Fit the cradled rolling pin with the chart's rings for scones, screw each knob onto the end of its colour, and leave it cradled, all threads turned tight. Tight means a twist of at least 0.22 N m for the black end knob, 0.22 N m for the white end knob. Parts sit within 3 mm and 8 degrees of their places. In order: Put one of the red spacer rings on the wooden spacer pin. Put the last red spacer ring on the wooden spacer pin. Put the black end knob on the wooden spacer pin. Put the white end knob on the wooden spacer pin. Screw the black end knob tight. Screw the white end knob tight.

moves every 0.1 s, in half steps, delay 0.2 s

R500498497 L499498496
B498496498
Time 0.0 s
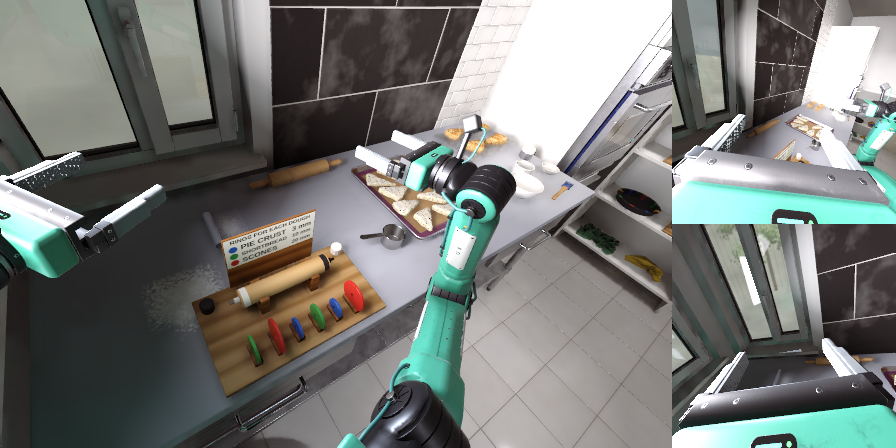C545 R529579385426508567567507574110e592663357 L442566327535507593593502464110e387642244

L502498496 B493486494
B486472489
B480461484
R517500501 B476453480
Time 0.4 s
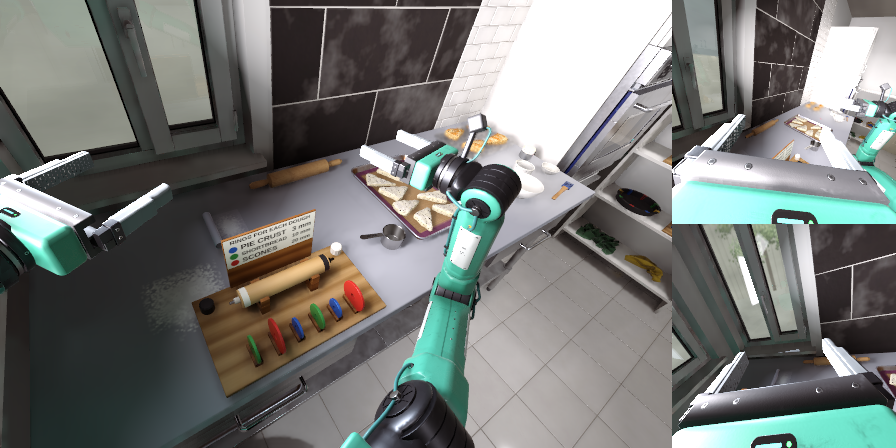C545 R533579386427508567568507573110e596663358 L445566329537506593593502463110e390642246

B474449479
B474450480
R493498495 B477456481
B482465485
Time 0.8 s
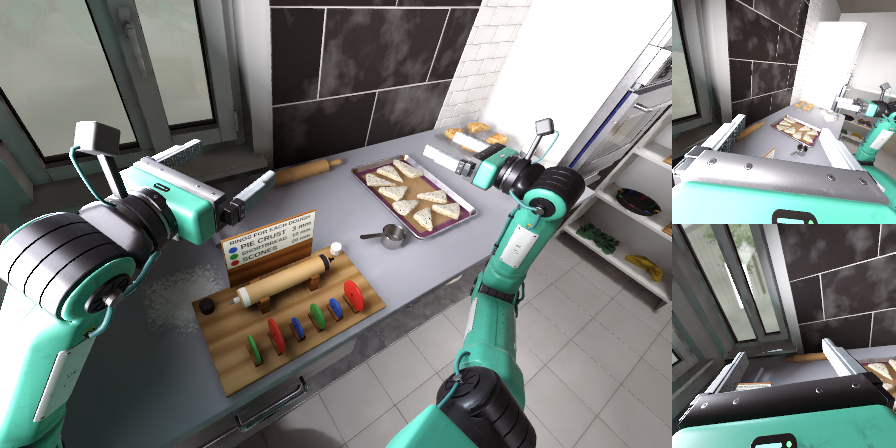C545 R563579392430508571572507569110e624663361 L473566340541507591591502458110e412642261

L491498492 B488478490
B495491496
hold
hold
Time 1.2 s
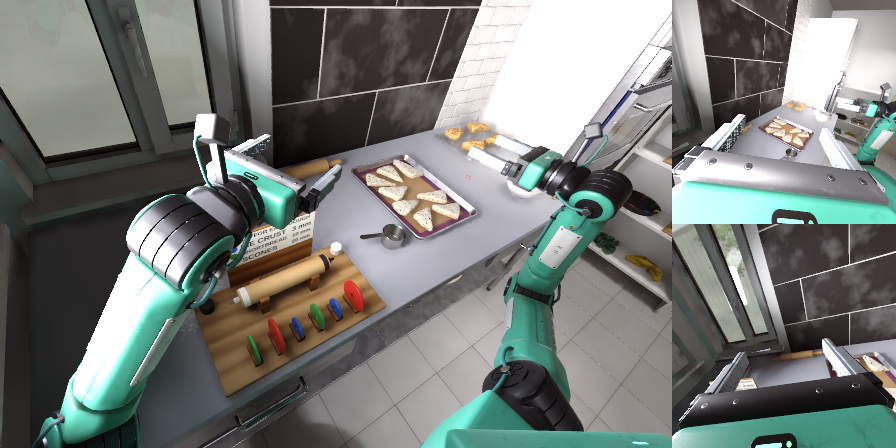C545 R589579396433508574575508566110e647663362 L496566349545507589589502454110e430642271

hold
hold
hold
hold
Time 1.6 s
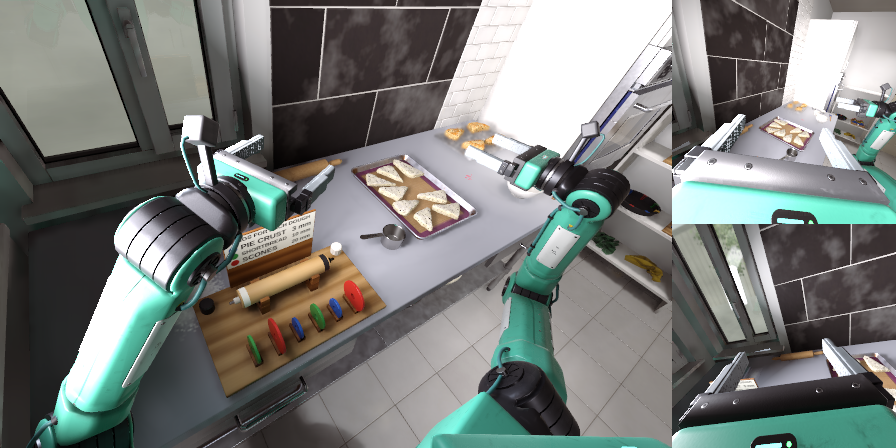C545 R586579396433508574575507566110e647663362 L493566348545507589589502454110e430642272

hold
hold
hold
hold
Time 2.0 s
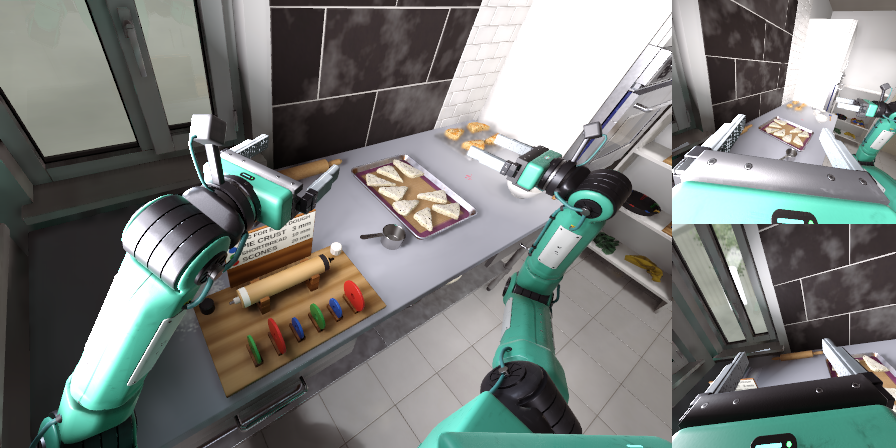C545 R587579396433508574575507566110e648663362 L494566348545507589589502454110e431642272

R502492496 L502492496
R499482496e500486500 L499482496e500486500
R499470496e497474500 L499470496e500474500
R499458496e499464498 L500460494e501464502
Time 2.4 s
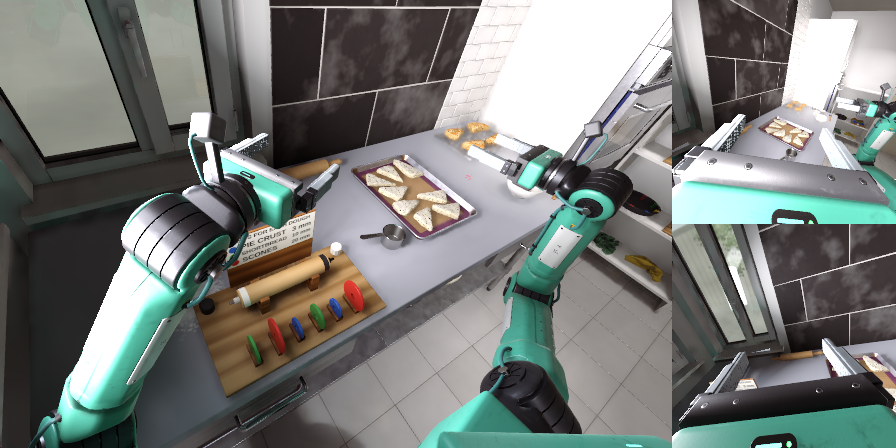C545 R587578396433508574575507566110e648663362 L494565348545507589589502454110e431642272

R500452494e502456499 L500452494e501456502
R502446496e503450500 L499446496e501450502
R500448497e501452502 L500450497e501452502
R499454496e500456500 L500454497e501458502
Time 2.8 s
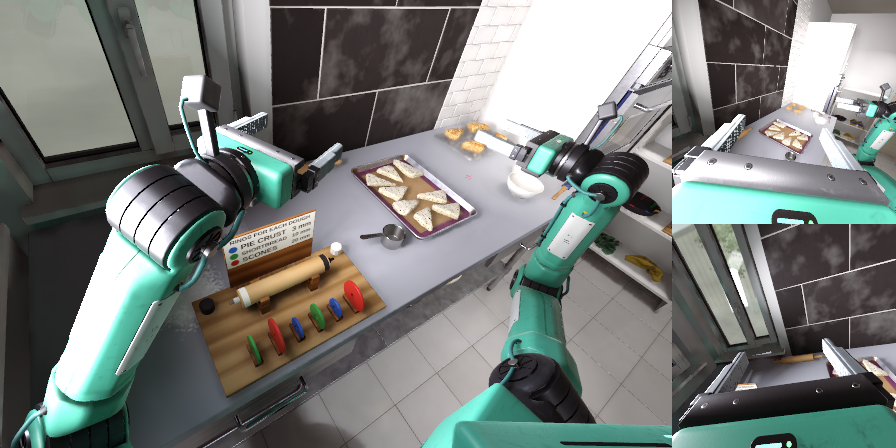C545 R587569396433508574575507566110e648655362 L494556348545507589589502454110e431633272

R499456496e500460500 L499458496e501460502
R499458496e499464498 L499460496e500464500
R499456496e500460500 L500456494e501460502
R500456494e500462500 L500456494e501460502
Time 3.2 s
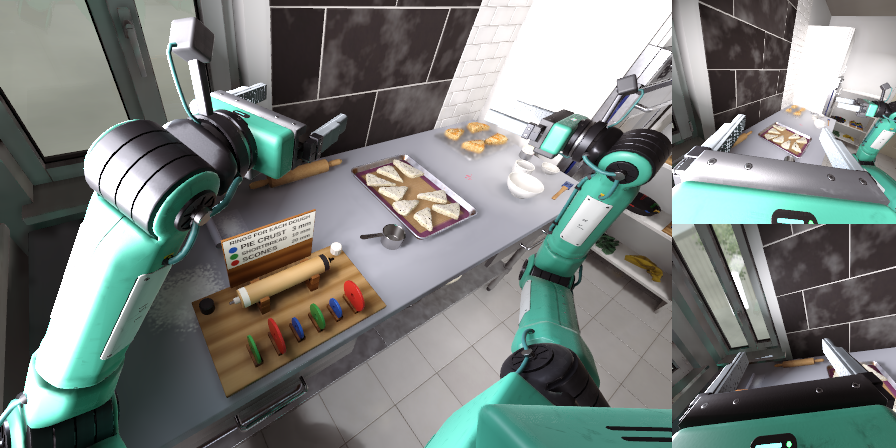C545 R587559396433508574575507566110e649644362 L494546348545507589589502454110e431623272

R502460496e497464500 L500460494e500464500
R500460497e497466500 L499460496e500464500
R499458496e500462500 L499458496e501462502
R499460496e500464500 L499460496e501464502
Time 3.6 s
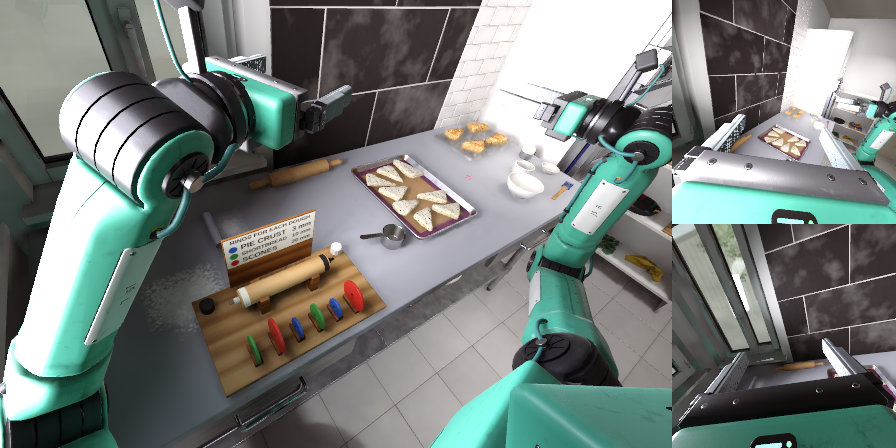C545 R587551396433508574575507566110e649635362 L494538348545507589589502454110e431614272

R500462494e499466498 L502462496e501466502
R500460494e497464500 L500460497e500464500
R499458496e497464500 L499460496e500464500
R499456496e499460498 L499458496e500460500
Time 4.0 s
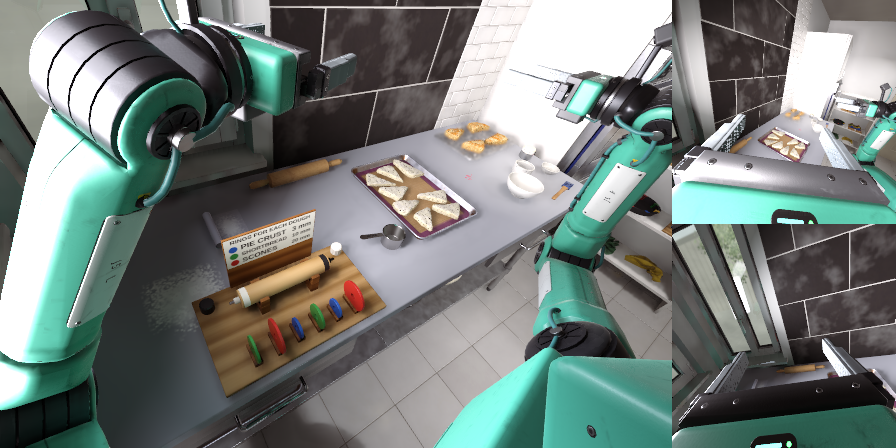C545 R587542396433508574575507566110e649627362 L494529348545507589589502454110e431606272

R499458496e497464500 L500458494e500462500
R502466496e493472501 L500466494e502468499
R502476496e492484499 L499478496e502480499
hold
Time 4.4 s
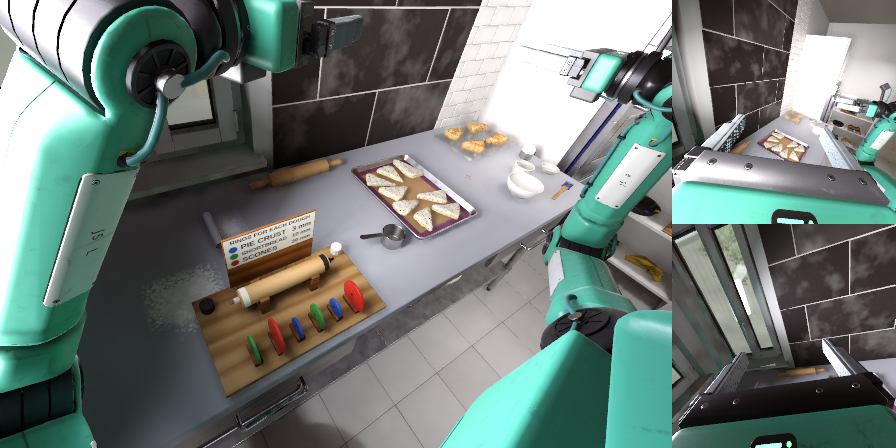C545 R587534396433508574575507566110e648618362 L494521348545507589589502454110e431597272

hold
hold
hold
hold
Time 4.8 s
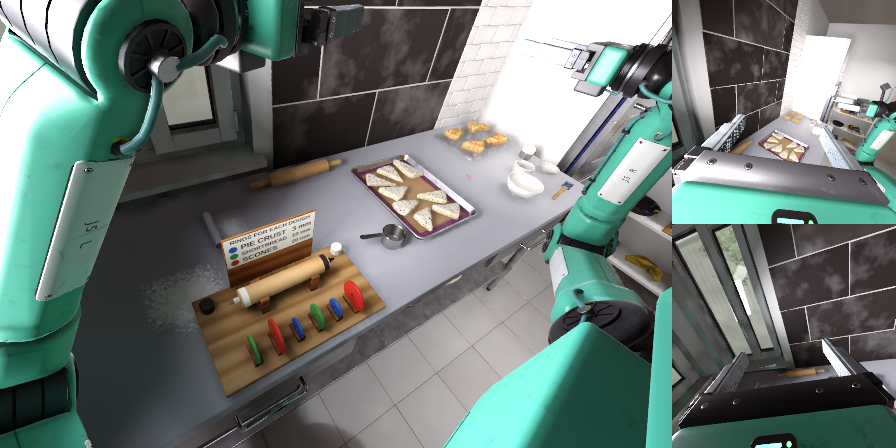C545 R587532396433508574575507566110e647616362 L494519348545507589589502454110e431595272

R489504496500498497500 L503510495498500501500
R476516499500496494500 L506528495497502505500
R456536503501492489500 L506556495493502511500
R439552505503488485500 L509582495489504515500
R427566504502484480500 L510598494486504517500
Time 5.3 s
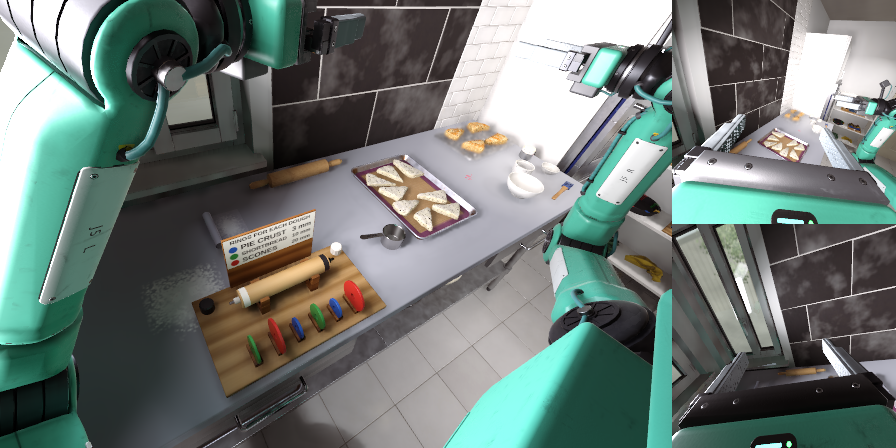C545 R585534396433509573574506567110e647617362 L495522348546509589589503454110e430596271

R425572501502482477500 L511606491484504519500
R426578497502482477500 L511608488483506520500
R430580494502482477500 L512610487483506520500e496544480
R433582491503482476500 L508610485483506520500
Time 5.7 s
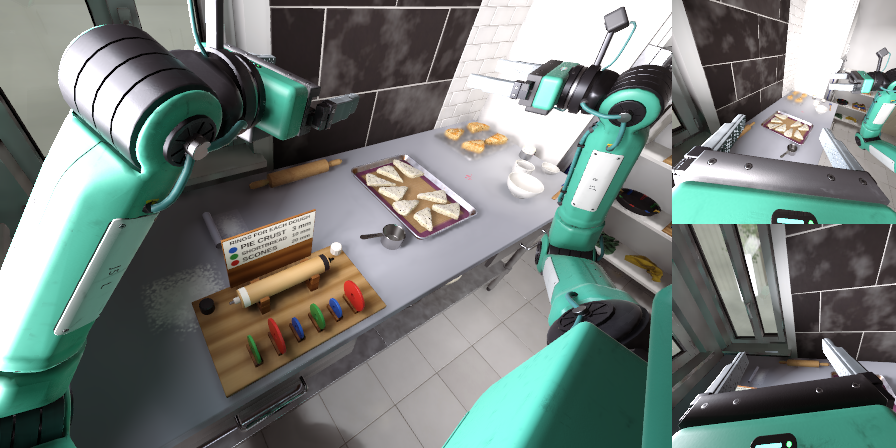C545 R572546398428517567567496574110e645623360 L497539348546521586587509452110e428604266

R436584489502482475500 L507608486486506520500
R439586483502480475500 L504608483484506521500
R444588480502480475500 L501608483483504520500
R448592476502480475500 L500606482483504520500
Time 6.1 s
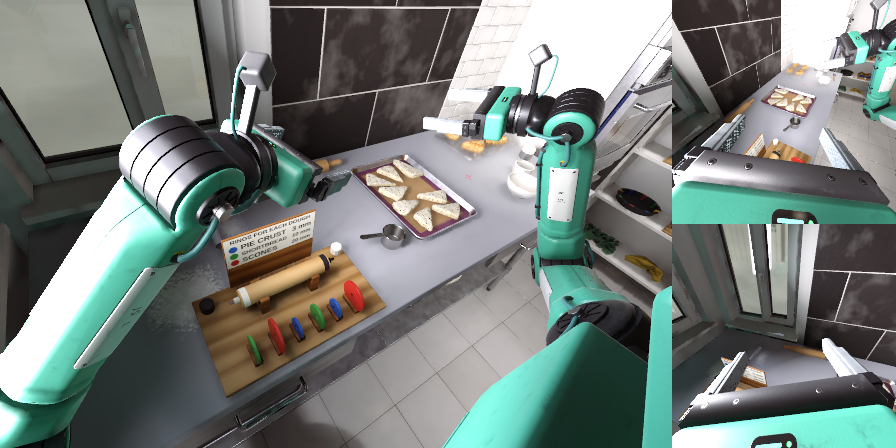C545 R555566397423531556553483583110e644628357 L499567346545540580583516446110e426613261

R452594475502480475500 L499608480483506520500
R457596471502478472500 L498608479484506521500
R463598468502478472500 L495608478484506521500
R470598465502478472500 L493608477483506520500
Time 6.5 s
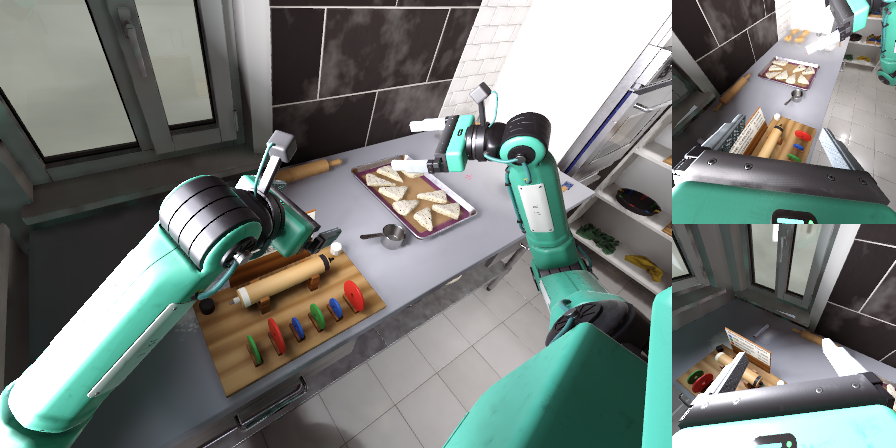C545 R545584394422543546538473589110e645632354 L499588343541554574578521441110e424619255

R476600462501478470500 L492606478481504521500
R481598461503478469500e506500498 L491604476482504523500
R485598460504478471500 L488606476482506523500
R491598461502478472500 L485606476482506523500
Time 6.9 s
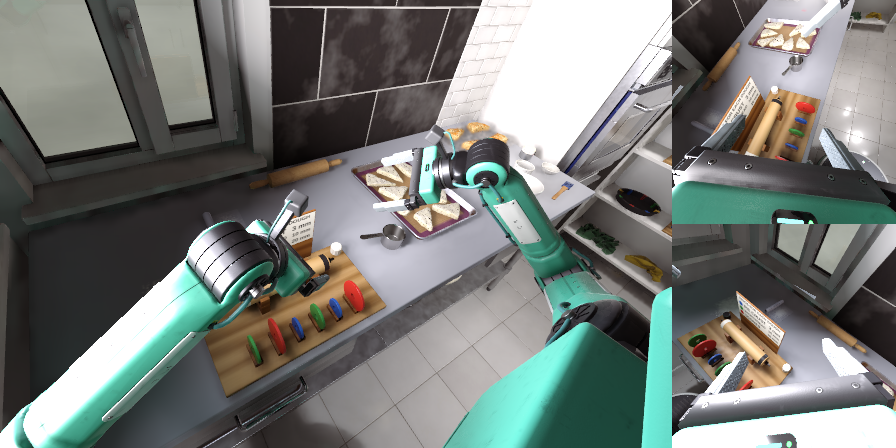C545 R536609386428561533513465593110e648632352 L498615339533571563571525435110e423624249

R496598459502478472500 L482604476482506523500e504522483
R502598459502478472500 L482606476481506521500
R506596458503478469500 L481604477481504521500
R512596461503478469500 L476602478482504523500
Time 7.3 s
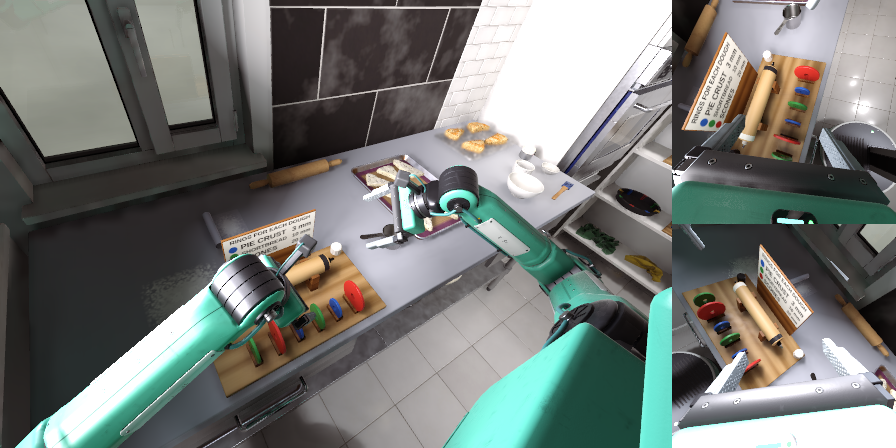C545 R534629379436573524492463593110e650632351 L495636335523582553565528429110e423629245

R516594463502478472500e495510497 L476598478482506523500
R519592463502478472500 L480580483484506519500
R520588465502480472500 L484560487489504515500
R519570473502484477500 L489534491495502510500
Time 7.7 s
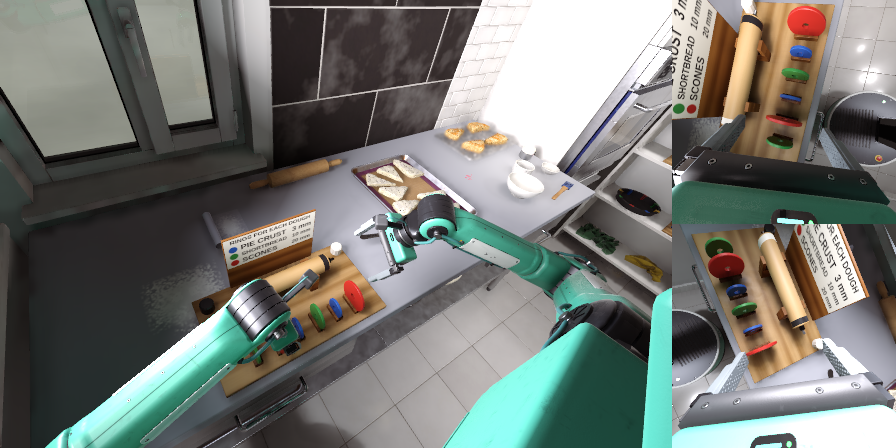C545 R536650371451585516469465589110e650633350 L491659331511591540557528423110e424632242

R516552479501488483500 L495516494498500504500
R511530485501492489500 L499506496498500501500
R505514490500496494500
R502504496500498497500
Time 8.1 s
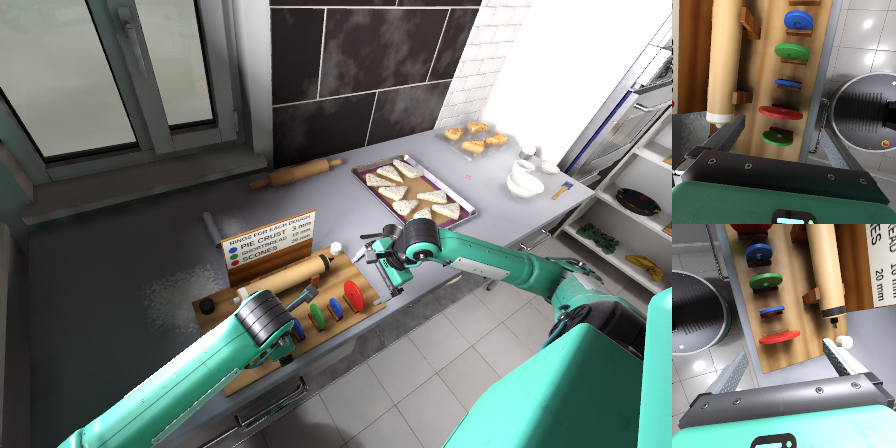C545 R540669365466593512450472582110e650634349 L488671329503594534553527419110e424633242

hold
hold
hold
hold
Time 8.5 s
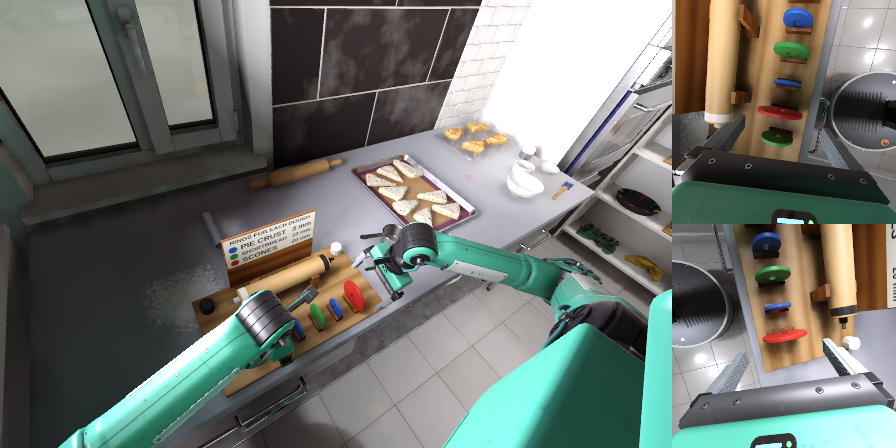C545 R541671364469594511447473581110e649635349 L488672329503594533553527419110e424633243

R499496496 L499496496
R500494494 L500496494
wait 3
R495506497500500500496 L498506501500500500496
R492514496 L497518505
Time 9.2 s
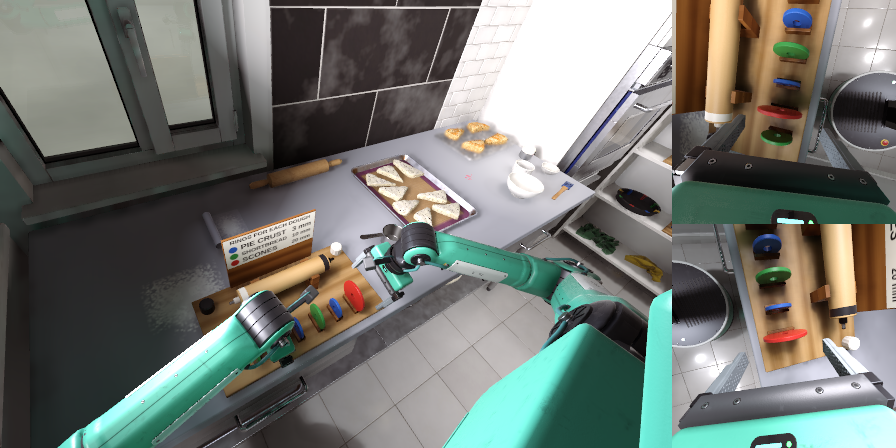C545 R541671363469594511447473581110e649634349 L488671329503594533553527419110e424633243

R485528494500502500500 L494536515
R481540495 L494548521
R477550498 L494556524
R479548500 L497558521
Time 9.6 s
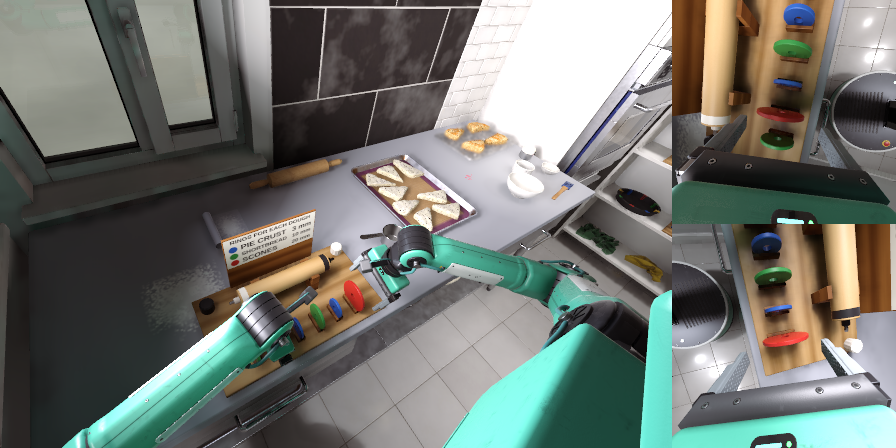C545 R539675363469594511448474581106e648637349 L487676331503594533553526419106e425635243

R486538499 L499546514
R493524498 L499528508
R496510498 L501512502
R499502498
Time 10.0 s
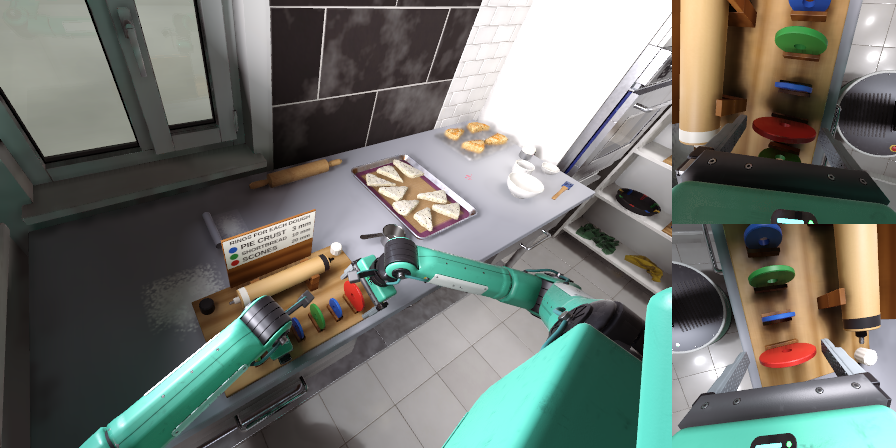C545 R535684363469594511448474581106e644643346 L487687335503595533553526419106e429639244

hold
R500498497500502500460 L500498497500500500460
R500498497500502500460 L500498497500500500460
R500498497500500500460 L500498497500500500460
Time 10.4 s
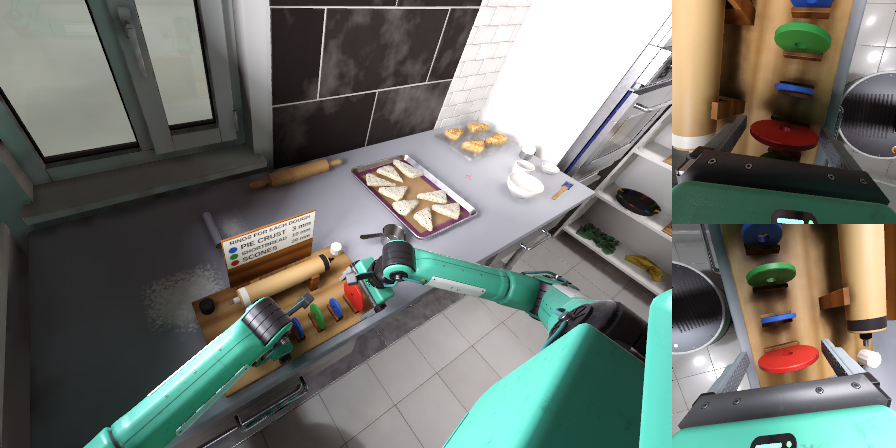C545 R534687364469594511448474581106e643644346 L487689336503594533553527419106e429639244

R500498497500500500490 L500498497500500500490
R500498497500500500490 L500498497500500500490
R500498497500500500490 L500498497500500500490
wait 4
R500488497e496504498 L499488498
R502476499 L496474498
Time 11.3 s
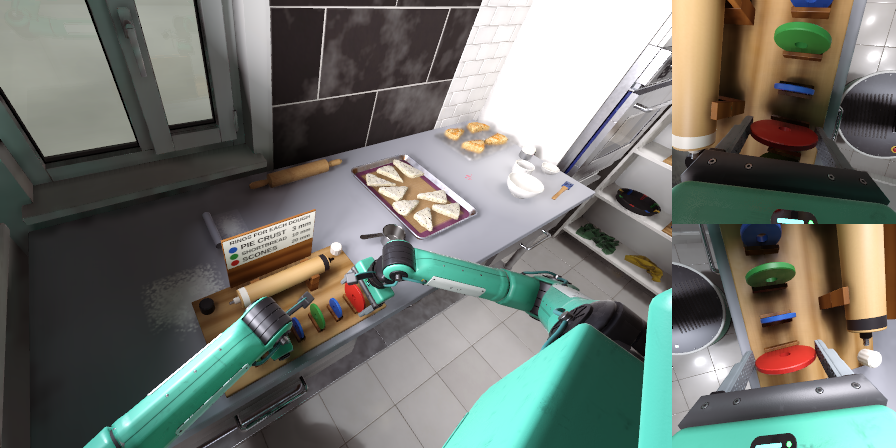C545 R534687364469594511449474582088e643644346 L487689336503595532553526419088e429639244

R499472511503500500500 L487458503
R496476527 L472448508503500500500
R494478552503500500500 L446442514
R487482574 L423448518501500502500
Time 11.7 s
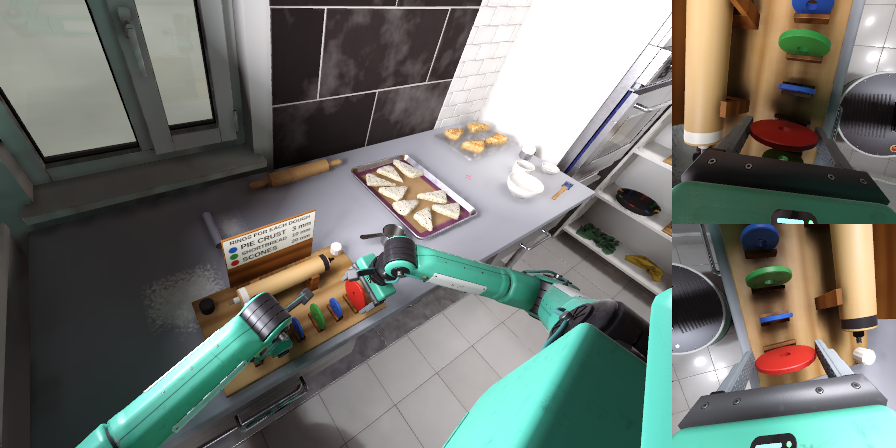C545 R534683365469594511449473581088e643644346 L486685337503595533553526419088e428637244

R474488584503500503500 L408464518
R464496585 L404486513501500502500
R464500569504500502500 L412512514503500500500
R468504546e454518510 L427532519504500502500
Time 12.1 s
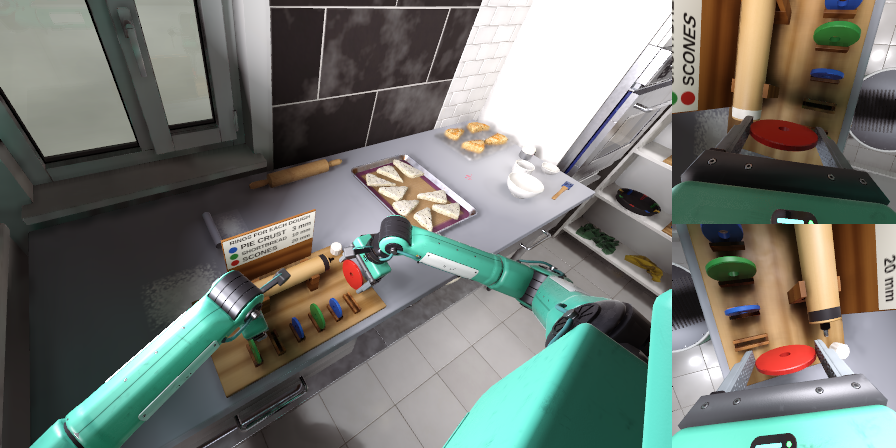C545 R531680380468594512449472581088e638642351 L470675341502594534552528419088e422629242

R478504526 L449538527
R486502514 L470536533
R494500508 L486526530
R495498504 L493514519
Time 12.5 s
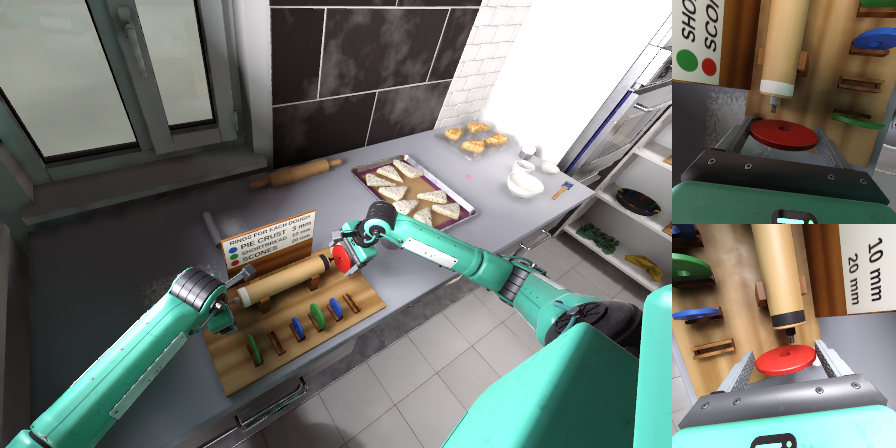C545 R525681391467594513449471581088e630645354 L455679345501594535552529420088e420629239

L496504508
L498502501
L500500500
R500498497
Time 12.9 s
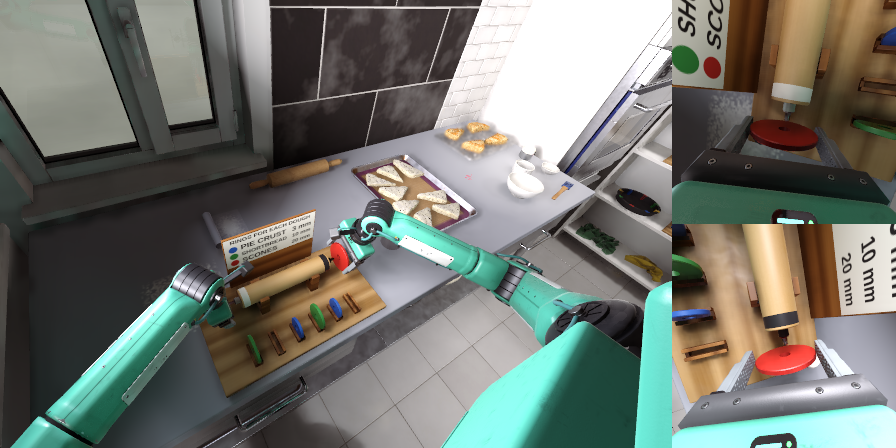C545 R523681393467593514449470581088e628645355 L452684351501594535552529420088e422630243

hold
hold
L500498497
hold
hold
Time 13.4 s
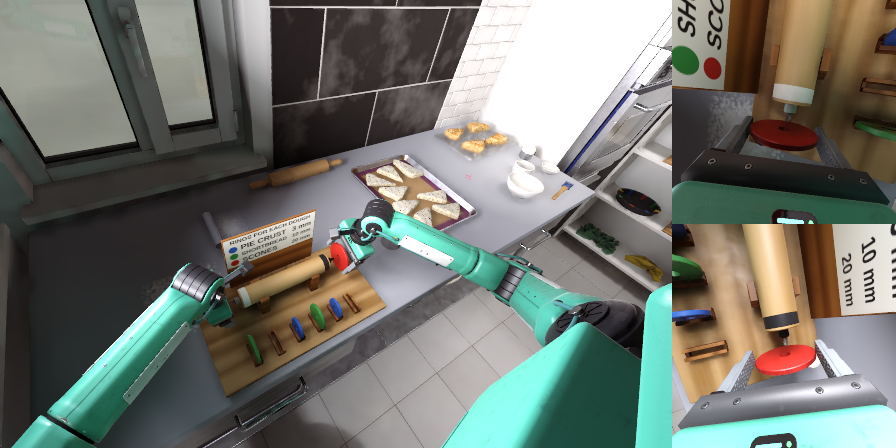C545 R523682393467594514449470581088e628645355 L452685352501594535552530420088e422630243

R497498497 L504498499
R492500496502502499500 L508498501
R484500493 L515498503
R477500488503500497500 L521498506
R473498484503500497500 L523498509
R473496481 L523496512
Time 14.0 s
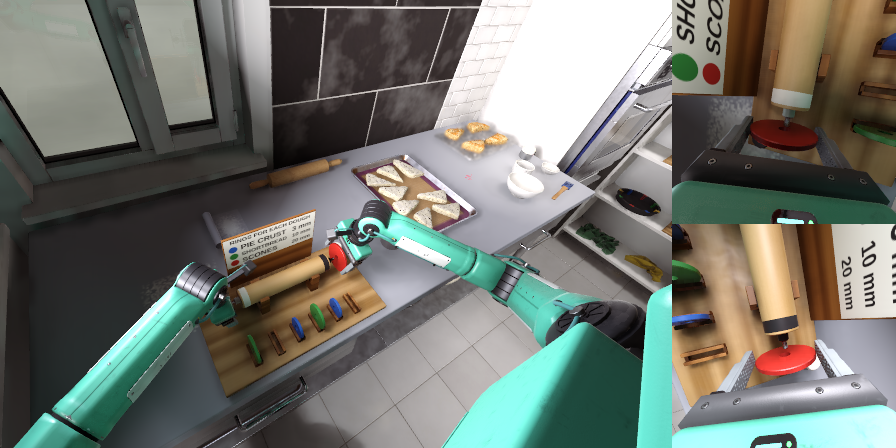C545 R521682393468594514449470581088e626646355 L454685352501594535552530420088e423630244

R480498483 L519496510
R483498486 L514496507501500502500
R489496491 L510496502
R495496494 L506496500
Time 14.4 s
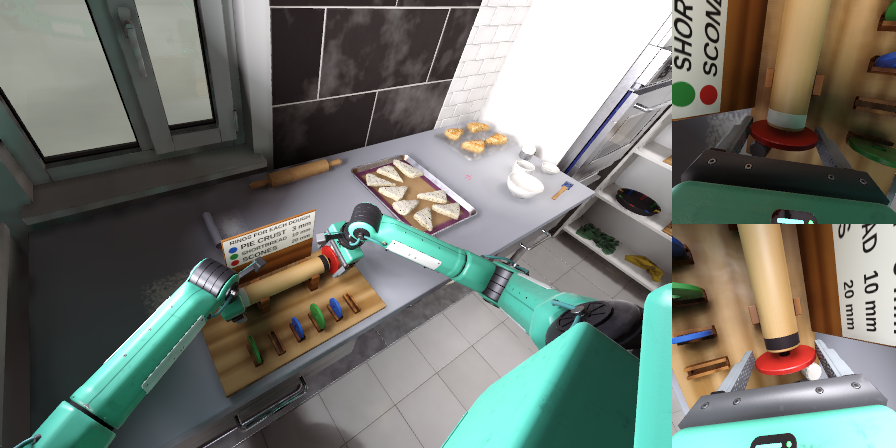C545 R516682390469594515449470581088e621648355 L459685355501594535552529420088e426630248

hold
hold
hold
R500496497500500500518 L500496497500500500517
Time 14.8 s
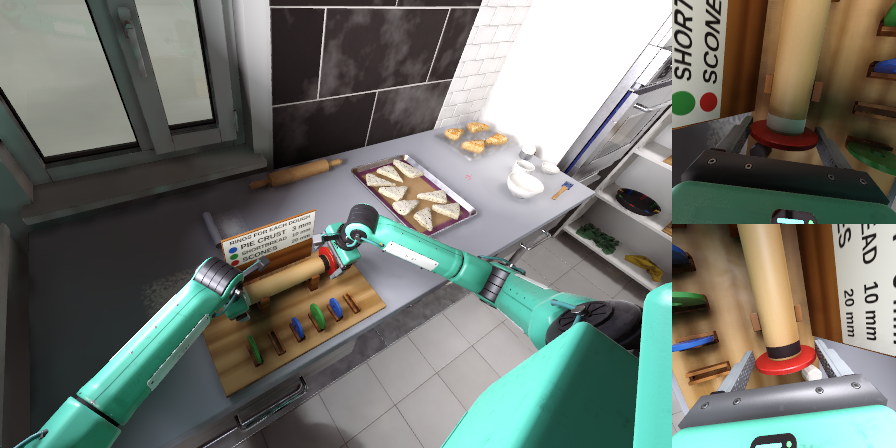C545 R514682389469594515449470581088e619648355 L460685356500594535552530420088e426630249

hold
hold
hold
R494498492502500499500 L495500494
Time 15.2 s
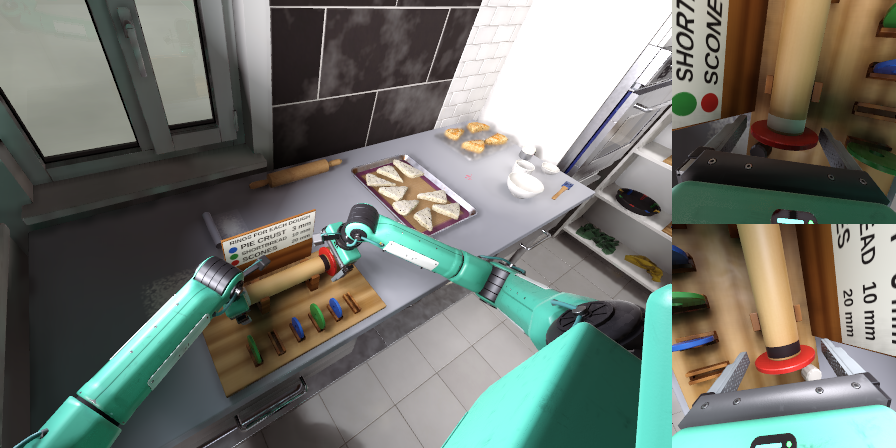C545 R514682389469594515449470581106e619648355 L460684356500594535552530420105e426630249

R484494484503496497500 L486498486497498500500
R466488472505492493500 L468494475494496500500
R444478455508488491500 L448492463494496500500
R428470446508484488500e411510509 L430488454492494499500
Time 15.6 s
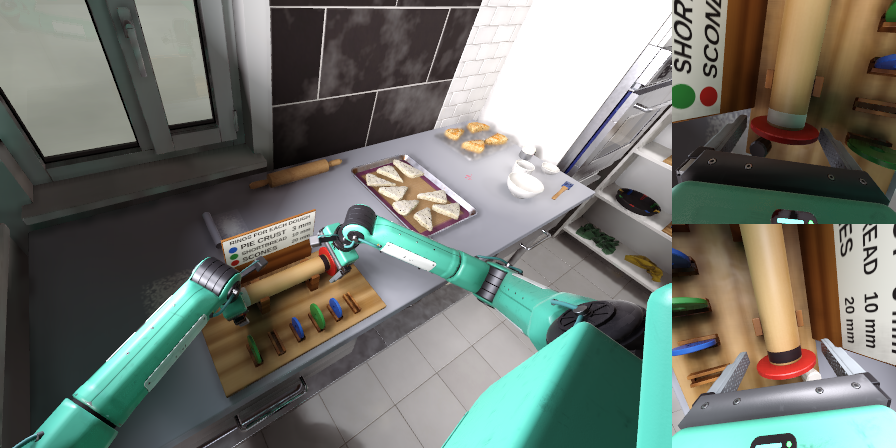C545 R512681387470594516447470579106e618649356 L458684354500594534553529420105e426630248

R421464441508482488500e400508508 L421484449487492498500
R417462439510480487500e395496512 L415478449485492497460
R416460440510480487500e397468530 L415476452483490499500
R415460443511482488460e398440544 L414472454484490500500
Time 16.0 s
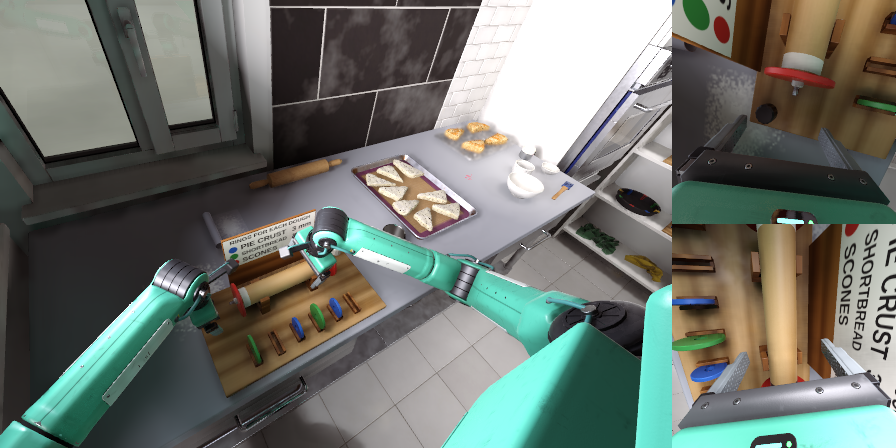C545 R496675376476595519435470570106e601650358 L442682345500596527557522421105e420627241

R417464445511482488500e396434538 L414472454483490499500
R415470443510480487500e392436523 L414474454483490499500
R411474444510478487500e388434513 L414472454486490499500
R409482448510478487500e387438499 L419474453486490499500
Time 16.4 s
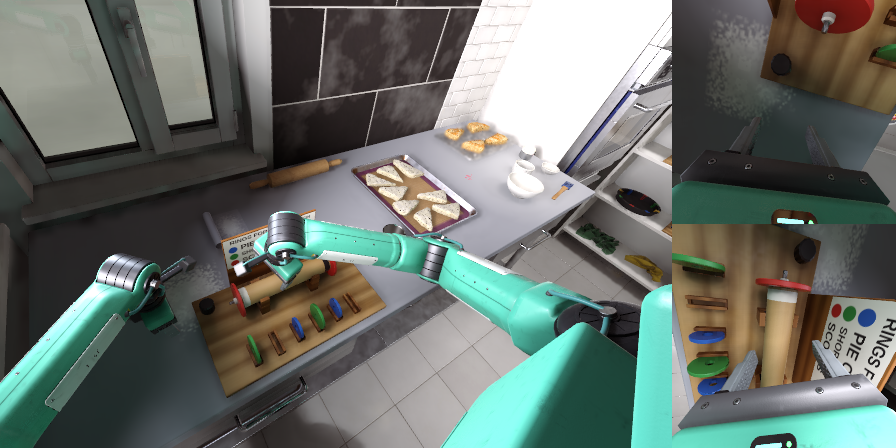C545 R477668364483596524423472557070e579640365 L423676335499599514563511423065e414621235

R408490450510478487500 L423474458486490499500
R408502452511476485500 L436478465487492500500
R407516458513474484500 L455484475490496501500
R414530466514474483500 L477490485494498500500
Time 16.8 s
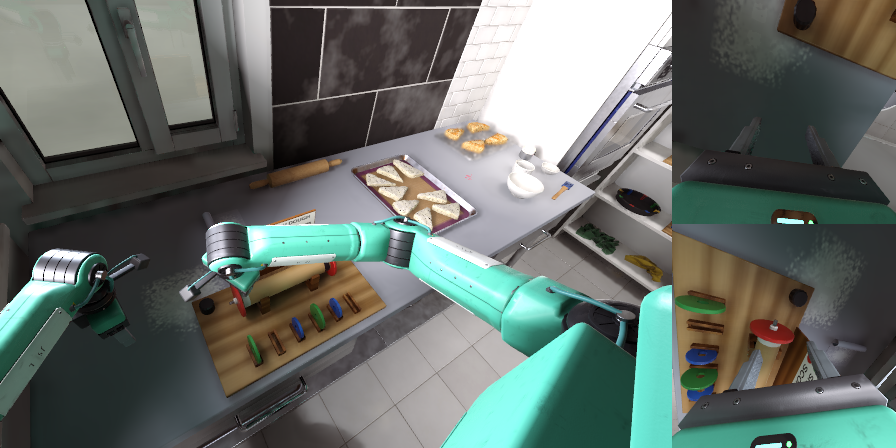C545 R457665353489595529412478541066e554627365 L405671326500600504568503427065e410615231

R424546475514472483500 L492496494
R444562487513470481500
R467572501514470483500
R492568515513474484500e477516467
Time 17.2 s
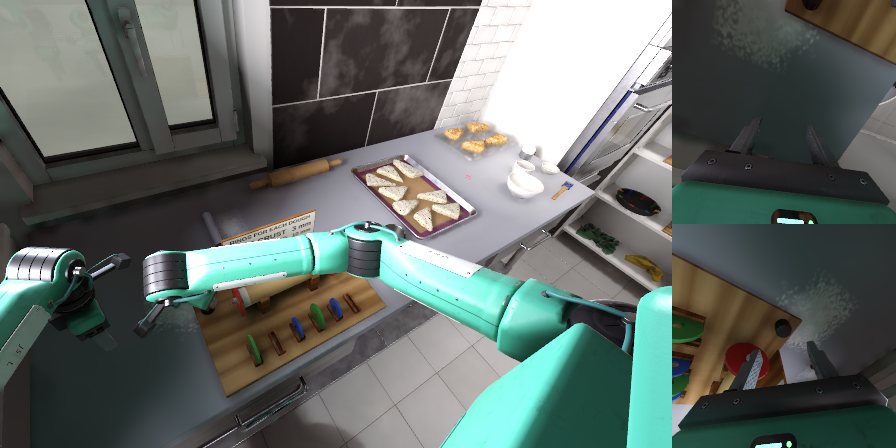C545 R440672347496593536404486523066e533622353 L400670323501600501570500428065e409612230

R511558522510480487500
R520540520508486491500
R517522514505490496500
R511510507
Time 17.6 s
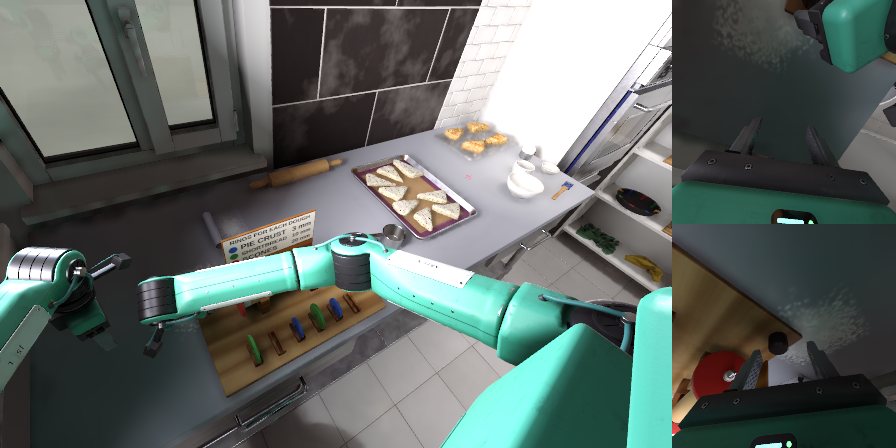C545 R436686349500590544400498504066e527624346 L400670323500600501569500428065e409612230

R506502500
R504498499500500500500
hold
hold
hold
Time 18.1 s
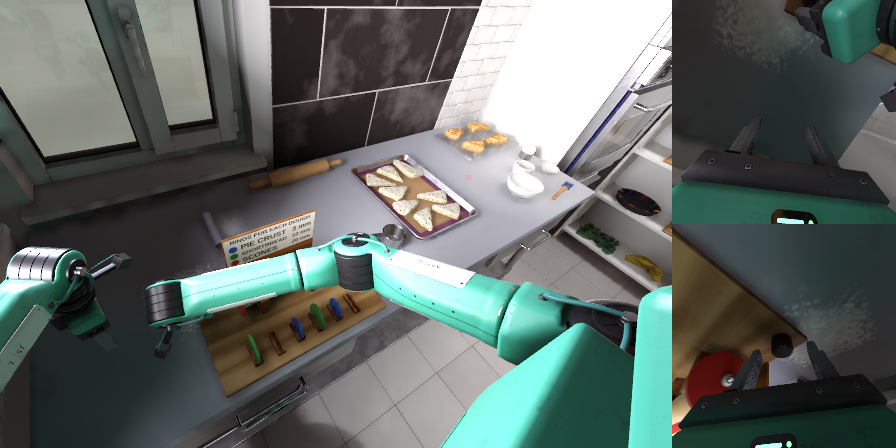C545 R438689351500589546400500499066e528625347 L400670323500600501569500428065e409612230

hold
R504498502 L507496502
R507498502
hold
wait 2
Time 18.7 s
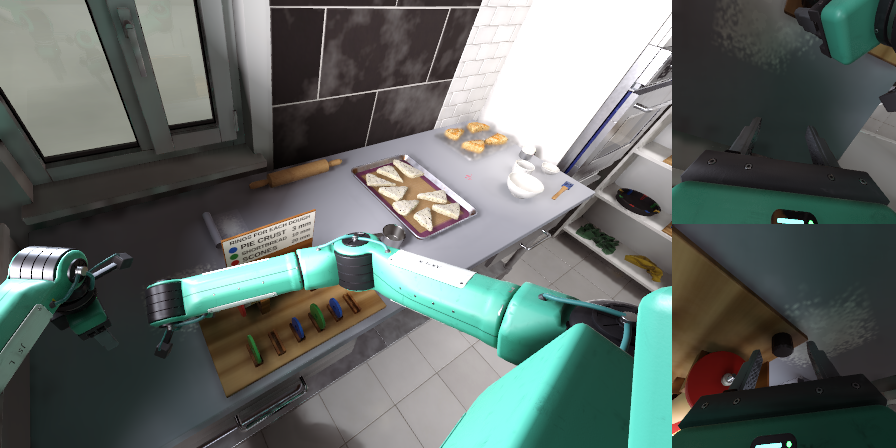C545 R438689351500589546400500499066e529625348 L401670324500600501569500428065e409612230

R506502500500500500492
R508508504
R509516508
R509522511
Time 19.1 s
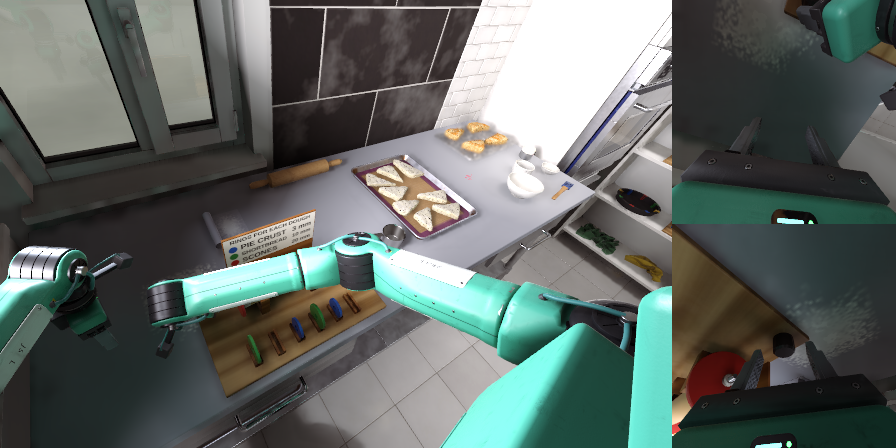C545 R439690351500589546400500499058e529625348 L401670324500600501569500428065e409612230

R508520509
R504514507
R503506503
hold
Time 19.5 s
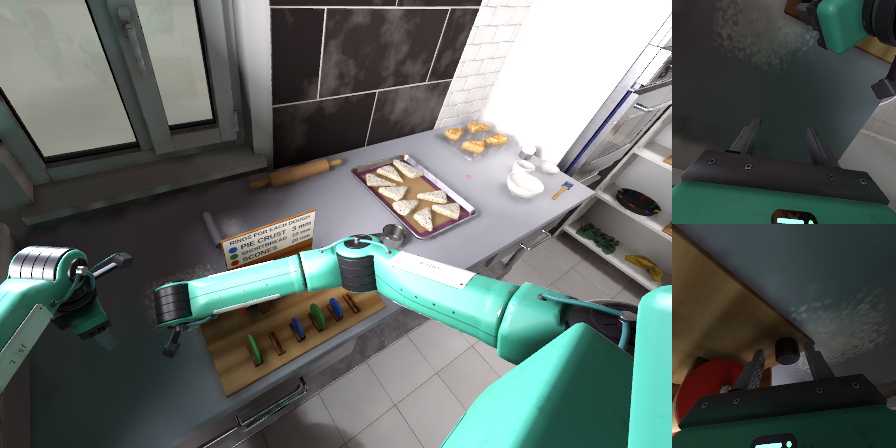C545 R440695353500589546400500499058e530627348 L401670324500600501569500428065e409612230

R504498499500500500460
R503498500500500500460
R503498500500500500460
R503498500500500500465
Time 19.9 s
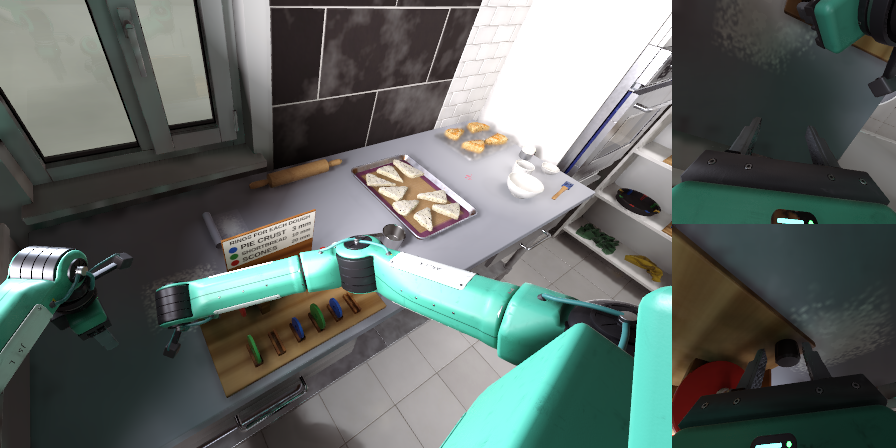C545 R440695354500589546400500499041e530627348 L401670324500600501569500428065e409612230

hold
hold
R504486499497500503500
R504470499494500505500
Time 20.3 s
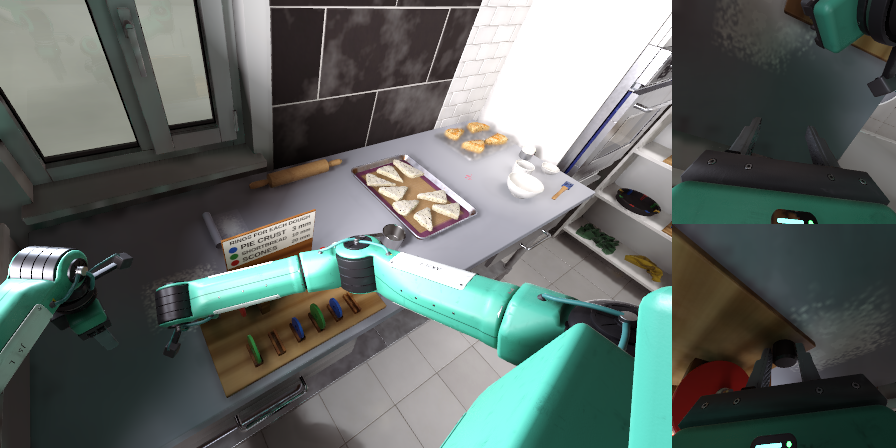C545 R440695354500589546400501499035e530627348 L401670324500600501569500428065e409612230

R508446501489502509500
R514426498483504514500e532486538
R526410499477506517500e547488547
R538406499473506518500 L506496500
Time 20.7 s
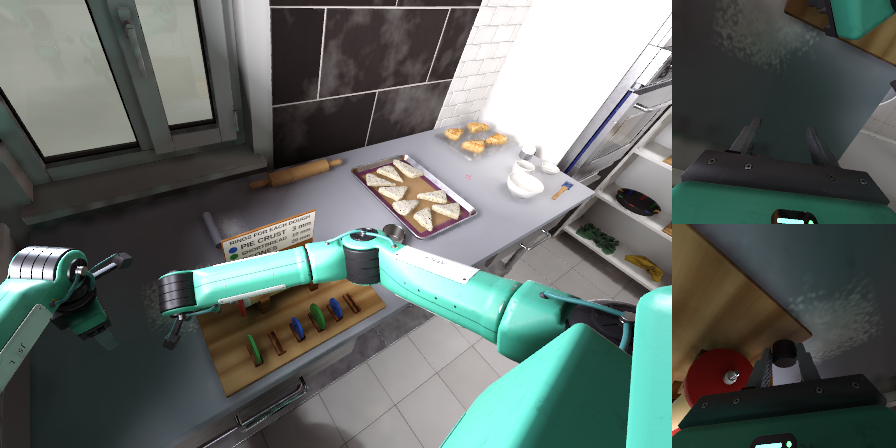C545 R440689354497591542400497500035e533625352 L401670324500600501569500428065e409612230

R555408500471506522500 L516494500
R568420503471506522500 L531492497
R582440504468506521500 L556486495498500501500
R590458505468506521500 L579480494
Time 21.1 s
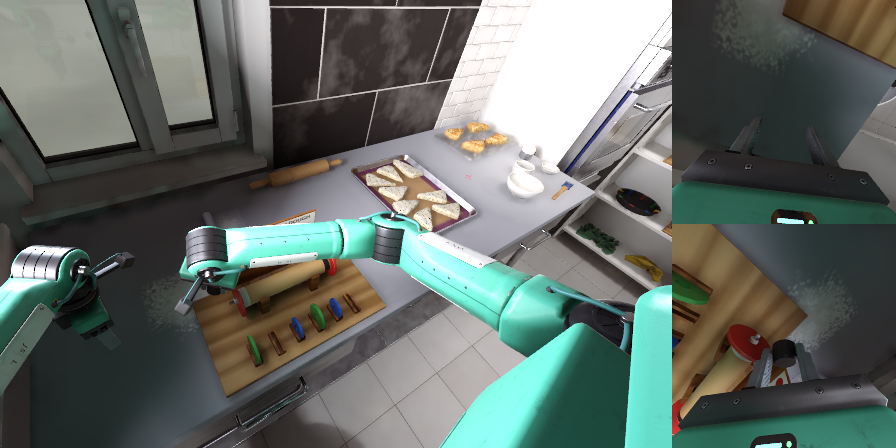C545 R450668354483596523402481507035e547623363 L403669324500600501570500428065e409612230

R597476507470506520500 L593476495e506512508
R595488507471506519500 L600476494
R575494505479504515500 L599476493
R549496503486502509500 L590478492
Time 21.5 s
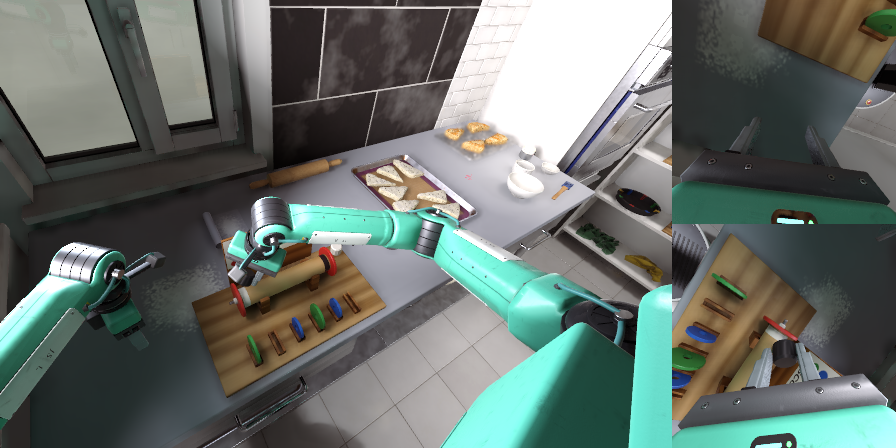C545 R466660355470595505406470516035e572626372 L417666323500600500569500428065e409614230

R523498499493502504500 L567484493
R506500498 L543488495
Re496508495 L520494496
hold
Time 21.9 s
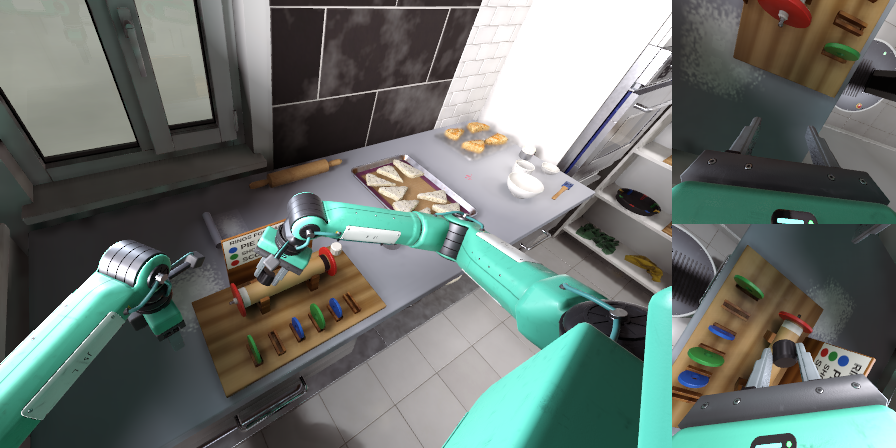C545 R478659356462592494409464522035e588628374 L437661322499600500570500428065e411615232

L503498497
hold
hold
hold
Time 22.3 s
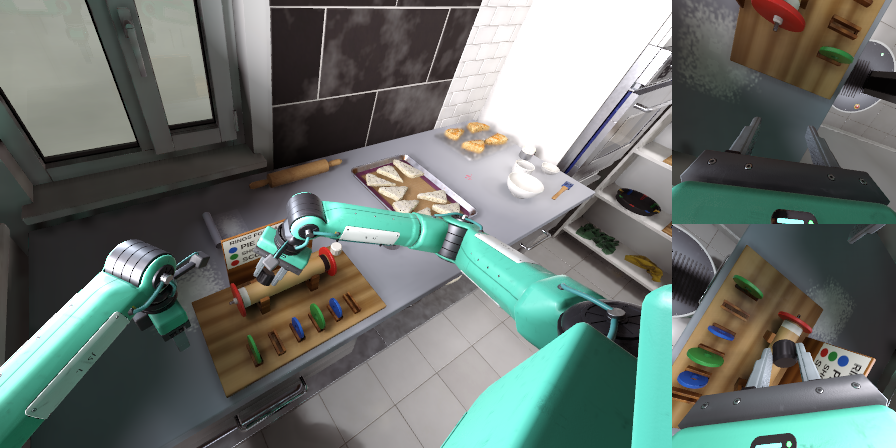C545 R478659356463593494409465522035e588629373 L438661322500600500570500428065e411615233

R500500497 L497498497
R499500496
hold
L500498497
hold
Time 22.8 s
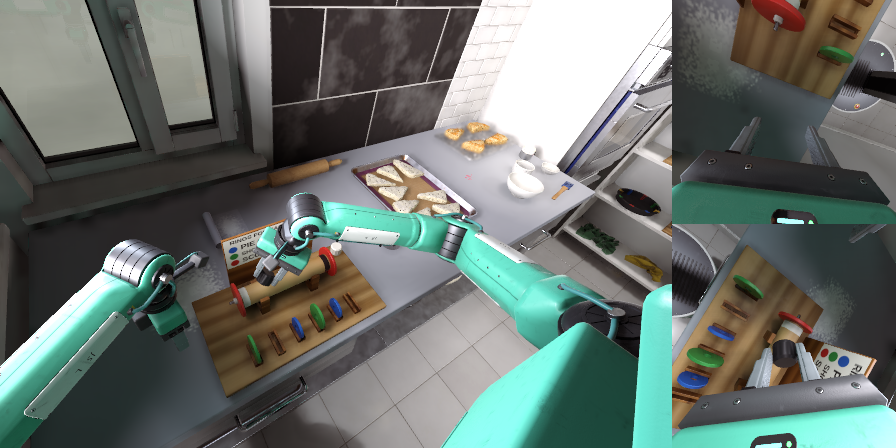C545 R478660356463593494409465522035e588629373 L438661322500600500569500428065e411615233

hold
B500497498
B500487494
B501474489
B501461483
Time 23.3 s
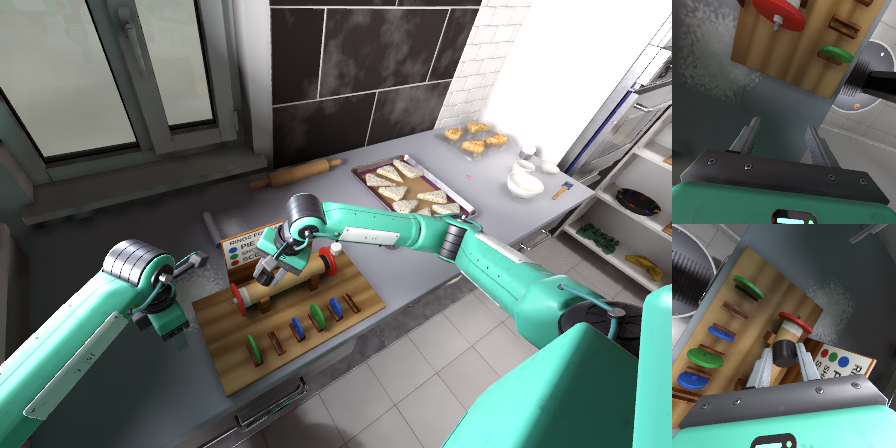C545 R478660355463593494409465522035e589629373 L438661322500600500569500428065e411615233

B501451478
B501443474
B501439472
B501439472
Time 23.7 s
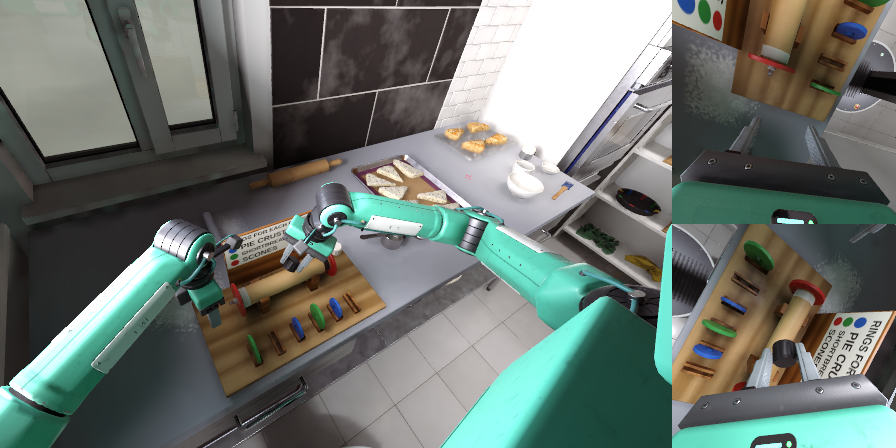C545 R495660370463593496410465526035e607629382 L454661338500600500566500425065e423615251

B501441473
B501446475
B500454479
B500465483
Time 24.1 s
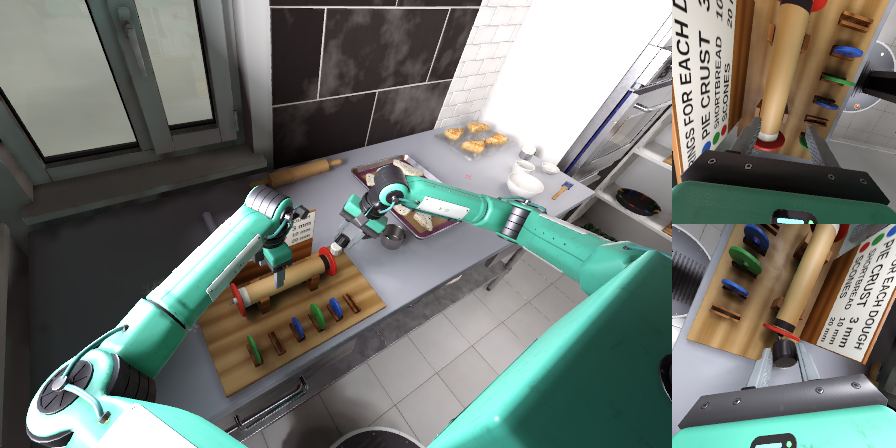C545 R528660393462593499413465534035e639629395 L484661364500600500559500419065e445615280

B501477489
hold
hold
hold
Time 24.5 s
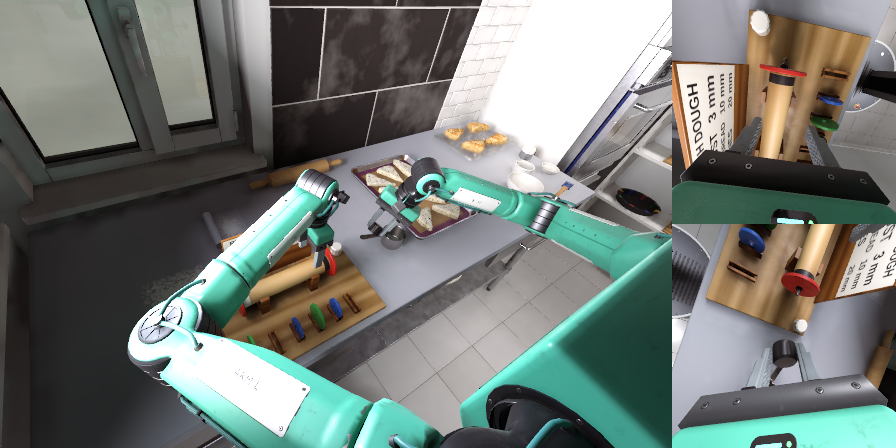C545 R548660405462592501415464538035e659629401 L503661378499600500555500417065e459615296

hold
hold
hold
hold
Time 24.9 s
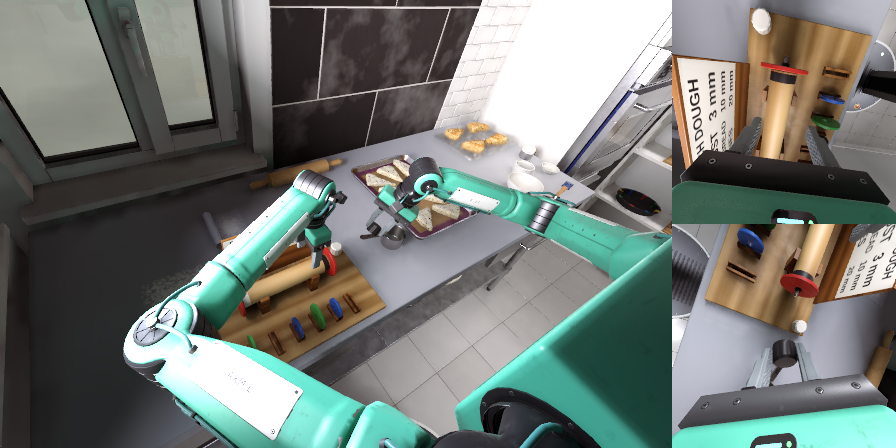C545 R547659404463593502415465538035e659629402 L502661378500600500555500417065e459615296

hold
hold
R500500494497500503500 L510502505
R504502492494502508500 L523506518
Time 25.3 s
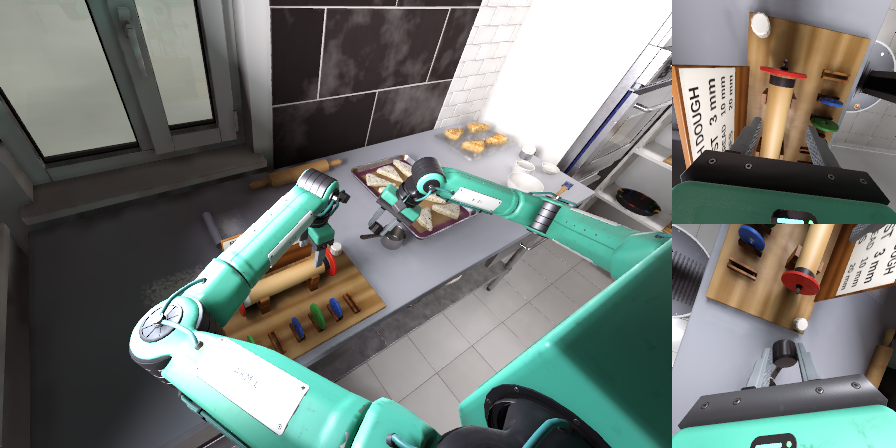C545 R548660405462593501415465538035e660629402 L503661379500600500555500416065e460615297

R507508489489504515500 L542510535
R506512485483504520500 L557516549
R506516479478506524500 L566524560
R505518478477506525500 L564532566
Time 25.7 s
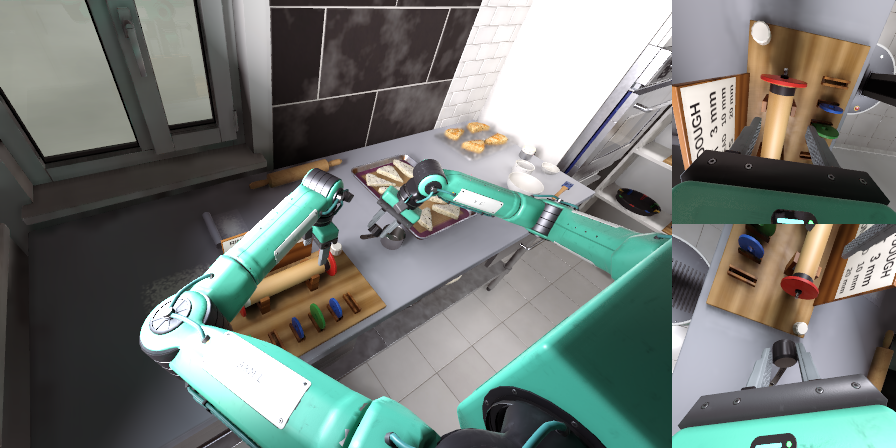C545 R548660404459591499416463540035e663631400 L506662382500600500555500416065e463616301

R506518476475506526500 L552546568
R505516478476506528500 L540558569
R505516478476506528500 L523568567
R505518478475506526500 L510570562
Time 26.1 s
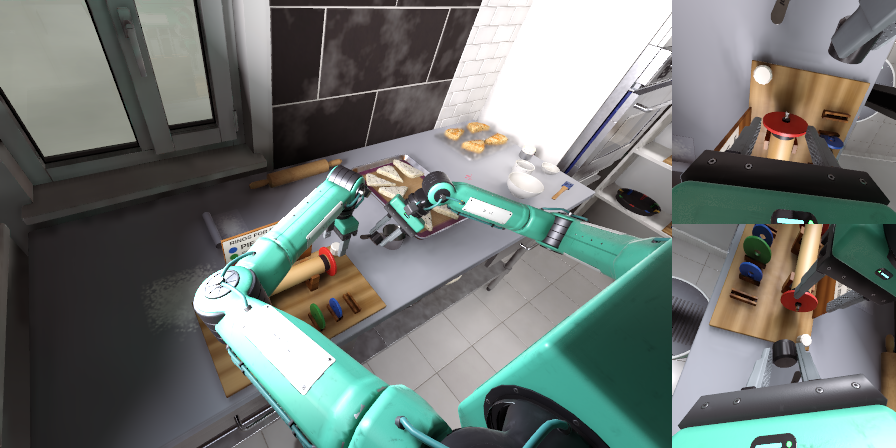C545 R549665399441579484427456552035e672637394 L520670398500600499555499416065e476618316

R505520478477506525500 L504560549
R505518478478506526500 L500544534
R503516476478506526500 L498528520
R505514478478506524500 L499512508
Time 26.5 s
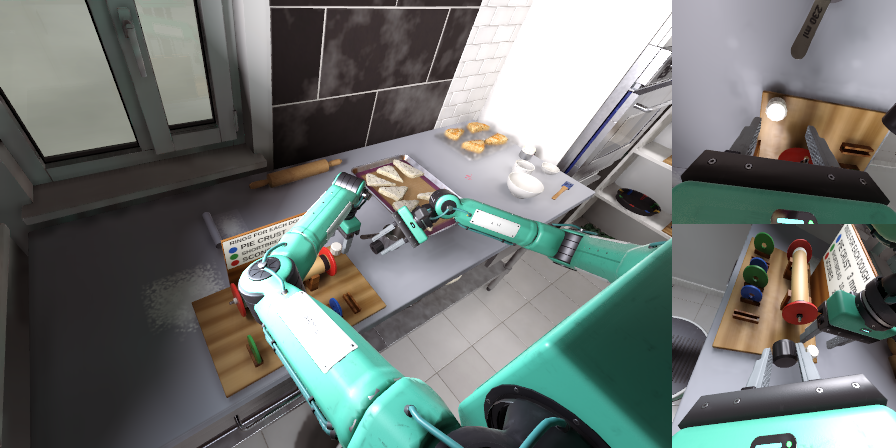C545 R550669395426562475439453564035e681644386 L524685411500600499555499416065e489622325

R501510483483504517500 L500502503
R501508489491504511500
R499504493497502505500
R500500497498500501500
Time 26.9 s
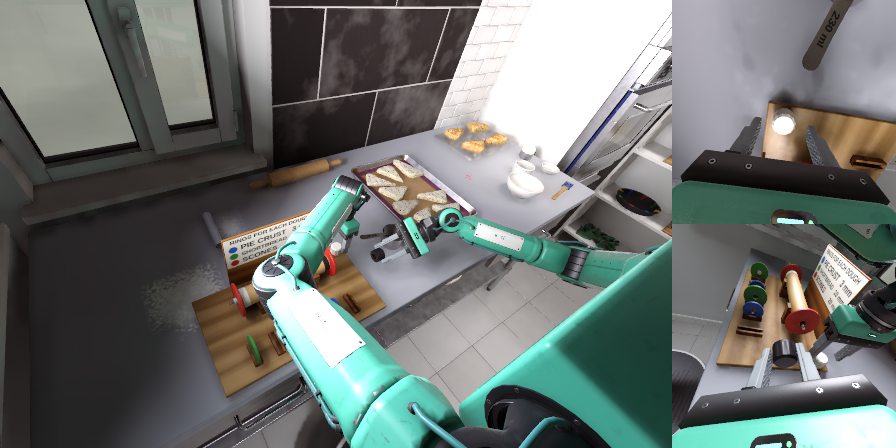C545 R551672392416545470449454573035e686650377 L524689415500600499555500416065e493623327

hold
R500498497500500500500
L499500496500500500492
L499502496
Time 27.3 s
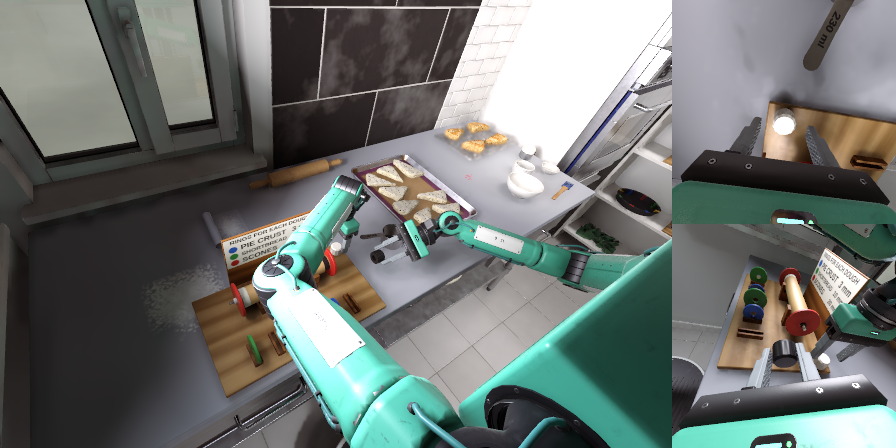C545 R552673391414541469451455575035e686651376 L524689415500600500555500416065e493623327

L499508496
L499516496
L496522495
L497520497
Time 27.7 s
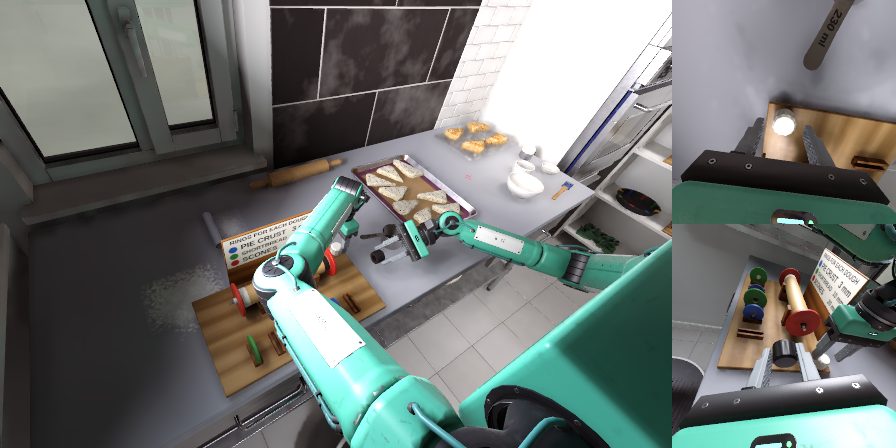C545 R552673391414541469452455575035e687652376 L524690415500600500555500416057e494623327

L499514496
L500506497
hold
L500498497
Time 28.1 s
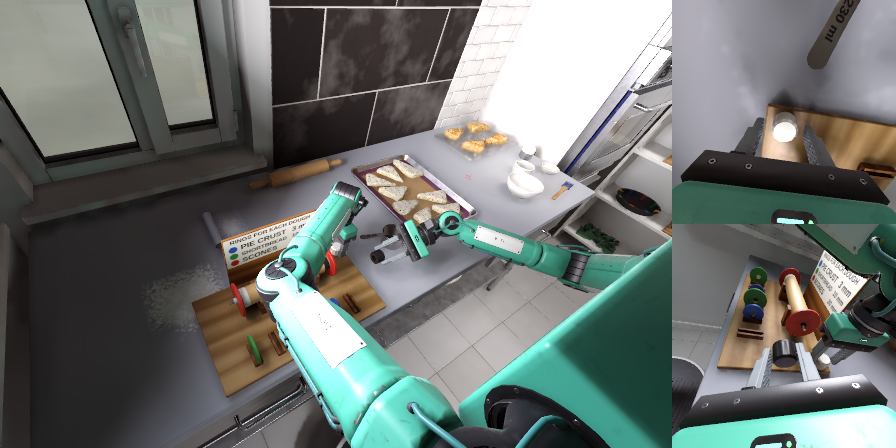C545 R552673391414541469452455575035e687651376 L524694414500600500555500416057e495625327

L499498496502502499460
L499498496502502499460
L499498496500500500460
L500496497500500500490
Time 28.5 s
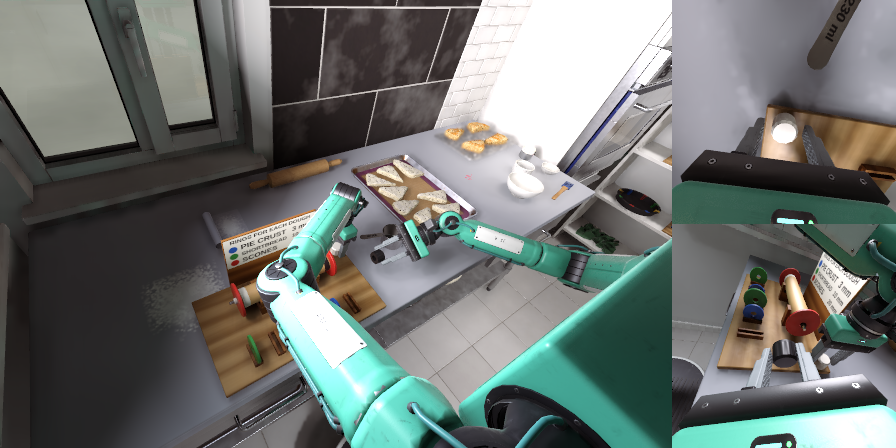C545 R552673391414541469452455575035e687651376 L524695414500600500554500416045e495625327

L500496497500500500490
L500498497500500500490
hold
hold
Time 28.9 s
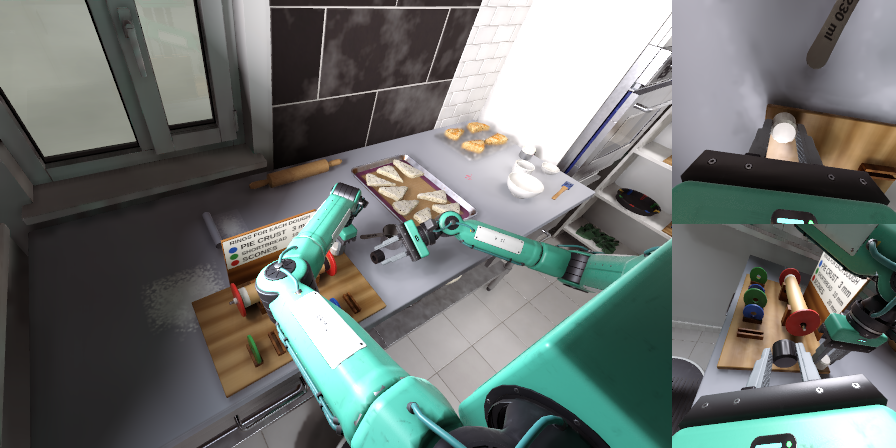C545 R552673391414541469452455575035e687651376 L524695414500600500554500416034e494625327

hold
hold
hold
L497486497502498499500
L499470496502498496500
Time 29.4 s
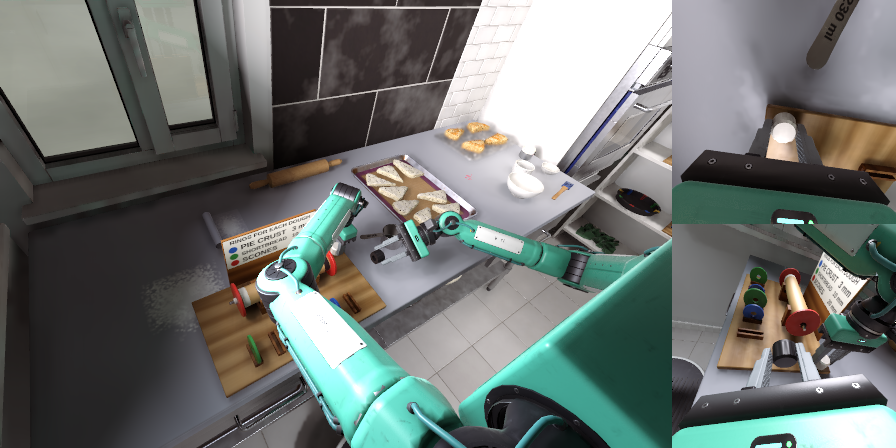C545 R552673391414541469452455575035e687651376 L524695414500600500554500416034e495625327

L500448494504498492500
L501428492504496486500
L500410484506494479500e460488481
R497498497 L499400477507492474500e452492467
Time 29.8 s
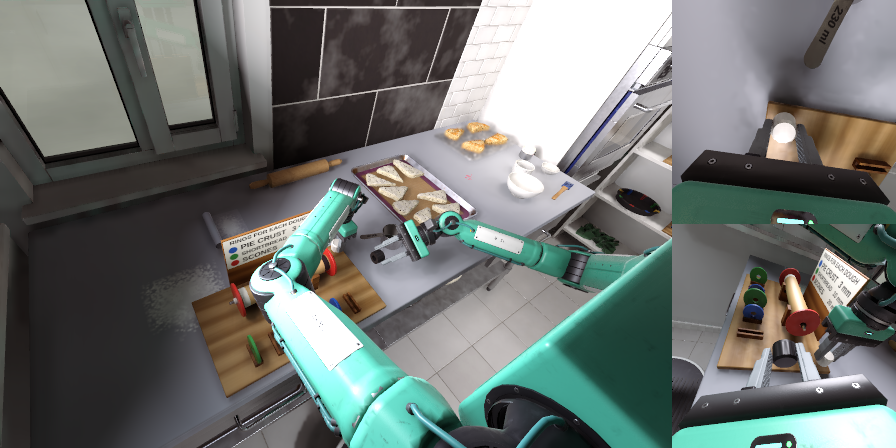C545 R552673391414541469452455575035e687651376 L524691414502600501555499417034e491623325

R493500498 L496402464507490471500e445496457
R486502499 L491408452507490468500
R474506501 L484420443507490465500
R463510503 L474432435509490464500
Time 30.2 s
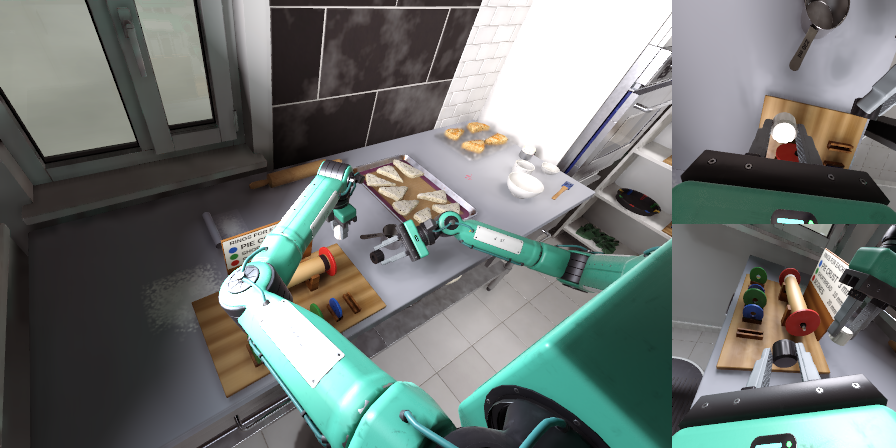C545 R551673391414541469452455575035e686652376 L524669410521598507560493420034e480621318

R454512505 L463450429509490464500
R450512506 L454460424509490464500
R451514507 L446472423509490467500
R452514509 L438482424509490467500
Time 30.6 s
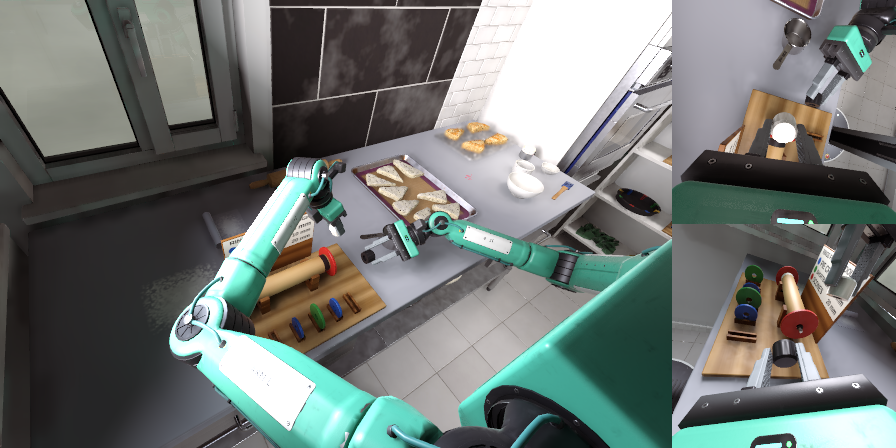C545 R544676392414541469451455575035e679654377 L518654397544589516562483424034e467624301

R453516506 L432490426507490468500
R453514506500500500500 L428496430507490471500
R463510505 L426500437508492472500
R475506505 L423506439508492472500
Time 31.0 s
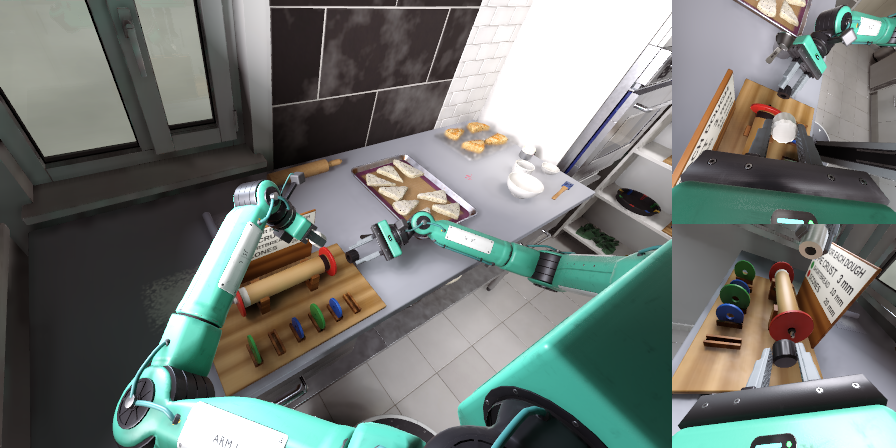C545 R533679394414541469451455575035e667657378 L505650381562574525563472427034e457630276

R487504503 L423510442507492474500
R493502501 L421514446507492474500
R497502500 L421518449507492474500
R499500498 L418522452507492474500
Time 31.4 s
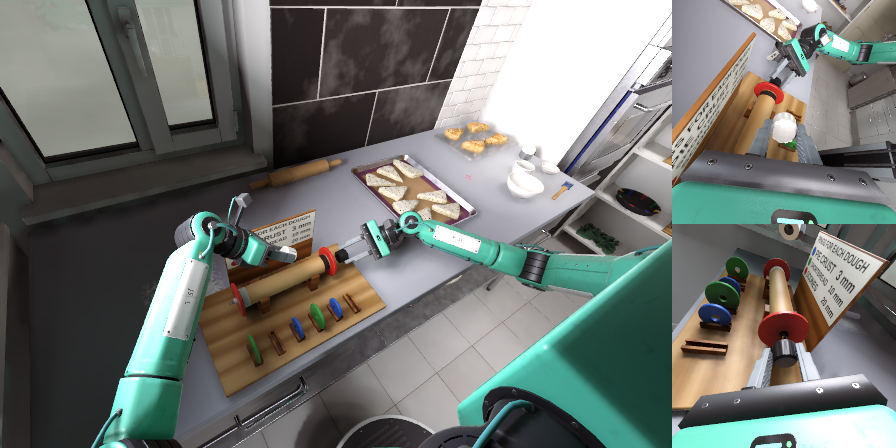C545 R526681395414541469451455575035e661658379 L487651367574558534561463429034e455632256

R500498500 L419528456507492474500
L420534458508492472500
L425544464508490472500
L432552469508490472500
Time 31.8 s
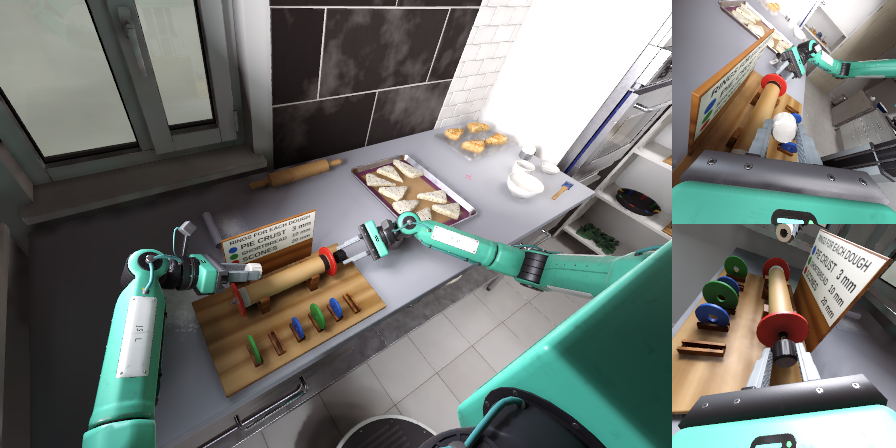C545 R525682395414541469451455575035e660658379 L469656357582540541557455431034e456634246

L444564477508490469500
L460572484508490469500
L482570491507492474500
L500558500505494481500
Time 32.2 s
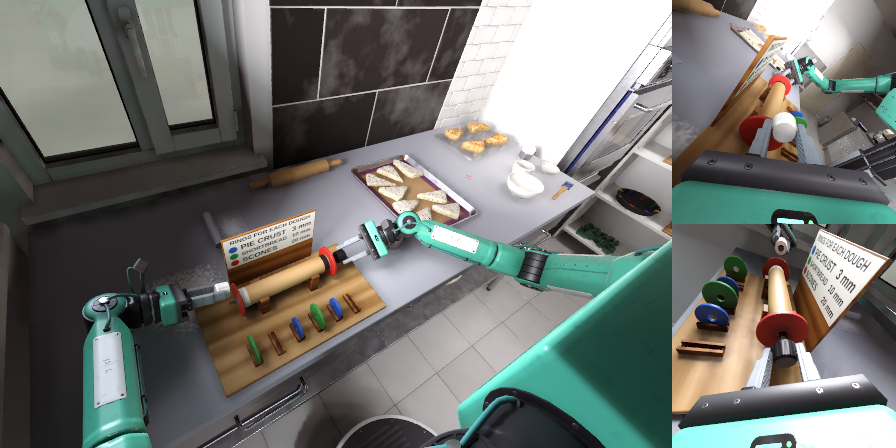C545 R525682395414541469451455575035e660658379 L453668350585518549551447432034e460640248

L510538502502496487500
L510520502502498493500
L508510501
L506504500
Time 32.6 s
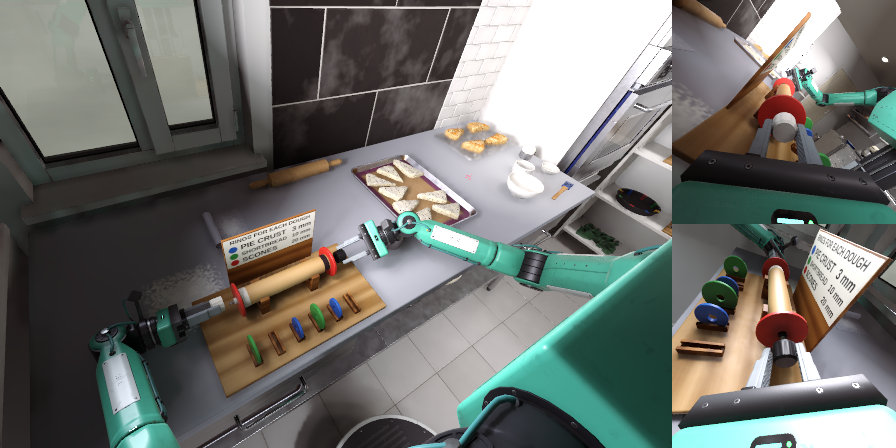C545 R525682395414541469451455575035e660658379 L450681349584502554545442432034e465647256

L503502500500500500500
hold
L504498499
hold
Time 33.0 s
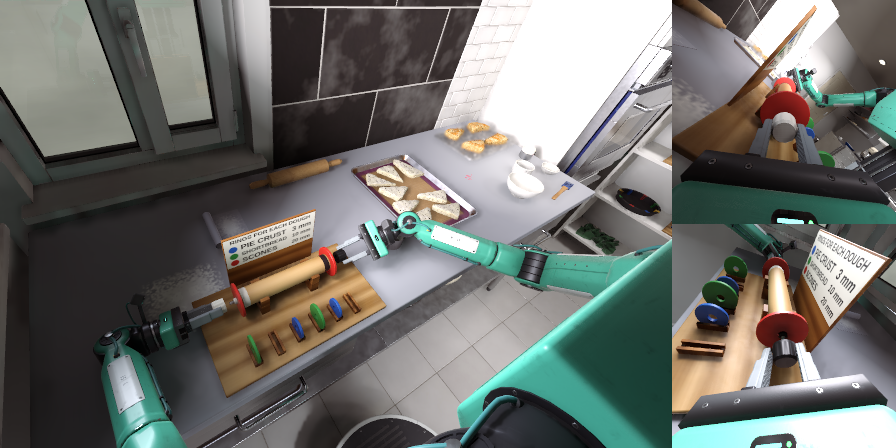C545 R525682395414541469451455575035e660658379 L450683349584500555545442432034e466648257

hold
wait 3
R504498499 L506496500
hold
hold
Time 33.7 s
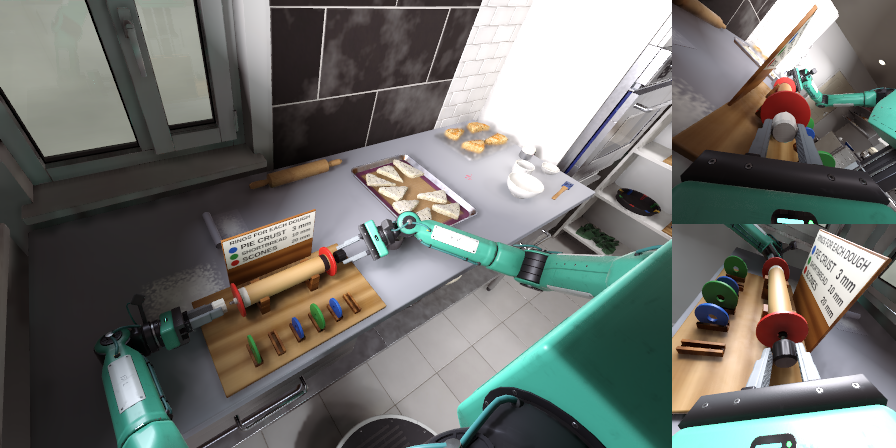C545 R525682395414541469451455575035e660658379 L451683349584500555545442432034e466648257

R503498500
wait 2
R502496499 L504496499
R499496496 L507496499
R495496494 L510496502
R494496492 L513494502
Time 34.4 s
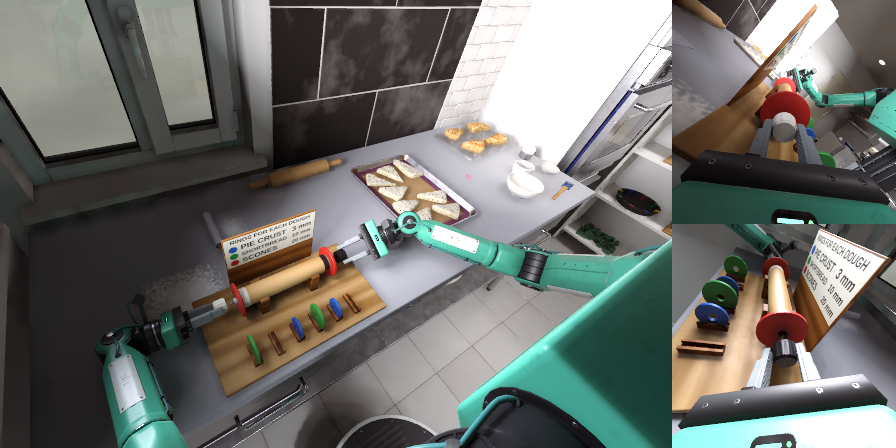C545 R525682396414541469451455575035e660658379 L451683349584500555545442432034e466648257

R491498492500498500500 L515494506
R489498491 L515496506
R489496491 L516498507
R491498492 L515498506
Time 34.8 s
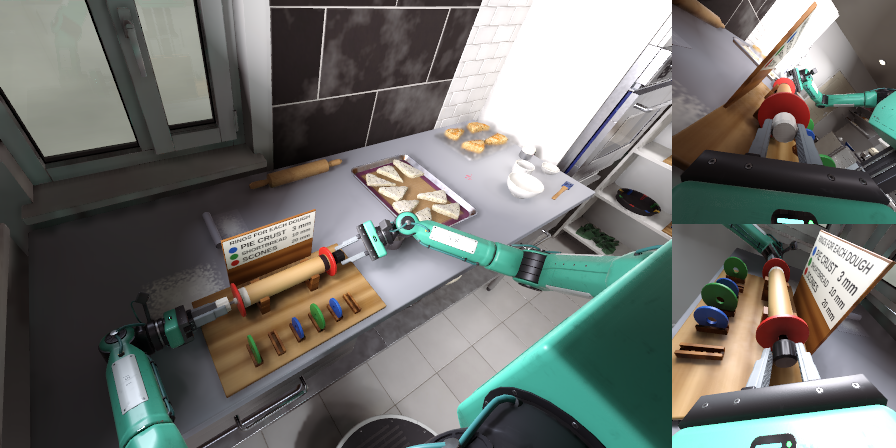C545 R524682394414541469451455575035e658658379 L453682350584500555545442432034e466649256

R494498492 L512498505
R492498491 L514498507502500499500
hold
R491498489
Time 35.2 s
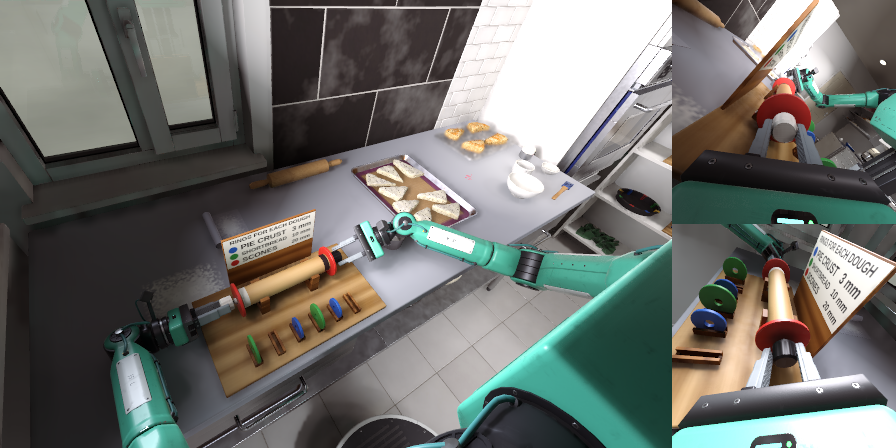C545 R522681393415542469451455574035e657658379 L455682351584500555545442432034e467649255

L515498506500500500500
hold
hold
hold
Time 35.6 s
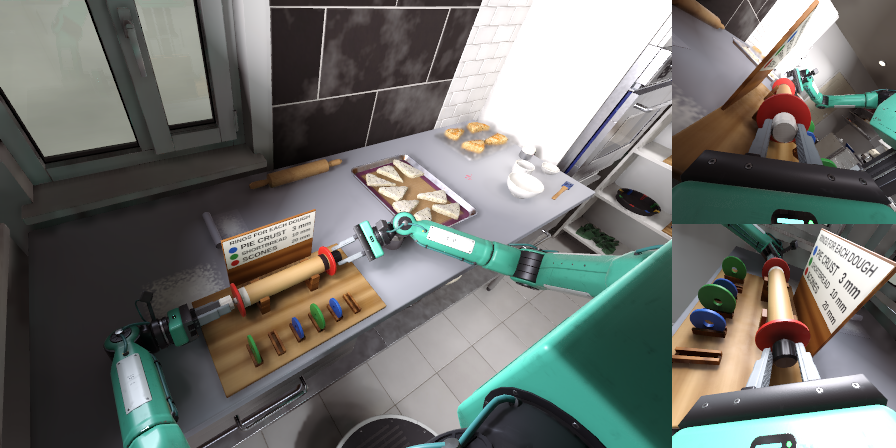C545 R522681394415543469451455574035e657658379 L454682351583500555545442432034e467649255

hold
R495498491 L512498505
R499498493 L508498504
R505498496 L503498500
R508498501 L498498494
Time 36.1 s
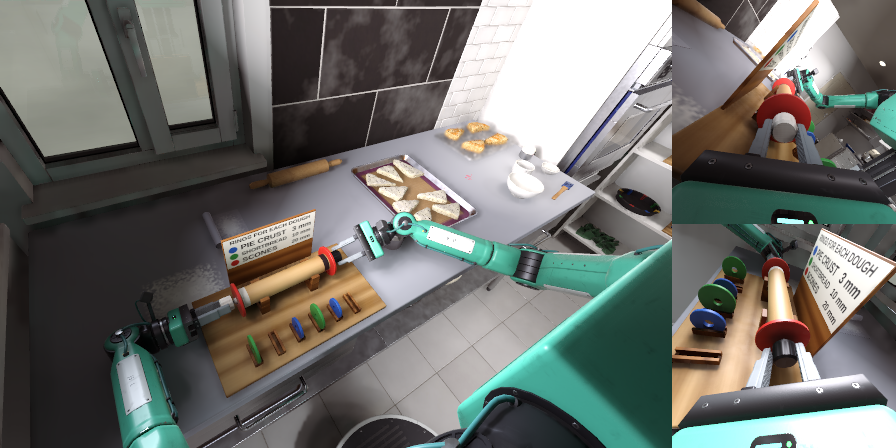C545 R522681394415543469451455574035e657658379 L455682351583500555545442432034e467649255

R511498504 L494496492
R511498504 L495496494
R507498502
R506498500 L500498497
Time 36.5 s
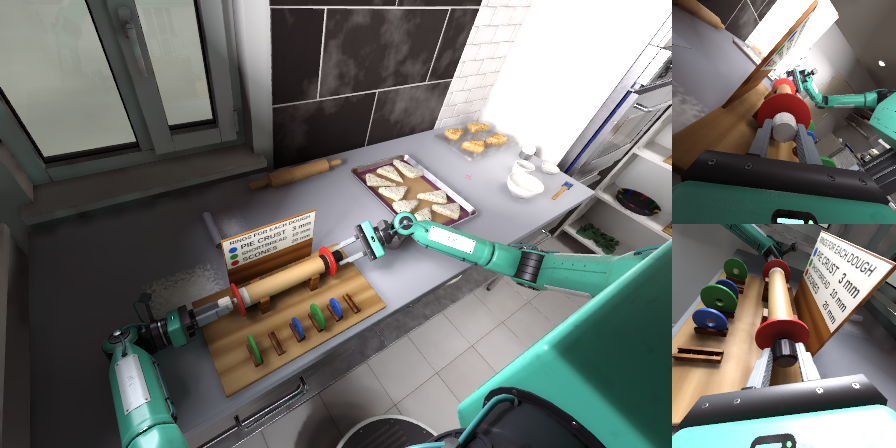C545 R523681394415541468450455574035e657658379 L454682350584499555545442432034e467649255

hold
R503498500
hold
hold
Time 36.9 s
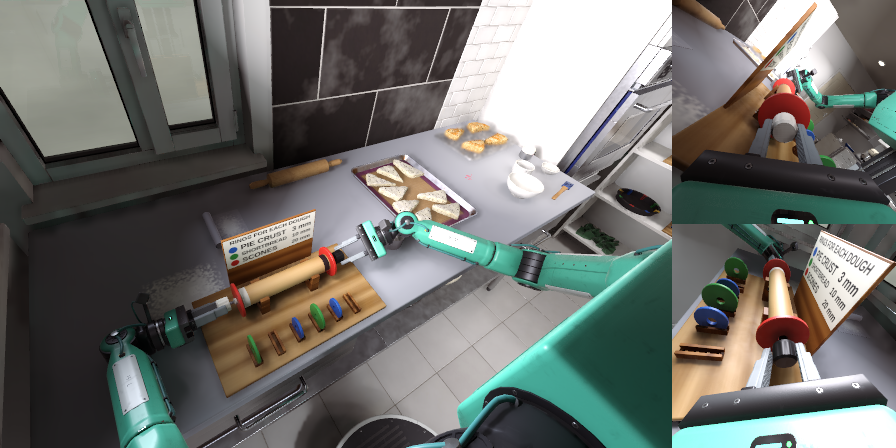C545 R523681394415541468450455574035e658658379 L453682350584500555545442432034e466649256

hold
R503500500 L503498497
L505498496
R499500498 L509498498
R493500495 L513498502
R491500492 L515496508
R489498491 L516496510
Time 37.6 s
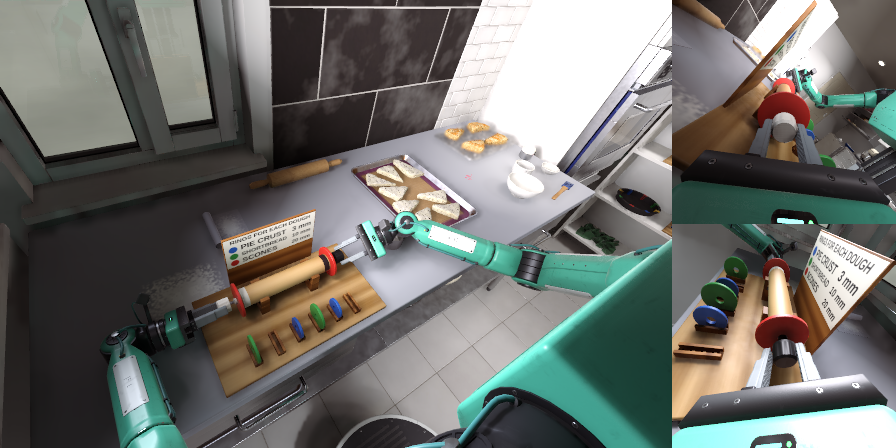C545 R523682394415541468450455574035e658658379 L453682350584500555545442432034e467649255

R491498492 L515498506
R494498492 L511498504
R496498495 L508496504
hold
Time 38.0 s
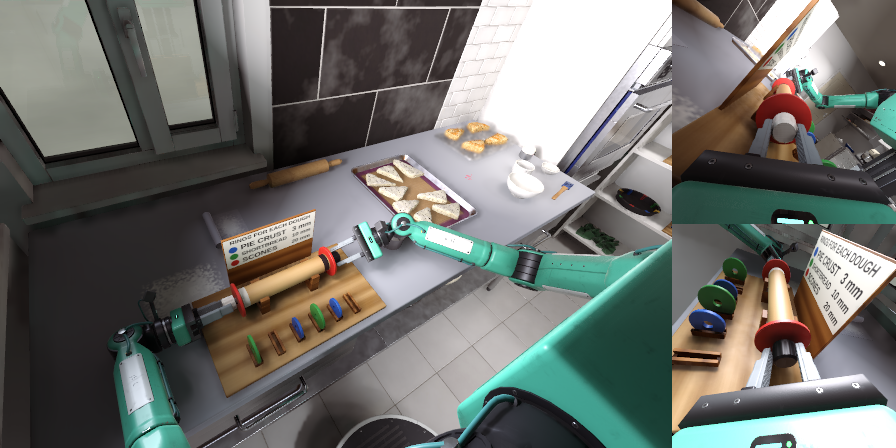C545 R520682393415541468450455574035e655658379 L456683352584500555545442432034e467650255

hold
hold
hold
R499498496497500500500 L507496502503500503500
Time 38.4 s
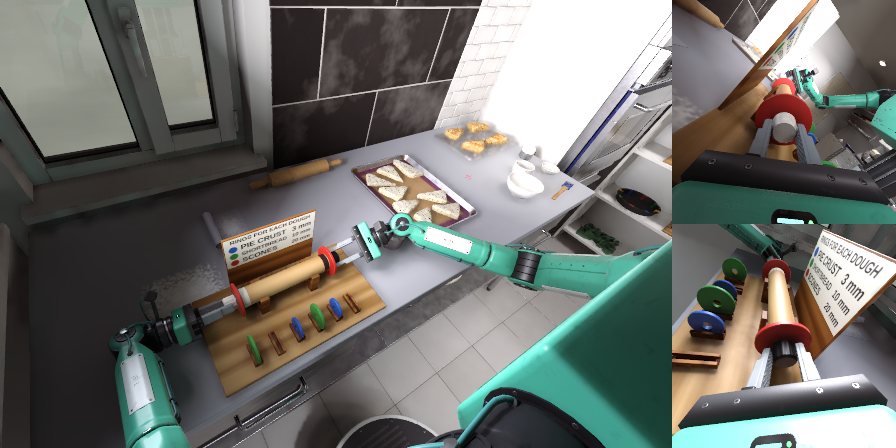C545 R520682393415542468450455574035e655658379 L456683352583500555545442432034e467650255

R499498496481500490500 L507496502517500511500
R499498496464500478500 L507498502535500523500
R497498497448500466500 L505498503552500534500
R497498497435500458500 L505498503565500542500
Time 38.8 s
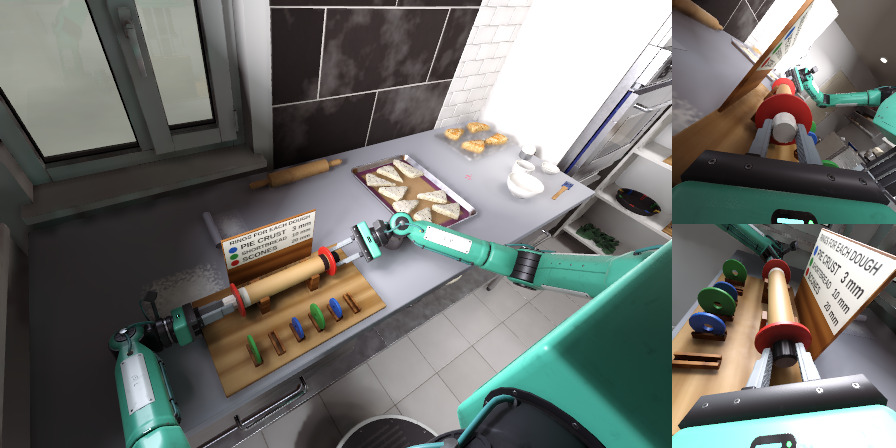C545 R520682393416543466449461577035e654658380 L456682352583500555547447429034e468650255

R497500497430500454500 L505498503570500546500
R497500497430500454500 L505498503573500546500
R499500496430500454500 L505496503573500546500
R500500497431500456500 L505496503570500546500
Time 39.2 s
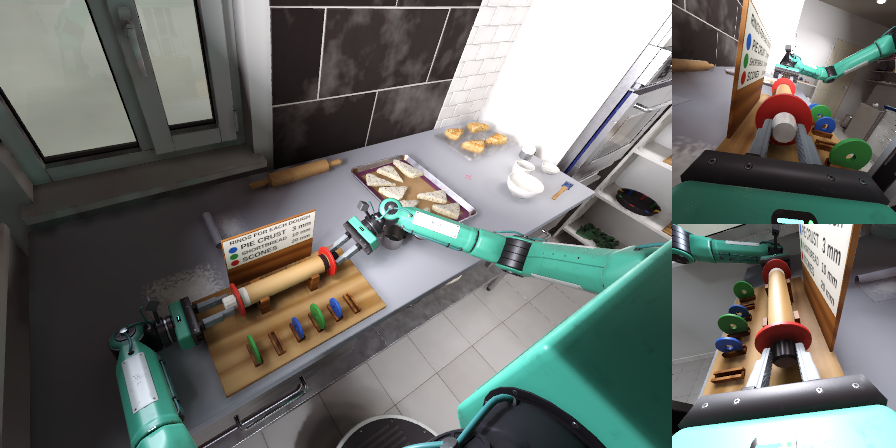C545 R520682393428546449445506583035e644652386 L456683352584500555555490417034e469652256

R500500497441500461500 L504496502559500539500
R500500494458500472510 L506496500543500526510
R500500494497500500500 L506496500504498502500
R502500496538500526500 L504496499464498476500
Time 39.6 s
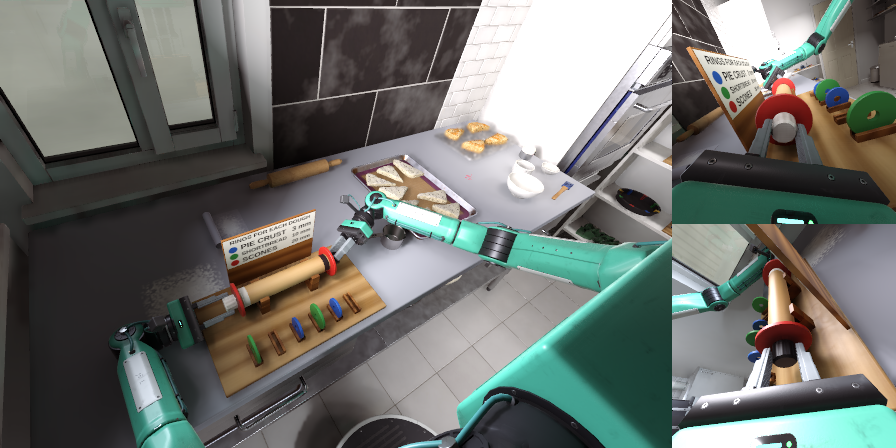C545 R519682394443535425459566563035e631648388 L456683353584500555546554429034e471653257

R507500499569500544500e562522492 L505496496431500456500
R507498499585500557500 L503494497414500444500
R506498500590500560500 L503496497409500441500
R503498500591500562500 L503498500407500440500
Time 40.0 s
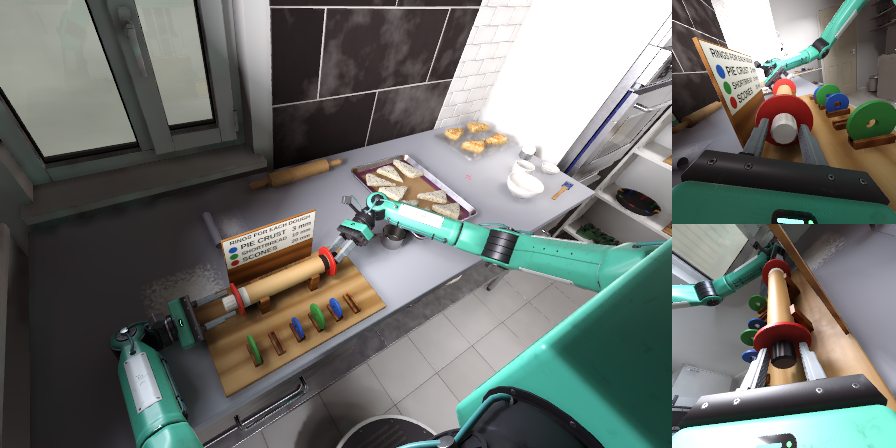C545 R519682393438541433451545574045e636650387 L456682353583500555552531421044e470653256

R503500500591500562500 L502498499407500440500
R503498500590500560500 L502498499410500440500
R503498500583502555500 L503496497415500443500
R503498497577500551500 L504496499421500449500
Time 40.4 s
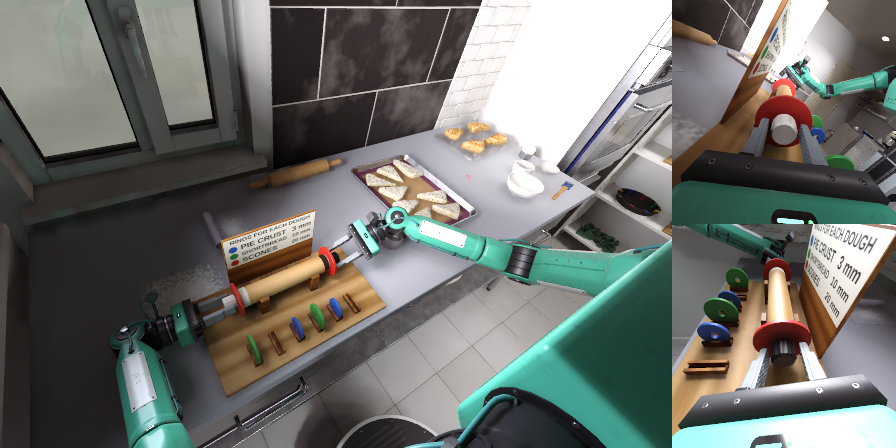C545 R519683393417543464448465578045e653658380 L456682353584500555548452427044e468650255

R503500497570500546500 L503496497429500456500
R503500500562500542500 L502498499438500461500
R503500500532500523488 L502498499469500479488
R502498499488500492500 L503498500515500508500
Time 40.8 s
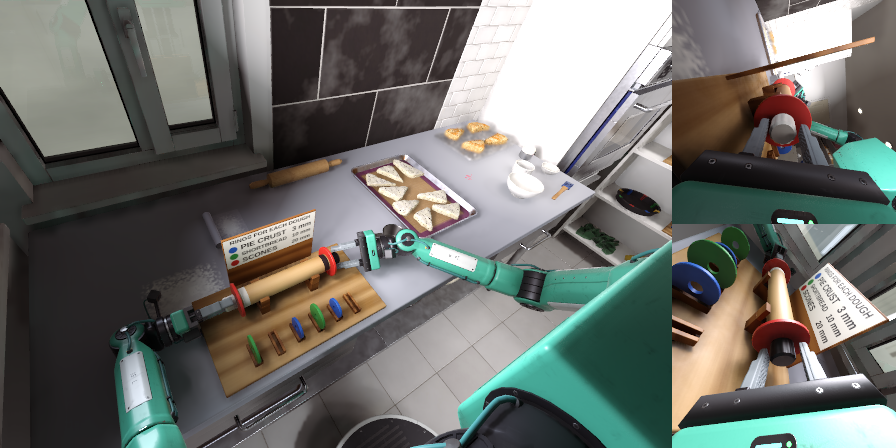C545 R520682393404523484473413540045e659667366 L457682352584500555519406471044e465648254

R503496500452500467500e503460566 L504498499550500534500
R503496500434500456500 L506496500567500545500
R503496497426500453500 L504496499575500549500
R503498497418500446500 L504496499582500554500
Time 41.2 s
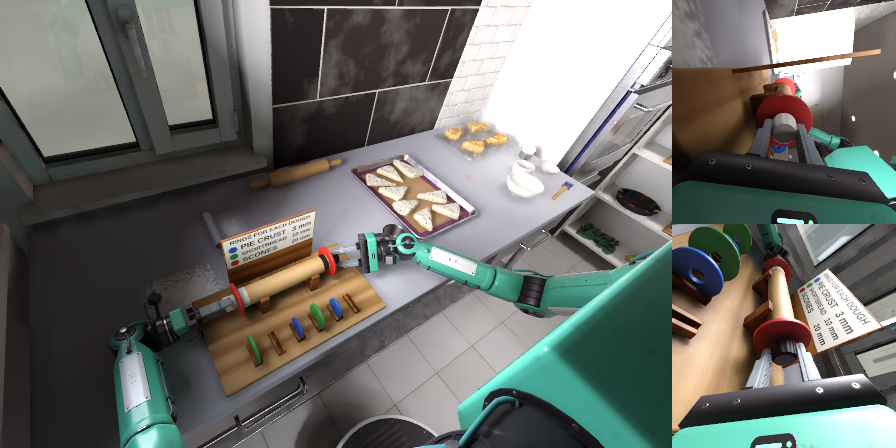C545 R520683393404524484471414543035e659667367 L456682352584500555520407468034e466648255

R503498497411500441500 L504494499587500557500
R500498497409500441500 L503494500591500559500
R500496497407500440500 L503496500594500559500
R503496497407500440500 L504498499594500559500
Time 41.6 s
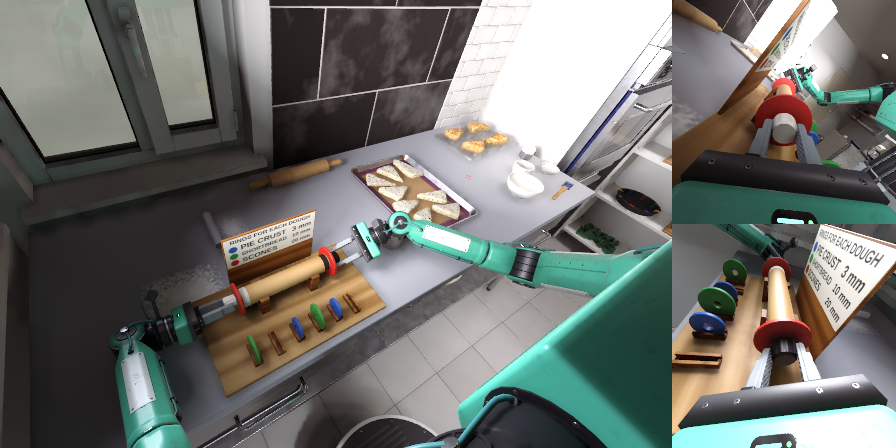C545 R520683393419544462447470579035e652656381 L457682352583500555549456425034e468650255

R503496497411502441500 L504496499591500559500
R502496496423502449500 L504494499578500552500
R502496496442500462500 L504496499559500539500
R503496497466500479500 L504496499534500521500
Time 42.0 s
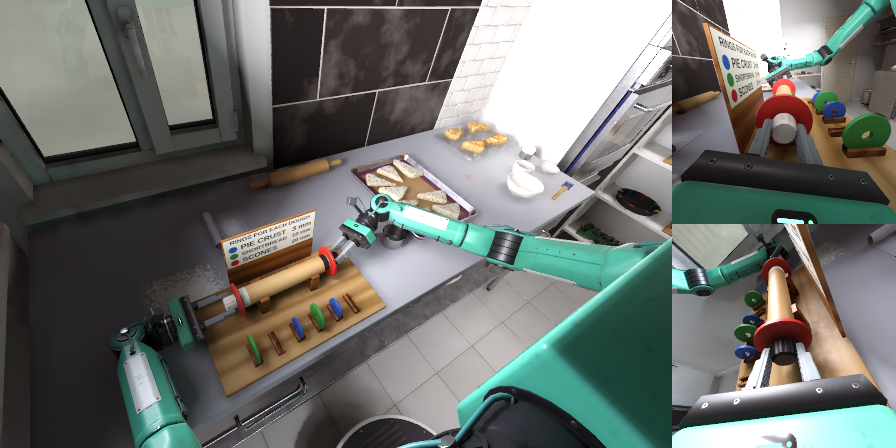C545 R520683393439540431452550572035e636649388 L456682352583500555552536422034e471653256

hold
R503498497 L506496498501500502500
hold
L504496499
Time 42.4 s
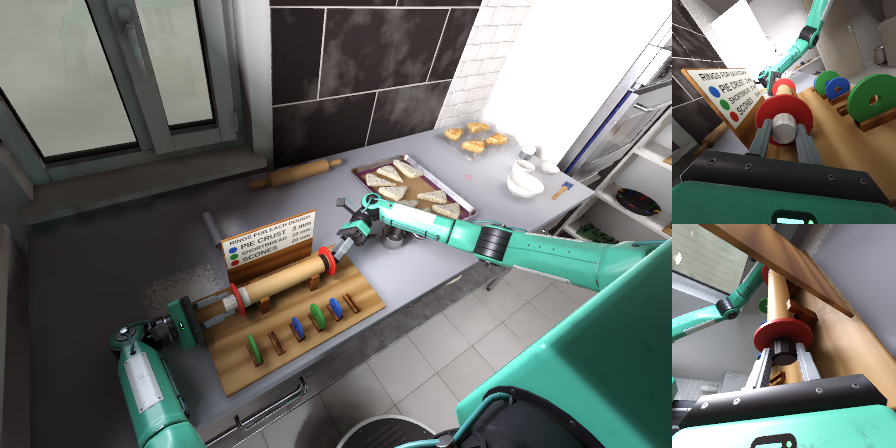C545 R520683393446530421464576554035e628647388 L456682353583500555542565436034e472654257

hold
hold
hold
R502496499524502516509 L504496499479500484509
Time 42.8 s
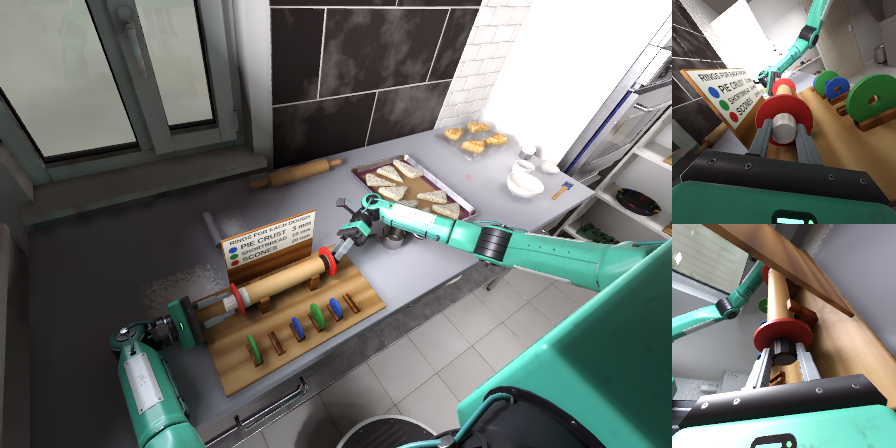C545 R520683393446530421464576554035e628647387 L456682352583500555542565436034e472654256

R502498499548502533500 L504496499452500467500
R504500499570500546500 L504496499430500454500
R503498500585500557500 L503498497415500446500
R503498500590500560500 L502498499409500441500
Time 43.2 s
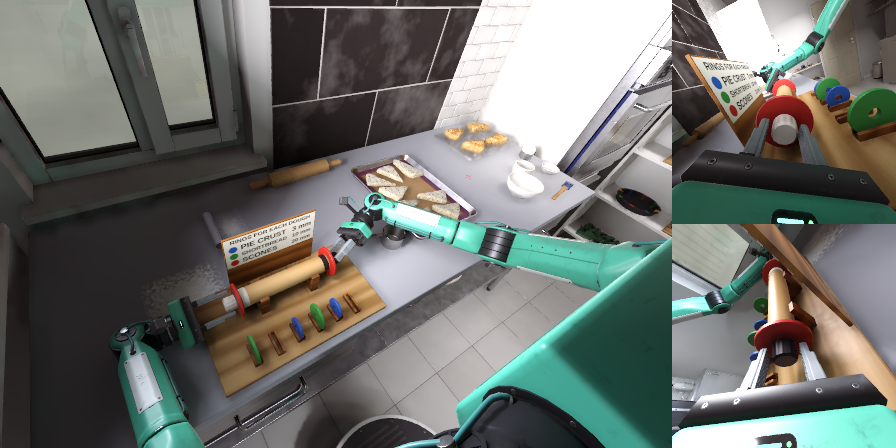C545 R520683393441537428456560566044e633648388 L457682353583500555549547427043e471654256

R503498500593500560500e570540465 L502496499407500440500
R503498500591500562500 L502498499407500440500
R502498499590500560500 L502498499407500440500
R502498499583502555500 L502498499417500445500
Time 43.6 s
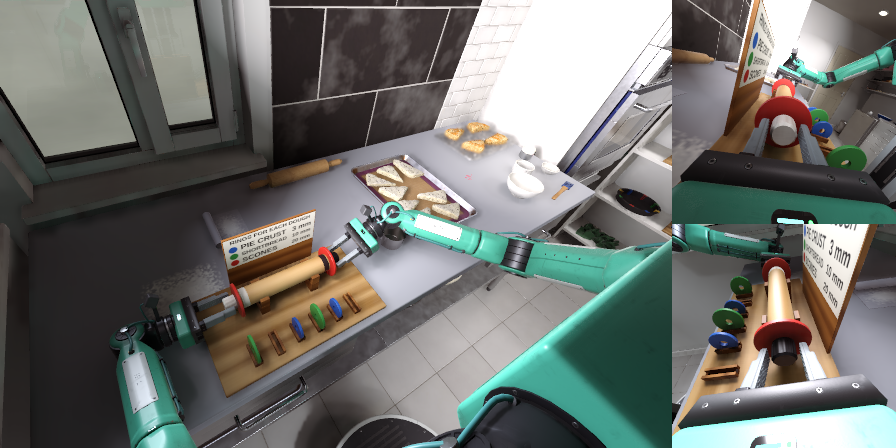C545 R520683393423546456445485582044e650654383 L457682352584500555552471420043e468651255

R502498499577500551500 L502498499423500449500
R502498499570500546500 L502498499429500456500
R500498500562500542500 L502498499438500461500
R503500500532500523488 L503496497469500479489
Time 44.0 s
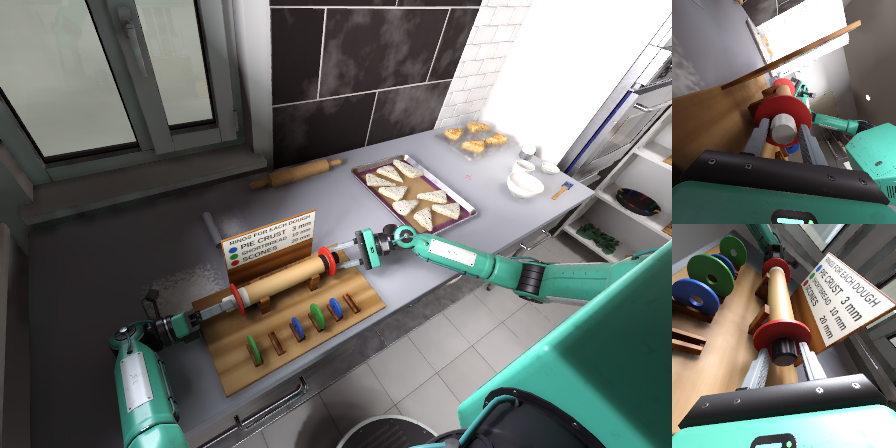C545 R519683393406528481466421551044e659665370 L456682352584499555526413459043e466648255

R502498499487500490500 L503496497513500510500
R503496500452500467500 L503496500548500533500
R503496500435500458500e495448578 L504496502566500544500
R504496499426500453500 L506496500575500549500
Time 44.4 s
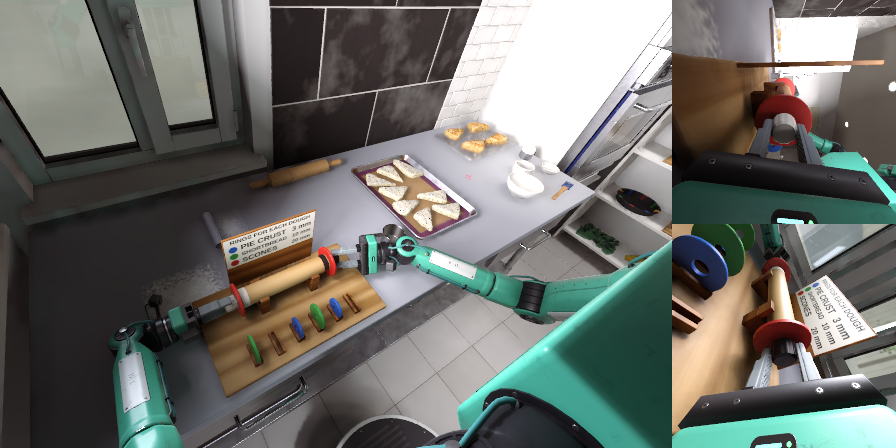C545 R519683393402516487481406530035e659669363 L456682352584499555511402483034e465647254

R504498499418500446500 L504496499584500553500
R503498497411500441500 L504496499590500557500
R502498499409500441500 L503496500591500559500
R503498497407500440500 L504496499593500560500
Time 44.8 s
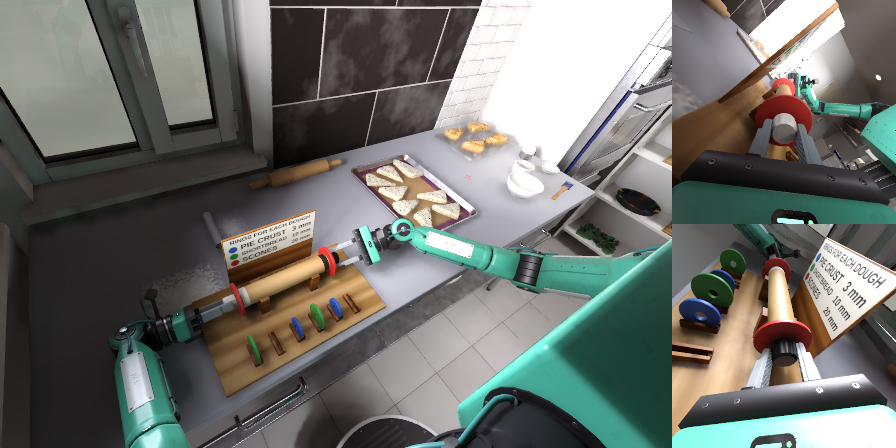C545 R519683393414540469451451573035e655658379 L456682352584500555543439434034e467650255

R503498497407500440500 L504498499593500560500
R503498497411500441500 L506496500590500557500
R504498499423502449500 L504496502578500549500
R503498497446502464510 L506496500557500536509
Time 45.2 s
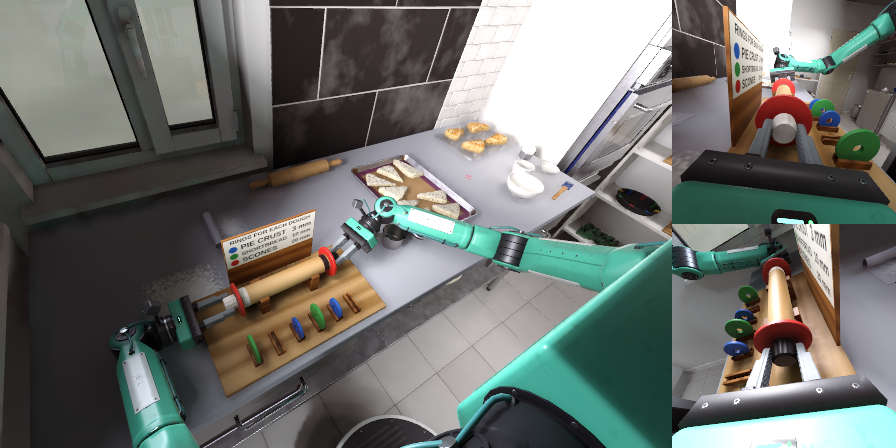C545 R520683393435543438447532579035e640650387 L456682352584500555554517418034e470653256

R503498497492500494509 L504494499511500507500
R503498497538500523500 L504496499465500477500
R504500499569500544500 L503498497433500457500
R503498500585500557500 L503498497415500446500
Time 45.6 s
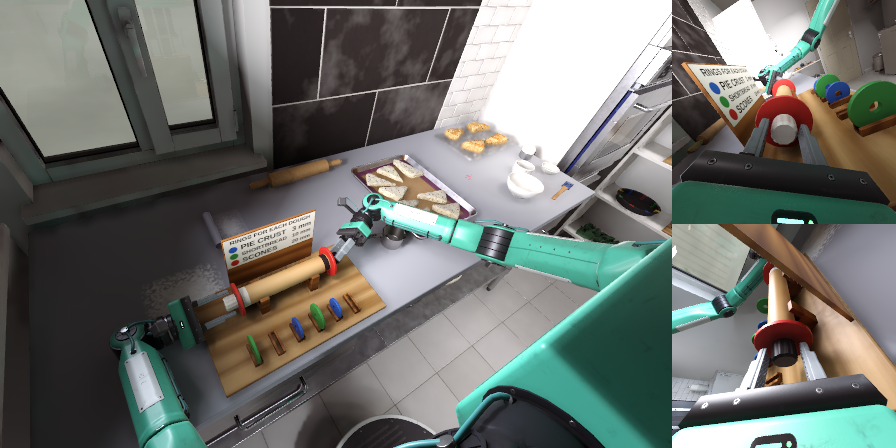C545 R520683393444533424460569560045e631647388 L457682353584500555545557431043e472654257

R501498502590500560500 L502496499409498441500
R501498502591500562500 L503496500407498440500
R503498500591500562500 L503498497407500440500
R503498500590502560500 L503498497410500440500
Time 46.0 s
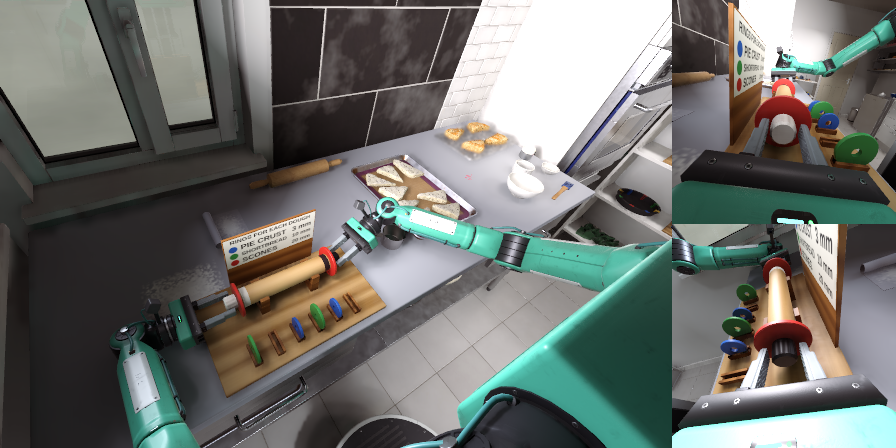C545 R520683393428546448444506583044e646651386 L457682353584500555555491417043e469652255

R502498499585502557500e535554433 L503498500415500443500
R503498500578500552500 L502498499421500449500
R503498500570500546500 L502498499429500456500
R502498499560500541500 L502498499438500461500
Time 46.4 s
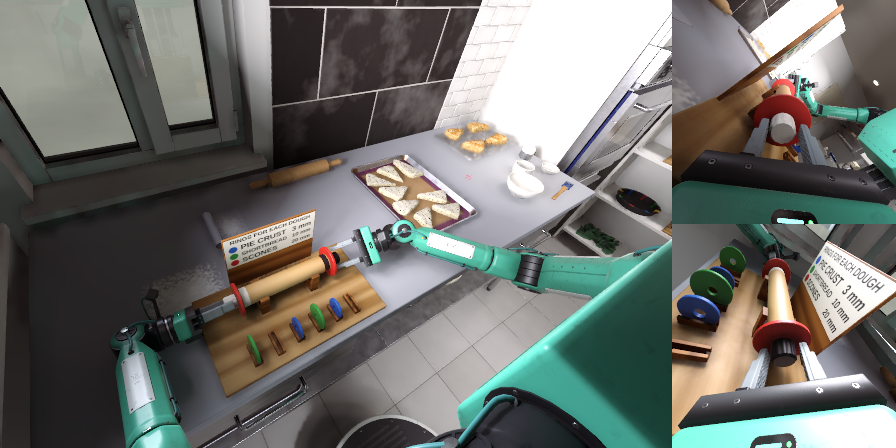C545 R519683393409534477459432561044e658661375 L457682352584499555534422447043e467649255

R502500499531500521488 L503498500469500479489
R502498499488500492500 L502498499515500508500
R503496500453500469500 L504496499548500533500
R503496500434500456500e495446580 L506494500566500544500
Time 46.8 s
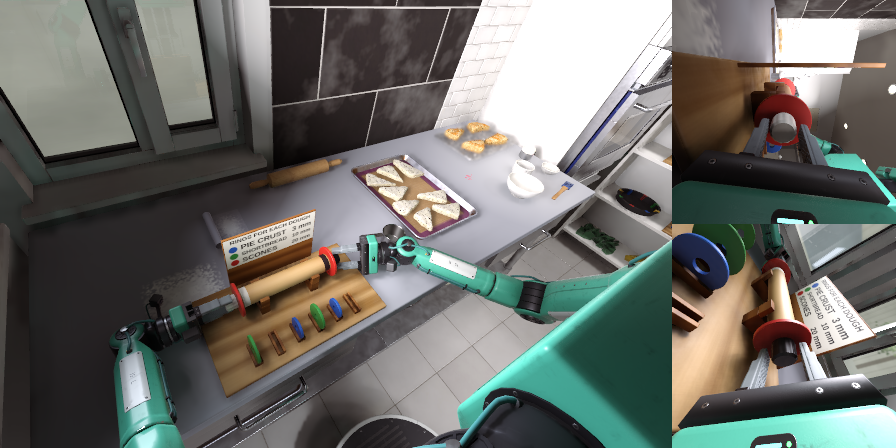C545 R519683393402515487482406528041e658670361 L456682352584500555509402485036e465647254

R503496497426500453500 L506496500575500549500
R502496496418500446500 L504496499582500554500
R502496496411500441500 L504496499589500559500
R502496499407500440500 L503496500593500560500
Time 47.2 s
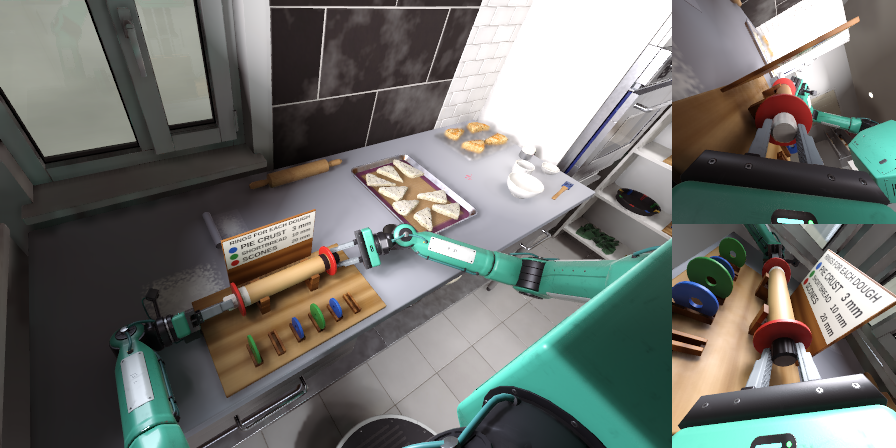C545 R519683393408532478461429559035e658660376 L457682353584500555532419451035e467649255

R502496499407500440500 L503496500594500559500
R503496497407500440500 L504496499593500560500
R503496497410500443500 L504494499591500559500
R503496497423500449500 L504494499579500551500
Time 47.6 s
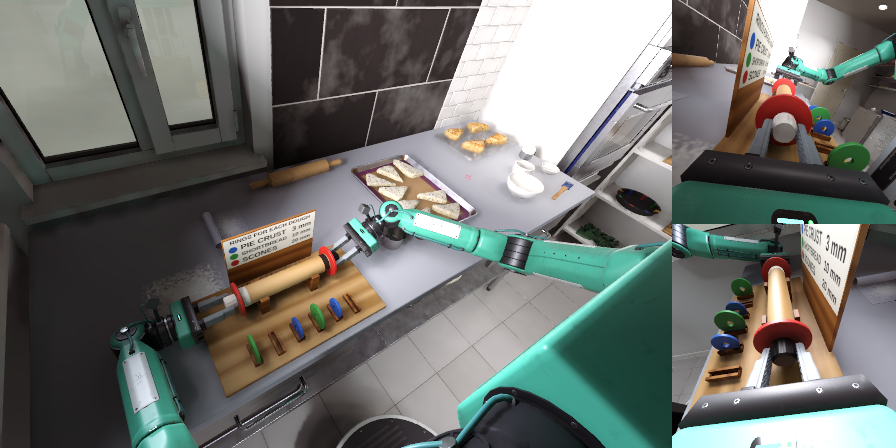C545 R520683393429546447445511583035e645651387 L456682353584500555555495417035e470652256

R503496497441502461500 L504496499560500541500
R502496496466502479500 L504496499534500521500
R503496497 L506496498511500507500
hold
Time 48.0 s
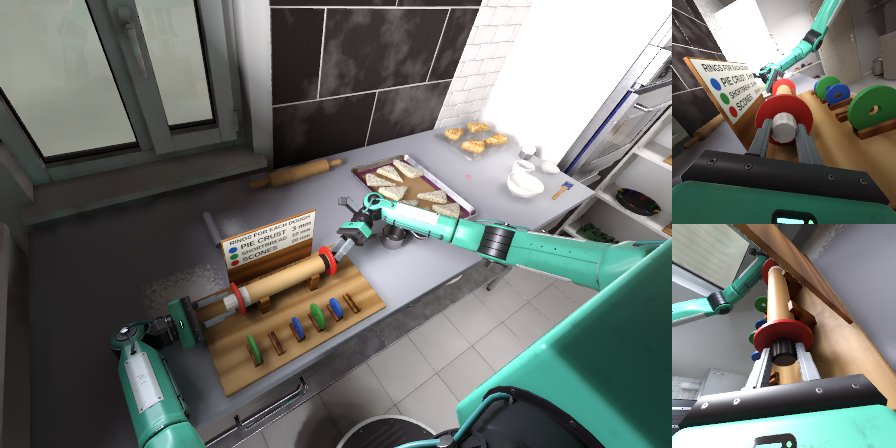C545 R520683393444534424459568561035e630646389 L456682353583500555546556431035e472654256

hold
hold
hold
R502498499523500515509 L504496499477500485509
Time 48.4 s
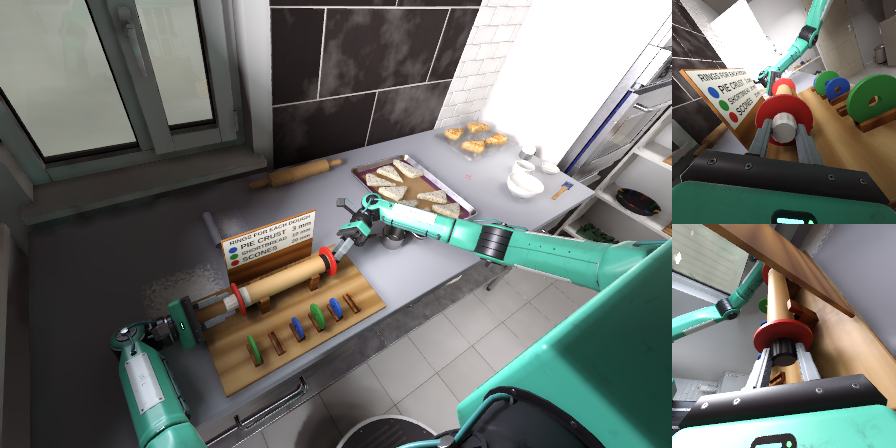C545 R520683393446530422464576554035e629646388 L457682352583500555542565436035e472655256

R502498499548500533500 L504496499452500467500
R504498499571500547500 L504496499430500454500
R504500499585502557500 L503496497417500445500
R503498500590502560500 L502496499410500440500
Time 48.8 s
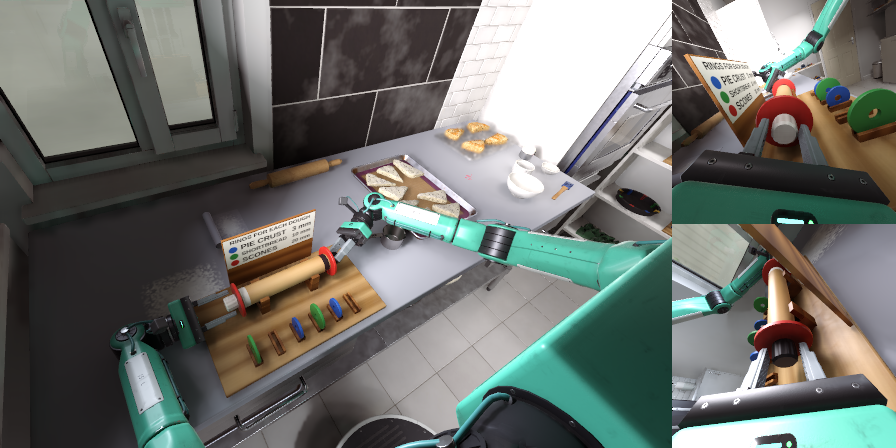C545 R519683393443535425458566563044e633647389 L457682353583500555547553429044e471654256

R503498500590500560500 L502498499407500440500
R501496502591500562500 L502498499407500440500
R503498500590500560500 L502498499409500441500
R503498500583500555500 L503498500414500444500
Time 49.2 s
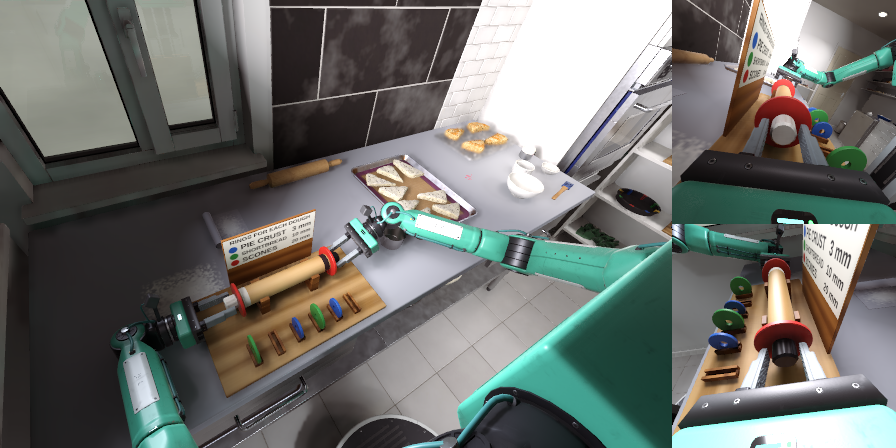C545 R519683393422546456445485582044e650653385 L457682353584499555552471420044e469651255

R503498500577500551500 L502498499423500449500
R502498499570500546500 L502498499430500454500
R502500499563502541500 L503498497437500459500
R502500499532502523488 L503498497468500480488
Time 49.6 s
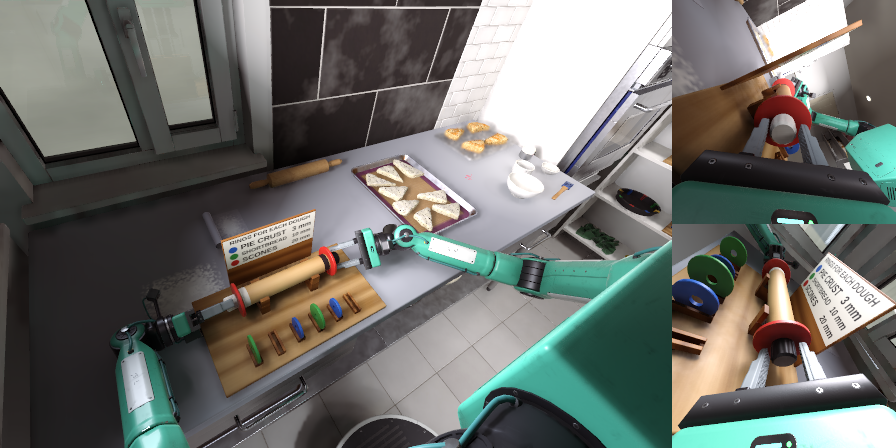C545 R520683393407531479462427556044e659663372 L457682353584500555530417453044e466649255

R502498499488500492500 L502498499513500510500
R501498502452498467500 L503496500551500533500
R503498500431500456500e496432598 L504496502570500546500
R504498499423500449500 L506496500577500551500
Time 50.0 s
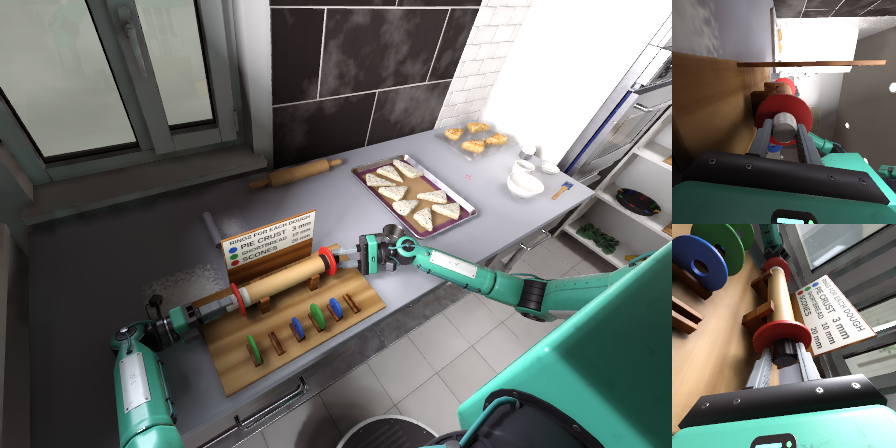C545 R519683393403518486478408533035e659668365 L457682352584500555513403479035e465648254

R504498499415500443500 L506496500585500554500
R503498497410500440500 L504496499591500559500
R503498497407500440500 L504496499593500560500
R503498497407500440500 L503496500593500560500
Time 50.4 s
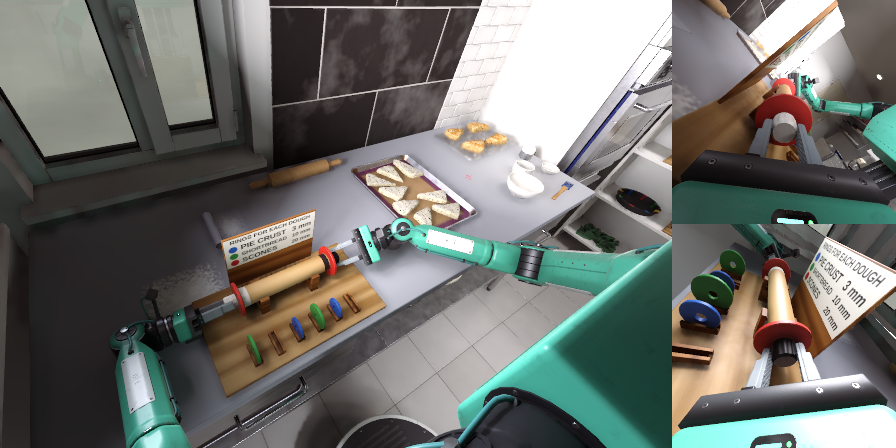C545 R519683393414541469451453574035e656655383 L457682352583500555544440433035e468650255

R502498499407500440500 L503496500593500560500
R502498499413500443500 L503496500590500557500
R502498499428500451500 L504496499577500551500
R503498497450502466509 L504496499552500534509
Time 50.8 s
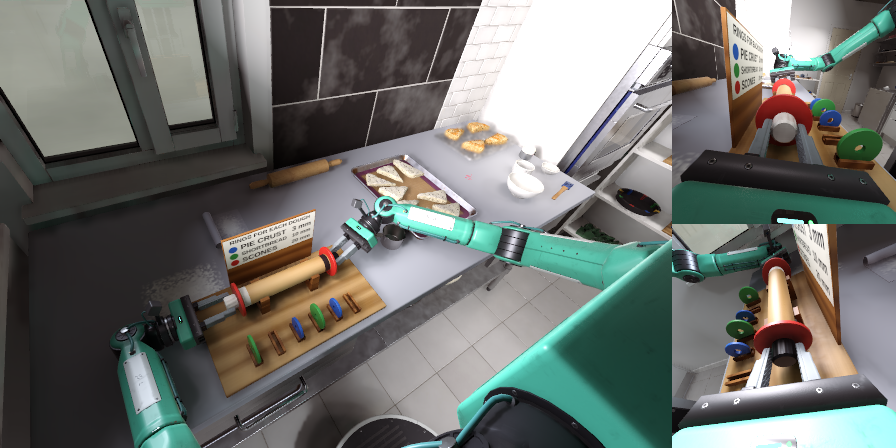C545 R520683393435543437448534578035e641647390 L457682353583500555554518418035e470653256

R502498496496502495500 L504496499505500503500
R502500496540502526500 L504496499462500474500
R504500499571500547500 L506496498430500454500
R504498502587500557500 L504498499414500444500
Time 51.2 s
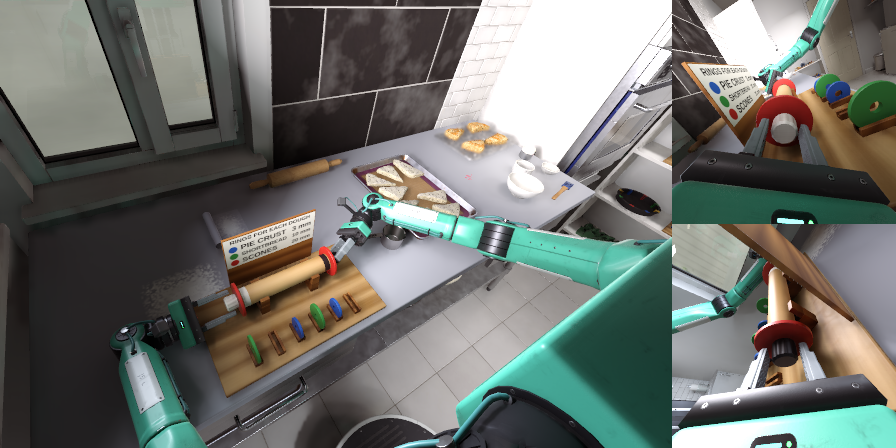C545 R519683393444533424460569560044e631645390 L457682353583500555546556431044e472654256

R501496502591500562500 L502498499409500441500
R501498502591500562500 L502498499407500440500
R503498500591500562500 L502498499407500440500
R503496500590500560500 L502498499409500441500
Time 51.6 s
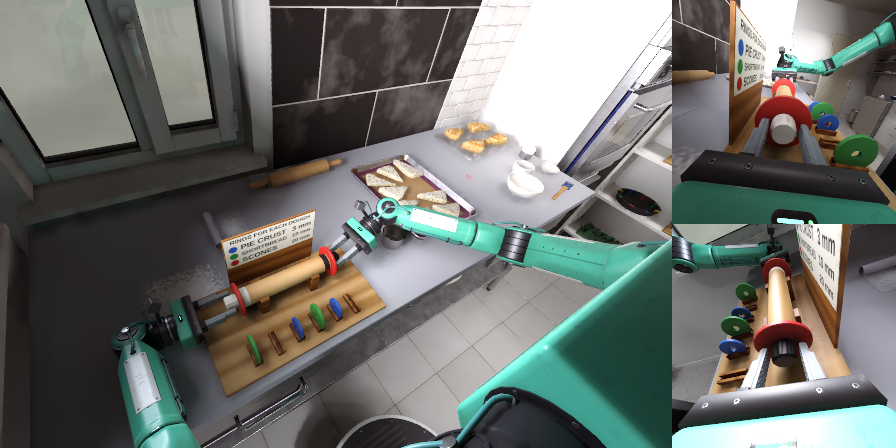C545 R519683393427546449444504583044e647649389 L457682353584500555555489417044e470652255

R502498499585502557500 L503498497414500444500
R502498499578502552500e517566418 L503496497422500448500
R502498499570500546500e495574397 L502496499430500454500
R503500500559500539488 L502498499438500461488
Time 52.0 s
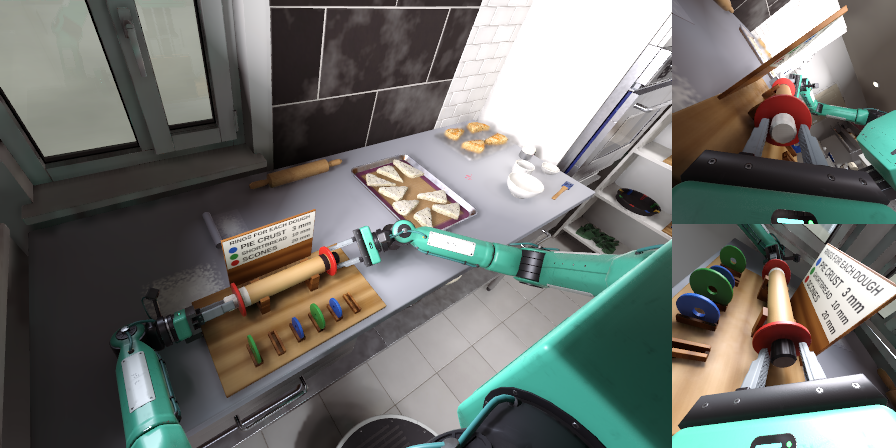C545 R519682393410536475457437565044e659659378 L457682353584500555537426443044e467649255

R503500500523500515500 L502498499477500485500
R502498499478500487500 L503498500524500516500
R500496500448500466500 L504496502554498536500
R503496500431500456500e492446580 L506496500569500544500
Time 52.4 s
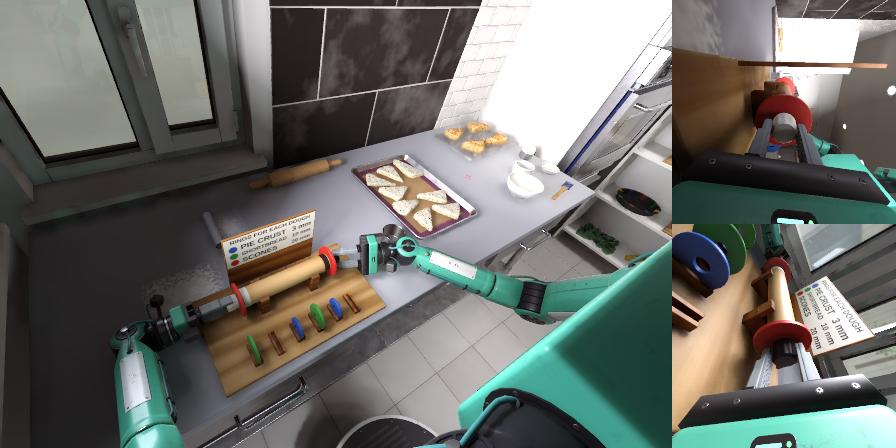C545 R519683393402516487481406528034e659670362 L457682352584500555510402484035e465648255

R503498497425500451500 L506496500577500551500
R502498496418500446500 L504496499583500555500
R502498496411500441500 L504496499590500557500
R500498497407500440500 L503498500591500559500
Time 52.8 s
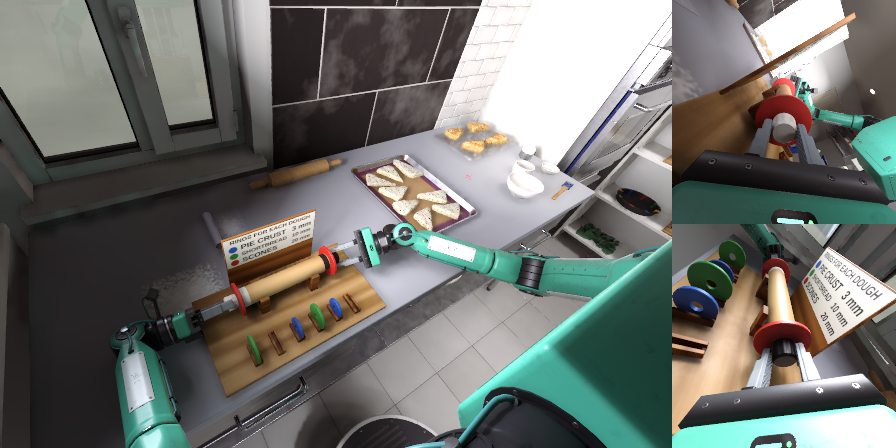C545 R519683393410536475456439566034e658659377 L457682353583500555538427443035e467650255

R502500499407500440500 L504498502593500560500
R502500496407500440500 L504496499593500560500
R502500496413500443500 L504496499587500557500
R502498496428502451500 L503496500575500549500
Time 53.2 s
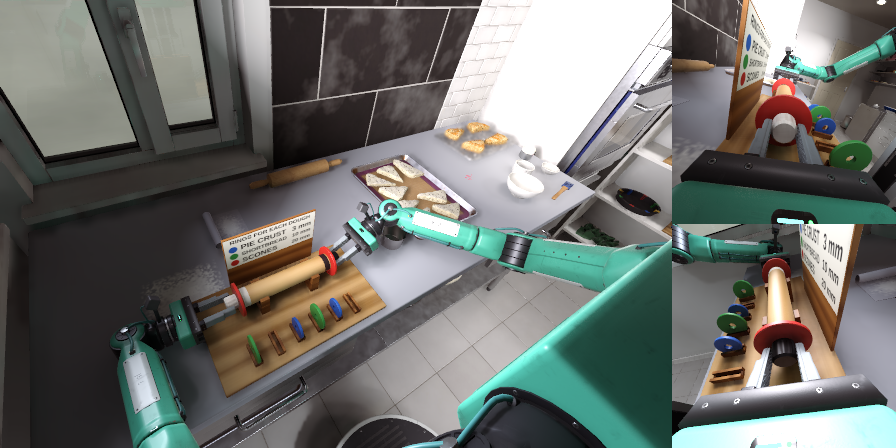C545 R520683393428546449445505583034e644650388 L457682353583500555555489417035e470653256

R500498497446502464500 L503496500557500536500
R500498497472500482500 L504494499530500520500
hold
hold
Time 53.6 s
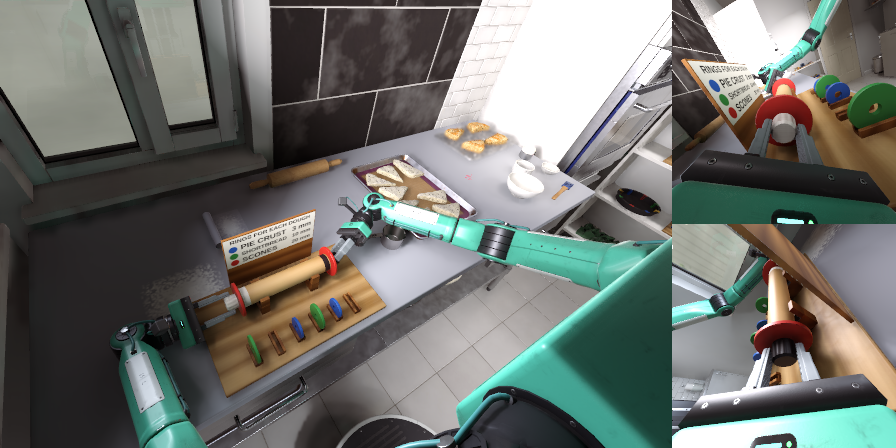C545 R520683393445531423462573557034e629646389 L457682353584500555543561434035e472654257

L506496500
hold
R502498499507502505509 L506496500495500494510
R502498499528502518500 L506496500473500481509
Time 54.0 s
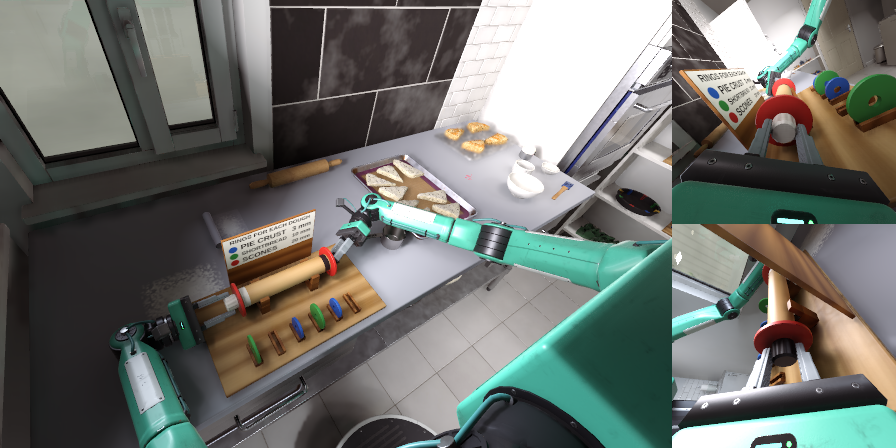C545 R520683393446530421463576554034e628646389 L457682352584500555542565436035e472655257

R503498497552500534500 L506496500448500466500
R506498500572500549500 L503498497426500453500
R504500502586500558500 L503498497414500444500
R503498500591500562500 L502496499409498441500
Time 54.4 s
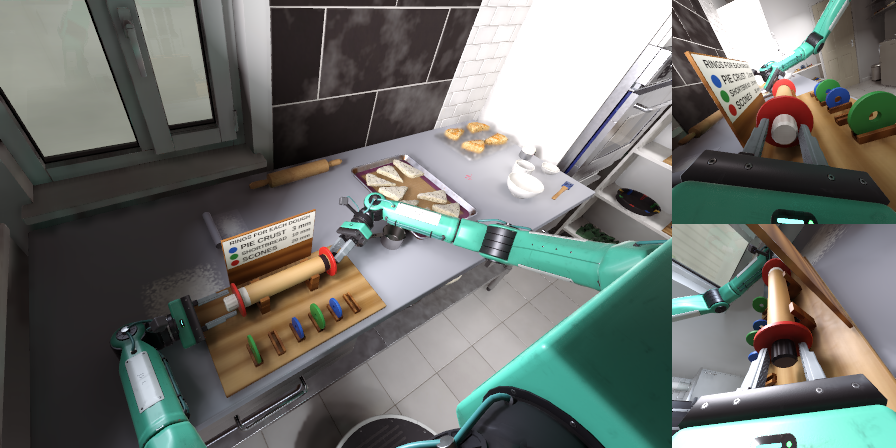C545 R519683392441538429455558568043e634647389 L457682353584500555549545425044e471654256

R502498499591500562500 L502496499407498440500
R503498500591502562500 L502498499407500440500
R503498500589502559500 L502498499410500440500
R501496502582500554500 L504498499417500445500
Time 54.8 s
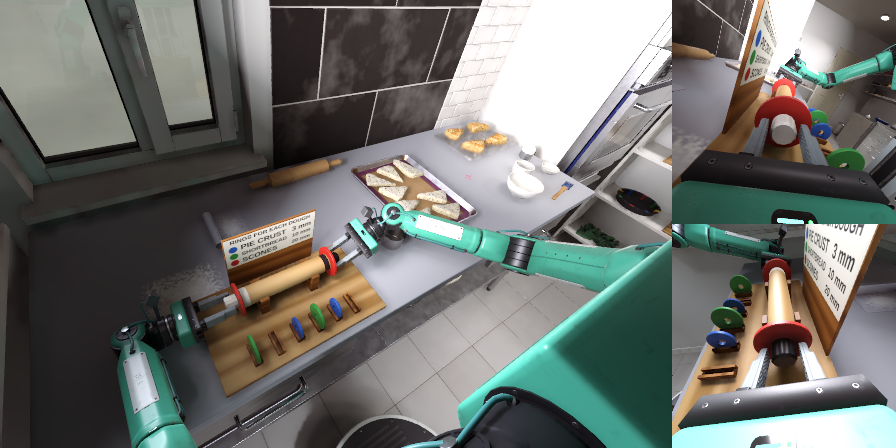C545 R519683393424546454444491583043e651653385 L457682353583500555554477419044e469651255

R502498499577500551500 L504498499423500449500
R502498499567500545500 L502498499431500456500
R503500500559500539489 L500498497439500462488
R503498500524500516500 L502498499477500485500
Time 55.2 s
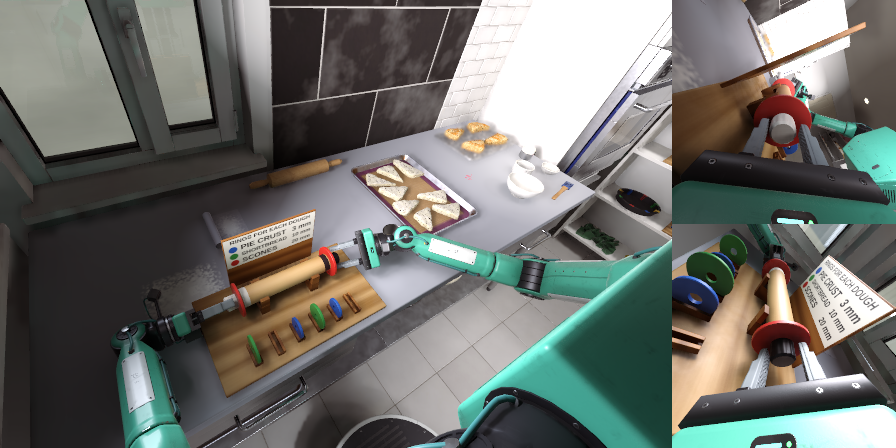C545 R519682393405527482468419549043e659663372 L457682353584499555524411462044e466649255

R502498499477500485500 L503498500524500516500
R500496500446500464500 L503496500555500537500
R502496499430500454500 L506496500570500546500
R503496497421500449500 L506496500579500551500
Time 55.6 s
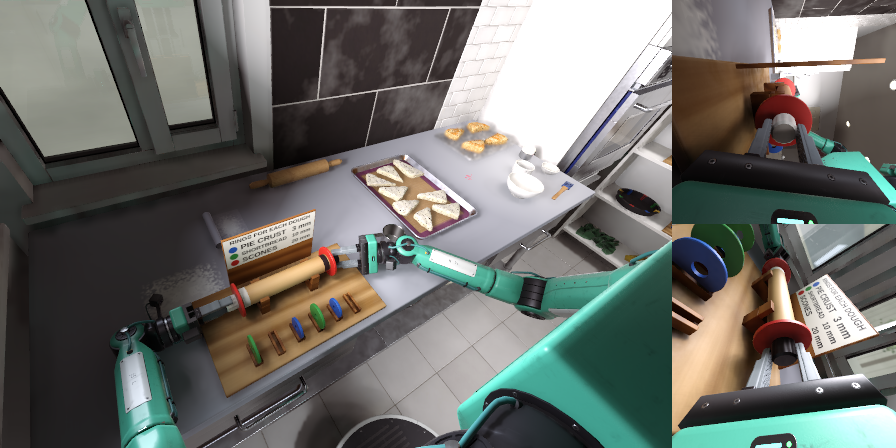C545 R519683393403519486477409535034e659667366 L457682352584500555515404477035e466648255

R503496497414500444500 L506496500586500556500
R502496496410500440500 L504496499591500559500
R502498496407500440500 L504496499593500560500
R502498496407500440500 L504496499593500560500
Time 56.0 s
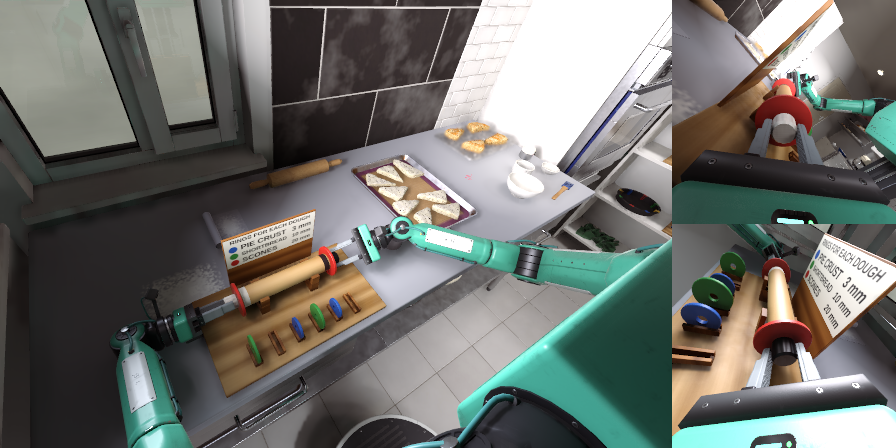C545 R519683393413539471453448571035e655654383 L457682353583500555542435436035e468651255

R502498496407500440500 L504496499594500562500
R502496496414502444500 L506496500587500557500
R502496496429502453500 L506496500571500547500
R500496497457500471509 L504494499544500528510
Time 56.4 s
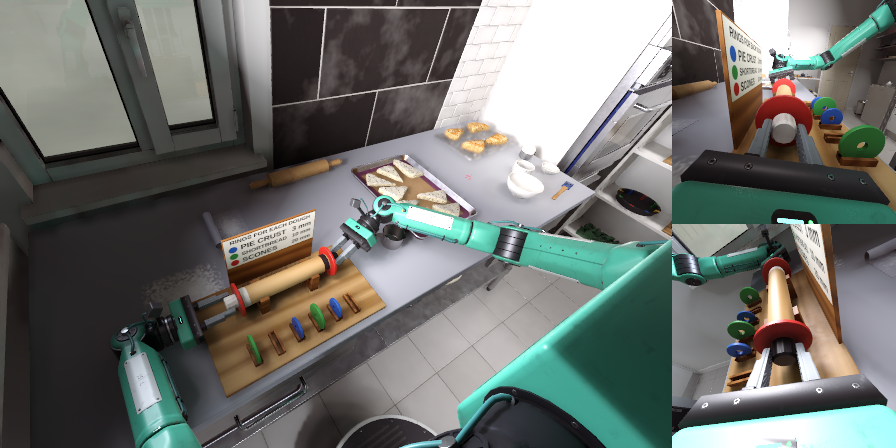C545 R520683393436543436448538577035e640647390 L457682353583500555554523419035e471653256

R500496497504500505500 L504494499497500497508
R503500497546502532500 L506496498454500471500
R506500500575502549500 L506498498426500453500
R504498502587500557500 L504498499413500443500
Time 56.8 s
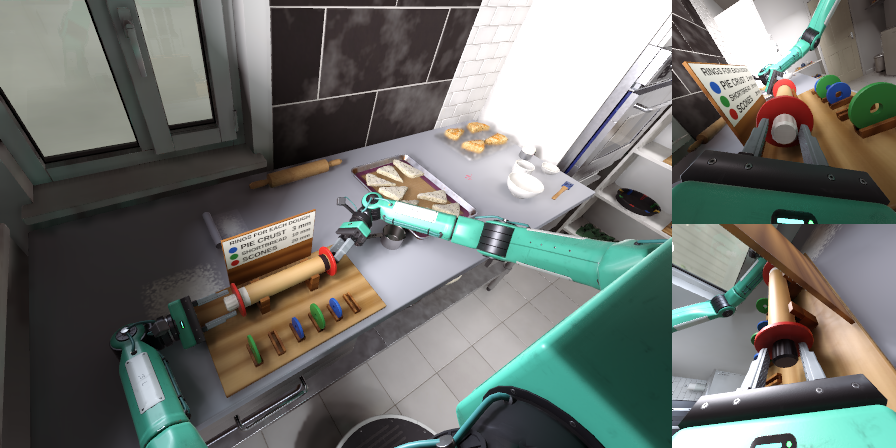C545 R519683393444534425459567561044e631645390 L457682353583499555546555431043e472654256

R503498500591500562500 L502498499407500440500
R502500499591500562500 L500498500407500440500
R502498499593500560500 L502496499407500440500
R503496500590500560500 L502498499410500440500
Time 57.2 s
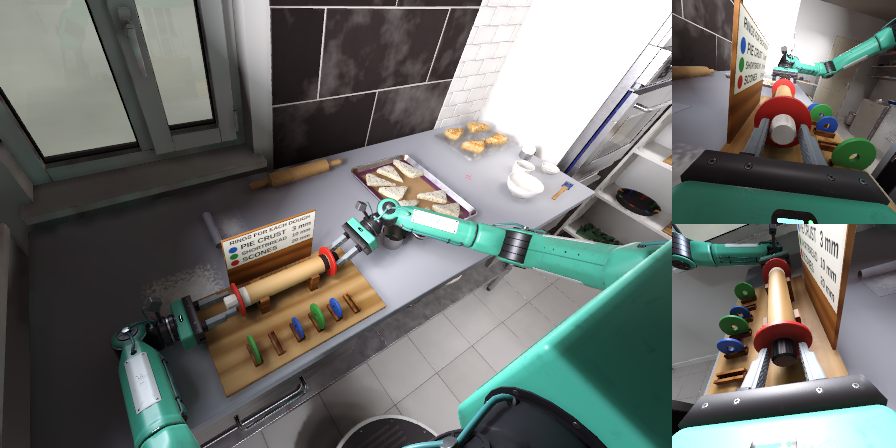C545 R519683393426546451445500583044e648649388 L457682353583500555554485417043e470652255

R503498500582500557500 L503498497417500445500
R503498500577502551500e513566416 L502498499422500451500
R502498499569502544500e493572399 L502498499431500456500
R502500499554500536489 L502498499445500463489
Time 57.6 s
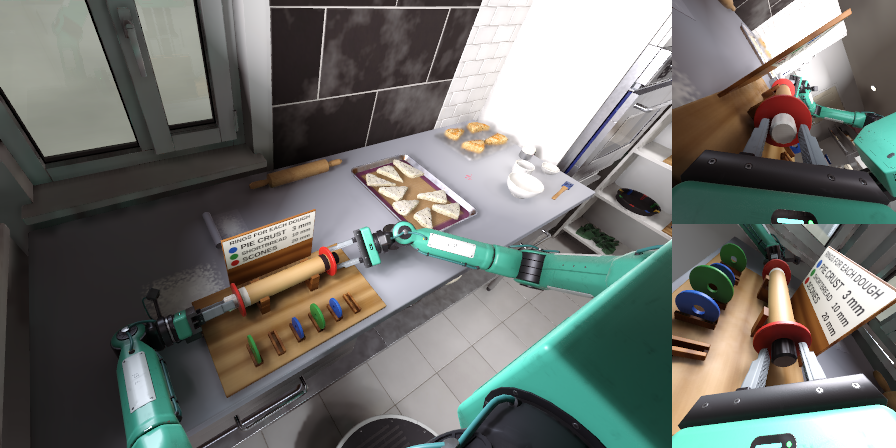C545 R519683393409535476458434563044e659660377 L457682353584499555535424445043e467649255

R502500499513500510500 L502498499485500492500
R500498500470500480500 L503496500531500521500
R501496502443500464500 L504496502559500539500
R504496499431500456500 L506496500570500546500
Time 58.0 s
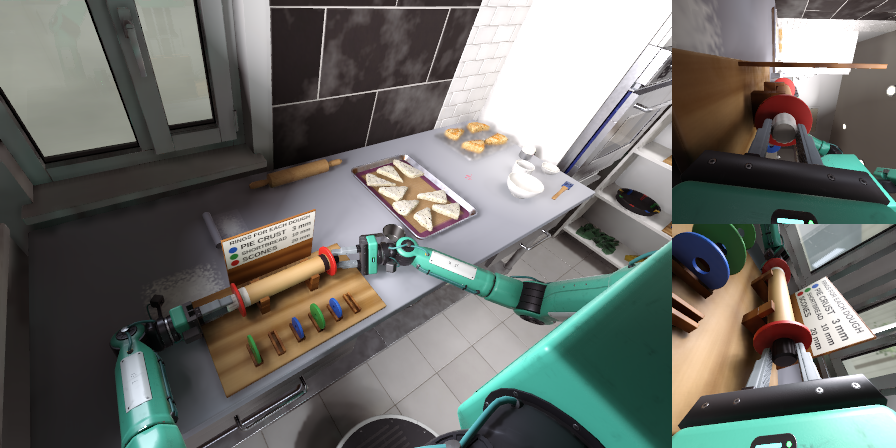C545 R519683392402516487481406529035e659670362 L457682352584500555510402484035e465648255

R504498499423500449500 L506496500577500551500
R503498497415500443500 L504496499586500556500
R503498497409500441500 L504496499591500559500
R503498497407500440500 L504496499593500560500
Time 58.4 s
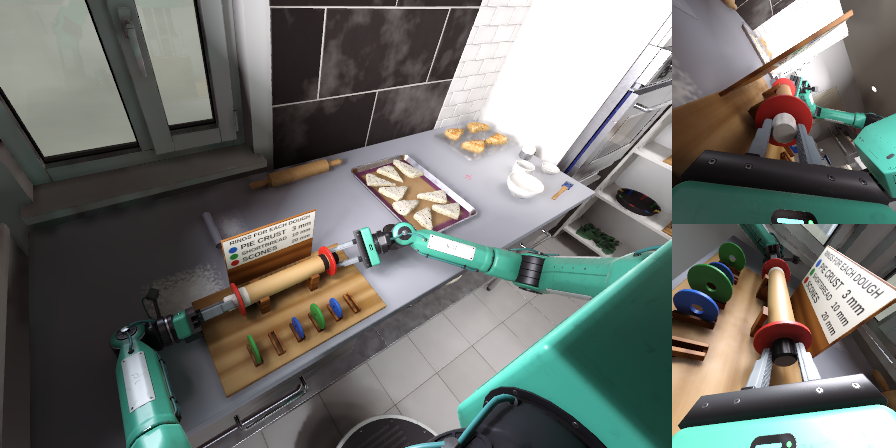C545 R519683393411537474455441567035e657658379 L457682353584500555539429441035e467650255

R502498499407500440500 L504496499593500560500
R502500499409500441500 L503496500593500560500
R502498499417500445500 L503496500586500556500
R502498496432502453500 L504496499573500546500
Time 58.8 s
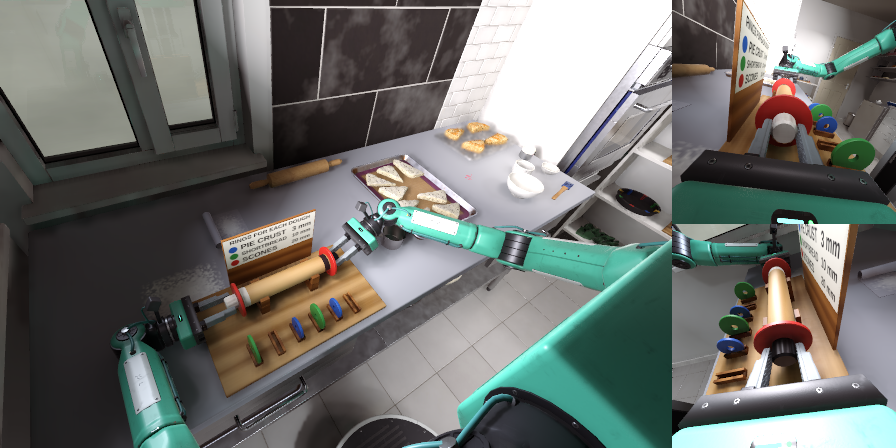C545 R519683393431545443446520581035e643649388 L457682353583500555555504417035e470653255

R502498496452502467500 L504496499550500531500
R503498497477500485500 L504494499524500516500
hold
L504496499
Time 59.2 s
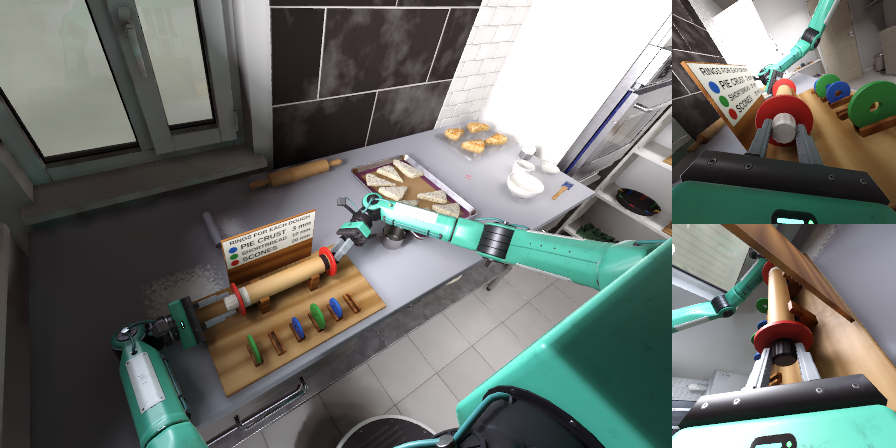C545 R519683393445531422462574556035e629646389 L457682353583500555543562435035e472655257

hold
hold
R502498499523502515509 L504496499476500484509
R502498499548502533500 L504496499452500467500
R504498499571500547500e564520496 L506496498430500454500
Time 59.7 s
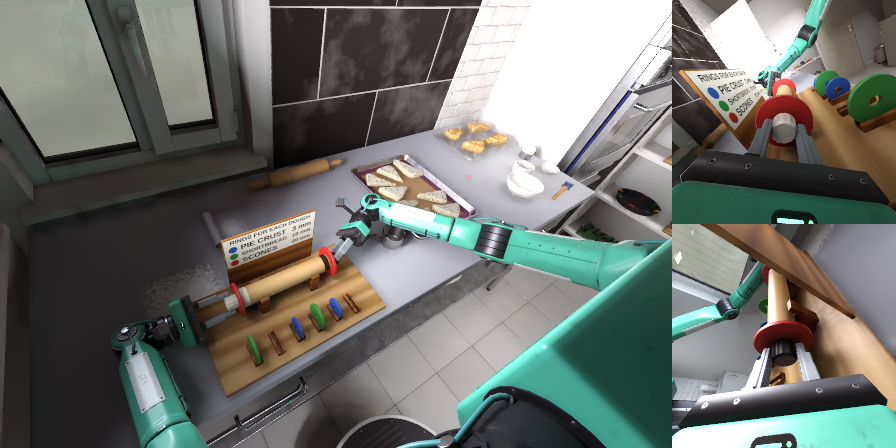C545 R519683393446530421463576554035e628645389 L457682353583500555542565437035e472655257

R503498500586500556500 L504498499415500446500
R503498500590500560500 L502498499409500441500
R503498500590500560500 L502498499407500440500
R503498500591500562500 L502498499407500440500
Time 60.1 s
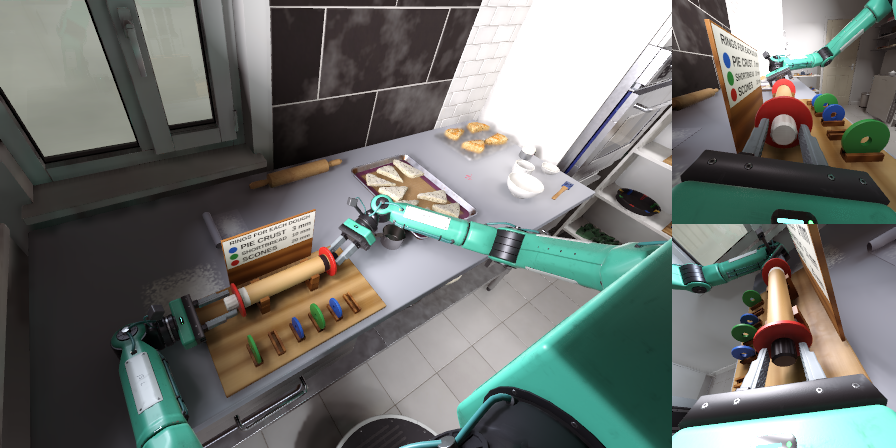C545 R519683392433545441446526580044e642649388 L457682353584500555555512417044e470653256

R503498500590500560500 L502498499410500440500
R503498500583502555500 L503498497417498445500
R502498499577500551500 L504498499422500451500
R502498499570500546500 L502498499429500456500
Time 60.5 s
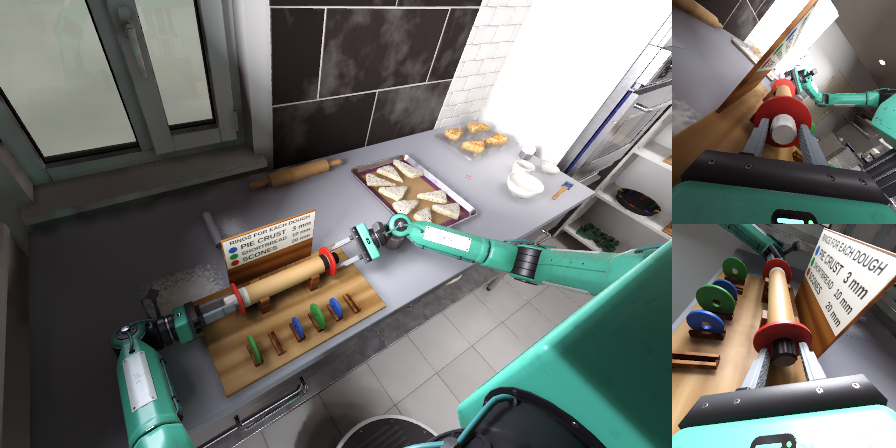C545 R519683393413539471453447570044e656657380 L457682353584499555541435436044e468650255

R501498502562500542500 L500496500437500459500
R503500500532500523488 L502498499468500477488
R502498499488500492500 L504498499515500508500
R500496500452500467500 L504498499550500534500
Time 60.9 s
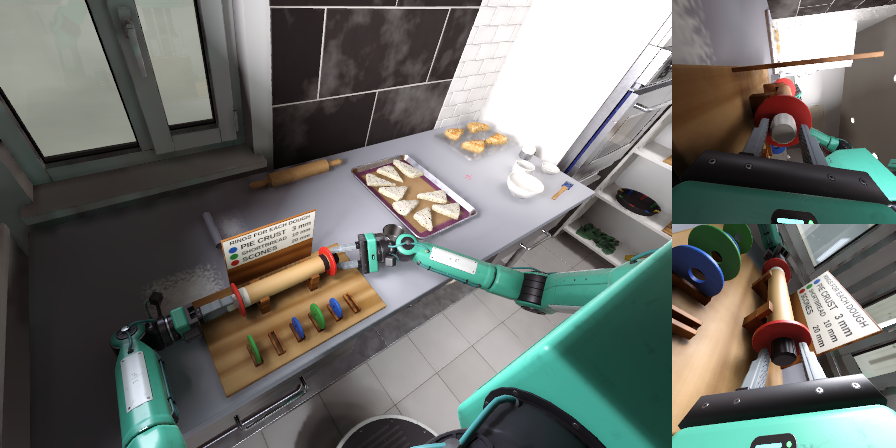C545 R519683393402517487480407531044e659669364 L457682353584500555512402482044e465648254

R502496499431500456500 L504496502568500547500
R503496497422500451500e478434586 L506496500578500552500
R503496497415500446500 L506496500586500556500
R502498496409500441500 L504496499591500559500
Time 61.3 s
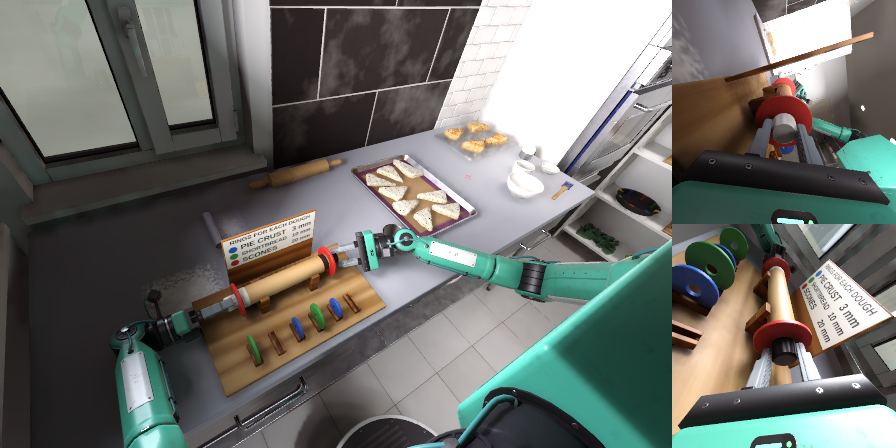C545 R519683393407530480464424554035e659661375 L457682353584500555529415456035e467649255

R502498496407500440500 L504496499593500560500
R502498496407500440500 L504496499593500560500
R502498496407500440500 L504496499593500560500
R500498497411500441500 L504496502589502559500
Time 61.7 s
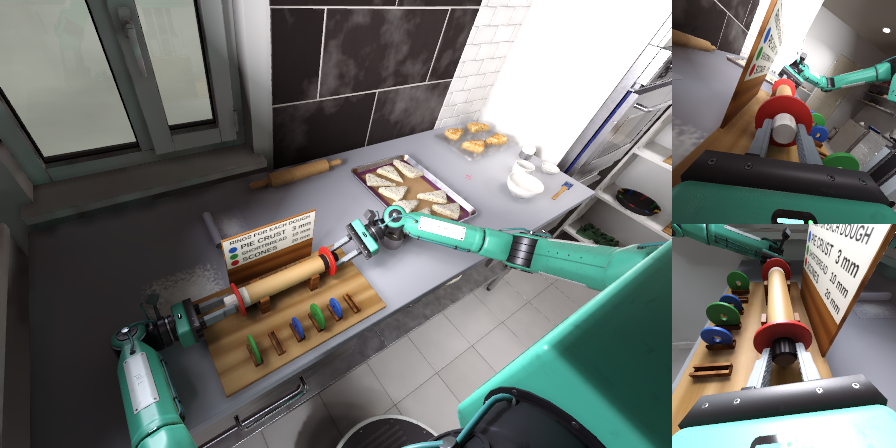C545 R519683393424546454445493583035e649650388 L457682353583500555554477419035e469652255

R500498497426500450500 L504496502575502549500
R500496497450502466510 L504494499552500534509
R502496496495502497509 L506494498508500504500
R502498496539502527500 L506496498462500474500
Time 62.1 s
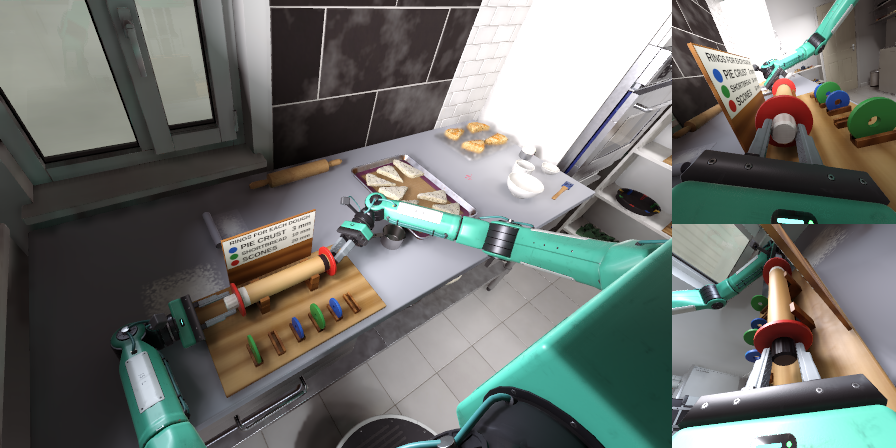C545 R519683393443535426457564563035e632644391 L457682353583500555547551428035e472654257

R504500499570502546500 L504498499430500454500
R504500502586500556500 L504498499413500443500
R503498500591500562500 L502498499407500440500
R502498499591500562500 L502498499407500440500
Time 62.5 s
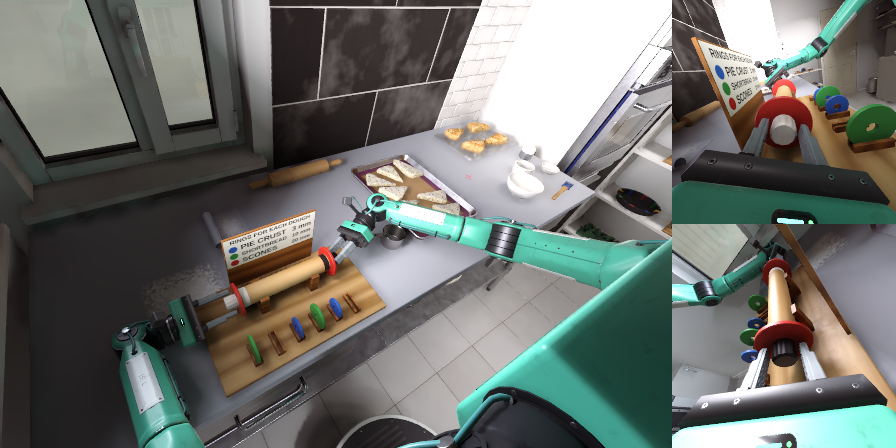C545 R519683392437542434451544575044e639646391 L457682353583500555553530420044e471654256

R503498500591500562500 L502496499409500441500
R503498500590500560500 L502498499409500441500
R503498500585500557500 L503498497414500444500
R500498500578500552500e517566418 L503498497422500448500
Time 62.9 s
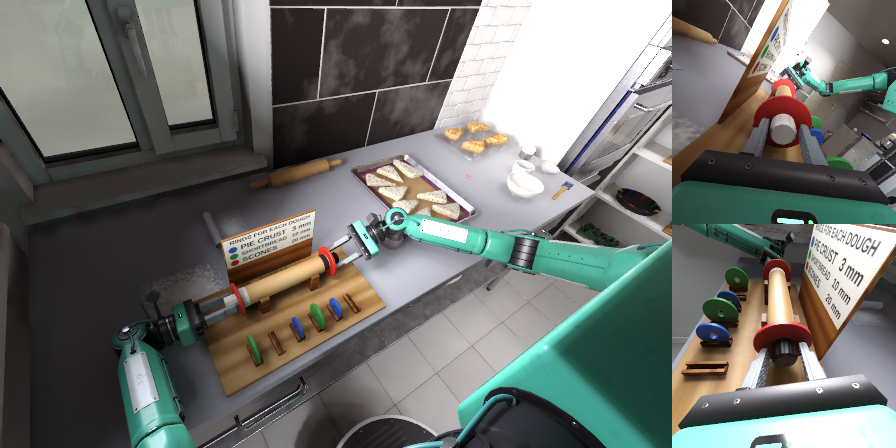C545 R519683392419544461446473580044e654652385 L457682353583500555550459424044e468651255

R502498499570502546500e496576396 L502498499429500453500
R502500499559502539487 L502498499441500461487
R503500500524500516500 L502496499477500485500
R502498499478500487500 L503498500521500516500
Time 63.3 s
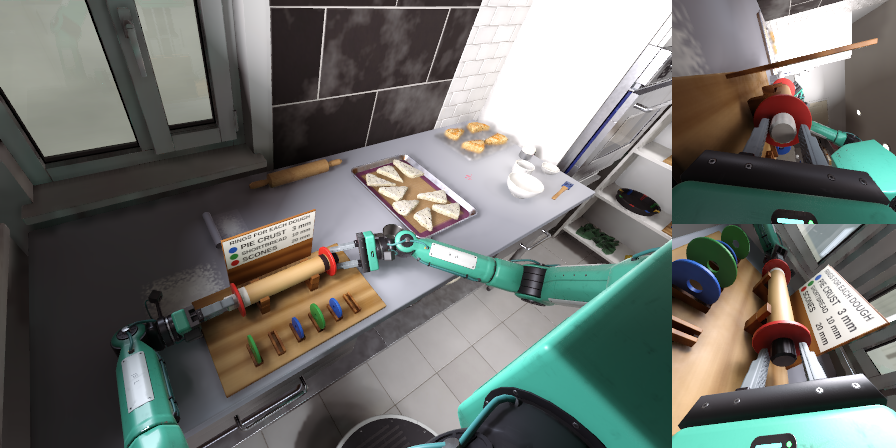C545 R519683393404524483471415544044e659666368 L457682353584500555521408467044e466648254

R500496500448500466500 L504496502554500536500
R503496500433500455500e491444583 L506498500569500544500
R503496497425498451500 L506496500577500551500
R503498497416500447500 L504494499583500555500
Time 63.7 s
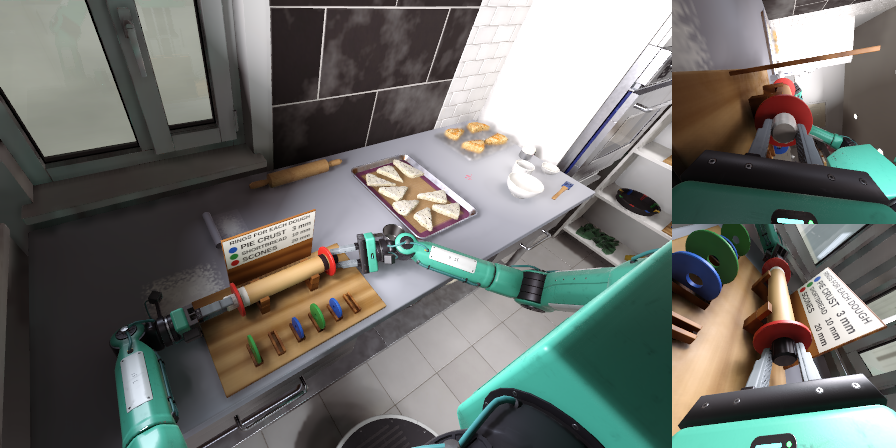C545 R519683393405525483470416545035e659665370 L457682353584500555522408466034e466649255

R502498496411500441500 L504496499590500557500
R503498497409500438500 L504498499594500559500
R503498497407500440500 L503496500593500560500
R500498497407500440500 L503494500593500560500
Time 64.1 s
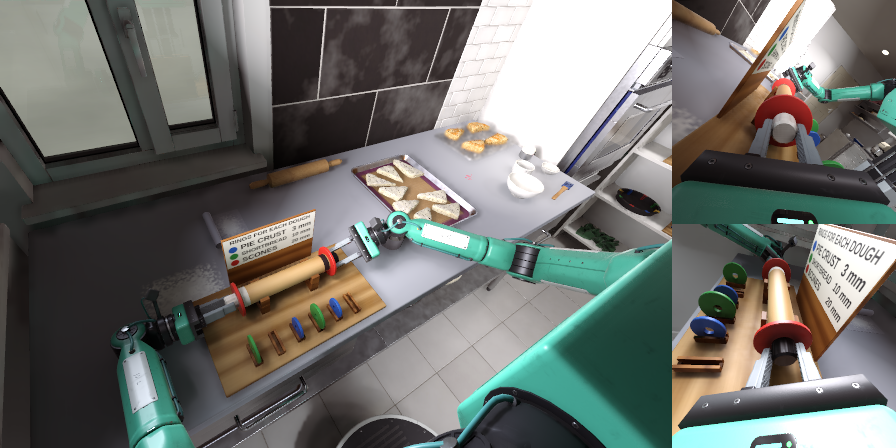C545 R519683393419544461446474580035e652654384 L457682353583500555550459424034e469651255

R502498496414502442500 L504496499589500559500
R502498496428500451500 L504498499575500549500
R503496497445500465500 L504496499557500536500
R503498497470500480500 L504496499531500521500
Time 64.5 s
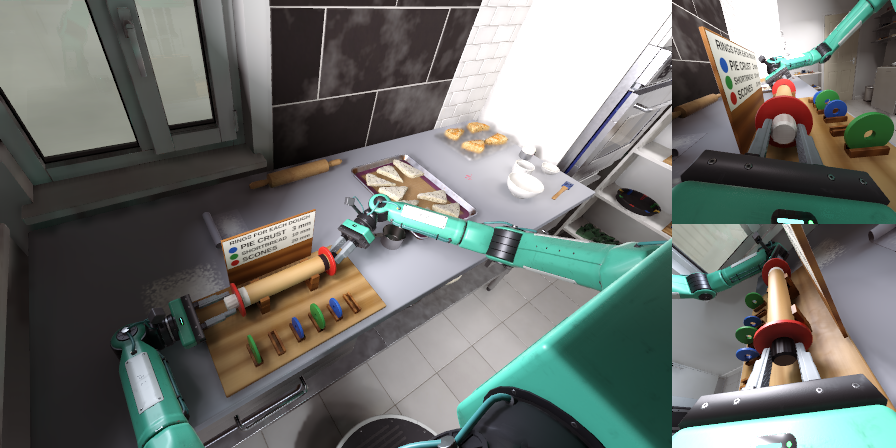C545 R519683393440539431453552571035e636647389 L457682353583500555551539423035e472654256

hold
hold
R503500497490500495500 L506496500508500506500
R502498496484500490500 L506496500515500508500
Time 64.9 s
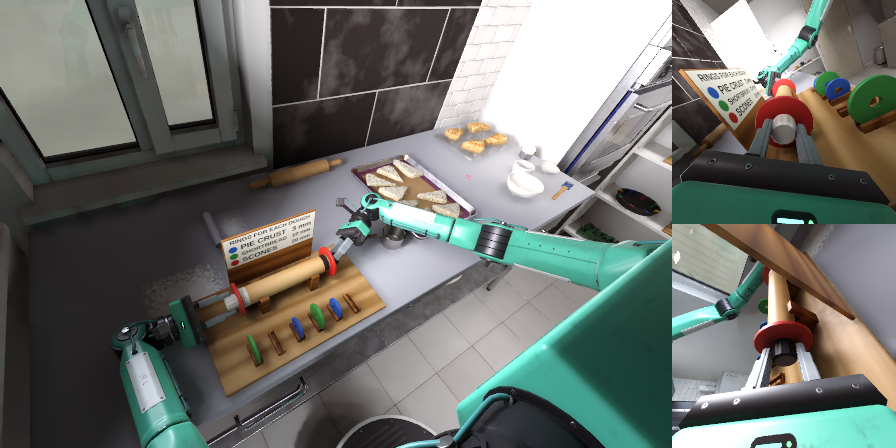C545 R519682393446531422463575555035e628646389 L457682353584500555542564436035e472655257

R500498497488500492500 L504498499512500508500
R500496497 L503496500505500503500
hold
hold
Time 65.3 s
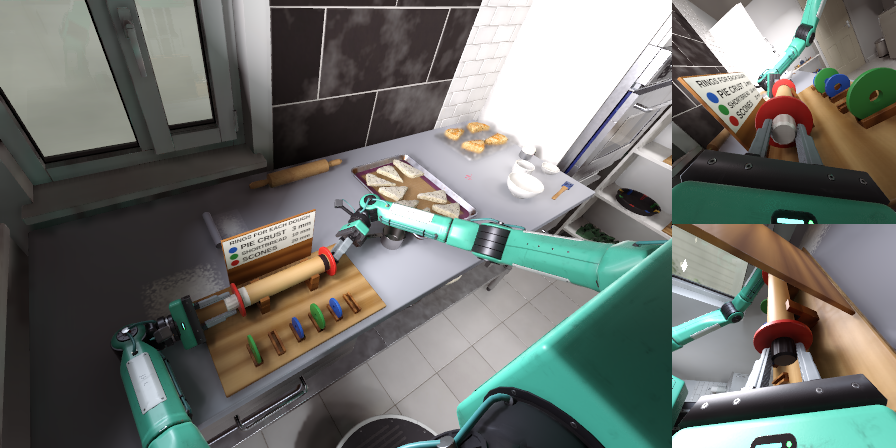C545 R519683392447528420467580550036e626645388 L457682353583500555540570440035e473655257

R502496499492500496500 L506496500510500505500
R503496497485500492500 L506496500516500510500
hold
R502498499496500498500
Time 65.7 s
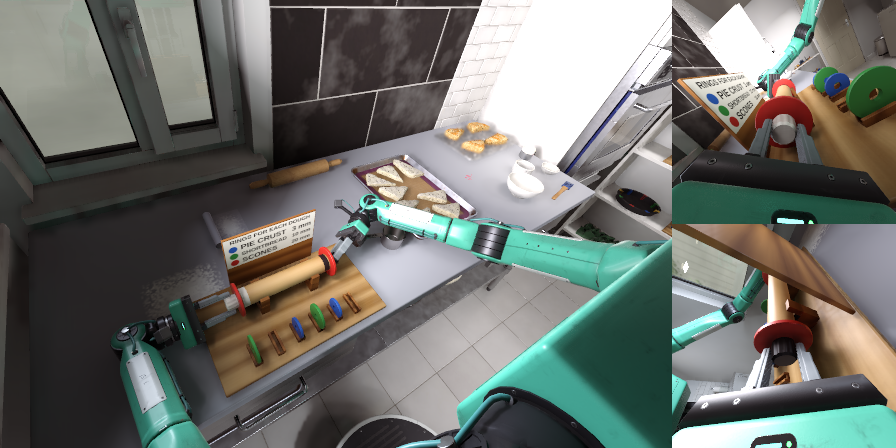C545 R519683392447527419468582548035e625645388 L457682353584500555538572442035e473655257

hold
hold
R500498497493500495500 L503496500510500505500
R502498496487500490500 L503496500516500510500
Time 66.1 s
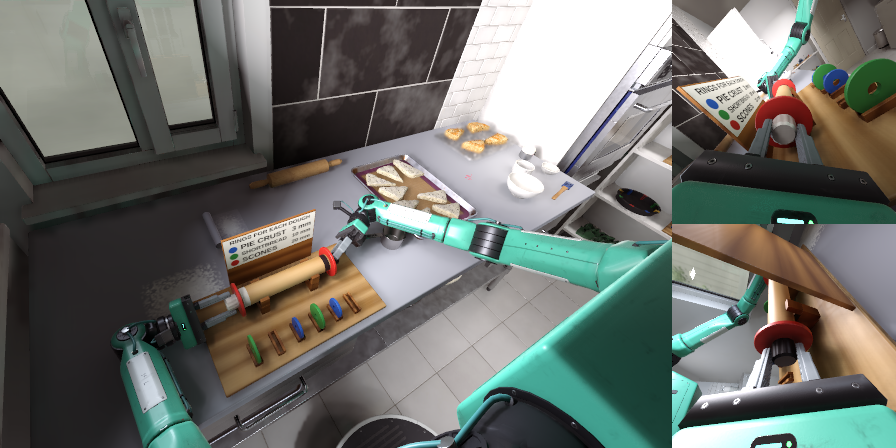C545 R519683392448524418471585544034e624645388 L457682353584500555536576445035e473655257

R503498497488502492500 L504498502512498508500
R502498499 L504498502505498503500
L504498499
hold
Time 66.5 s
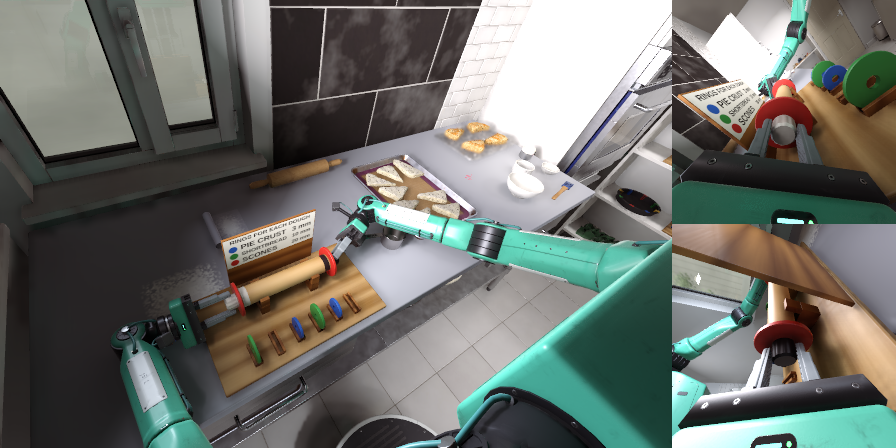C545 R519683392449521417474589539035e622645388 L457682353584500555533580450035e473656257

R502498499499500498527 L504498499501500502526
hold
hold
hold
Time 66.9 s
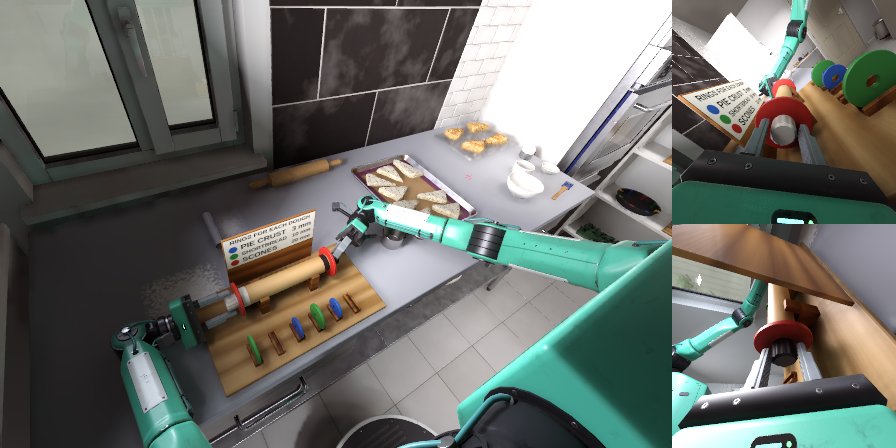C545 R519683392449521417475589538049e622645388 L457682353584500555533581451054e473656257

R504496499 L502496499
R506494508 L495494494
R508490519 L487492488
R510480533 L476482481
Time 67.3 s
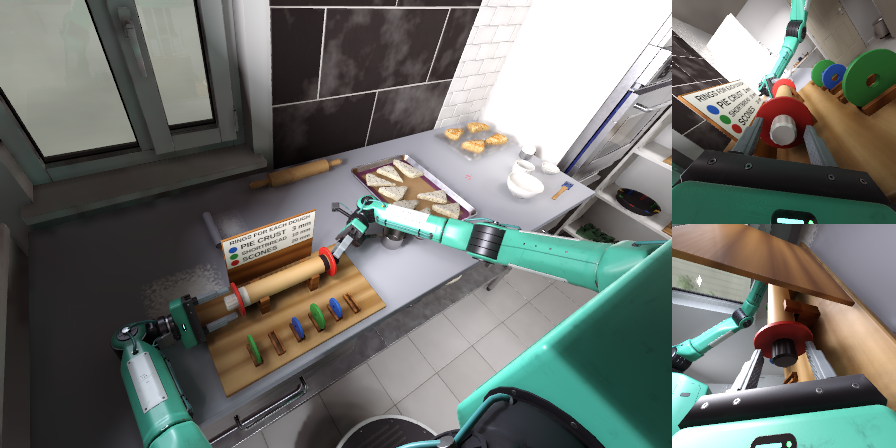C545 R519683392449521417475589538062e622645388 L457682353584500555532581451061e473656257

R514466541 L471466478
R517446536 L476444481
R519430523501500502526 L487428488500500500527
R521424509 L496422493
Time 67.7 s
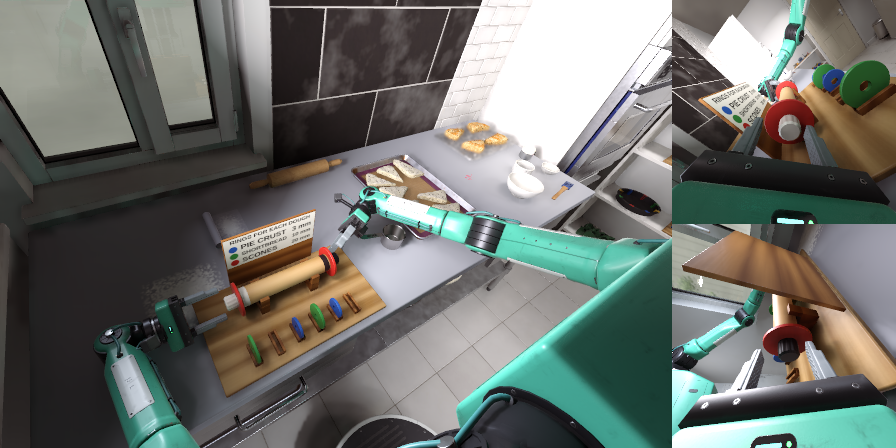C545 R521677400449521417475589538062e620641390 L451677349583500555532581451061e471653256

R517426501498500501500 L498426494
R512444498 L497444497
R507464496 L499464498
R506482498 L502480499
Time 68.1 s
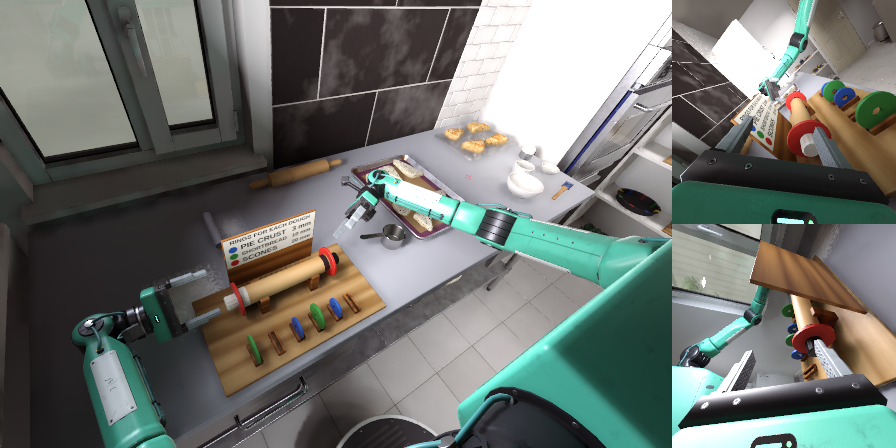C545 R524664402449521417475589538088e628638395 L449663347584500555532581451088e468650250

R504492499
hold
hold
L503498500
hold
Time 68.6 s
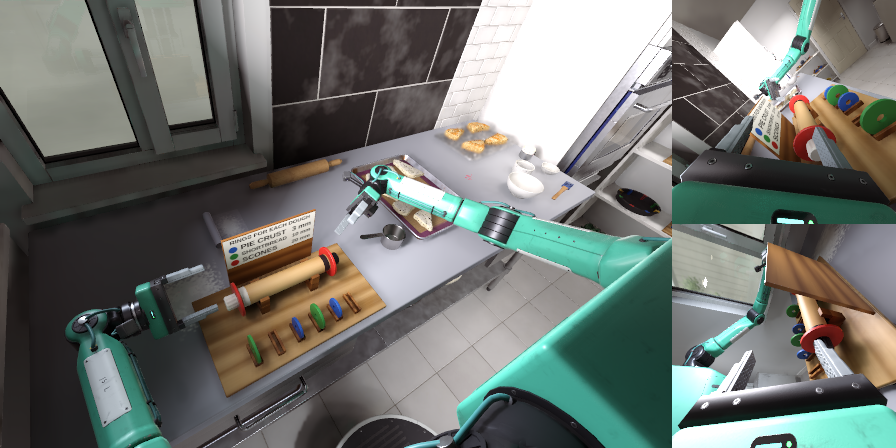C545 R525659402449521417475589538088e630637396 L449658347584500555532581451088e467649249

hold
hold
hold
hold
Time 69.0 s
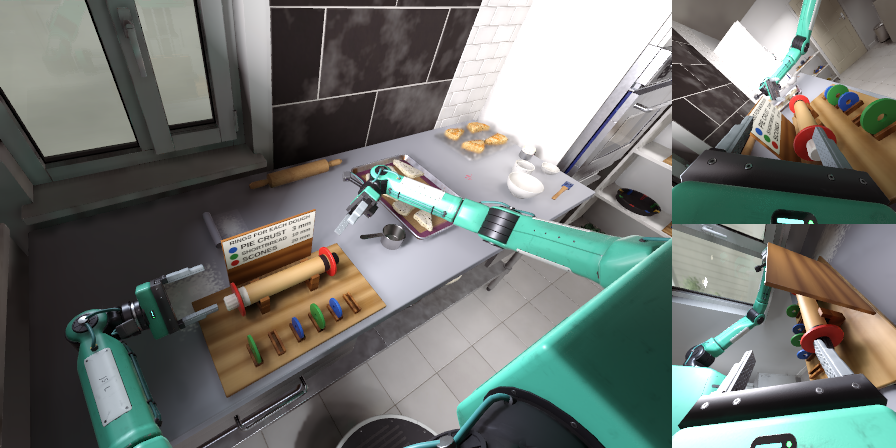C545 R525659402449521417475589538088e630637396 L449658347584500555532581451088e467649249

hold
hold
hold
hold
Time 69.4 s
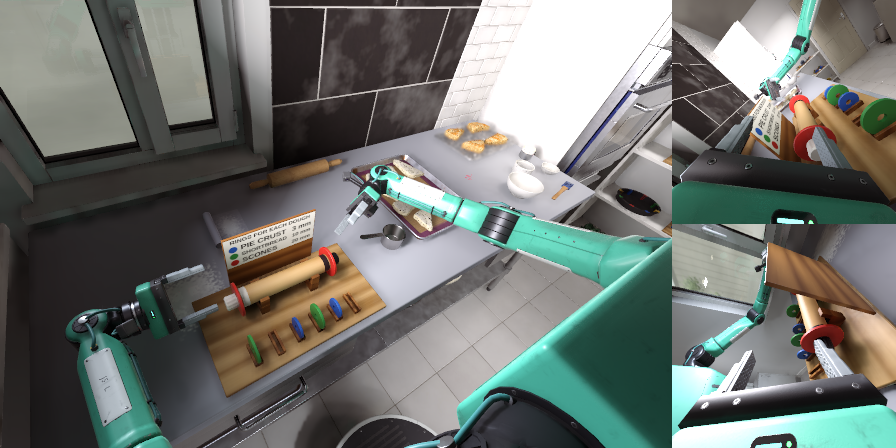C545 R525659402449521417475589538088e630637396 L449658347584500555532581451088e467649249

hold
hold
hold
hold
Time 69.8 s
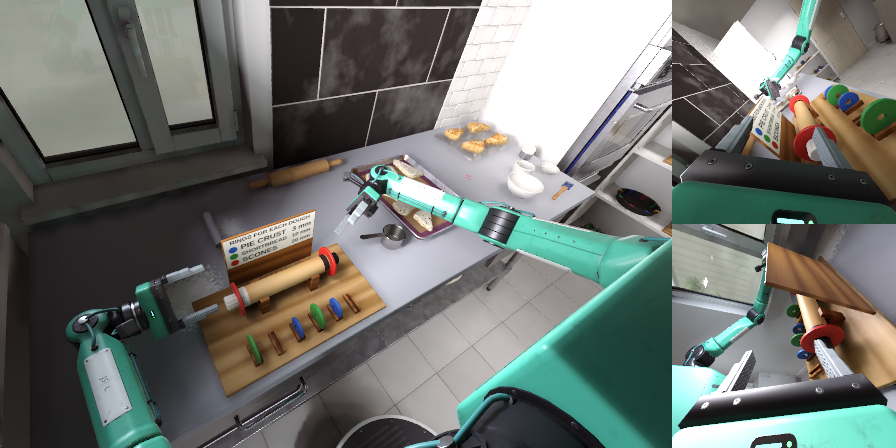C545 R525659402449521417475589538088e630637396 L449658347584500555532581451088e467649249

done
